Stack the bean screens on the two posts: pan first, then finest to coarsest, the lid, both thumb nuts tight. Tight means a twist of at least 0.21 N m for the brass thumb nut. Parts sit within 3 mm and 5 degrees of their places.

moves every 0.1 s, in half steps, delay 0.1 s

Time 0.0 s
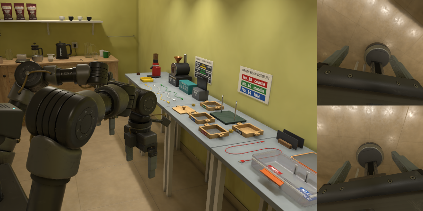C519 R488617438500600500561500421110e457549369 L446624524500600500561500421110e387562499

hold
R500498500 L500498500
R500492500e500492500 L500490500e500492500
R500482500e500482500 L500482500e500482500
R500472500e500470500 L501472498e499470502
R500464500e500462500 L498464499e499464502
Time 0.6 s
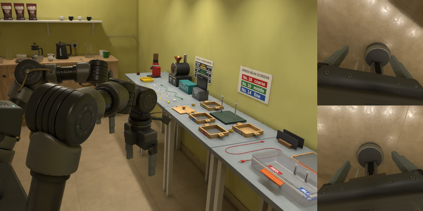C519 R489614438500600500561500421110e457546369 L446621524500600500561500421110e387558499

R500456500e500456500 L500456500e500456500
R498448499e498454499 L500448500e502452494
R498444499e496454499 L500444500e505450491
R501446498e498454499 L500446500e504452493
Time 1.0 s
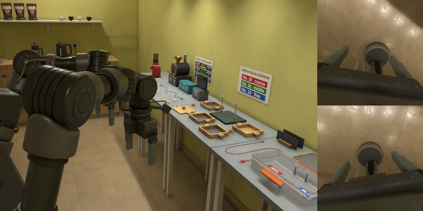C519 R488604438500600500561500421110e456537369 L446610524500600500561500421110e387549498

R501454498e500454500 L500454500e501454498
R500454500e500456500 L500454500e501454498
R500456500e500456500 L500456500e499456502
R500456500e500456500 L501456498e500456500
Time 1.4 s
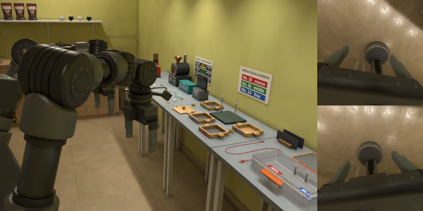C519 R488594438500600500561500421110e456528369 L446601524500600500561500421110e387540497

R500458500e500456500 L501458498e499456502
R500456500e500456500 L500456500e500456500
R500458500e500456500 L500456500e499458502
R500454500e500456500 L500454500e500456500
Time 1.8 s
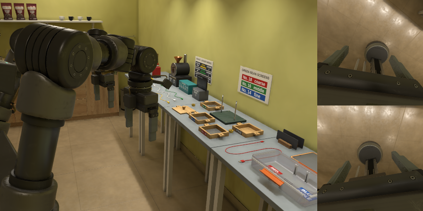C519 R489584438500600500561500421110e456518369 L446591524500600500561500421110e387531497

R500456500e500456500 L500456500e499456502
R500454500e500456500 L498454499e500456500
R500458500e500456500 L498456499e500456500
R500456500e500456500 L500454500e501456498
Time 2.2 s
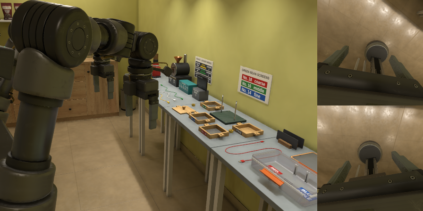C519 R489576438500600500561500421110e456510369 L446583524500600500561500421110e387522497

R498458499e500456500 L500458500e500456500
R498454499e500456500 L500456500e500456500
R500458500e500456500 L500460500e499458504
R500454500e500456500 L500456500e500456500
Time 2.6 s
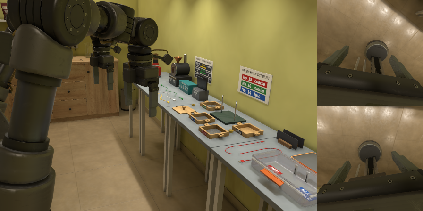C519 R488567438500600500561500421110e456501369 L446574524500600500561500421110e387513497

R501456498e500456500 L500456500e500456500
R500454500e500456500 L500454500e501454498
R500456500e500456500 L501456498e500456500
R500458500e502456501 L501458498e499458502
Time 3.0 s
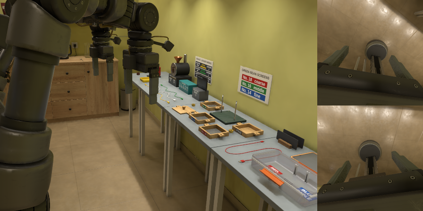C519 R488558438500600500561500421110e456492369 L446565524500600500561500421110e387504497

R500458500e500456500 L500456500e499456502
R500458500e500456500 L500456500e499456502
R500460500e503456499 L500460500e497456503
R501468498e507456498 L500468500e494460511
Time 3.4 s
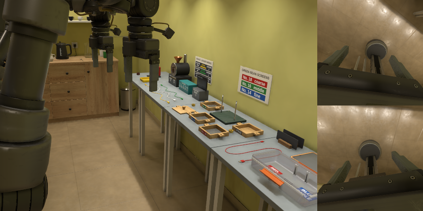C519 R488550438500600500561500421110e456483369 L446556524500600500561500421110e387495497

R501476498e504468499 L498476499e494470511
R500486500e502482501 L499486502e496484505
hold
L500498500
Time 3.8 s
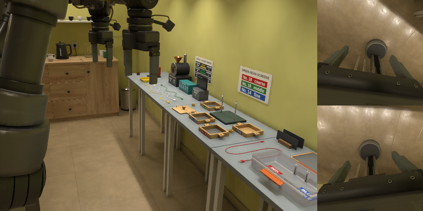C519 R488547438500600500561500421110e457478369 L446553524500600500561500421110e387491499

hold
hold
hold
hold
B500500503
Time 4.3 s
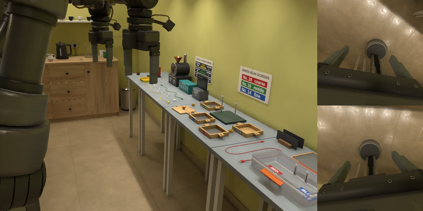C519 R489547438500600500561500421110e457478369 L446553524500600500561500421110e387491499

B500500510
B500500519
B500500527
B500500535
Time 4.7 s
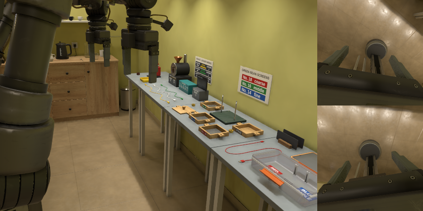C519 R487547442500600500565500424110e458478373 L440553526500600500565500424110e382491499

R497500503 B500500544
L496500501 B500500551
B500500558
R497498501 B500500563
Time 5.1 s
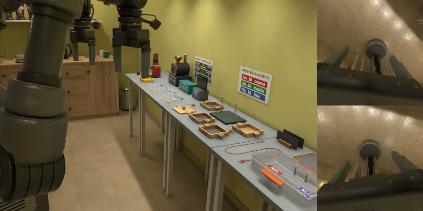C519 R478547456500600500575500434110e460478383 L420553533500600500575500434110e366491497

L497498501 B500500569
B500500575
B500500579
B500500582
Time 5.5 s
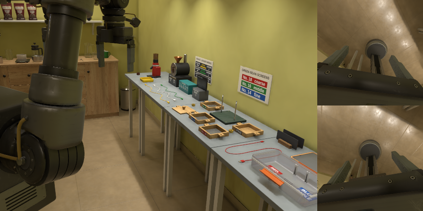C519 R462547475500600500587500451110e460478400 L389553538500600500587500451110e344491491

B500500585
B500500587
B500500587
B500500588
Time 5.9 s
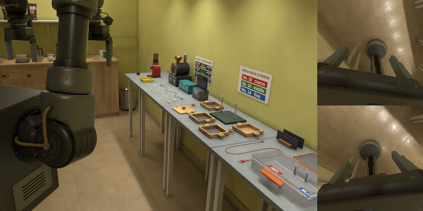C519 R439547491500600500596500474110e455478418 L353553534500600500596500474110e321491478

L499500497 B500500586
B500500585
B500500582
B500500578
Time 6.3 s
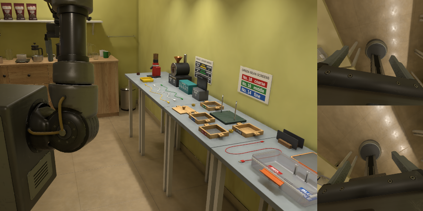C519 R409547502500600500600500501110e446478434 L315553520500600500600500501110e301491460

L503498499 B500500574
B500500569
B500500565
B500500559
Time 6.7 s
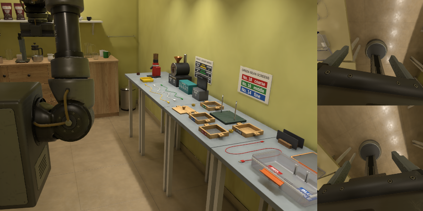C519 R390547505500600500598500518110e436478446 L293553506500600500598500518110e289491442

B500500551
L502500501 B500500544
B500500536
R504500499 B500500528
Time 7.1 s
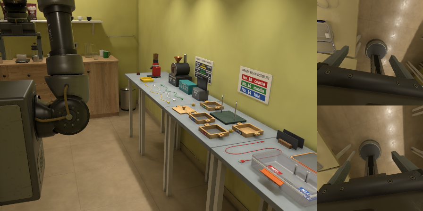C519 R373547504500600500595500532110e428478452 L278553492500600500595500532110e283491429

L504498501 B500500519
B500500511
R504500501 L503500503 B501500503
B504500497
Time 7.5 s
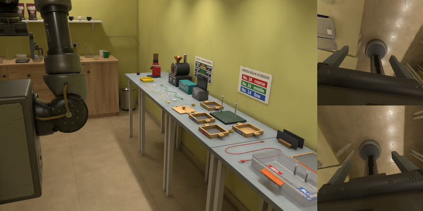C519 R370547504500600500594500535110e426478454 L275553489500600500594500535110e282491425

L501500503 B508500492
B513500487
B518500483
B524500479
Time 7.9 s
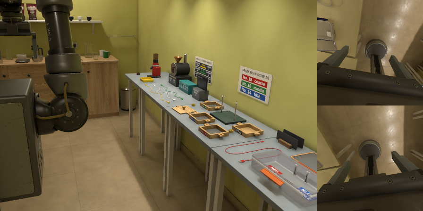C519 R373546509500600500595500532110e427478457 L277553497500600500595500532110e281491433

L501502504 B528499476
B533499471
L503500503 B537499468
R503500503 B541499466
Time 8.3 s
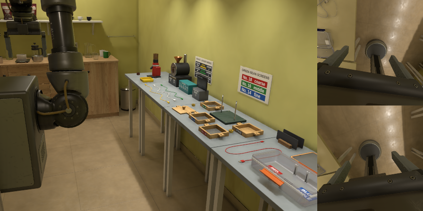C519 R378547522500600500597500524110e428478466 L282553518500600500597500524110e281491454

L501500503 B545498461
B549498457
B553498454
B557498452
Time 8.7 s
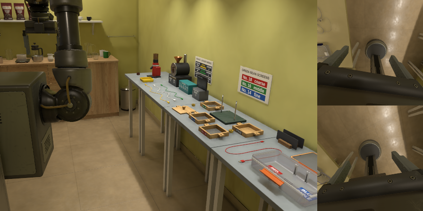C519 R388546541500600500599500512110e431478479 L292553548500600500599500513110e283491485

B561497448
L503500503 B563497445
R503502503 B566496443
B568496442
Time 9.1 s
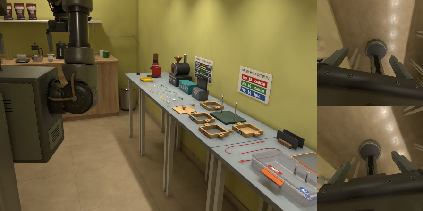C519 R404547564500600500600500497110e437478496 L310553586500600500600500497110e293491524

R504500499 B571496440
B573496438
B574495436
B576495434
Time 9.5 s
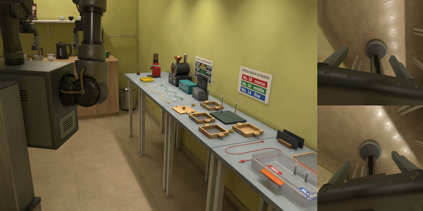C519 R427547586500600500598500479110e447478513 L339553625500600500598500479110e310491568

B578495435
B578495435
B578495433
B578495433
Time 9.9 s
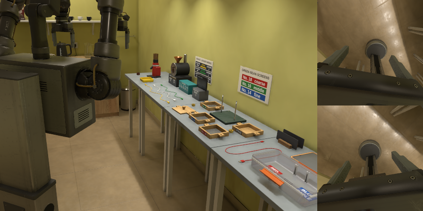C519 R460547608500600500591500458110e462478530 L383553665500600500591500458110e338491610

B579495434
B579495433
B577495434
B578495433
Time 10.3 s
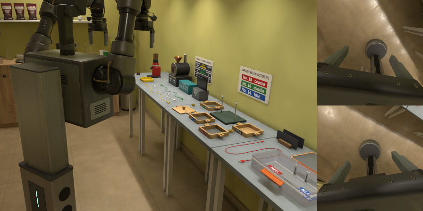C519 R489547619500600500582500443110e479478544 L422553689500600500582500443110e374491647

B575495436
B574495438
B571495440
L499498496 B570495442
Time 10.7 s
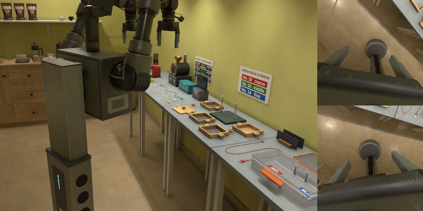C519 R522547625500600500570500428110e498478554 L469553706500600500570500429110e413491674

B568496443
B565496447
B562496448
B558496451
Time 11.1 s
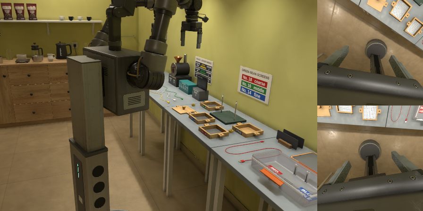C519 R551547626500600500557500418110e516478559 L513553714500600500557500418110e453491692

B555497456
B551497461
B548498463
B544498466
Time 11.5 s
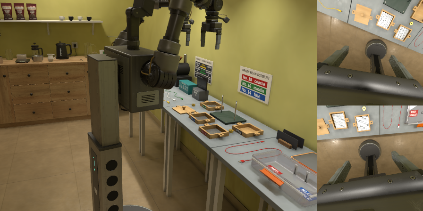C519 R575547622500600500545500411110e531478561 L549553715500600500545500411110e486491701

B539498471
L496498499 B535499473
L496498499 B530499479
R494498498 B526499482
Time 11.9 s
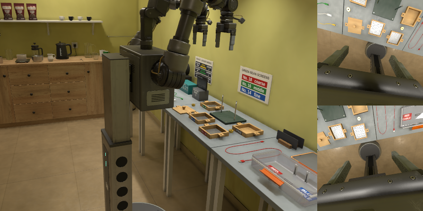C519 R591547618500600500537500407110e541478561 L573553713500600500537500407110e509491705

R495498503 L494498500 B522499486
B517500490
B512500494
B507500495
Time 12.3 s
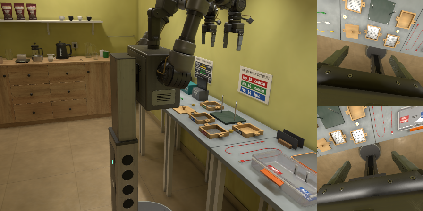C519 R598547617500600500534500406110e547478562 L584553712500600500534500406110e520491706

hold
hold
L496498499
hold
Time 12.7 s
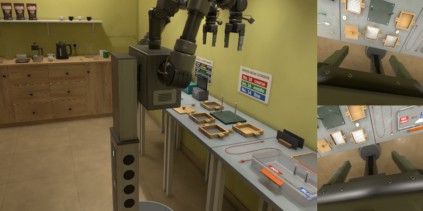C519 R598546617500600500533500406110e547478562 L584553712500600500534500406110e520491707

hold
hold
hold
hold
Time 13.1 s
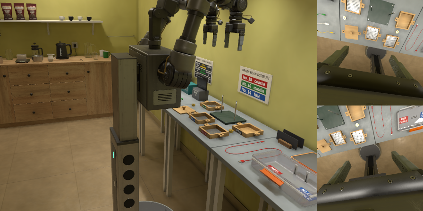C519 R599547617500600500533500406110e547478562 L585553712500600500533500406110e521491707

L509522484500510500460
L521548467500520500460e515514513
L535572450500528500460e527524515
L541582444500532500460e537530514
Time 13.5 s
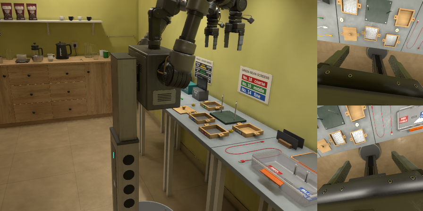C519 R598547617500600500533500406110e547478562 L589561706500600500522500402092e524493708

L545586439500536500460e549536510
L543588438498536499460e554538503
L543588438498536499465e559544498
L541586438499536497500
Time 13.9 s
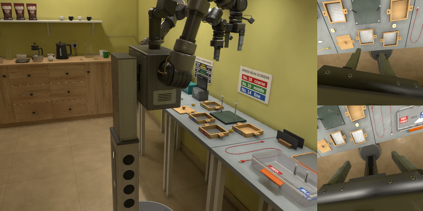C519 R598547617500600500533500406110e547478562 L598579694499600500497500400035e535501709

L543588438501538498500
L543588440500536500500
L543586440500536500500
L543588438498536499500
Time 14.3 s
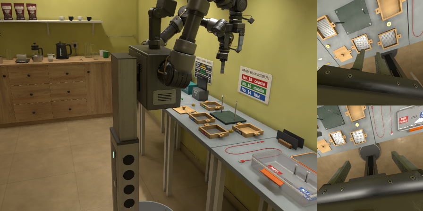C519 R598547617500600500533500406110e547478562 L607599680499600500468500405028e548511704

L543588438499536497500
L543588440501536498500
L541588440501536498500
L541588438500536500500
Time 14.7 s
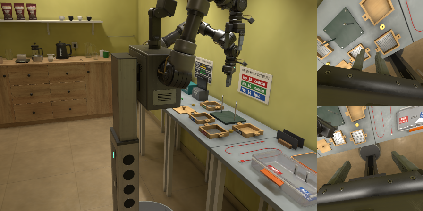C519 R598547617500600500533500406110e547478562 L615615669500600500448500415028e560523694

L543586438500536500500e549578447
L543588438500536500500e549594447
L543590440499536497500e545602447
L541592444501536498500e537604438
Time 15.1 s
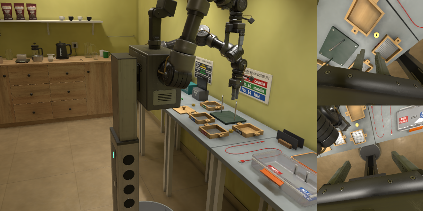C519 R598547616500600500533500406110e547478562 L624633657500600500428500431028e570541682

L535596450501536498500e529604436
L529600455500536500500e522608433
L524606466500536500500e514610437
Re500502500 L518608476501534498500e504604442
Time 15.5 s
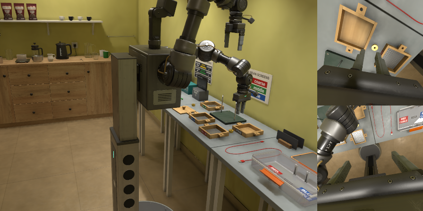C519 R598547616500600500533500406110e547479562 L630654647499600500413499451028e574563669

L510594489501524498500
L506572496501512498500
L503542499
L502514501
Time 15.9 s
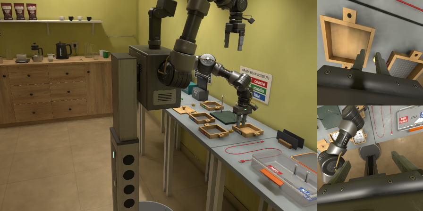C519 R598547617500600500533500406110e547478562 L631669645500600500408500462028e574577661

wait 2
L500498500
hold
L500502500
L502522501500502500500
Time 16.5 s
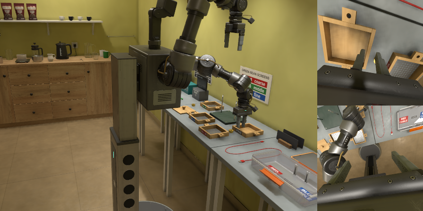C519 R598547617500600500533500406110e547478562 L632669646500600500408500461028e574577661

L503542503e498512493
L501544504e497506501
L496526505
hold
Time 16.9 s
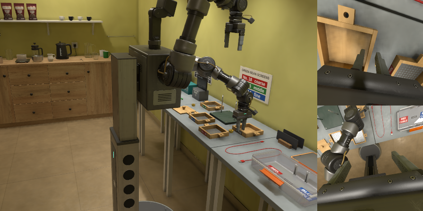C519 R599547616500600500533500406110e547478562 L632676646500600500407500462028e573580660

hold
hold
L502508501498500499500
L501514503498498499472
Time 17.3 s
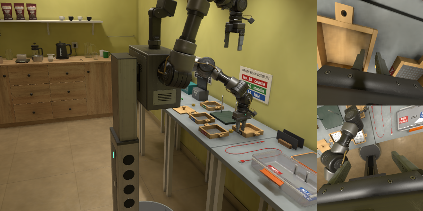C519 R598547616500600500533500406110e547478562 L632677646500600500407500462028e573580660

L501512503
hold
hold
hold
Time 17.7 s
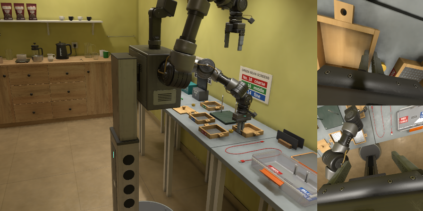C519 R598547617500600500533500406110e547478562 L632679647500600499408500461010e573582660

hold
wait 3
L501472498
L503440499e509456511
L504408499e507438517
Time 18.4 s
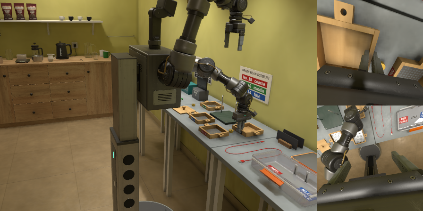C519 R599547617500600500533500406110e547478562 L633671646500600499408500461009e574577662

L498394499500502500500e506434521
Re500500500 L497384501e502424520
L496386505502502501500e500420521
L492396525e496420539
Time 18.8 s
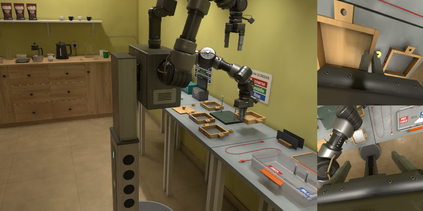C519 R598547617500600500533500406110e547478561 L632652647501600500407500462009e574563666

L486406548500502500500e492416558
L477436577
L470464598499502502500
L467482609
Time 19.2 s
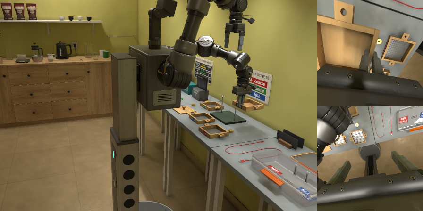C519 R598547616500600500533500406110e547478561 L628638660500600500407500463009e572549683

L469488610500502500500
L467490607
L467488607
L467488607
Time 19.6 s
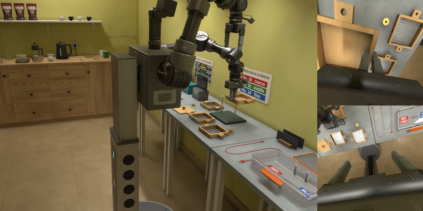C519 R599547617500600500533500406110e547478561 L622635682500600499407500464009e566545703

L467490607500502500500e463480574
L468504603
L472518592
L481540559e485536546
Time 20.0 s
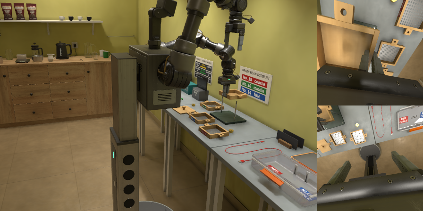C519 R598547617500600500533500406110e547478561 L615636703500600499406500465009e559543718

L494550523e499544523
L499538504
hold
hold
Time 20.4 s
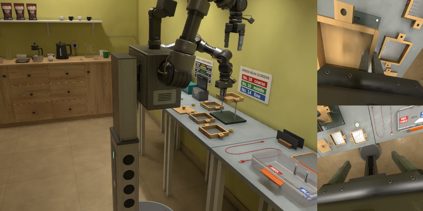C519 R599547617500600500533500406110e547478562 L615643706500600499406500465009e559549721

L499498497
hold
L500502500
L498504499
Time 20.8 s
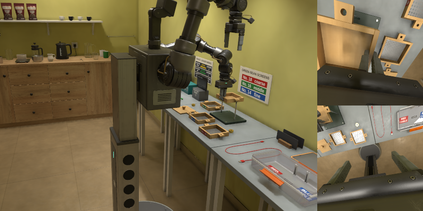C519 R598547617500600500533500406110e547478562 L614643706500600499406500465009e559549721

L498508499
L498514499
L498514499
L500508500
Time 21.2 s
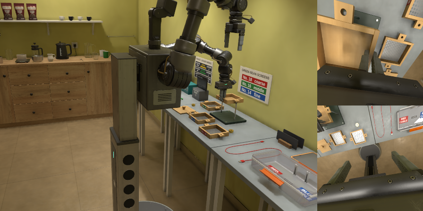C519 R598547617500600500533500406110e547478562 L614646706500600499406500465009e559551721

hold
hold
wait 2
L500532500
L500566500
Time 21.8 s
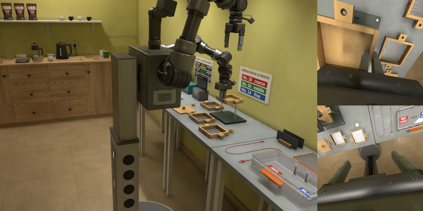C519 R598547617500600500533500406110e547478562 L614646706500600499406500465009e559553721

L498598499
L500604500
L500598500
L500580500e507566492
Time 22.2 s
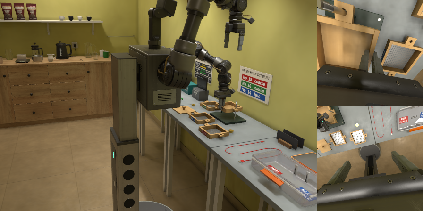C519 R599547617500600500533500406110e547478562 L614666706500600499406499465009e562567719

L500546500e503544497
L498522499501500498519
hold
hold
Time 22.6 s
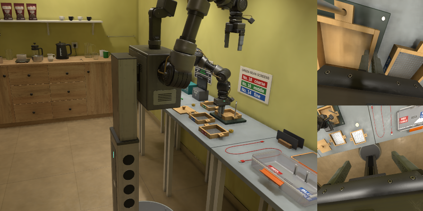C519 R598547617500600500533500406110e547478562 L614675706501600499406500465009e562573719

hold
hold
hold
hold
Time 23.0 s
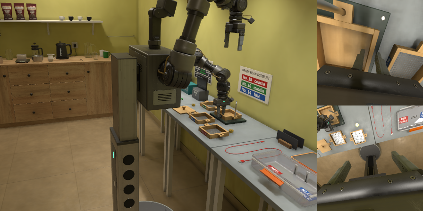C519 R598547617500600500533500406110e547478562 L614675706501600499406500465028e562573719

hold
L500468500
L492442499
L460436493
L423454485
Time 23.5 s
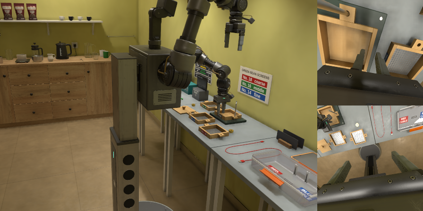C519 R599547616500600500533500406110e547478562 L611666705501600500406501465028e559567723

L399478482e452470564
L386496482501500503500
L382508481
L385510479
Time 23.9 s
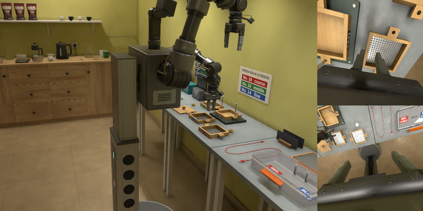C519 R598547617500600500533500406110e547478562 L589664702500600501406501465028e550563736

L385510477
L389512479e465506535
L416526485
L450538492
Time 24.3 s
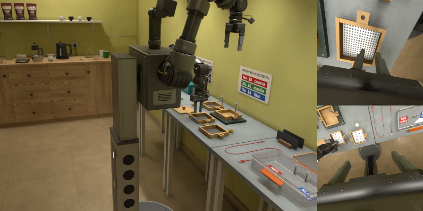C519 R598546617500600500533500406110e547478562 L568667698500600500406501465028e543565742

L480532496
hold
L501502498
hold
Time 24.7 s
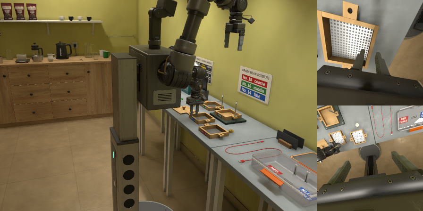C519 R599547617500600500533500406110e547478561 L566671697500600500406500465028e543568743

L498498499
hold
hold
hold
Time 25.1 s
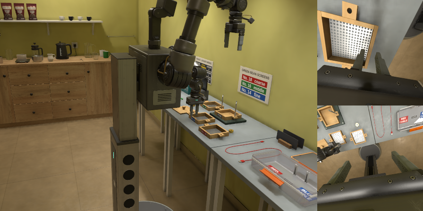C519 R598547617500600500533500406110e547478562 L566671697500600500406500465028e543568743

hold
L500498500
hold
hold
hold
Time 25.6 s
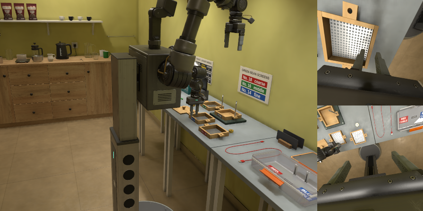C519 R598547617500600500533500406110e547478562 L566671697500600500406500465028e543568743

L500520500500502500500
L500538500
L500544500
L500534500
L500520500
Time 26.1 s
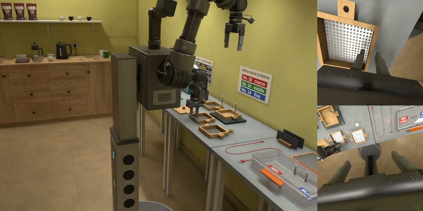C519 R598547617500600500533500406110e547478562 L566677697500600500406500466028e543574742

hold
hold
L498498499500500500472
hold
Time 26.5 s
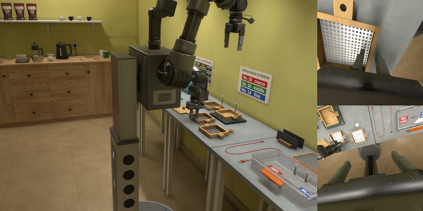C519 R598547617500600500533500406110e547478562 L566679697500600500406500466025e543575742

L500500500
hold
hold
hold
hold
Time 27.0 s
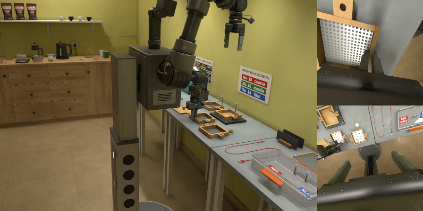C519 R598547617500600500533500406110e547478562 L566679698500600500406500466010e543575742

hold
L500470500
Re498500499 L502436501e494450506
L512406502e494424506
L522392503e493416502
L540390507e492418499
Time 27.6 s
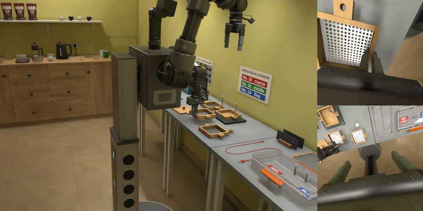C519 R599547617500600500533500406110e547478562 L567666698500600500406500466010e542562743

L555398512e496426492
L573412515e506438481
L587422518e512446477
L594432520e521458467
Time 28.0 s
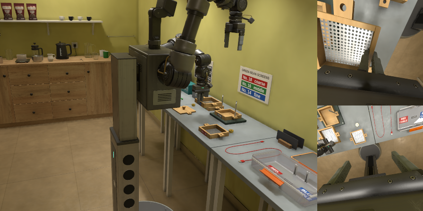C519 R598547617500600500533500406110e547478562 L579646700499600500406499466010e543549740

L596436521e525462462
L598442521e532468454
L601450520e538478447
L594490520e548504444
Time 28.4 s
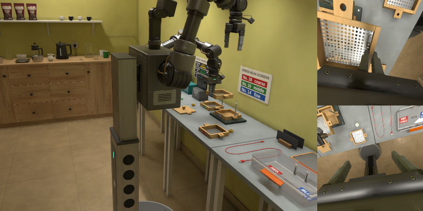C519 R598547617500600500533500406110e547478562 L599633705499600500406499466010e550543730

L583532516e548530448
L554562514501498498500e535546469
L527564507e521544486
L505544504
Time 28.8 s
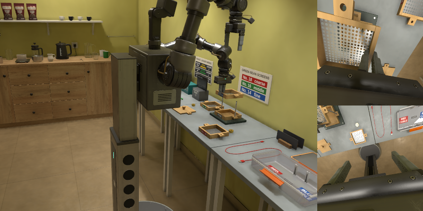C519 R599547616500600500533500406110e547478562 L613640708499600500406499466010e558550722

hold
hold
hold
hold
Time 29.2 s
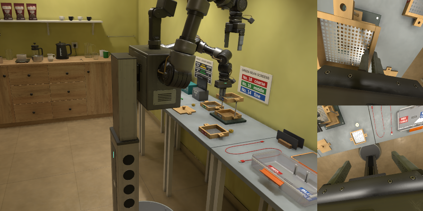C519 R598547617500600500533500406110e547478562 L613643708500600500406499465010e558551722

hold
L499502502
L499504502501500498500
L500512500
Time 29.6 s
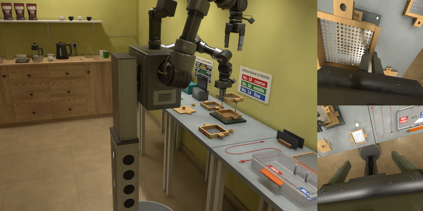C519 R599547617500600500533500406110e547478562 L614644708500600500406499465010e558552723

L501516498
L500512500
L500504500
hold
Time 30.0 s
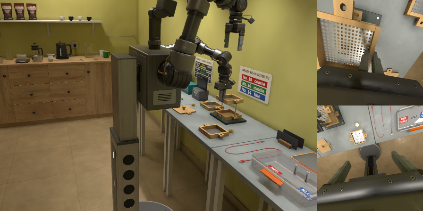C519 R599547617500600500533500406110e547478562 L614646708500600500406500465010e558553723

hold
hold
hold
L500522500
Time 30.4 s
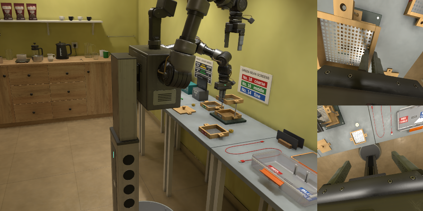C519 R598547617500600500533500406110e547478562 L614646708500600500406500465010e558553723

L500548500
L500574500
L500582500
L500576500
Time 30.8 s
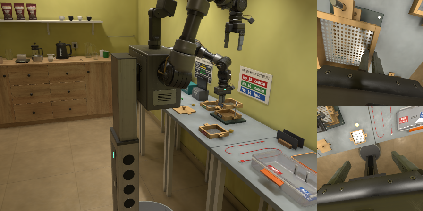C519 R598547617500600500533500406110e547478562 L614659708500600500406500465010e560562722

L500558500
L500532500
L498516499500500500519
hold
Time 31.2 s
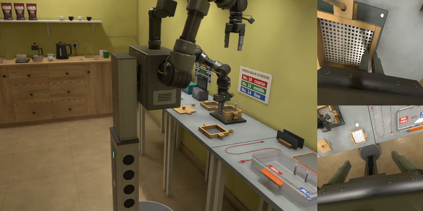C519 R598547617500600500533500406110e547478562 L614668708500600500406500465010e561568721

hold
hold
hold
hold
hold
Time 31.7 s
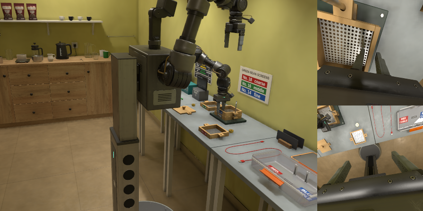C519 R598547617500600500533500406110e547478562 L614668708500600500406500465029e561569721

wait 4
L498470499
L496440507
L489438541e477448531
L475460576
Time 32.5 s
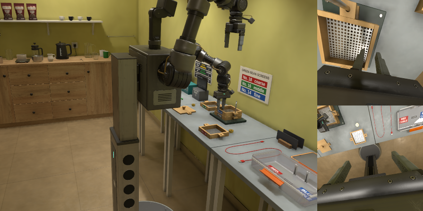C519 R599547616500600500533500406110e547478562 L613659711500600500406500466029e559562724

L467488603500500500500
L465506613
L466516617e457520555
L466516611
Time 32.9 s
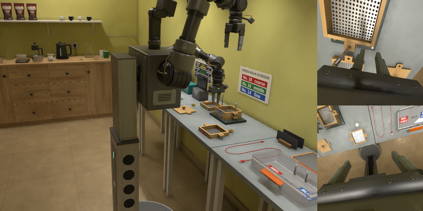C519 R598547617500600500533500406110e547478562 L606659732500600500406500466029e550562735

L465516613
L466514611e470526534
L466518611503502499500
L466526605
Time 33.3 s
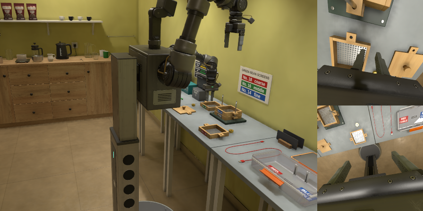C519 R598547616500600500533500406110e547478562 L599662755500600500406500466029e544567742

L478540573e494546506
L489552534e506550496
L497540510
hold
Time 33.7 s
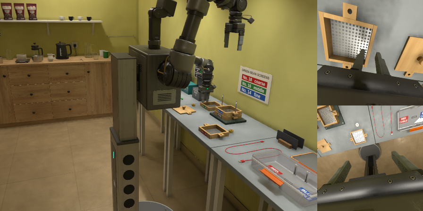C519 R598547617500600500533500406110e547478562 L596671765500600500406500466029e544575742

hold
hold
L500500500
L502510501
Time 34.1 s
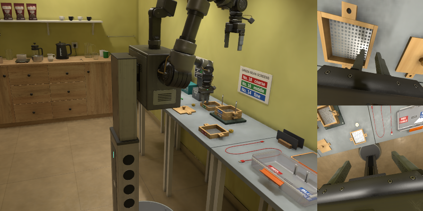C519 R598547617500600500533500406110e547478562 L596671765501600501406501466029e544575742

L503528499499498502500
L501540498
L501538498
L500526500
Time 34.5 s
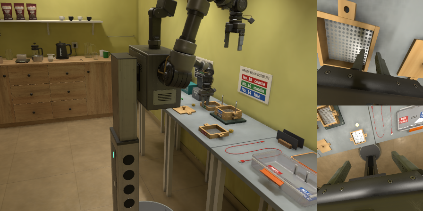C519 R599547617500600500533500406110e547478562 L596677765500600500406500466029e546581739

hold
hold
hold
L500500500500500500471
L500500500
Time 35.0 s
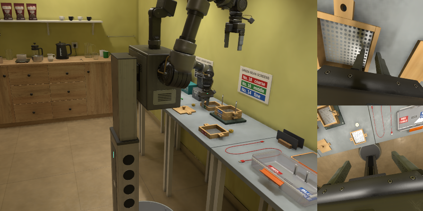C519 R598547617500600500533500406110e547478562 L596679765500600500406500466029e546582738

hold
hold
hold
hold
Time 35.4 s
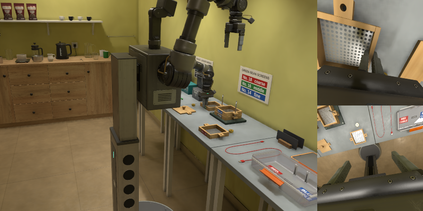C519 R598547617500600500533500406110e547478562 L596679765500600500406500466010e546582738

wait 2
L500470500
L500440500
L502408501
L499396497
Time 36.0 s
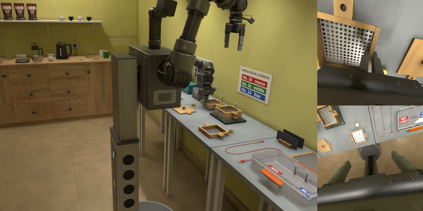C519 R599547617500600500533500406110e547478562 L596669765499600500406500466010e544575741

L501384498
L499388496
L507394479
L514406458
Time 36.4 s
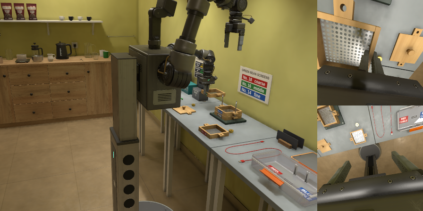C519 R598547617500600500533500406110e547478562 L597647764500600500406500465010e541560744

L521434429e501450490
L528460406e509466484
L532478397e516468476
L533486393498500499500e524474470
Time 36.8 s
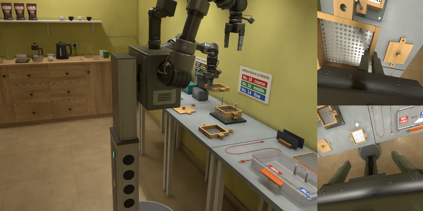C519 R598547617500600500533500406110e547478562 L602637747500600500406500465010e543552741

L533488393
L533490393
L532488395e536482455
L532492395e538480449
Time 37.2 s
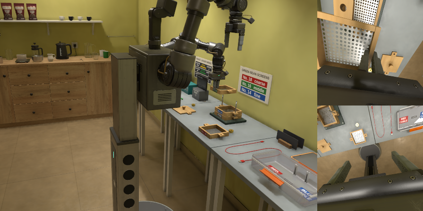C519 R598547617500600500533500406110e547478562 L608635726500600500406499465010e550549733

L531502399
L526520407
L517540442
L507550479
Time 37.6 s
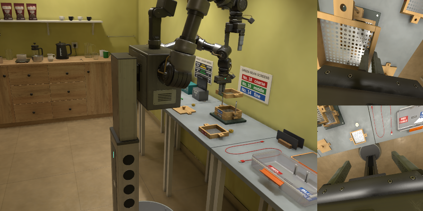C519 R599547616500600500533500406110e547478562 L614638708499600500406499466010e557550723

L500536500
L499514502
L500498500
hold
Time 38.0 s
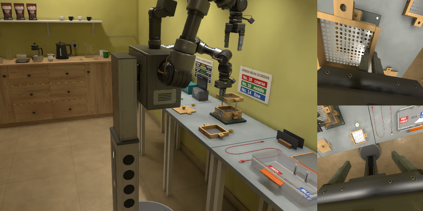C519 R598547617500600500533500406110e547478562 L614643708500600499406499465010e558553723

hold
hold
L501502503501500498500
L501504503503500499500
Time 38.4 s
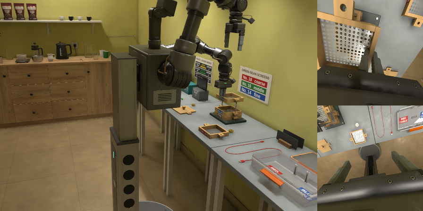C519 R599547617500600500533500406110e547478562 L614643708500600500406500465010e558553724

L500512500
L499516497
L498512499501500498500
L500504500
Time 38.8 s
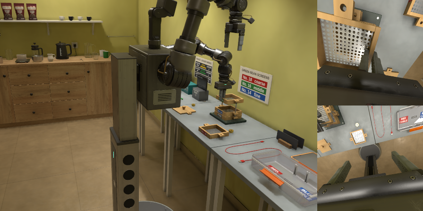C519 R599547616500600500533500406110e547478562 L614646708500600501406500465010e558555723

hold
hold
hold
L500526500
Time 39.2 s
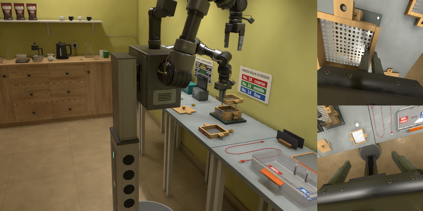C519 R598547617500600500533500406110e547478562 L614646708501600501406501465010e558555724

L500556500
L498572499
L501562503
L499540502
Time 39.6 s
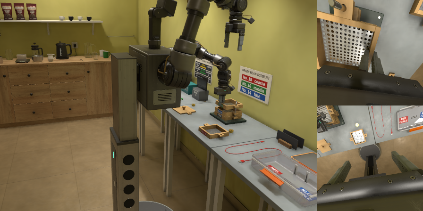C519 R599547617500600500533500406110e547478562 L614658708500600501406500466010e560563723

L500518500500500500519
L501502498
hold
hold
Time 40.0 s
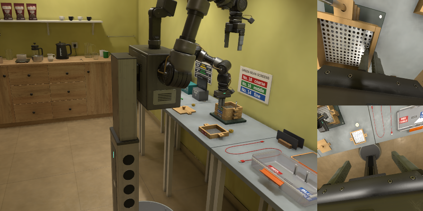C519 R598547616500600500533500406110e547478562 L614661708500600500406500466029e560565722

hold
hold
hold
L498500499
hold
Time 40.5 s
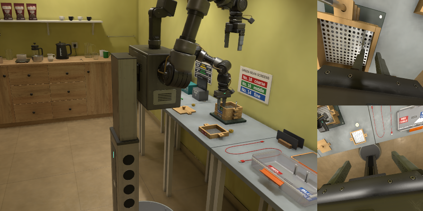C519 R598547617500600500533500406110e547478562 L614661708500600500406500466029e560565722

hold
hold
L500472500e497474501
L496446494
L483440469500498500500
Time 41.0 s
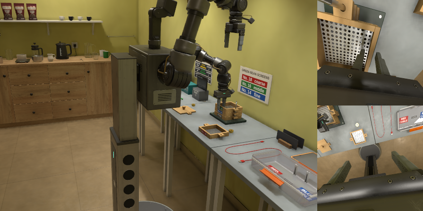C519 R599547617500600500533500406110e547478562 L614658708500600501406501466029e559561723

L465462440
L453488417
L449512410
L447524405
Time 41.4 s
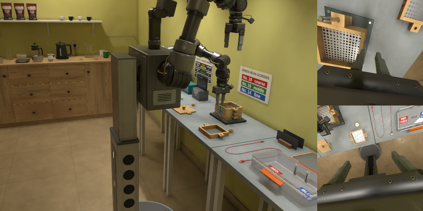C519 R598547617500600500533500406110e547478562 L605652693500600501406501465029e559558724

L447526405500498500500e514516482
L448524407e520516471
L446524407e523518463
L446524407e524522457
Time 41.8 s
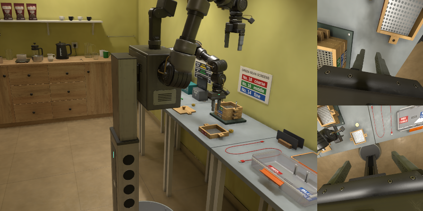C519 R598546617500600500533500406110e547478562 L596657676501600501407501464029e562562718

L446526407497498501500e525524456
L448524407
L448524407
L446526407
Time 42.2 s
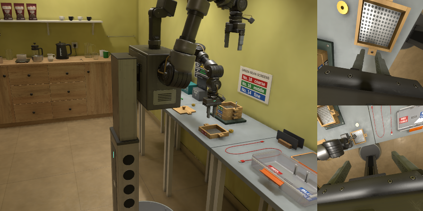C519 R598547617500600500533500406110e547478562 L585662657500600500407500463029e568567707

L451524412
L462536435
L480542466
L493532489
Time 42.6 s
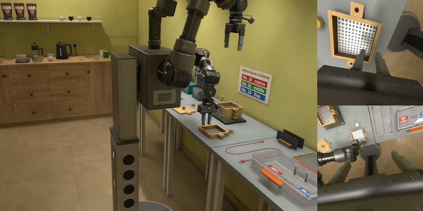C519 R598547616500600500533500406110e547478562 L576668642500600500407500463029e571575696

hold
hold
hold
hold
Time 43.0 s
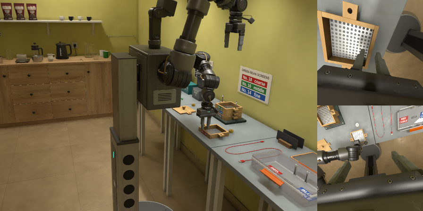C519 R598547617500600500533500406110e547478562 L576671641500600500407500463029e571576696

L500518500
L500536500
L498542499
L500532500
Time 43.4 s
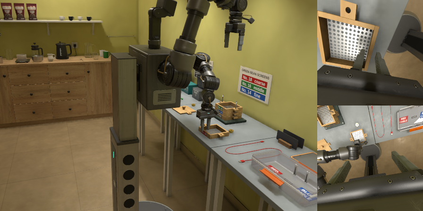C519 R598547617500600500533500406110e547478562 L576676641500600500407500463029e571580695

L498518499
hold
hold
L500498500500500500472
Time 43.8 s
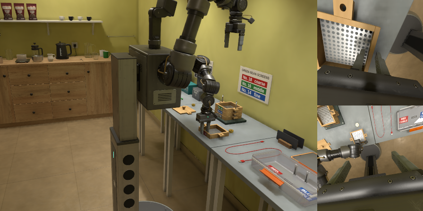C519 R598547616500600500533500406110e547478562 L576679641500600500407500463029e571582695

hold
hold
L500500500
hold
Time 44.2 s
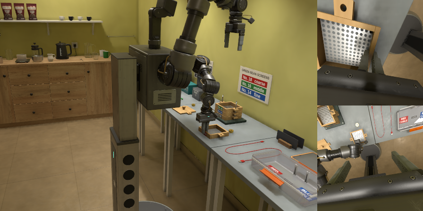C519 R598547617500600500533500406110e547478562 L576679641500600500407500463010e571582695

hold
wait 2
L501472503e503472503
L506440508
L514412521
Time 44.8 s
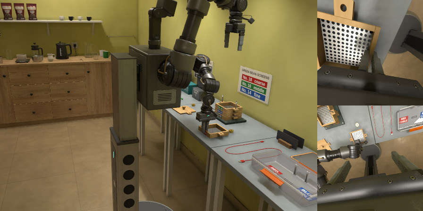C519 R599547617500600500533500406110e547478562 L576673642500600500407500463010e571577696

Re502500501 L521402538e492418537
L532408557e484400543
L540422572e476410553
L547436583e470430560
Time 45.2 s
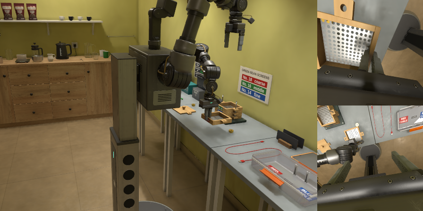C519 R598546616500600500533500406110e547478562 L583654654500600500407500463010e568560705

L549444588
L551450590501502498500
L551448590
L549448588
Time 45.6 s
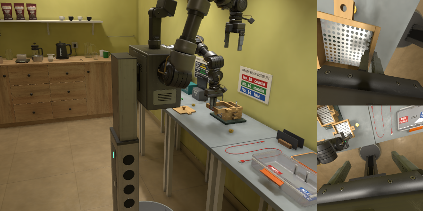C519 R599547617500600500533500406110e547478561 L592645670500600499407500464010e561551717

L551448588
L551448588
L551450588e478464516
L552454591503502499500
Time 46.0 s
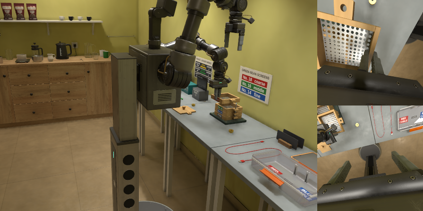C519 R598547617500600500533500406110e547478561 L603634688500600499407500464010e556544723

L552466591
L547504583
L538544569
L524568543500500500500
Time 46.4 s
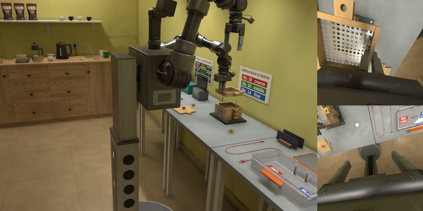C519 R598547616500600500533500406110e547478561 L612634705500600500406500465010e556545723

L513566519
L503542505
hold
L499498497
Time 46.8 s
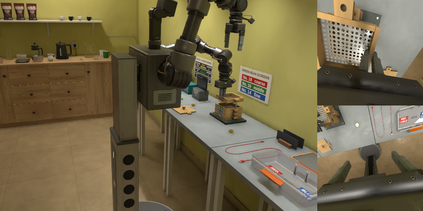C519 R599547617500600500533500406110e547478562 L614643708500600500406500465010e558551723

hold
hold
L500502500
L501506498
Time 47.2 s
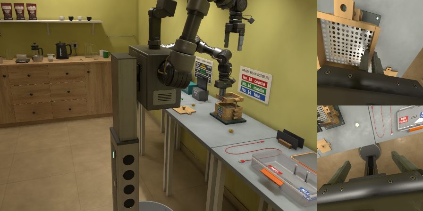C519 R599547617500600500533500406110e547478561 L614643708500600500406500465010e558551723

L501512498
L501516498501500498500
L498512499
hold
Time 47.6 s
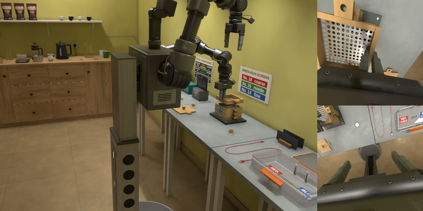C519 R598547617500600500533500406110e547478561 L614646707500600500406500465010e558553723

hold
hold
hold
L500524500
L500546500
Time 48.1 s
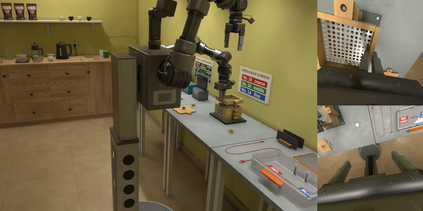C519 R598547616500600500533500406110e547478561 L614648707500600500406500465010e558554723

L500542500
L500522500500500500518
hold
hold
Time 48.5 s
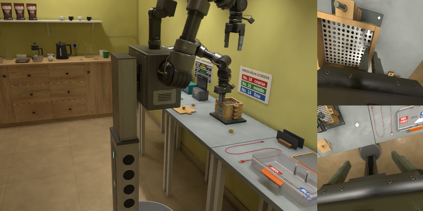C519 R598547617500600500533500406110e547478561 L614653708501600500406500465010e559558723

hold
hold
hold
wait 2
L500472500
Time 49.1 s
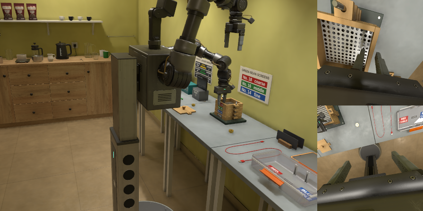C519 R598547617500600500533500406110e547478561 L614653708500600500406501465028e559558723

L495444503500500500518
L475434517
L448448536499498502500
L426482552499496502500
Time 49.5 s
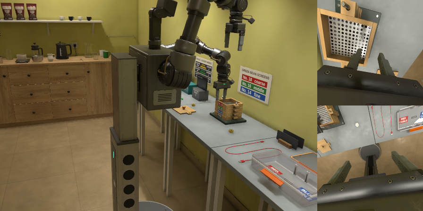C519 R599547616500600500533500406110e547478561 L609643711500600500406500465046e554551728

L416512559
L413532562500498500500
L413534562500498500500e430512568
L413534560499496502500e424514566
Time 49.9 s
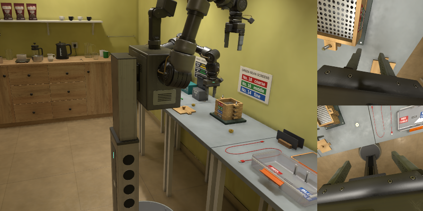C519 R599547617500600500533500406110e547478561 L589648725500600500407501462046e540552744

L411532559e421514561
L411534561500496500500e421518554
L412532564
L413532562500496500500
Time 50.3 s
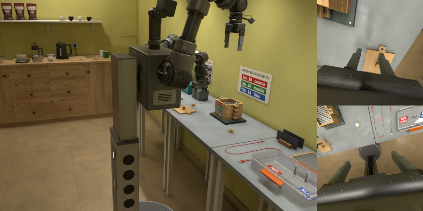C519 R598547617500600500533500406110e547478561 L574654736501600500408501460046e523556755

L413534560
L414538558499498502500e409540540
L421542554500498500500e419538530
L448552538e450538517
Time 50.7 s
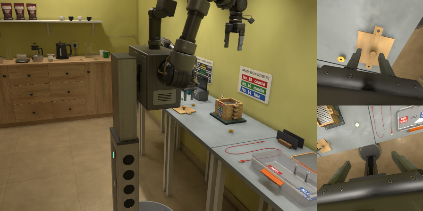C519 R598547617500600500533500406110e547478561 L557661748500600500409500459046e506562763

L475554517500498500500e481542506
L494538504e498534499
Le497516501
hold
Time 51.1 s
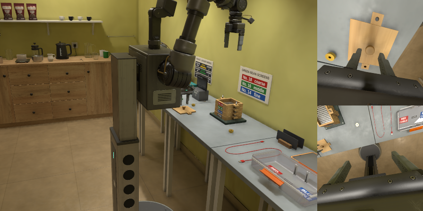C519 R599547617500600500533500406110e547478561 L554669750500600500409500458046e503568764

hold
hold
L500520500
L501540498
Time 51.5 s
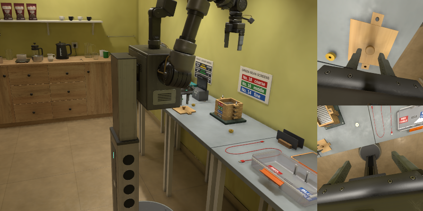C519 R598546617500600500533500406110e547478561 L553670750500600500409500458046e503569764

L501546498
L501534498
L500520500
hold
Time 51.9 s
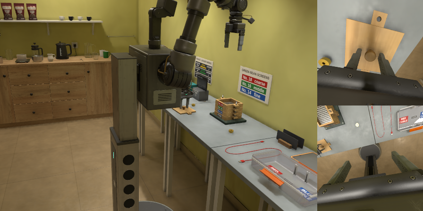C519 R599547617500600500533500406110e547478561 L553677750500600500409500458046e505573763

hold
L501498498500500500460
L501498498500500500460
L501500498500500500460
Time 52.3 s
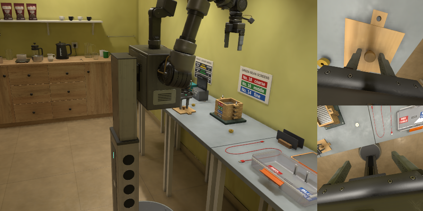C519 R598547617500600500533500406110e547478561 L553677750500600500409500458035e505573763

L500500500500500500465
hold
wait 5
L500468500
L503434499
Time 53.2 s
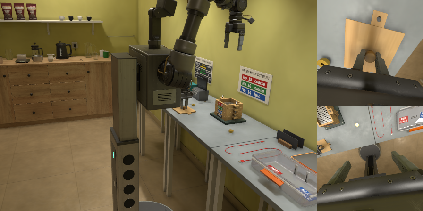C519 R598547617500600500533500406110e547478561 L553676750500600500409500458027e504572763

L510402495500502500500e489446503
L518390489
L541392478500504500500
L563406468
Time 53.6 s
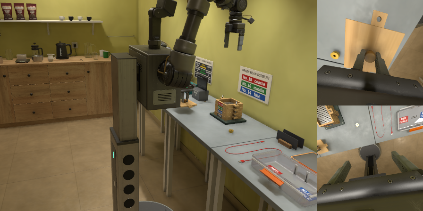C519 R598547617500600500533500406110e547478562 L556658748501600500409500459027e504562763

L583428460
L597444454502502501500e596446456
L603460449502504501500e604450446
L607464449
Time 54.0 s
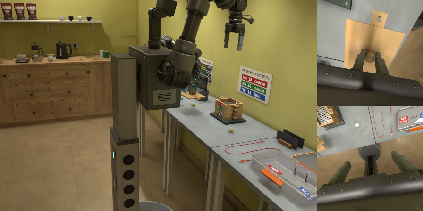C519 R598547617500600500533500406110e547478562 L573644740500600500408500461027e522552755

L606468446500502500500
L605466448
L603468449501504498500
L605468450
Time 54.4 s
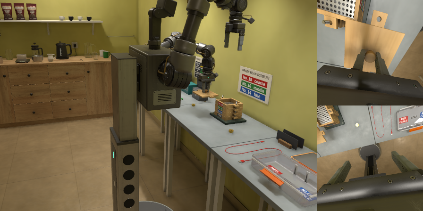C519 R598547617500600500533500406110e547478562 L594637730500600500407500462027e541549742

L603468449
L603468447500502500500
L603476447500504500500
L600492451
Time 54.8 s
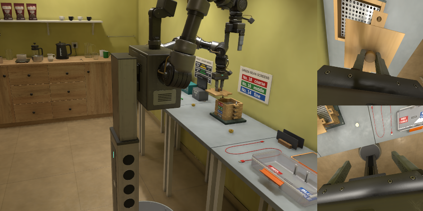C519 R598547617500600500533500406110e547478562 L615631719499600500407499464027e558548721

L572522467
L539544483
L513538498501500498500
L503516503
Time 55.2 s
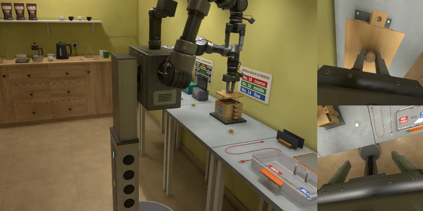C519 R599547616500600500533500406110e547478561 L628636713500600500406500465027e567556706

hold
hold
hold
hold
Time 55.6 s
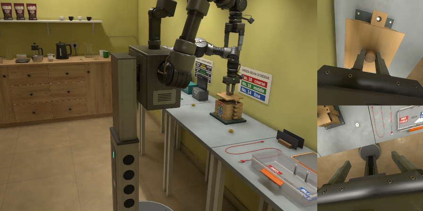C519 R598547617500600500533500406110e547478562 L628637713500600500406500465027e567556706

L499502502499500502500
L499506502497502503500
L500514500
L500518500500500500500
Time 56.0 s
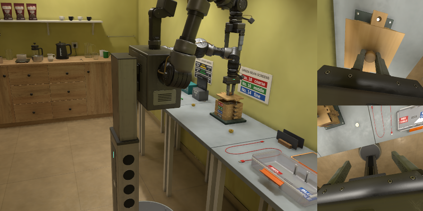C519 R598547617500600500533500406110e547478562 L629638713499600499406498466027e568558704

hold
L498504499
hold
hold
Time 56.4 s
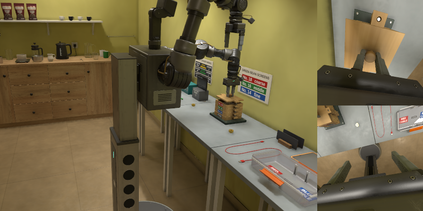C519 R599547617500600500533500406110e547478562 L628641713499600499406499466027e568559705

hold
L500516500
L500530500
L500530500
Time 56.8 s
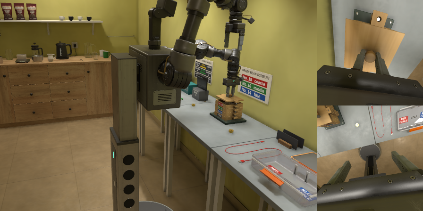C519 R598547616500600500533500406110e547478562 L628643713499600499406499466027e568561705

L500516500500500500519
hold
L498500499
hold
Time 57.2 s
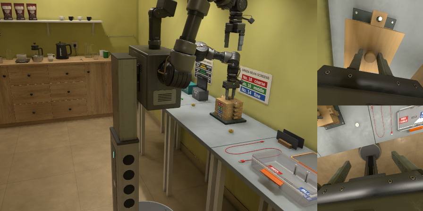C519 R598547617500600500533500406110e547478562 L628646713499600499406499466046e569563705

hold
hold
L500472500500486500500e497478501
L499444496500470500504e496460501
L495432469500458500500e492448506
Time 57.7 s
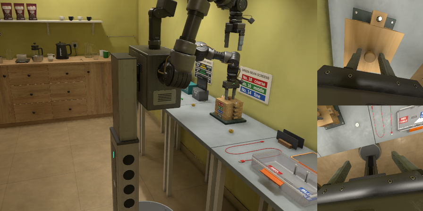C519 R599547617500600500533500406110e547478562 L629642713499600499408499460046e568559705

L489448437500450500500e489450509
L486480413500446500500e491466508
L484514400500446500500e498488499
L484534394500446500500e506508489
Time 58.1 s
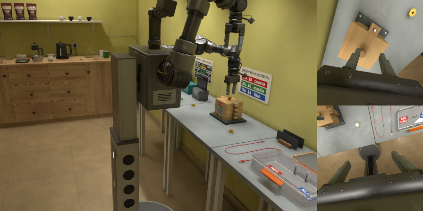C519 R598547616500600500533500406110e547478561 L626635697500600499431499428050e567552706

L486536394500444500500e512514475
L484534394499444502500e515520467
L484532394500446500500e517520461
L482534393500444500500e516520457
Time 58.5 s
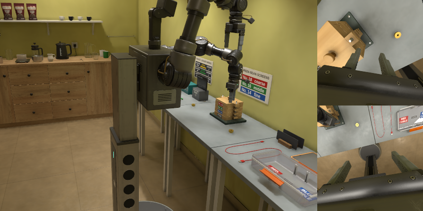C519 R599547617500600500533500406110e547478562 L623642679500600499458499409050e569555700

L483536396500444500500e516522451
L484546400498444499500
L487560410498444499500
L491580438500446500500
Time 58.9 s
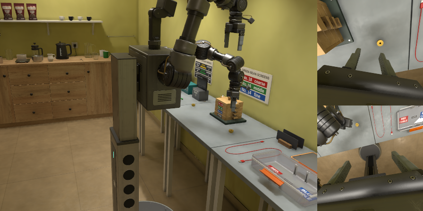C519 R598547616500600500533500406110e547478562 L620650658500600500496500400050e573563690

L495594463500448500500
L499588485500464500500
L499570496500482500500
L500538500
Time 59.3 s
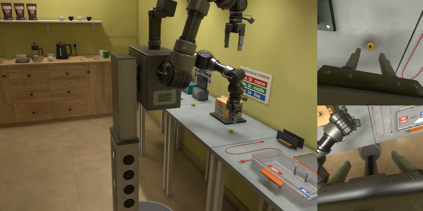C519 R599547617500600500533500406110e547478562 L619667651500600500526500404050e574577684

L499514502
hold
hold
hold
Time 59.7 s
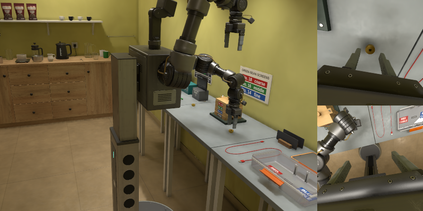C519 R598547616500600500533500406110e547478562 L619671651500600500527500404050e573578684

L500520500500498500500
L500540500
L498548499
L498538499
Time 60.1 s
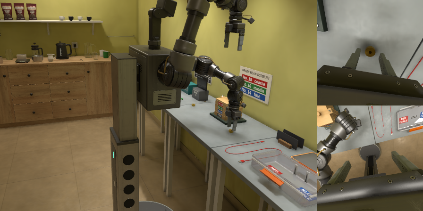C519 R598547617500600500533500406110e547478562 L619677651500600500528500404050e573583682

L501522498
hold
hold
L497500501500500500460
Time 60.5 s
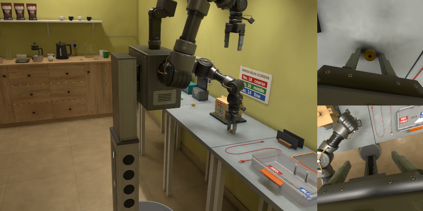C519 R598547616500600500533500406110e547478562 L619680651500600500528500404050e573585681

L499500502500500500460
L500500500500500500460
L500498500501500498461
hold
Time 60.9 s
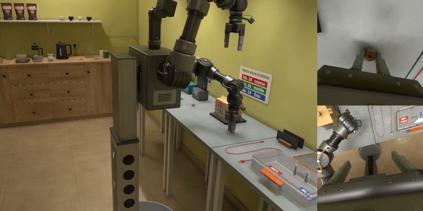C519 R598547617500600500533500406110e547478562 L619680651500600500528500404029e573585681

hold
hold
hold
L502470501e502474507
L503438505e505452516
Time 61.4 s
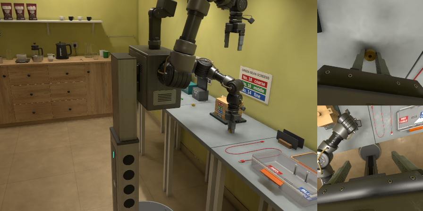C519 R599547617500600500533500406110e547478562 L619678651501600500528500404029e573583682

L506410519e506434527
L510402533499500502500e500434532
L519400552e499432535
Re500498500 L523412566e493440534
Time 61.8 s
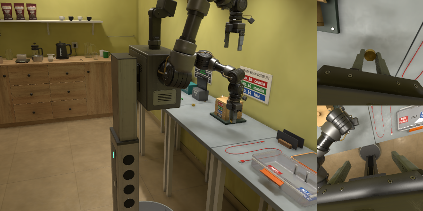C519 R598547616500600500533500406110e547479562 L622659657501600500528500404029e573570688

L529424579e493450529
L533434586e493448523
L534440591e494454513
L537438592500500500500e496458501
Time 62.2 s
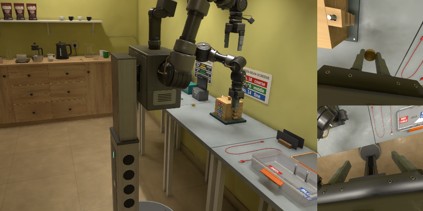C519 R598547617500600500533500406110e547478561 L628645674500600500528500404029e572559693

L535444591e499476489
L534452589e503488472
L526486569e507516471
L518520542e508534475
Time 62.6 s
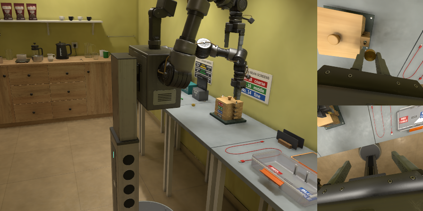C519 R598547617500600500533500406110e547478562 L635636691500600499528499404029e572557689

L506528519
hold
hold
L498498499500502500500
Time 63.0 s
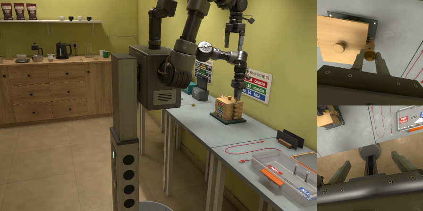C519 R599547617500600500533500406110e547478562 L636640694500600500528500404029e573561688

hold
L500500500500500500500
hold
hold
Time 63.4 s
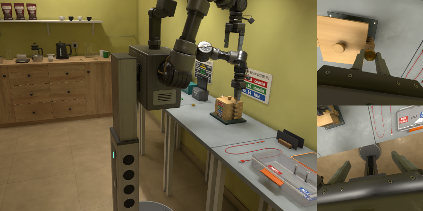C519 R599547617500600500533500406110e547478562 L635640694500600500527500404029e573561688

L500504500
L500508500500498500500
L500510500
L502510501
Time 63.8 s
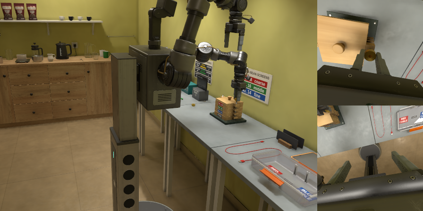C519 R598547617500600500533500406110e547478562 L636641694500600500528500404029e573562688

L500510500
L500508500
L500508500
L500508500
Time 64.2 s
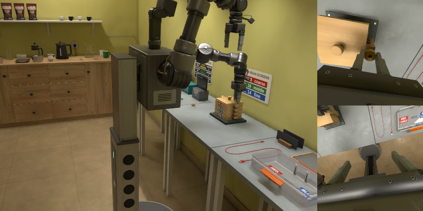C519 R598547617500600500533500406110e547478562 L636643694500600500528500404029e573563687

L500510500
L500508500
L500506500
hold
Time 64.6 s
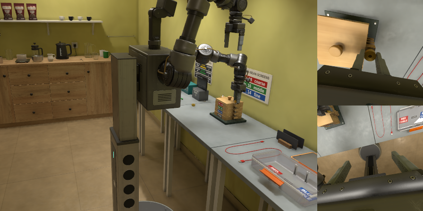C519 R598547616500600500533500406110e547478562 L636644694500600500528500404029e573564687

hold
L500506500500548500500
L500506500500598500500
L500506500500624500500
L500506500500626500500e498488508
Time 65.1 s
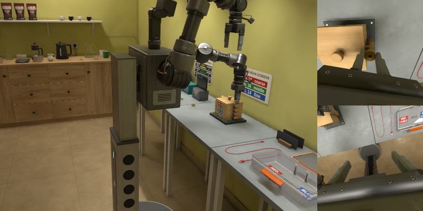C519 R598547616500600500533500406110e547478562 L636644694500600500475500403029e573560690

L500506500500626500500e498500499
L500506500500628500500e499504497
L500506500500628500500e500500500
L500506500500628500500e500500500
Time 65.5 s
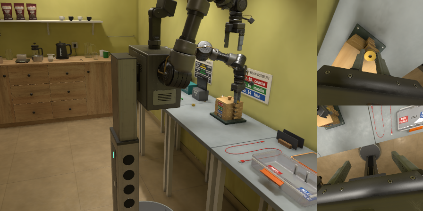C519 R598547616500600500533500406110e547478561 L636644694500600500410500457029e572560690

L500506500500628500500e503508499
L500506500500626500500e501506498
L500506500500626500500e500502500
L500506500500626500500e501500503
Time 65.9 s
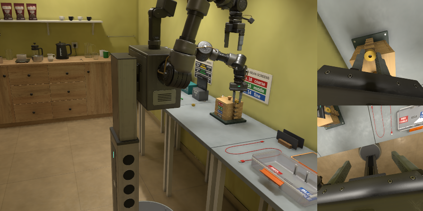C519 R598547616500600500533500406110e547478562 L636644694500600500405500531029e573560690

L500506500500628500500e501502503
L500506500500628500500e500504500
L500506500500628500500e500506500
L502506501500628500500e501502503
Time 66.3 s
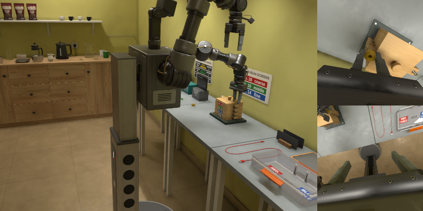C519 R598547616500600500533500406110e547478561 L635644694500600500464500593029e573560690

L502506501500628500500e501502503
L502506501500628500500e500502500
L500506500500628500500e499504502
L500506500500626500500e501504504
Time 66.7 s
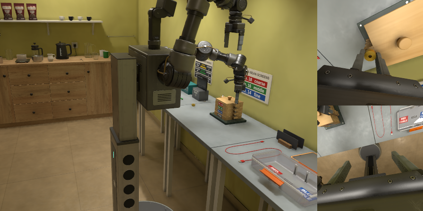C519 R598546616500600500533500406110e547478561 L635644694500600500549500587029e572560690

L500506500500626500500e497502501
L500506500500628500500e499500504
L500506500500628500500
L500506500500618500510
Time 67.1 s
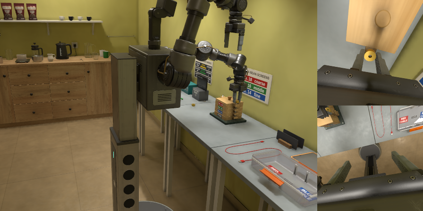C519 R598546616500600500533500406110e547478561 L636644694500600500600500507029e572559691

L500506500500580500509
hold
hold
hold
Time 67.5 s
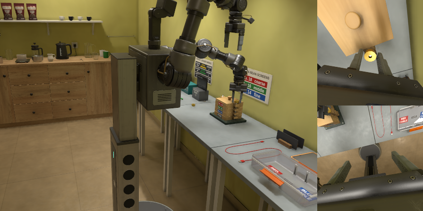C519 R598547617500600500533500406110e547478561 L636645694500600500596500473038e572556691

hold
hold
L500500500500452500500
L502500501500402500500
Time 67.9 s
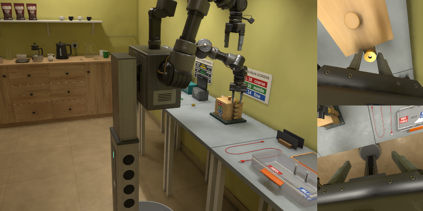C519 R598547616500600500533500406110e547478561 L636645694500600500597500475038e572557691

L501502498500374500500e506540483
L500500500500372500500
L498500499499372502500
L498500499500374500500e505520485
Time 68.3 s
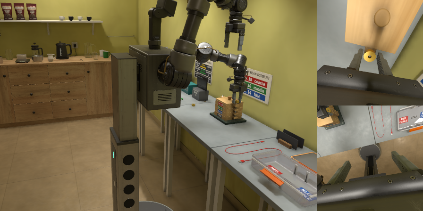C519 R599547617500600500533500406110e547478561 L636645694500600500582500558038e573565687

L499500497500374500500e499502497
L499498502500374500500e499496504
L499498502500372500500e500498500
L500500500500372500500e500500500
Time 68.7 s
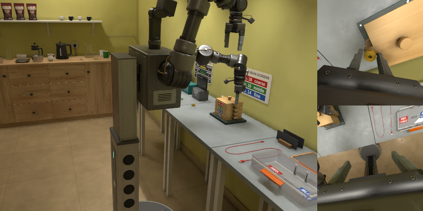C519 R598547617500600500533500406110e547478562 L636645694500600500507500600038e573565687

L501500498500372500500e503502499
L499500497500372500500e497500501
L498500499500372500500e497498503
L499500502500372500500e499500502
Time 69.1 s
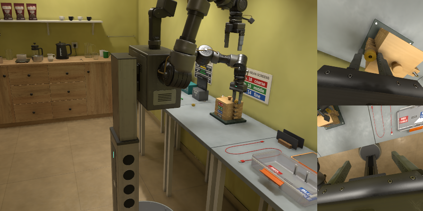C519 R599547616500600500533500406110e547478561 L636645694500600500427500568038e573565687

L499500502500372500500e501504498
L500500500500372500500e500500500
L501498498500372500500e502498501
L501500498500372500500e498498499
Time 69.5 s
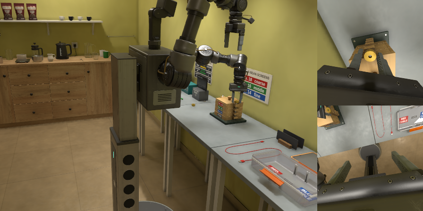C519 R598546617500600500533500406110e547478561 L636645694500600500401500485038e573565687

L500500500500372500500e501502498
L500500500500372500500e501500498
L498500499500372500500e497498501
L498500499500372500500e499498502
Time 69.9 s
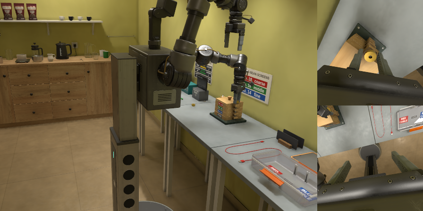C519 R598547617500600500533500406110e547478561 L636645694500600500450500413038e573565687

L500500500500372500500e498498499
L500498500498380499479e500504500
L500498500498422499500e501506498
hold
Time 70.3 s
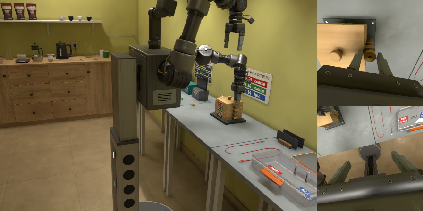C519 R598547616500600500533500406110e547478561 L636645694500600500532500405038e573566687

hold
hold
hold
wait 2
L500500500500548500500
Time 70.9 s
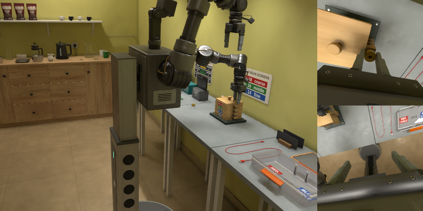C519 R598547617500600500533500406110e547478561 L636645694500600500537499407029e573566686

L500500500500598500500
L500500500500624500500
L500500500500626500500
L500500500502628501500e499488502
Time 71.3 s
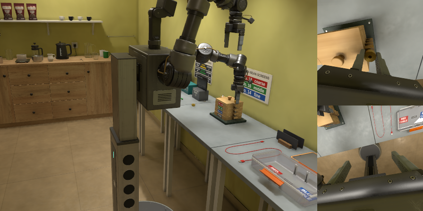C519 R598547617500600500533500406110e547478561 L636645694500600499474499404029e573561690

L500500500502626501500e503500497
L500500500500626500500e501502498
L500500500500626500500e502500501
L500500500500626500500e502500501
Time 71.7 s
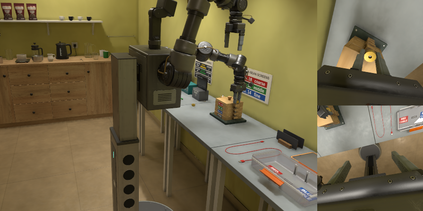C519 R598547616500600500533500406110e547478561 L636645694500600500408500460029e573561690

L500500500500626500500e500498500
L500500500500628500500e501498503
L500500500500626500500e502502501
L500500500500626500500e502504501
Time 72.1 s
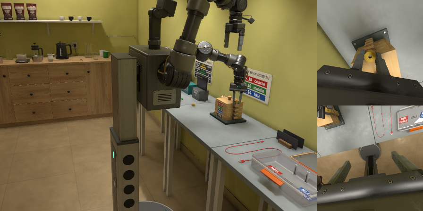C519 R598547617500600500533500406110e547478561 L635645694500600500411499545029e573560690

L502500501500626500500e502502501
L502500501498628499500e499500502
L502500501500628500500e501498503
L502500501500626500500e500498500
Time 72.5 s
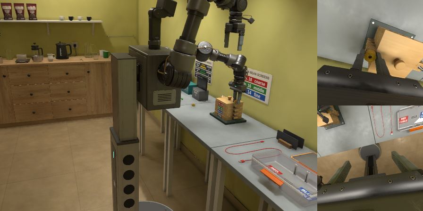C519 R598546616500600500533500406110e547478561 L635645694500600500478500598029e573560690

L502500501500628500500e501498503
L502500501500626500500e502502501
L500500500498628499500e497504501
L500500500498626499500e497504501
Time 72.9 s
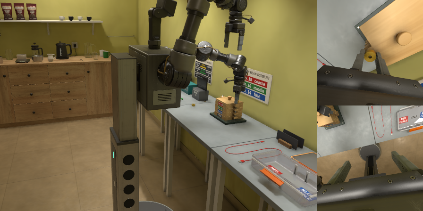C519 R598547617500600500533500406110e547478561 L635645694500600500562500578029e573561690

L500500500500626500500e499494504
L500500500500626500500
L500500500500620500510
L500500500500578500509
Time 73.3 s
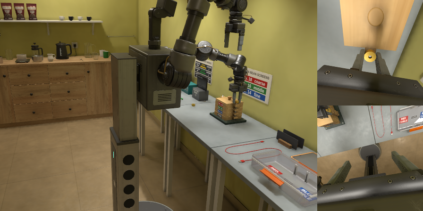C519 R598547617500600500533500406110e547478561 L636645694500600500600500501029e572557691

hold
hold
hold
hold
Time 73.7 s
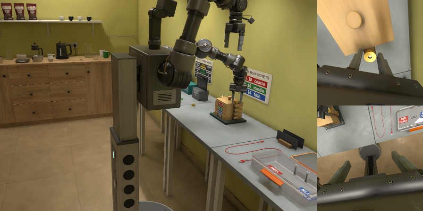C519 R598547617500600500533500406110e547478561 L636645694500600500598500478038e572556691

hold
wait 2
L500500500500450500500
L500500500500402500500
L500502500500376500500e505540485
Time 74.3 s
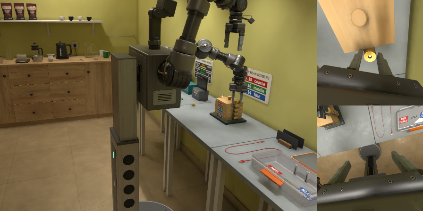C519 R598547617500600500533500406110e547478561 L636645694500600500599500510038e572558691

L500500500500372500500
L498502499500372500500
L498500499500372500500e501522484
L498500499500374500500e501512490
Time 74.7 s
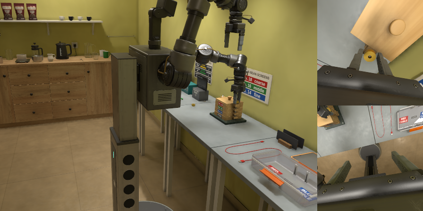C519 R599547617500600500533500406110e547478561 L636646694500600500553500585038e573565687

L500498500500374500500e503502497
L500500500500372500500e498498499
L500500500500372500500e500498500
L500500500500374500500e501502498
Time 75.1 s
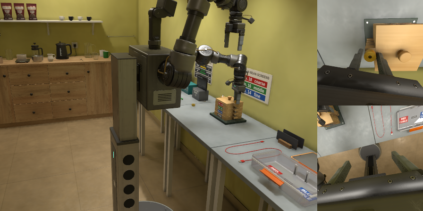C519 R598547617500600500533500406110e547478561 L636646694500600500468500595038e573566687

L500500500500372500500e498500499
L501498498500372500500e502498501
L500498500500372500500e498498499
L498500499500372500500e501504498
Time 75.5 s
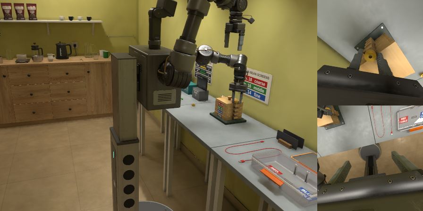C519 R598547617500600500533500406110e547478561 L636646694500600500403500523038e573566687

L500500500500372500500e501500498
L500500500500372500500e498498499
L500498500500372500500e500498500
L498500499500372500500e500502500
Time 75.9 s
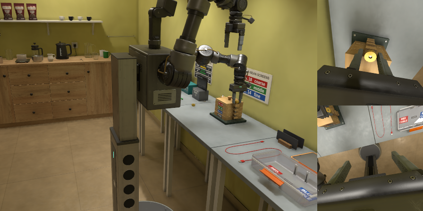C519 R598547617500600500533500406110e548478561 L636646694500600500415500448038e573566687

L500500500500372500500e501498503
L500500500500372500500e499496502
L499500502500372500500e500500500
L500498500498374499500e500502500
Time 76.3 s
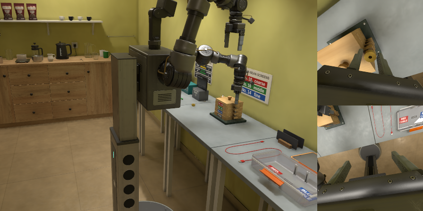C519 R598547617500600500533500406110e547478561 L636646694500600500498500400038e573565687

L498500499498380499479e499504502
L500500500500420500500e499498502
hold
hold
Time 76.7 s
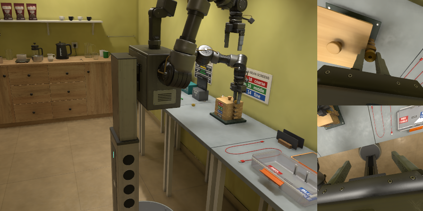C519 R598547617500600500533500406110e547478561 L636646694500600500543500410027e573566687

L500500500500500500500
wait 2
L500500500500550500500
L500500500500600500500
L500500500500626500500
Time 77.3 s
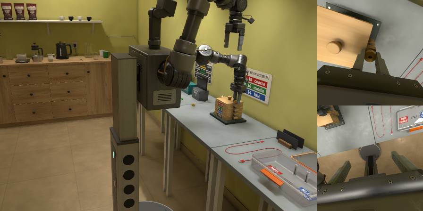C519 R598547616500600500533500406110e547478561 L636646694500600500523500403027e573563689

L500500500500628500500e496482507
L500500500500628500500e497492501
L500500500500626500500e500498500
L500500500500628500500e501502498
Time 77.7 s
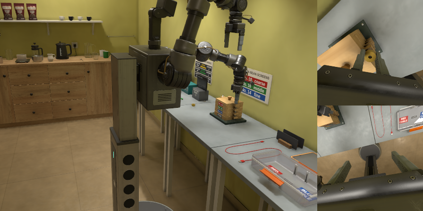C519 R598547616500600500533500406110e547478561 L636646694500600500438500421027e573560690

L500500500500628500500e501502498
L500500500500628500500e500498500
L500500500500628500500e500498500
L500500500500628500500e501502498
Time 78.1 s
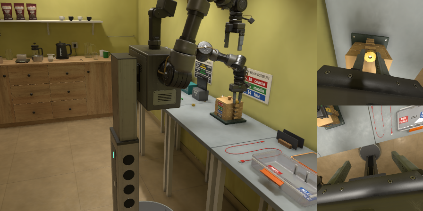C519 R598547616500600500533500406110e547478561 L636646694500600500400500499027e572560690

L500500500500628500500e501504498
L500500500500630500500e502502501
L500500500500628500500e500500500
L500500500500628500500e500500500
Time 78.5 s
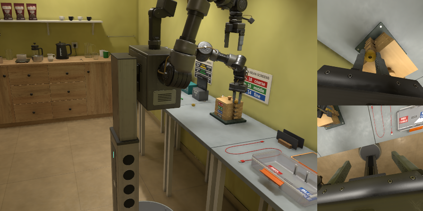C519 R598547617500600500533500406110e547478561 L635646694500600500437500578027e573561690

L500500500500628500500e499502497
L502500501500628500500e502500501
L502500501500628500500e502500501
L500500500500628500500e498498499
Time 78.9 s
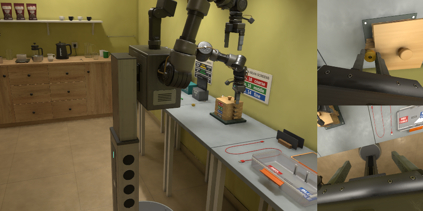C519 R598547617500600500533500406110e547478561 L635646694500600500521500598027e573561690

L500500500500628500500e500504500
L500500500500628500500e501502503
L500500500500628500500e498498499
L500500500500628500500
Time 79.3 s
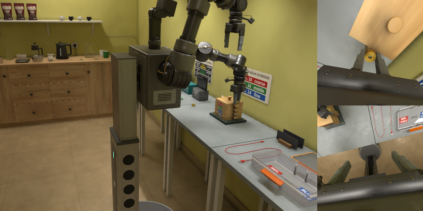C519 R598547617500600500533500406110e548478561 L636646694500600500589500545027e572561690

L500500500500622500511
L500500500500578500500
L500500500500530500500
hold
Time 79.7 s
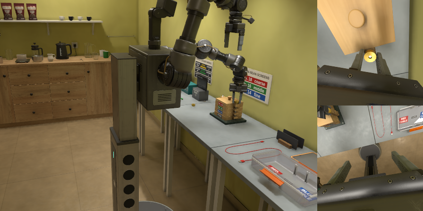C519 R598547617500600500533500406110e547478561 L636646694500600500598500478038e572557691

L500500500500500500500
hold
hold
L500500500500450500500
L500500500500400500500e505532491
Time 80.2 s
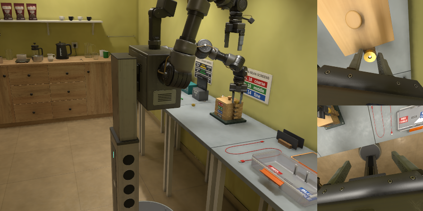C519 R598547617500600500533500406110e547478561 L636646694500600500598500480038e572558691

L500500500500372500500
L498500499500372500500
L498500499500374500500
L498500499500372500500e503522484
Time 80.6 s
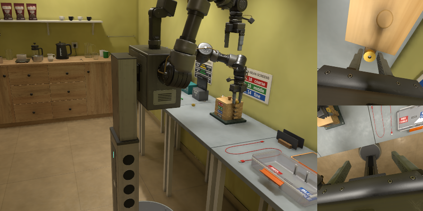C519 R599547617500600500533500406110e548478561 L636646694500600500579500562038e573565688

L500500500500372500500e502512488
L500498500500374500500e501502496
L500498500500374500500e500498500
L500500500500372500500e499498502
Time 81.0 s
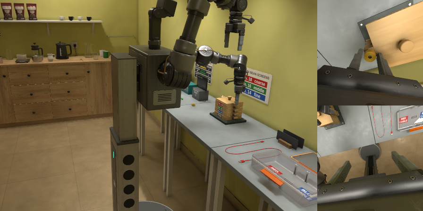C519 R598547617500600500533500406110e547478561 L636646694500600500501500600038e573566687

L500500500500372500500e500500500
L500500500500372500500e499496502
L500500500500372500500e500498500
L500500500500372500500e501502498
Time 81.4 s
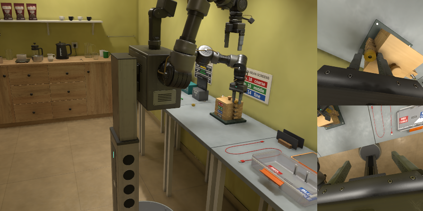C519 R598546617500600500533500406110e548478561 L636646694500600500416500554038e573566687

L500500500500372500500e501504496
L500498500500372500500e500500500
L500498500500372500500e499496502
L498500499500372500500e499500502
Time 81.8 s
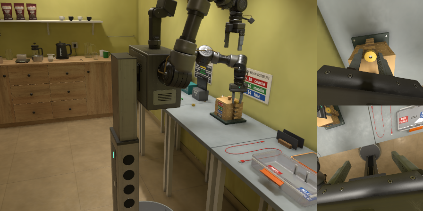C519 R598547617500600500533500406110e547478561 L636646694500600500402500480038e573566687

L498498499500372500500e500500500
L498500499500372500500e501502498
L500500500498372499500e499500502
L500500500498370499500e499500502
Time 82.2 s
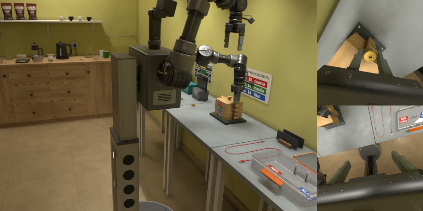C519 R598547617500600500533500406110e548478561 L636646694500600500455500411038e573566686

L500500500500372500500e500500500
L500500500499382502479e502502494
L500500500500422500500
L500498500500468500500
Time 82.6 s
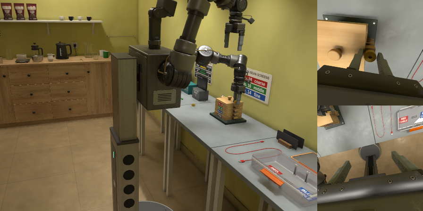C519 R598547617500600500533500406110e548478561 L636646694500600500537500407031e574566686

hold
hold
hold
L500500500500550500500
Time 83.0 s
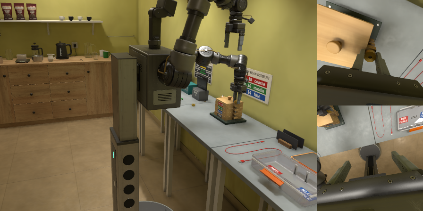C519 R598547617500600500533500406110e548478561 L636646694500600500543500410029e574567686

L500500500500600500500
L500500500500626500500
L500500500500628500500e495474515
L500500500500628500500e498486508
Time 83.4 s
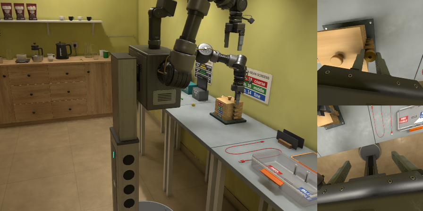C519 R598547617500600500533500406110e548478561 L636646694500600500467500405029e573561689

L500500500500628500500e498498499
L500500500500628500500e500500500
L500500500500628500500e502502501
L499500502500628500500e500502500
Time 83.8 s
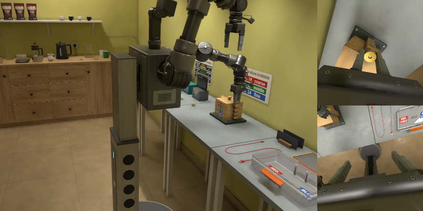C519 R598547616500600500533500406110e547478561 L636646694500600500410500456029e573561690

L499500502500626500500e500502500
L499500502500628500500e500502500
L500500500500628500500e501502498
L500500500500628500500e500498500
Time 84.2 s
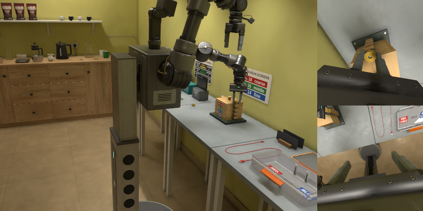C519 R598547616500600500533500406110e547478561 L635646694500600500409500542029e573561690

L502500501500628500500e502498501
L502500501500628500500e501500498
L502500501500630500500e502500501
L502500501500630500500e502500501
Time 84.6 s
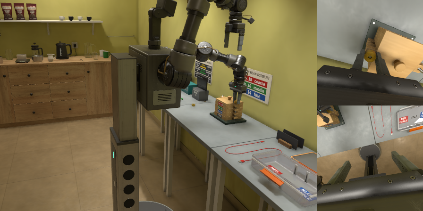C519 R598547616500600500533500406110e548478561 L635646694500600500476500597029e573561690

L502500501500628500500e502500501
L502500501500626500500e500498500
L502500501500628500500e501502498
L502500501500628500500e502502501
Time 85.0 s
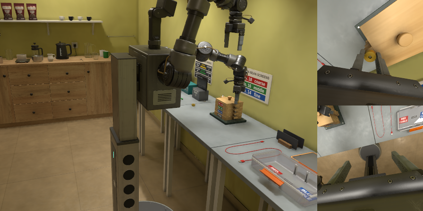C519 R598547617500600500533500406110e548478561 L635646694500600500561500579029e573561690

L500500500500628500500e501498504
L500500500500628500500e499494504
L500500500500620500510
L500500500500580500509
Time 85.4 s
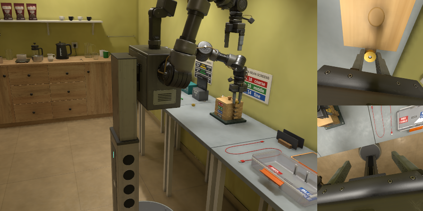C519 R598547617500600500533500406110e548478561 L636646694500600500600500502029e572559691

hold
L501500498
L501500498500500500500
L500500500
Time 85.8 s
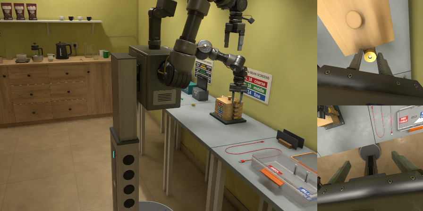C519 R599547617500600500533500406110e548478561 L636646694500600500597500478038e572558691

hold
hold
L499472502500464500500
L497442503500428500512
L489422513500400500500
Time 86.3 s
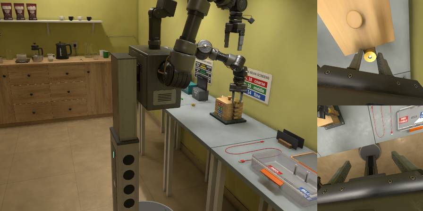C519 R599547617500600500533500406110e548478561 L636643694500600500600500493038e572556691

L476424528500388500500
L465444550500382500500
L454472565500382500500e467476588
L446502575499382502500e459486600
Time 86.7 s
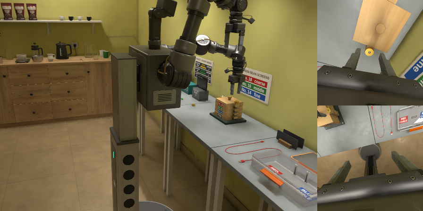C519 R598547616500600500533500406110e548478561 L631630701500600501576499565050e567549702

L446518575498384499500e458492598
L447528571500382500500e456506589
L448530569500382500500e457512581
L446532569499382502500e457518574
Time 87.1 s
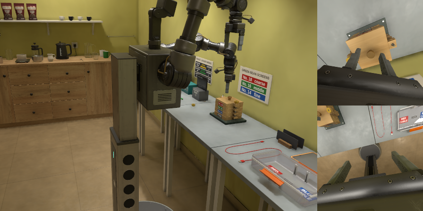C519 R598547617500600500533500406110e548478561 L620633716500600500504500600050e559550721

L447532573500382500500e454514571
L447532573500382500500
L447532571500382500500e453520560
L447532571500382500500e455522555
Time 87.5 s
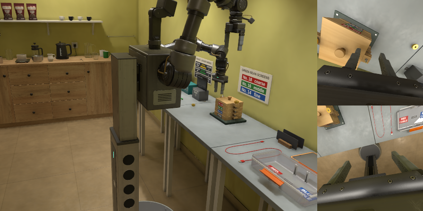C519 R598547617500600500533500406110e548478561 L609640731500600500429500571050e549554735

L447532571500380500500e450528555
L447532571500380500500e452526550
L447532571500382500500e452524545
L449530572500384500500e453528541
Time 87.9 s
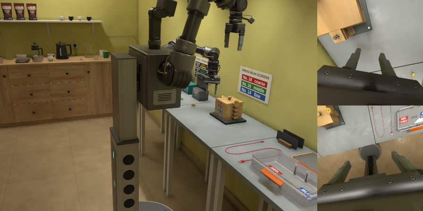C519 R598547617500600500533500406110e548478561 L597647747500600500401500485050e539559745

L447532571500382500500e454534538
L447532571500380500500e453524535
L447532571500382500500e457522530
L447530571500382500500e457526528
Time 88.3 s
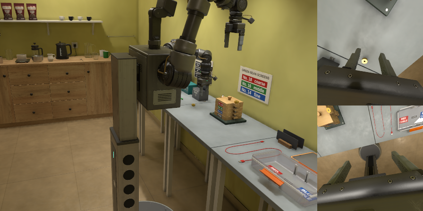C519 R598547617500600500533500406110e547479561 L588653760500600500436500423050e530564752

L448532569500382500500e459532522
L454544563500382500500
L461556557500388500500
L473562538500420500500
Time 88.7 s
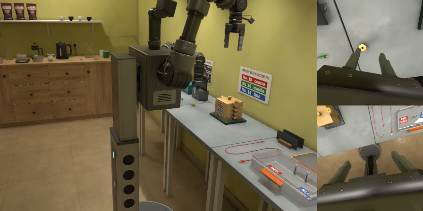C519 R598547617500600500533500406110e547479561 L578661773500600500514500401050e523572756

L485558520500458500500
L496536505500486500500
hold
L501500498
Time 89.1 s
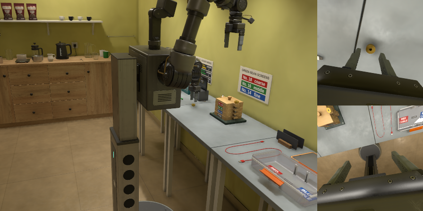C519 R599547617500600500533500406110e547479561 L575671777500600499541500409050e523578756

hold
L500500500
L500512500
L503532499501500498500
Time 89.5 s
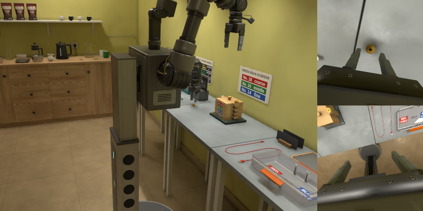C519 R598547617500600500533500406110e547479561 L575671777500600500541500409050e524578756

L501544498
L501544498
L501530498
L500514500
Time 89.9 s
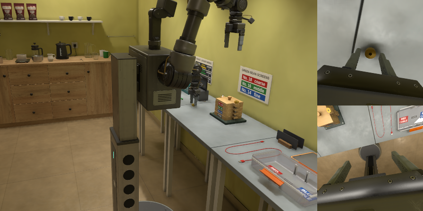C519 R598547617500600500533500406110e547479561 L575679777501600500541500409050e525584754

L500502500
hold
L500500500502500501460
L500500500502500501460
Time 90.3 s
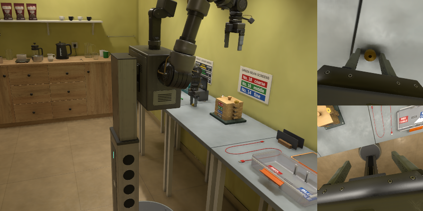C519 R598547617500600500533500406110e547479561 L575680777501600500541500409048e525584754

L500500500500500500460
L500498500500500500467
hold
hold
hold
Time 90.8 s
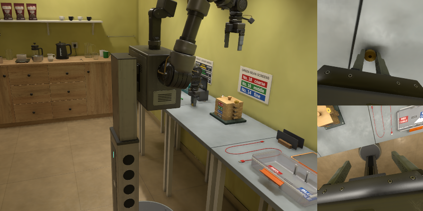C519 R598547617500600500533500406110e547479561 L575680777500600501541500409027e525584754

hold
L503468497
L507436492
L518408483e497444510
L529402469e511432499
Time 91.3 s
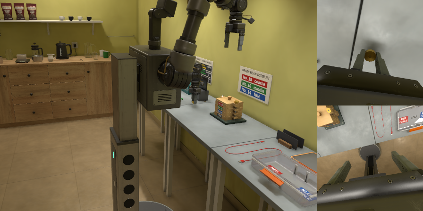C519 R598547617500600500533500406110e547479562 L577670776501600501541500409027e523578756

L547408452e532426487
L560420439e545438472
L571438431497500501500e558454464
L577450426e565460454
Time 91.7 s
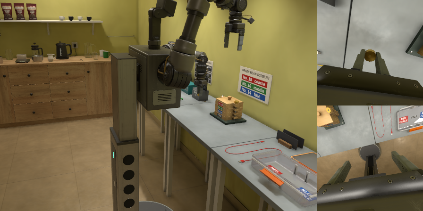C519 R598547616500600500533500406110e548478561 L588653765501600500541500409027e531565751

L577456424e570466445
L578456422e570474441
L579456420e570472432
L580456423e571472424
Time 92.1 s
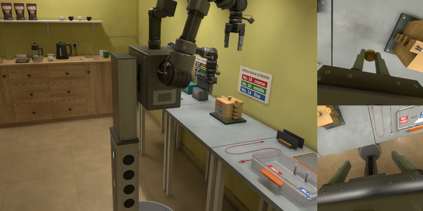C519 R598547617500600500533500406110e548478561 L604644749500600500541499409027e546559739

L577458424e572478414
L575462425e570488407
L560486439
L540512461
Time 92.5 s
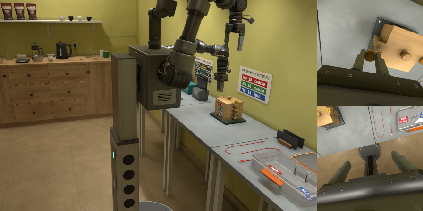C519 R599547616500600500533500406110e547478561 L619638734500600500541500409027e559556722

L520518483
L508508496
hold
hold
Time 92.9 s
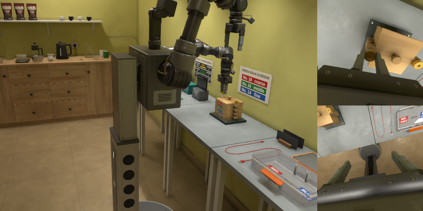C519 R598547617500600500533500406110e547478561 L621640732500600500541499409027e562559718

hold
L498500499
L498504499
L497508501
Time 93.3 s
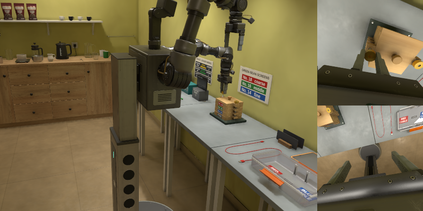C519 R599547616500600500533500406110e548478561 L621641732500600500541500409027e562559719

L500510500
L500510500
L501508498
L500510500
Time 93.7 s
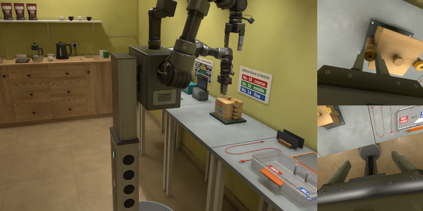C519 R598547617500600500533500406110e548478561 L621642732501600500541500409027e562560719

L498510499
L498510499
L498510499
hold
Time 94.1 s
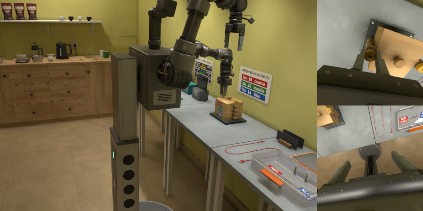C519 R599547617500600500533500406110e548478561 L621645732501600500541499409027e562561719

L498504499
hold
hold
hold
L498504499499548502500
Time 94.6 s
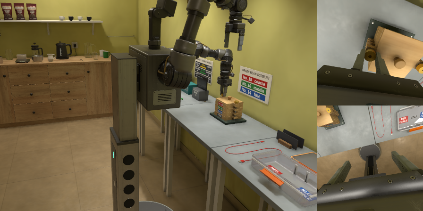C519 R598547616500600500533500406110e548478561 L621645732501600500541500409027e562562719

L498504499500596500500
L498504499500622500500
L498504499500624500500e499490497
L498504499501624503500e503496497
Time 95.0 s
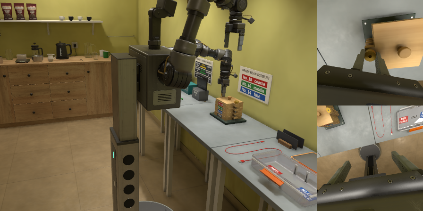C519 R598547616500600500533500406110e548478561 L621645732501600499480499402027e562559719

L498504499502624501500e501500496
L497504501500624500500e501502498
L497504501500624500500e501504498
L497504501500624500500e500500500
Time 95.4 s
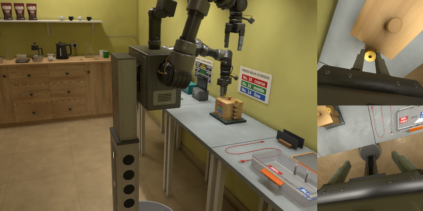C519 R598547616500600500533500406110e548478561 L621645732500600499412500452027e562559718

L498504499500624500500e501504498
L498504499500626500500e500502500
L498504499500626500500e499502502
L498504499500626500500e499502502
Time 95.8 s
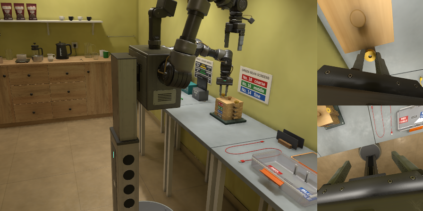C519 R598547617500600500533500406110e548478561 L621645732500600500411500545027e562559718

L498504499500624500500e499504502
L498504499500624500500e499504504
L498504499500624500500e498502506
L498504499500624500500e499502504
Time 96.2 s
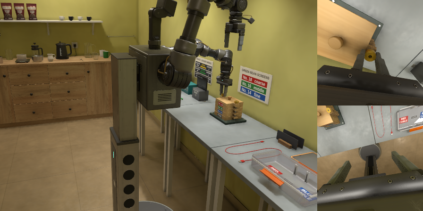C519 R598547617500600500533500406110e548478561 L621645732500600500466500594027e562559718

L498504499500626500500e497498501
L498504499500624500500e497498503
L498504499500624500500e498504506
L498504499500624500500
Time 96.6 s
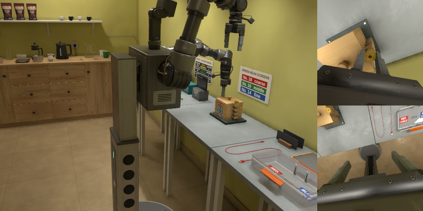C519 R598547616500600500533500406110e547478561 L621645732500600501549499587027e562559718

L498504499500624500500e497492503
L498504499500626500500
L498504499500618500511
L498504499500578500500
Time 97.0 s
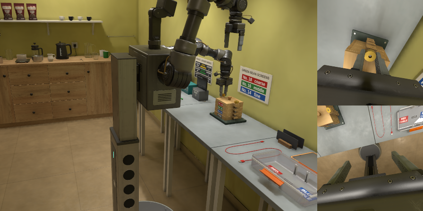C519 R598547616500600500533500406110e548478561 L621645732501600500599499510027e561556719

hold
L500504500500506500500
hold
L500498500
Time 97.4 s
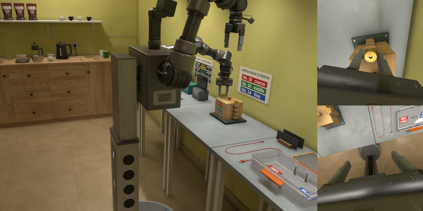C519 R598547617500600500533500406110e548478561 L621646732500600500600500496038e561555719

hold
hold
hold
L500500500500452500500
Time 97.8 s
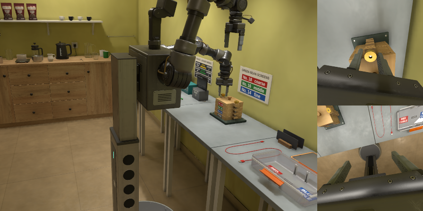C519 R598547617500600500533500406110e548478561 L621645732500600500600500496038e561555719

L500500500500402500500
L500500500500374500500
L500500500500374500500
L500500500500372500500
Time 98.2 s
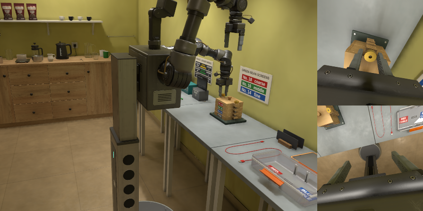C519 R598547617500600500533500406110e548478561 L621645732500600500582500558038e562559719

L498502499500374500500
L498500499500372500500e503516497
L498500499500372500500e501504498
L500498500500374500500e503500499
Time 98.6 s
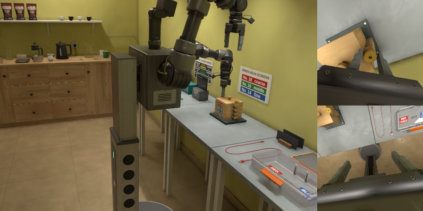C519 R598547617500600500533500406110e548478561 L621645732500600500495500600038e562563718

L500500500500374500500e501500496
L500500500500374500500e501498498
L500500500500372500500e501500498
L500498500500374500500e501500498
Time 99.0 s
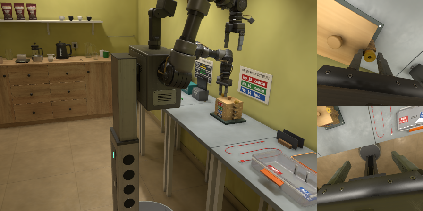C519 R598547617500600500533500406110e548478561 L621645732500600500419500559038e563563718

L500500500500374500500e500498500
L500500500500374500500
L501500498500372500500e500500500
L498500499500372500500e497500501
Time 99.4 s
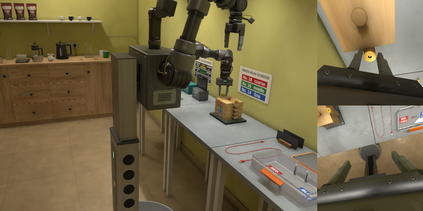C519 R598547617500600500533500406110e548478561 L621645732500600500403500475038e563563718

L498500499500374500500e497496503
Re496502501 L500500500500372500500e500500500
L500500500500374500500e499500502
L500500500500372500500e498498499
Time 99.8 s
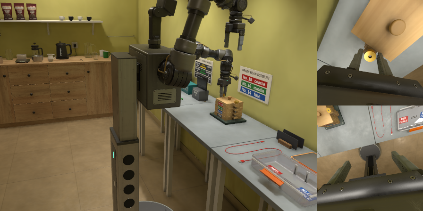C519 R598547617500600500533500406110e547478562 L621646732500600500458500409038e563563718

L500498500500372500500
L498500499500372500500e498500499
L498500499498372499500e496498505
Re500500500 L500498500500374500500e499500504
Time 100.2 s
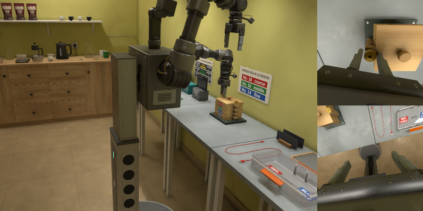C519 R598547617500600500533500406110e547478561 L621645732500600500534500406038e562563718

L500500500500380500479
L500502500500422500500
L500498500
L498500499500494500500
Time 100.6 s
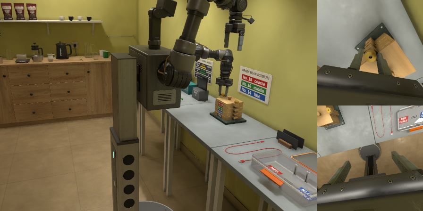C519 R599547617500600500533500406110e547478562 L621645732500600500585500448029e563565718

hold
hold
hold
L498500499500550500500
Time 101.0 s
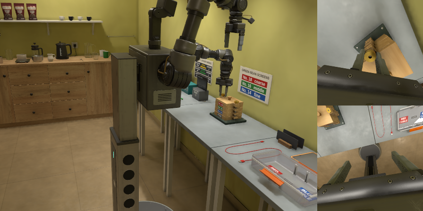C519 R599547617500600500533500406110e547478562 L621645732500600500585500447029e563565718

L498500499500598500500e494482504
L498500499500624500500
L498500499500626500500
L498500499500626500500
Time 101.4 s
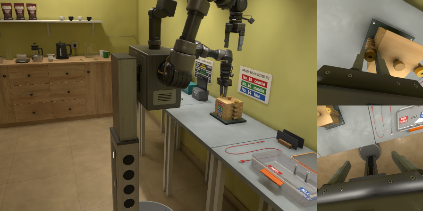C519 R598547616500600500533500406110e547478562 L621645732500600500517499401028e562561719

L500500500500626500500e501490498
L500500500500628500500
L500500500500626500500e502498494
L500500500500626500500e502500494
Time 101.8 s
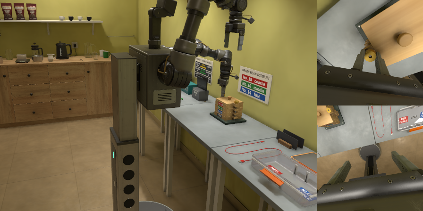C519 R598547617500600500533500406110e547478562 L621645732500600499442500418027e562559719

L500500500500624500500e502504501
L498500499500626500500e501502498
L498500499500624500500e501502498
L498500499500626500500e501502498
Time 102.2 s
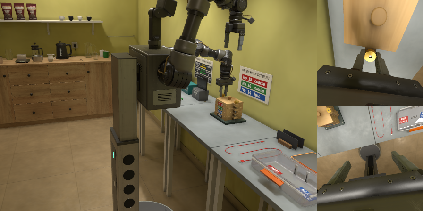C519 R599547617500600500533500406110e547478562 L621646733500600500400500502027e562559718

L499500497500626500500e501498498
L499500497500628500500e500498500
L498500499500628500500e499500504
L496500499500624500500e498504506
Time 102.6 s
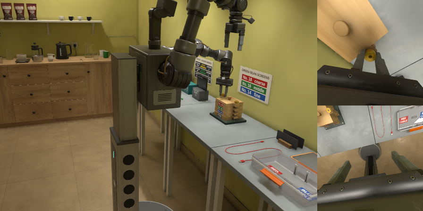C519 R599547617500600500533500406110e547478562 L622646733500600500430500571027e562559718

L496500499500626500500
L496500499500624500500e497496501
L496500499500626500500e498506506
L496500499500626500500
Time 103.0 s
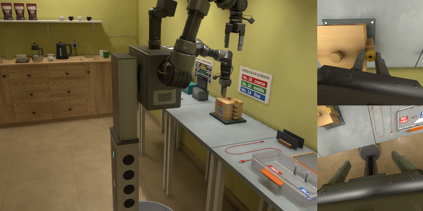C519 R599547617500600500533500406110e547478562 L622646732500600501521500598027e562559718

L496500501500626500500e497498503
L497500501500626500500e499502504
L497500501500624500500e499502504
L497500501500626500500
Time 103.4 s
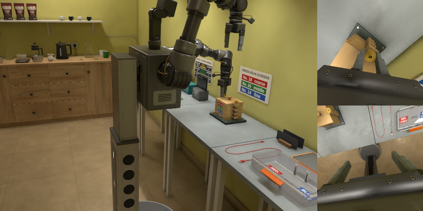C519 R599547616500600500533500406110e547478562 L621646732500600500583500555027e562559719

L497500501500618500511
L497500501500578500500
hold
L499498502500506500500
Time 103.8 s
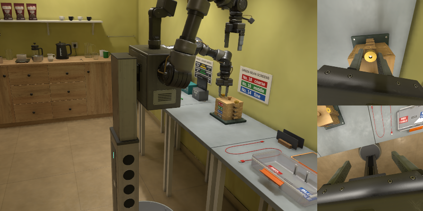C519 R598547617500600500533500406110e547478562 L621646732500600500600500502038e561556719

hold
hold
L501500498
hold
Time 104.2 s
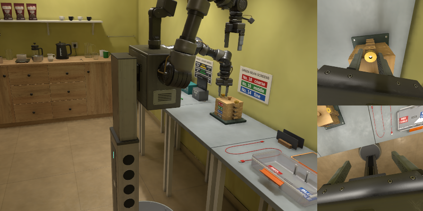C519 R598547617500600500533500406110e547478562 L621646732500600500600500502038e561556719

hold
hold
L500500500500450500500
L500500500500400500500
L500500500500374500500
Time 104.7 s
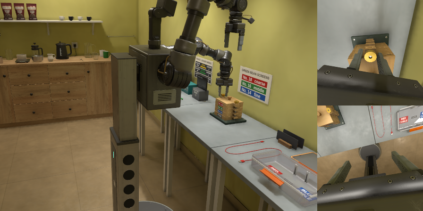C519 R598547617500600500533500406110e547478561 L621646732500600500597500524038e562558719

L500500500500374500500
L497500501500372500500
L498500499500372500500
L500500500500372500500e503508497
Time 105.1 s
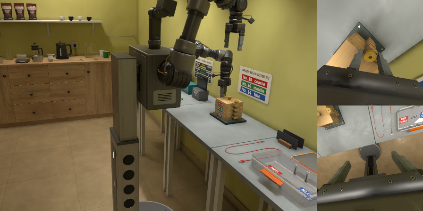C519 R598547617500600500533500406110e547478561 L621646732500600500542500591038e562563718

L501500498500374500500
L500498500500372500500e499496497
L498500499500372500500e498498499
L499498502500372500500e499498497
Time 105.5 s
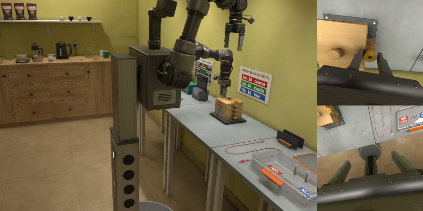C519 R599547617500600500533500406110e547478562 L621646732500600500456500590038e563563718

L500500500500372500500e501502496
L500500500500372500500e501500498
L499500497500372500500e498500499
L498500499500372500500e497500501
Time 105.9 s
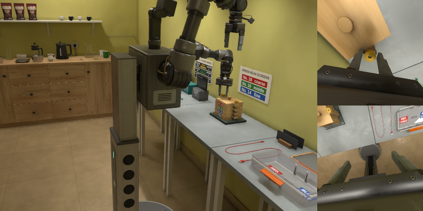C519 R598547617500600500533500406110e547478561 L621646732500600500401500511038e563563718

L500500500500372500500e500500500
L500500500500374500500e500502500
L501498498500372500500e501502498
L498500499500372500500e497498501
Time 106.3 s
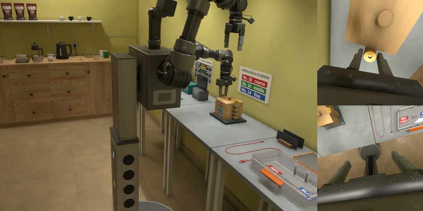C519 R598547617500600500533500406110e547478561 L621646732500600500430500429038e563563718

L500500500500374500500e501498504
L500498500500374500500e501500503
L500500500500372500500e500500500
L500500500500370500500e499496502
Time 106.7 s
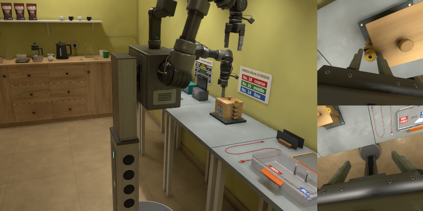C519 R598547617500600500533500406110e547478561 L621646732500600500511500401038e563563718

L500500500498380499479e497498503
L500498500498420499500
L498500499500468500500
hold
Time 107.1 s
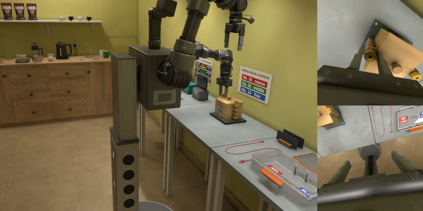C519 R598547617500600500533500406110e547478562 L621646732500600500563499422029e562563718

L498500499500500500500
hold
hold
hold
L500500500500550500500
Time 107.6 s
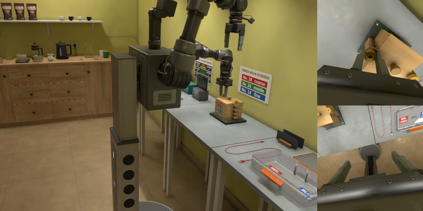C519 R599547617500600500533500406110e547478562 L621646732501600500564499423029e562563719

L500500500500600500500
L498500499500628500500
L498500499500626500500
L498500499500628500500e499490497
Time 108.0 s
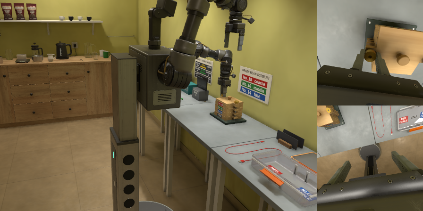C519 R599547617500600500533500406110e547478562 L621646732500600499491499400029e562560719

L498500499500628500500
L498500499500628500500e502502494
L498500499500626500500e503508499
L498500499500628500500
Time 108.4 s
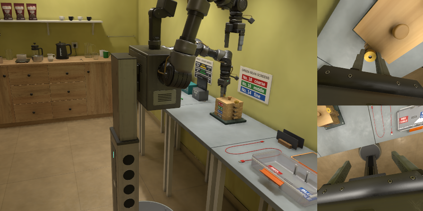C519 R599547617500600500533500406110e547478562 L621646732500600499424499435029e562560718

L498500499500628500500e501498498
L498500499500628500500e501502503
L498500499500628500500e501506503
L498500499500628500500e500500500
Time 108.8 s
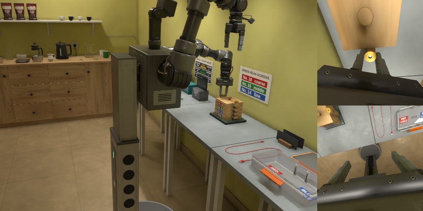C519 R599547617500600500533500406110e547478561 L621646732499600500402499519029e562560718

L498500499500628500500e499500502
L498500499500628500500e499500504
L498500499500626500500e499500504
L498500499500628500500e498500506
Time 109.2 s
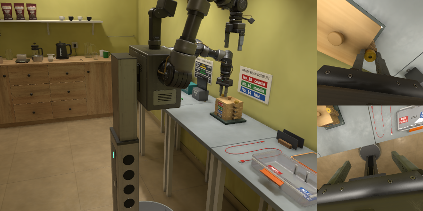C519 R599547617500600500533500406110e547478561 L621646732500600500454499589029e562559718

L498500499500628500500e498500506
L498500499500628500500e497496501
L498500499500628500500e497498501
L498500499500626500500e498504506
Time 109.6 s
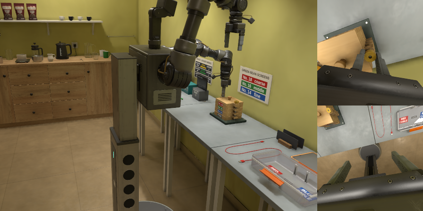C519 R599547617500600500533500406110e547478562 L621646732500600501540499591029e562559719

L498500499500628500500
L498500499500628500500e497488501
L498500499500620500510
L497500501500578500500
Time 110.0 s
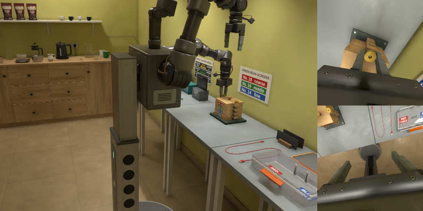C519 R598547617500600500533500406110e547478561 L621646732501600500597499526029e561557719

L499500502500532500500
hold
hold
hold
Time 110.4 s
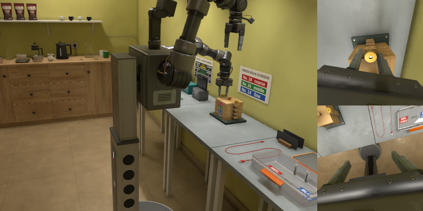C519 R598547617500600500533500406110e547478562 L621646732500600500600500502039e561556719

hold
L500498500500450500500
L500498500500400500500
L500500500500374500500
L500500500500374500500
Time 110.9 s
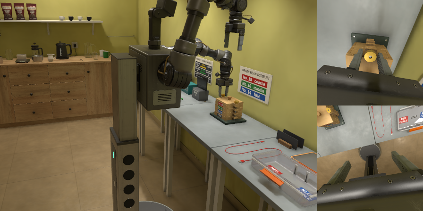C519 R598547617500600500533500406110e547478562 L621646732500600500590500544039e562560719

L498500499500372500500
L498500499500372500500
L498500499500372500500e501508496
L500500500500374500500e501498496
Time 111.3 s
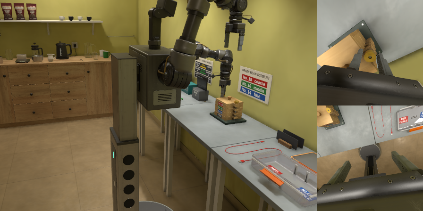C519 R598547617500600500533500406110e547478562 L621646732500600500510500599039e562564718

L500498500500372500500e501496498
L501500498500372500500e502502494
L500500500500372500500e501500498
L500500500500372500500e501500498
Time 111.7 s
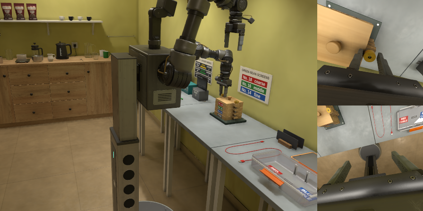C519 R598547617500600500533500406110e547478561 L621646732500600500437500578039e563563718

L498500499500372500500e498498499
L498500499500372500500e499502497
L498500499500372500500e498500499
L500500500500372500500e501502498
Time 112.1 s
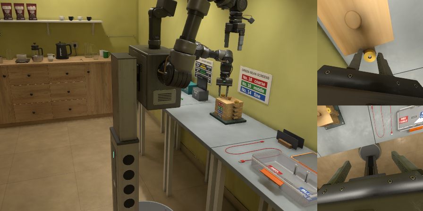C519 R598547617500600500533500406110e548478561 L621646732500600500400500500039e563563718

L500498500500372500500e499500497
L500500500500372500500e500500500
L501500498500372500500e501498503
L500500500500372500500e501500503
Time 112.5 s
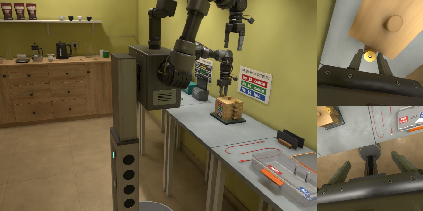C519 R598547617500600500533500406110e547478561 L621646732500600500438500422039e563563718

L500498500500372500500e501500503
L500500500500374500500e499498502
L500500500500372500500e501498504
L498500499500380500478
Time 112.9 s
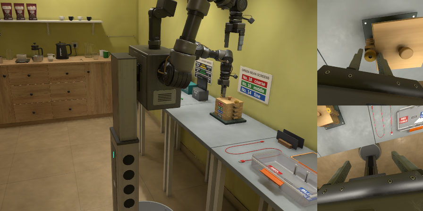C519 R598547617500600500533500406110e547478561 L621646732500600500522500402039e563563718

L500498500500420500500e501502503
hold
hold
L498500499500500500500
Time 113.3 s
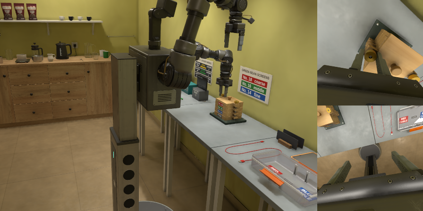C519 R599547617500600500533500406110e547479562 L621646732500600500563500423029e562563718

hold
hold
hold
L500500500500550500500
L500500500500600500500
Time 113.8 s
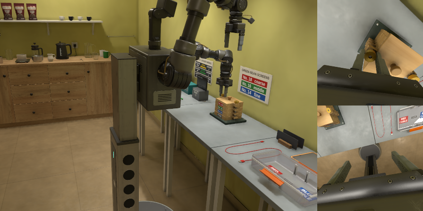C519 R599547617500600500533500406110e547479562 L621646732500600500562500421029e562563718

L500500500500626500500
L498500499500628500500
L498500499500630500500e499492504
L498500499500628500500
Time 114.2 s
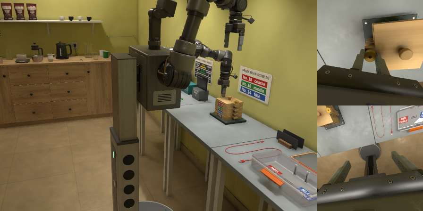C519 R598547617500600500533500406110e547478562 L621646732500600500480500402029e562560719

L498500499500628500500e501500498
L498500499500628500500e501504496
L498500499500628500500e501506496
L498500499500626500500e501500498
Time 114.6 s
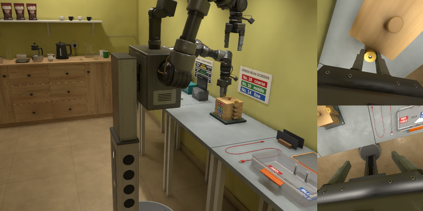C519 R599547617500600500533500406110e547478561 L621646732500600500411500454029e562560718

L498500499500628500500e501500498
L498500499500630500500e500500500
L498500499500628500500e501504498
L498500499500628500500
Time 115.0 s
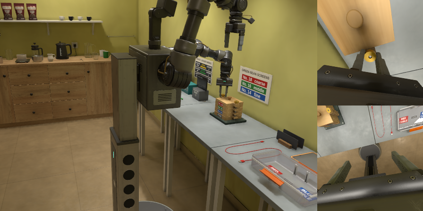C519 R599547617500600500533500406110e547478561 L621646732500600500409500541029e562560718

L498500499500628500500e499498502
L498500499500628500500e499502502
L498500499500628500500e499504504
L498500499500628500500e498502506
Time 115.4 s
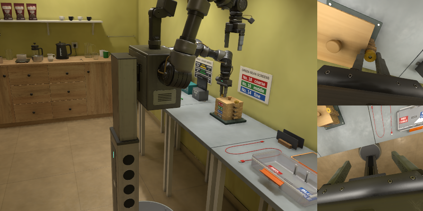C519 R599547617500600500533500406110e547478561 L621646732500600500475500597029e562560718

L498500499500626500500e498500506
L498500499500628500500e499502504
L498500499500628500500e499502502
L501500498500628500500
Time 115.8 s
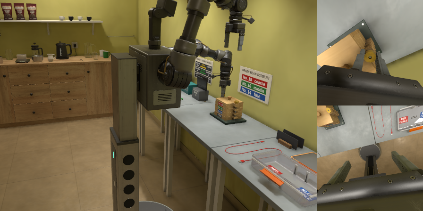C519 R598547617500600500533500406110e548478561 L621646733500600501560499580027e562560719

L501500498500628500500e499488497
L501500498500620500511
L499500497500578500500
L499500497500534500500
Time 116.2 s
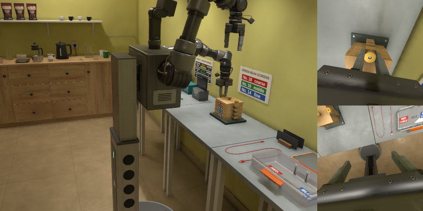C519 R598547617500600500533500406110e547478561 L621646733501600500600499505028e561557719

hold
hold
hold
L500498500500450500500
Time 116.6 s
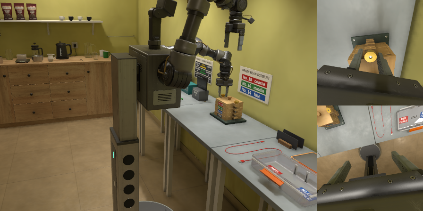C519 R598547617500600500533500406110e547478561 L621646732501600500600499502038e561557719

L500500500500400500500
L500500500500372500500
L500500500500372500500
L500500500500372500500
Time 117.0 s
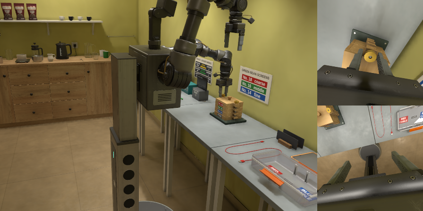C519 R598547617500600500533500406110e547478561 L621646732500600500578499563038e562561719

L498500499500372500500e504518495
L500500500500372500500e502508492
L500500500500374500500e501500496
L500500500500374500500e501502496
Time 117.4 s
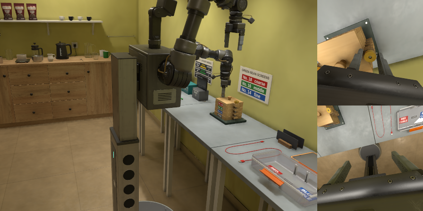C519 R598547617500600500533500406110e548478561 L621646732500600500499500600038e563564718

L500498500500372500500e501498498
L498500499500372500500e499500497
L498500499500372500500e498500499
L500500500500372500500e501500498
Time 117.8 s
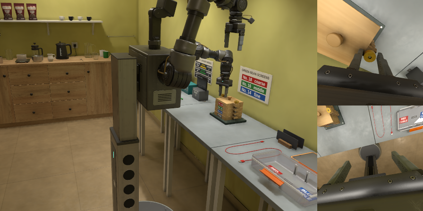C519 R598547617500600500533500406110e548478561 L621646732500600500422500562038e563563718

L500500500500372500500e501500498
L500498500500372500500e499498497
L500500500500370500500e500500500
L500500500500372500500e500500500
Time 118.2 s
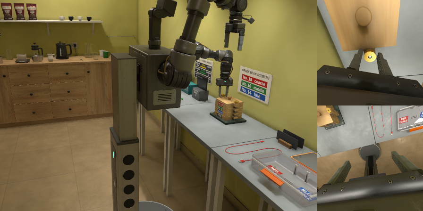C519 R598547617500600500533500406110e547478561 L621646732500600500403500478038e563563718

L500500500500372500500e499498502
L498500499500374500500e497500503
L500500500500372500500e499500502
L500498500500370500500e500502500
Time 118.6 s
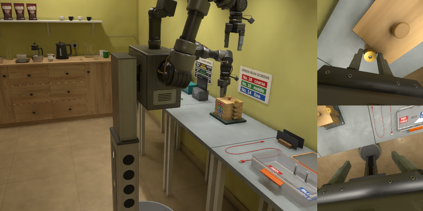C519 R598547617500600500533500406110e548478561 L621646732500600500456500410038e562563718

L501498498500372500500e500498500
L500500500500372500500e501502503
L500500500500380500479
L498500499500422500500e499504502
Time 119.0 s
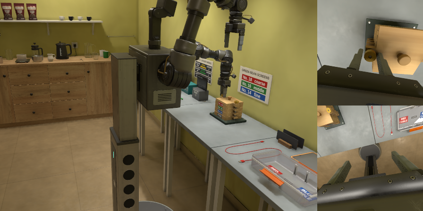C519 R598547617500600500533500406110e547478561 L621646732500600500543500410038e563564718

L498500499500468500500
hold
hold
hold
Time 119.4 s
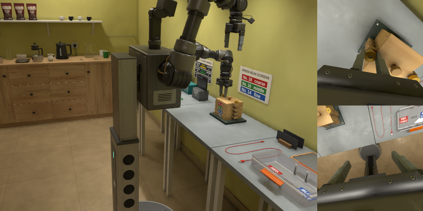C519 R599547616500600500533500406110e547478561 L621646732500600500563500423028e563564718

L500498500500550500500
L500498500500600500500
L500498500500626500500
L500500500500628500500
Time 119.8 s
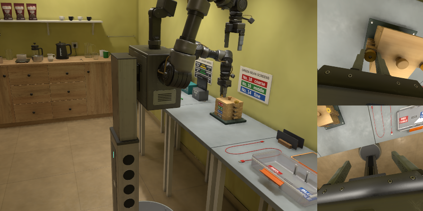C519 R598547617500600500533500406110e547478561 L621646732500600500513500401028e562562718

L500500500500628500500e498486499
L498500499500628500500e499494497
L498500499500628500500e499500496
L498500499500628500500e501504498
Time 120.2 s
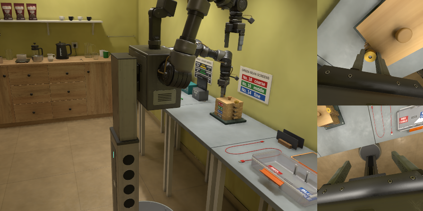C519 R599547617500600500533500406110e548478561 L621646732500600500432500427028e562560719

L498500499500630500500
L498500499500626500500e501500498
L498500499500628500500e501506498
L498500499500628500500
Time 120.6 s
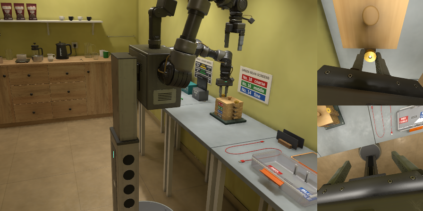C519 R599547617500600500533500406110e548478561 L621646732500600500402500520028e562560718

L498500499500628500500e500500500
L498500499500628500500e501502498
L498500499500628500500e499502502
L498500499500628500500e499502502
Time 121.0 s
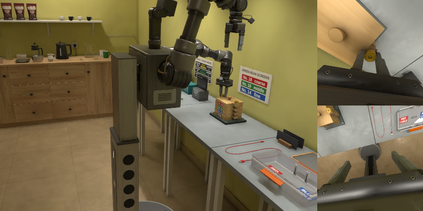C519 R599547617500600500533500406110e548478561 L621647732500600500445500583028e562560718

L498500499500628500500e499502502
L498500499500626500500e499500502
L498500499500628500500e499500502
L497500501500630500500e499498504
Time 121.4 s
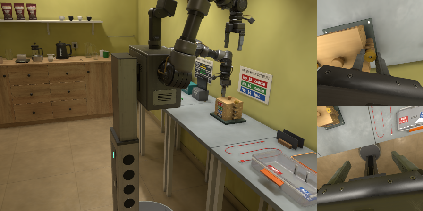C519 R599547617500600500533500406110e548478561 L622647732500600500530500595028e562560718

L497500501500630500500e499498504
L497500501500624500500e499498504
L500500500500596500500
L501500498500566500500
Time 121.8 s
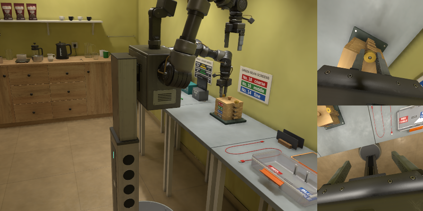C519 R598547617500600500533500406110e548478561 L621647733500600500590500544029e562559719

L499498497500548500500
L498498499500544500500
L498500499500544500500
L498500499500494500500
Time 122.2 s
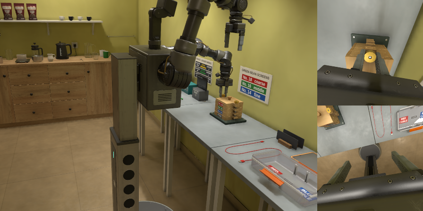C519 R599547617500600500533500406110e548478561 L621647732500600500599500514027e561557719

hold
hold
hold
hold
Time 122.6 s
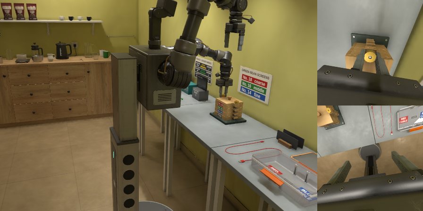C519 R599547616500600500533500406110e548478561 L621647732500600500597500523027e562558719

L500500500500514500500
L500500500500528500500
L500500500500540500500
L498500499500538500500
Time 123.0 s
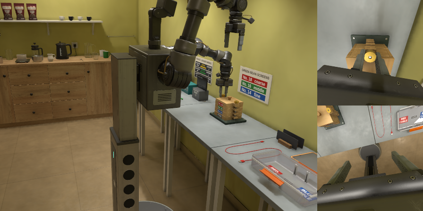C519 R598547616500600500533500406110e548478561 L621647732500600500600500507027e562557718

L498500499500526500500
hold
hold
L498500499500502500511
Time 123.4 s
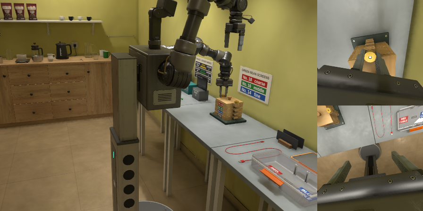C519 R599547617500600500533500406110e548478561 L621647732500600500600500496027e561556718

hold
hold
hold
L502500501500492500500
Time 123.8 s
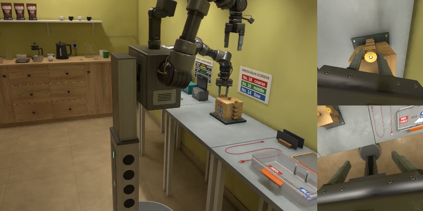C519 R598547617500600500533500406110e548478561 L621647732500600500600500496038e561556719

L502498501500450500500
L500500500500404500500
L499500502500378500500
L499500502500372500500
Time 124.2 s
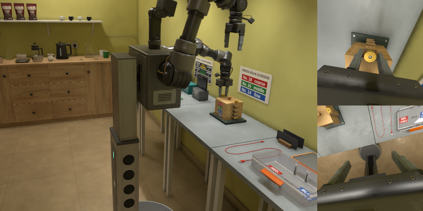C519 R598547617500600500533500406110e548478561 L621647732500600500587500549038e562559719

L500500500500372500500
L498500499500372500500
L498500499500372500500e503516499
L500500500500372500500e503506499
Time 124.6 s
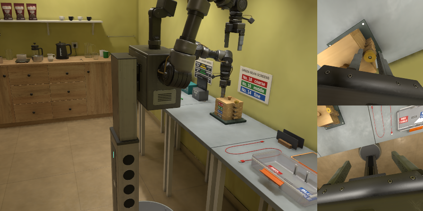C519 R598547617500600500533500406110e548478561 L621647733500600500516500599038e562564718

L500500500500372500500e499500496
L500500500500380500479
L500500500500420500500
hold
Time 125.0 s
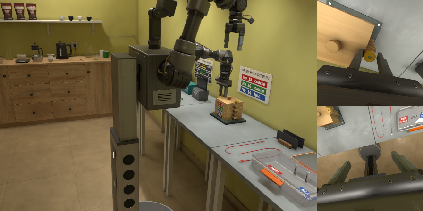C519 R598547616500600500533500406110e548478561 L621647732500600500443500582029e563565718

hold
hold
hold
L499500502500546500500e496484505
L499500502500592500500
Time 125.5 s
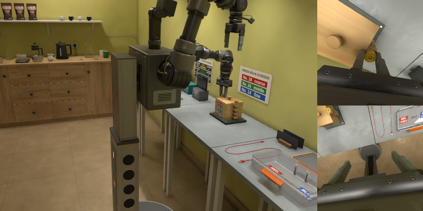C519 R598547616500600500533500406110e548478561 L621647732500600500449500586029e563564718

L499500502502616501500
L497500501502614501500
L497500501500590500500e497488503
L497500501500560500500
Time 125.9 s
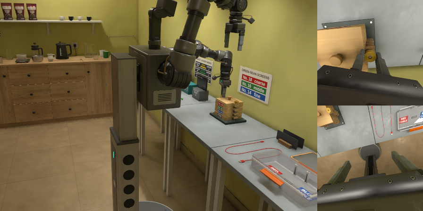C519 R598547616500600500533500406110e548478561 L621647732500600500514500599028e562560719

L500500500500544500500
L500500500500488500500
hold
hold
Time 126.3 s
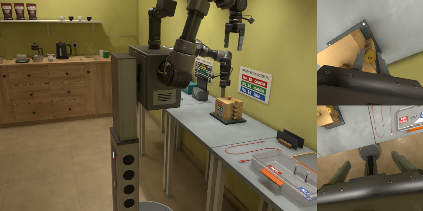C519 R598547617500600500533500406110e548478561 L621647732500600500525500597028e562560719

hold
hold
L500500500500516500500
L500500500500532500500
L500500500500542500500e501500498
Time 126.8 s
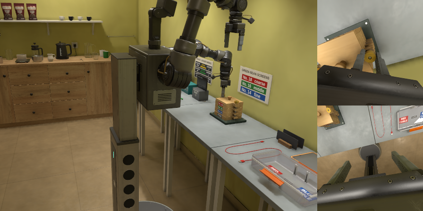C519 R598547617500600500533500406110e548478561 L621647732500600500528500596028e562560719

L500500500500490500500e500502500
hold
hold
hold
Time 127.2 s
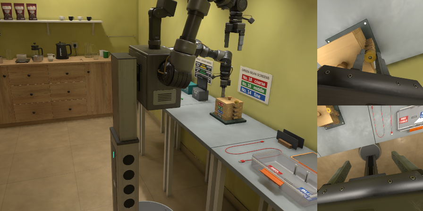C519 R598547617500600500533500406110e548478561 L621647732500600500527500596028e562560719

hold
L500500500500502500519
hold
hold
hold
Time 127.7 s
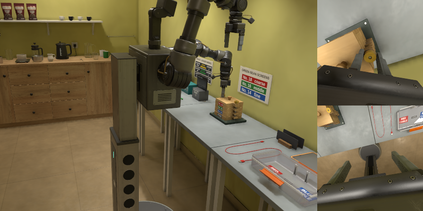C519 R598547617500600500533500406110e548478561 L621647732500600500527500596046e562560719

L498494499500486500500
L500474500500446500500
L501456496500406500500
L506452483500386500500
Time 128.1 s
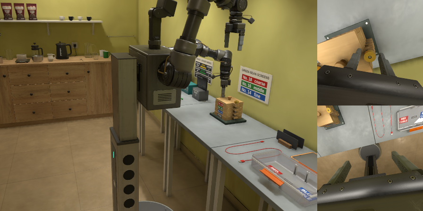C519 R599547617500600500533500406110e548478561 L621643733500600499504500600046e562559719

L511460468500378500500e509484480
L515476454499378502500e513484473
L519488449499376502500e514486469
L520498444500376500500e515494467
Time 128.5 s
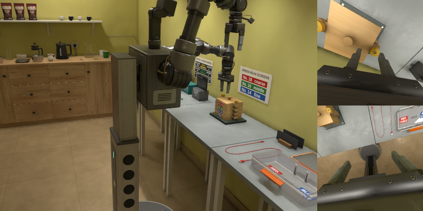C519 R598547617500600500533500406110e548478561 L623637726500600500428501569046e564556714

L522500446500376500500e516496463
L520500444500376500500e517498461
L520498445500376500500e519504454
L520498445500376500500e519508456
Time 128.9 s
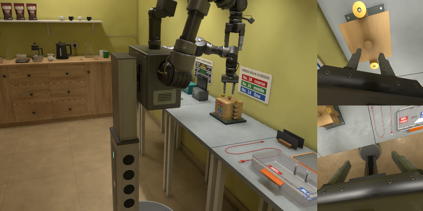C519 R598547617500600500533500406110e548478561 L628636715500600500401500490046e567556706

L520500445500376500500e518506451
L520500445500376500500e517504449
L520500445500376500500e517508447
L520502445498376499500e515512448
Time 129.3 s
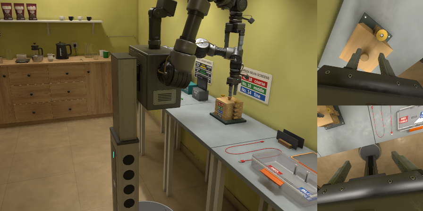C519 R598547617500600500533500406110e548478561 L632636704500600501443501418046e571557696

L519512449498376499500e514518452
L514530464500376500500e511528459
L509544478500382500500e509540467
L506544489500398500500e507546471
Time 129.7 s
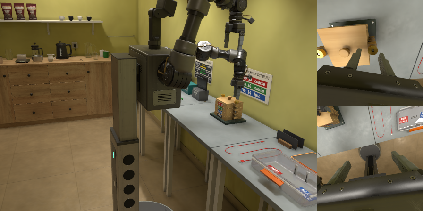C519 R598547616500600500533500406110e548478561 L635640695500600500526500404046e573563687

L501536498500424500471e508544475
L500520500500458500500
hold
hold
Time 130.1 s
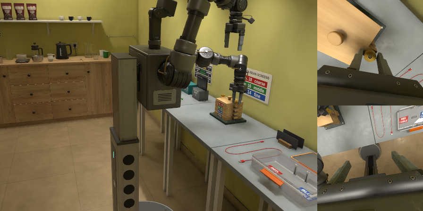C519 R599547617500600500533500406110e548478561 L636646694500600500566500425029e574569683

hold
hold
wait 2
L500500500500548500500
L500500500500596500500
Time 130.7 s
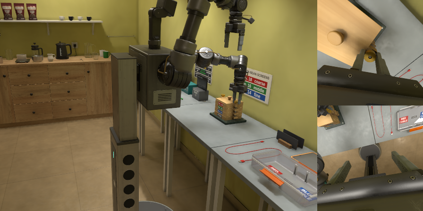C519 R598547617500600500533500406110e548478561 L636646694500600500564500423029e574568684

L500500500500622500500
L500500500500624500500
L498500499500624500500e498478520
L500500500500624500500e499488510
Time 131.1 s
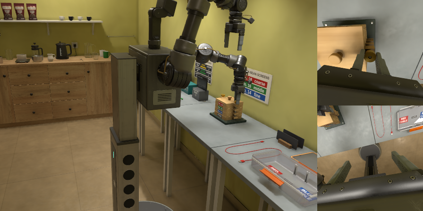C519 R598547617500600500533500406110e548478561 L636646694500600500487500401029e573562690

L500500500500624500500e501498504
L500500500500624500500e500500500
L500500500500624500500e499502497
L500500500500622500500e500500500
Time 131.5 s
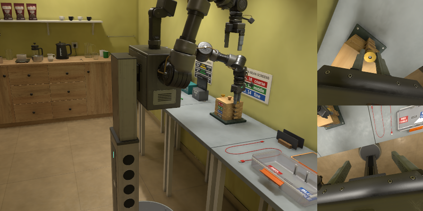C519 R598547616500600500533500406110e548478561 L636646694500600500416500446029e573561690

L500500500500624500500e499502497
L500500500500624500500e499502497
L500500500500624500500e500500500
L500500500500624500500e499500497
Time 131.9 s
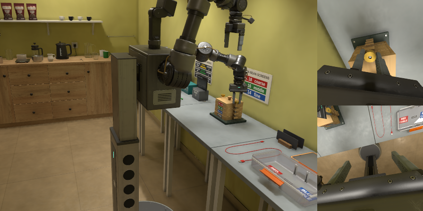C519 R598547617500600500533500406110e548478561 L635646694500600500408500539029e572561690

L502500501500624500500e503500499
L502500501500622500500e501500496
L502500501500594500500
L500500500500564500500e500498500
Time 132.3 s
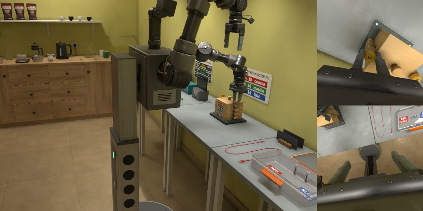C519 R598547617500600500533500406110e548478561 L636646694500600500457500590030e573561689

L498500499500546500500
L500500500500542500500e501502498
L500500500500540500500
L500500500500546500500e502502501
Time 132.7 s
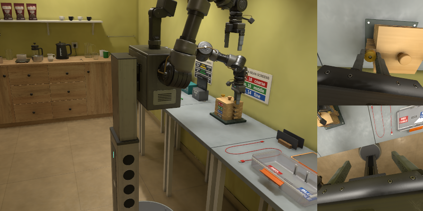C519 R598547617500600500533500406110e548478561 L636646694499600500489500599027e573561690

L500500500500574500500e502502501
L500500500500598500500e502502501
L500500500500588500500e500498500
L500500500500500500500e499500497
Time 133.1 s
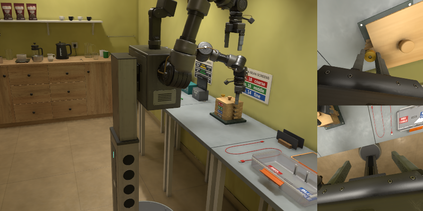C519 R598547616500600500533500406110e548478561 L636646694499600500540500592027e573561689

hold
hold
hold
hold
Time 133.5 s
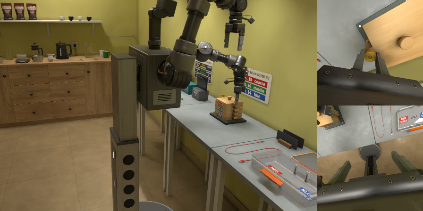C519 R598547617500600500533500406110e548478561 L636646694499600500533500594027e573561689

L500500500500502500500
L500500500500514500500
L500500500500530500500e502502501
L500500500500540500500
L500500500500540500500e501498503
L500500500500530500500
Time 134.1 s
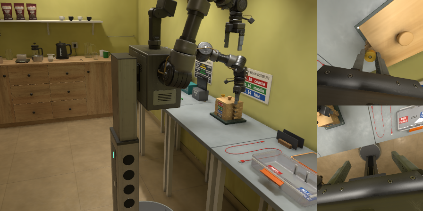C519 R598547617500600500533500406110e548478561 L636646694499600500550500586027e573561689

L500500500500522500500e500500500
L500500500500516500500
L500500500500516500500e502504501
L500500500500516500500
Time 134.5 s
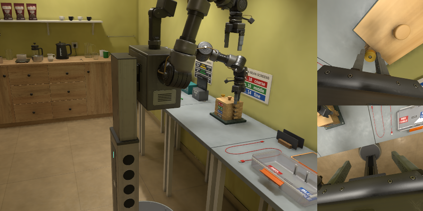C519 R598547617500600500533500406110e548478561 L636646694499600500563500578027e573561689

L500500500500516500500
L500500500500514500500
L500500500500514500500e502502501
L500500500500516500500
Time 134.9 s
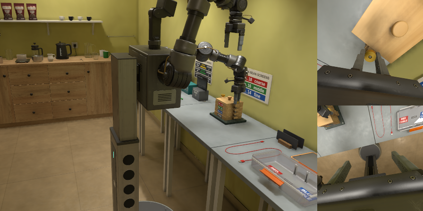C519 R598547617500600500533500406110e548478561 L636646694499600500569500573027e573561689

L500500500500516500500
L500500500500516500500
L500500500500496500500
hold
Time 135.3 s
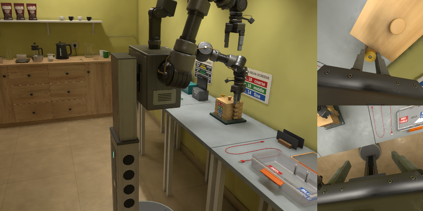C519 R598547617500600500533500406110e548478561 L636646694499600501574500567027e573561689

hold
hold
hold
L500500500500498500523
hold
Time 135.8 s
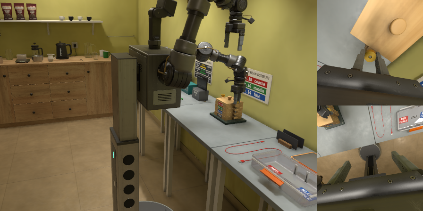C519 R598547616500600500533500406110e548478561 L636646694499600501572500569027e573561689

hold
L500500500500498500500
L500482500
L498454499
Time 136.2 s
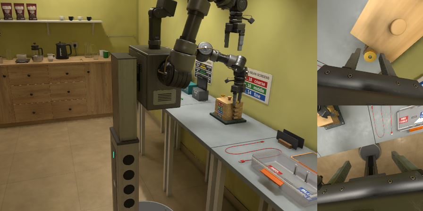C519 R598547617500600500533500406110e548478561 L636646694499600500571500570050e573561689

L496420499
L492400498
L473398491500500500540
L442416479
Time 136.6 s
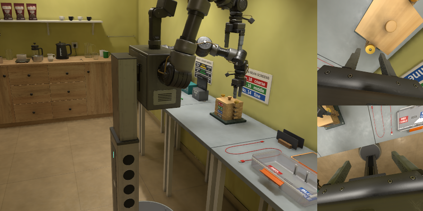C519 R599547617500600500533500406110e548478561 L635630694500600501571500570050e570547691

L425440473
L425464473
L445484482
L472494489
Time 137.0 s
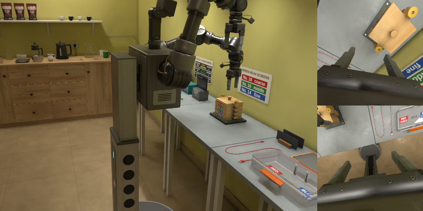C519 R598547617500600500533500406110e548478561 L621619689500600501571499570090e562534705

hold
hold
hold
hold
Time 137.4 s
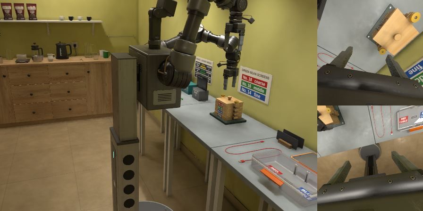C519 R599547616500600500533500406110e548478561 L619619688500600501571500570090e561534705

hold
L499502502
hold
hold
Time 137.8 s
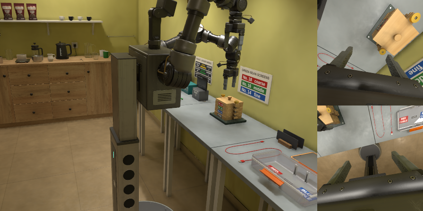C519 R598547617500600500533500406110e548478561 L619619688499600501571500570090e561534706

hold
hold
hold
hold
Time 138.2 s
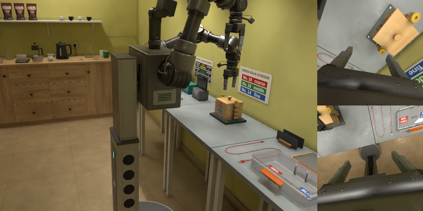C519 R598547617500600500533500406110e548478561 L619619688499600501571500570090e561534706

hold
hold
hold
hold
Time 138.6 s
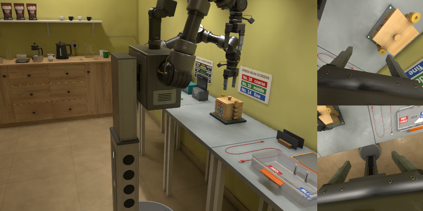C519 R598547617500600500533500406110e548478561 L619619688499600501571500570090e561534706

done
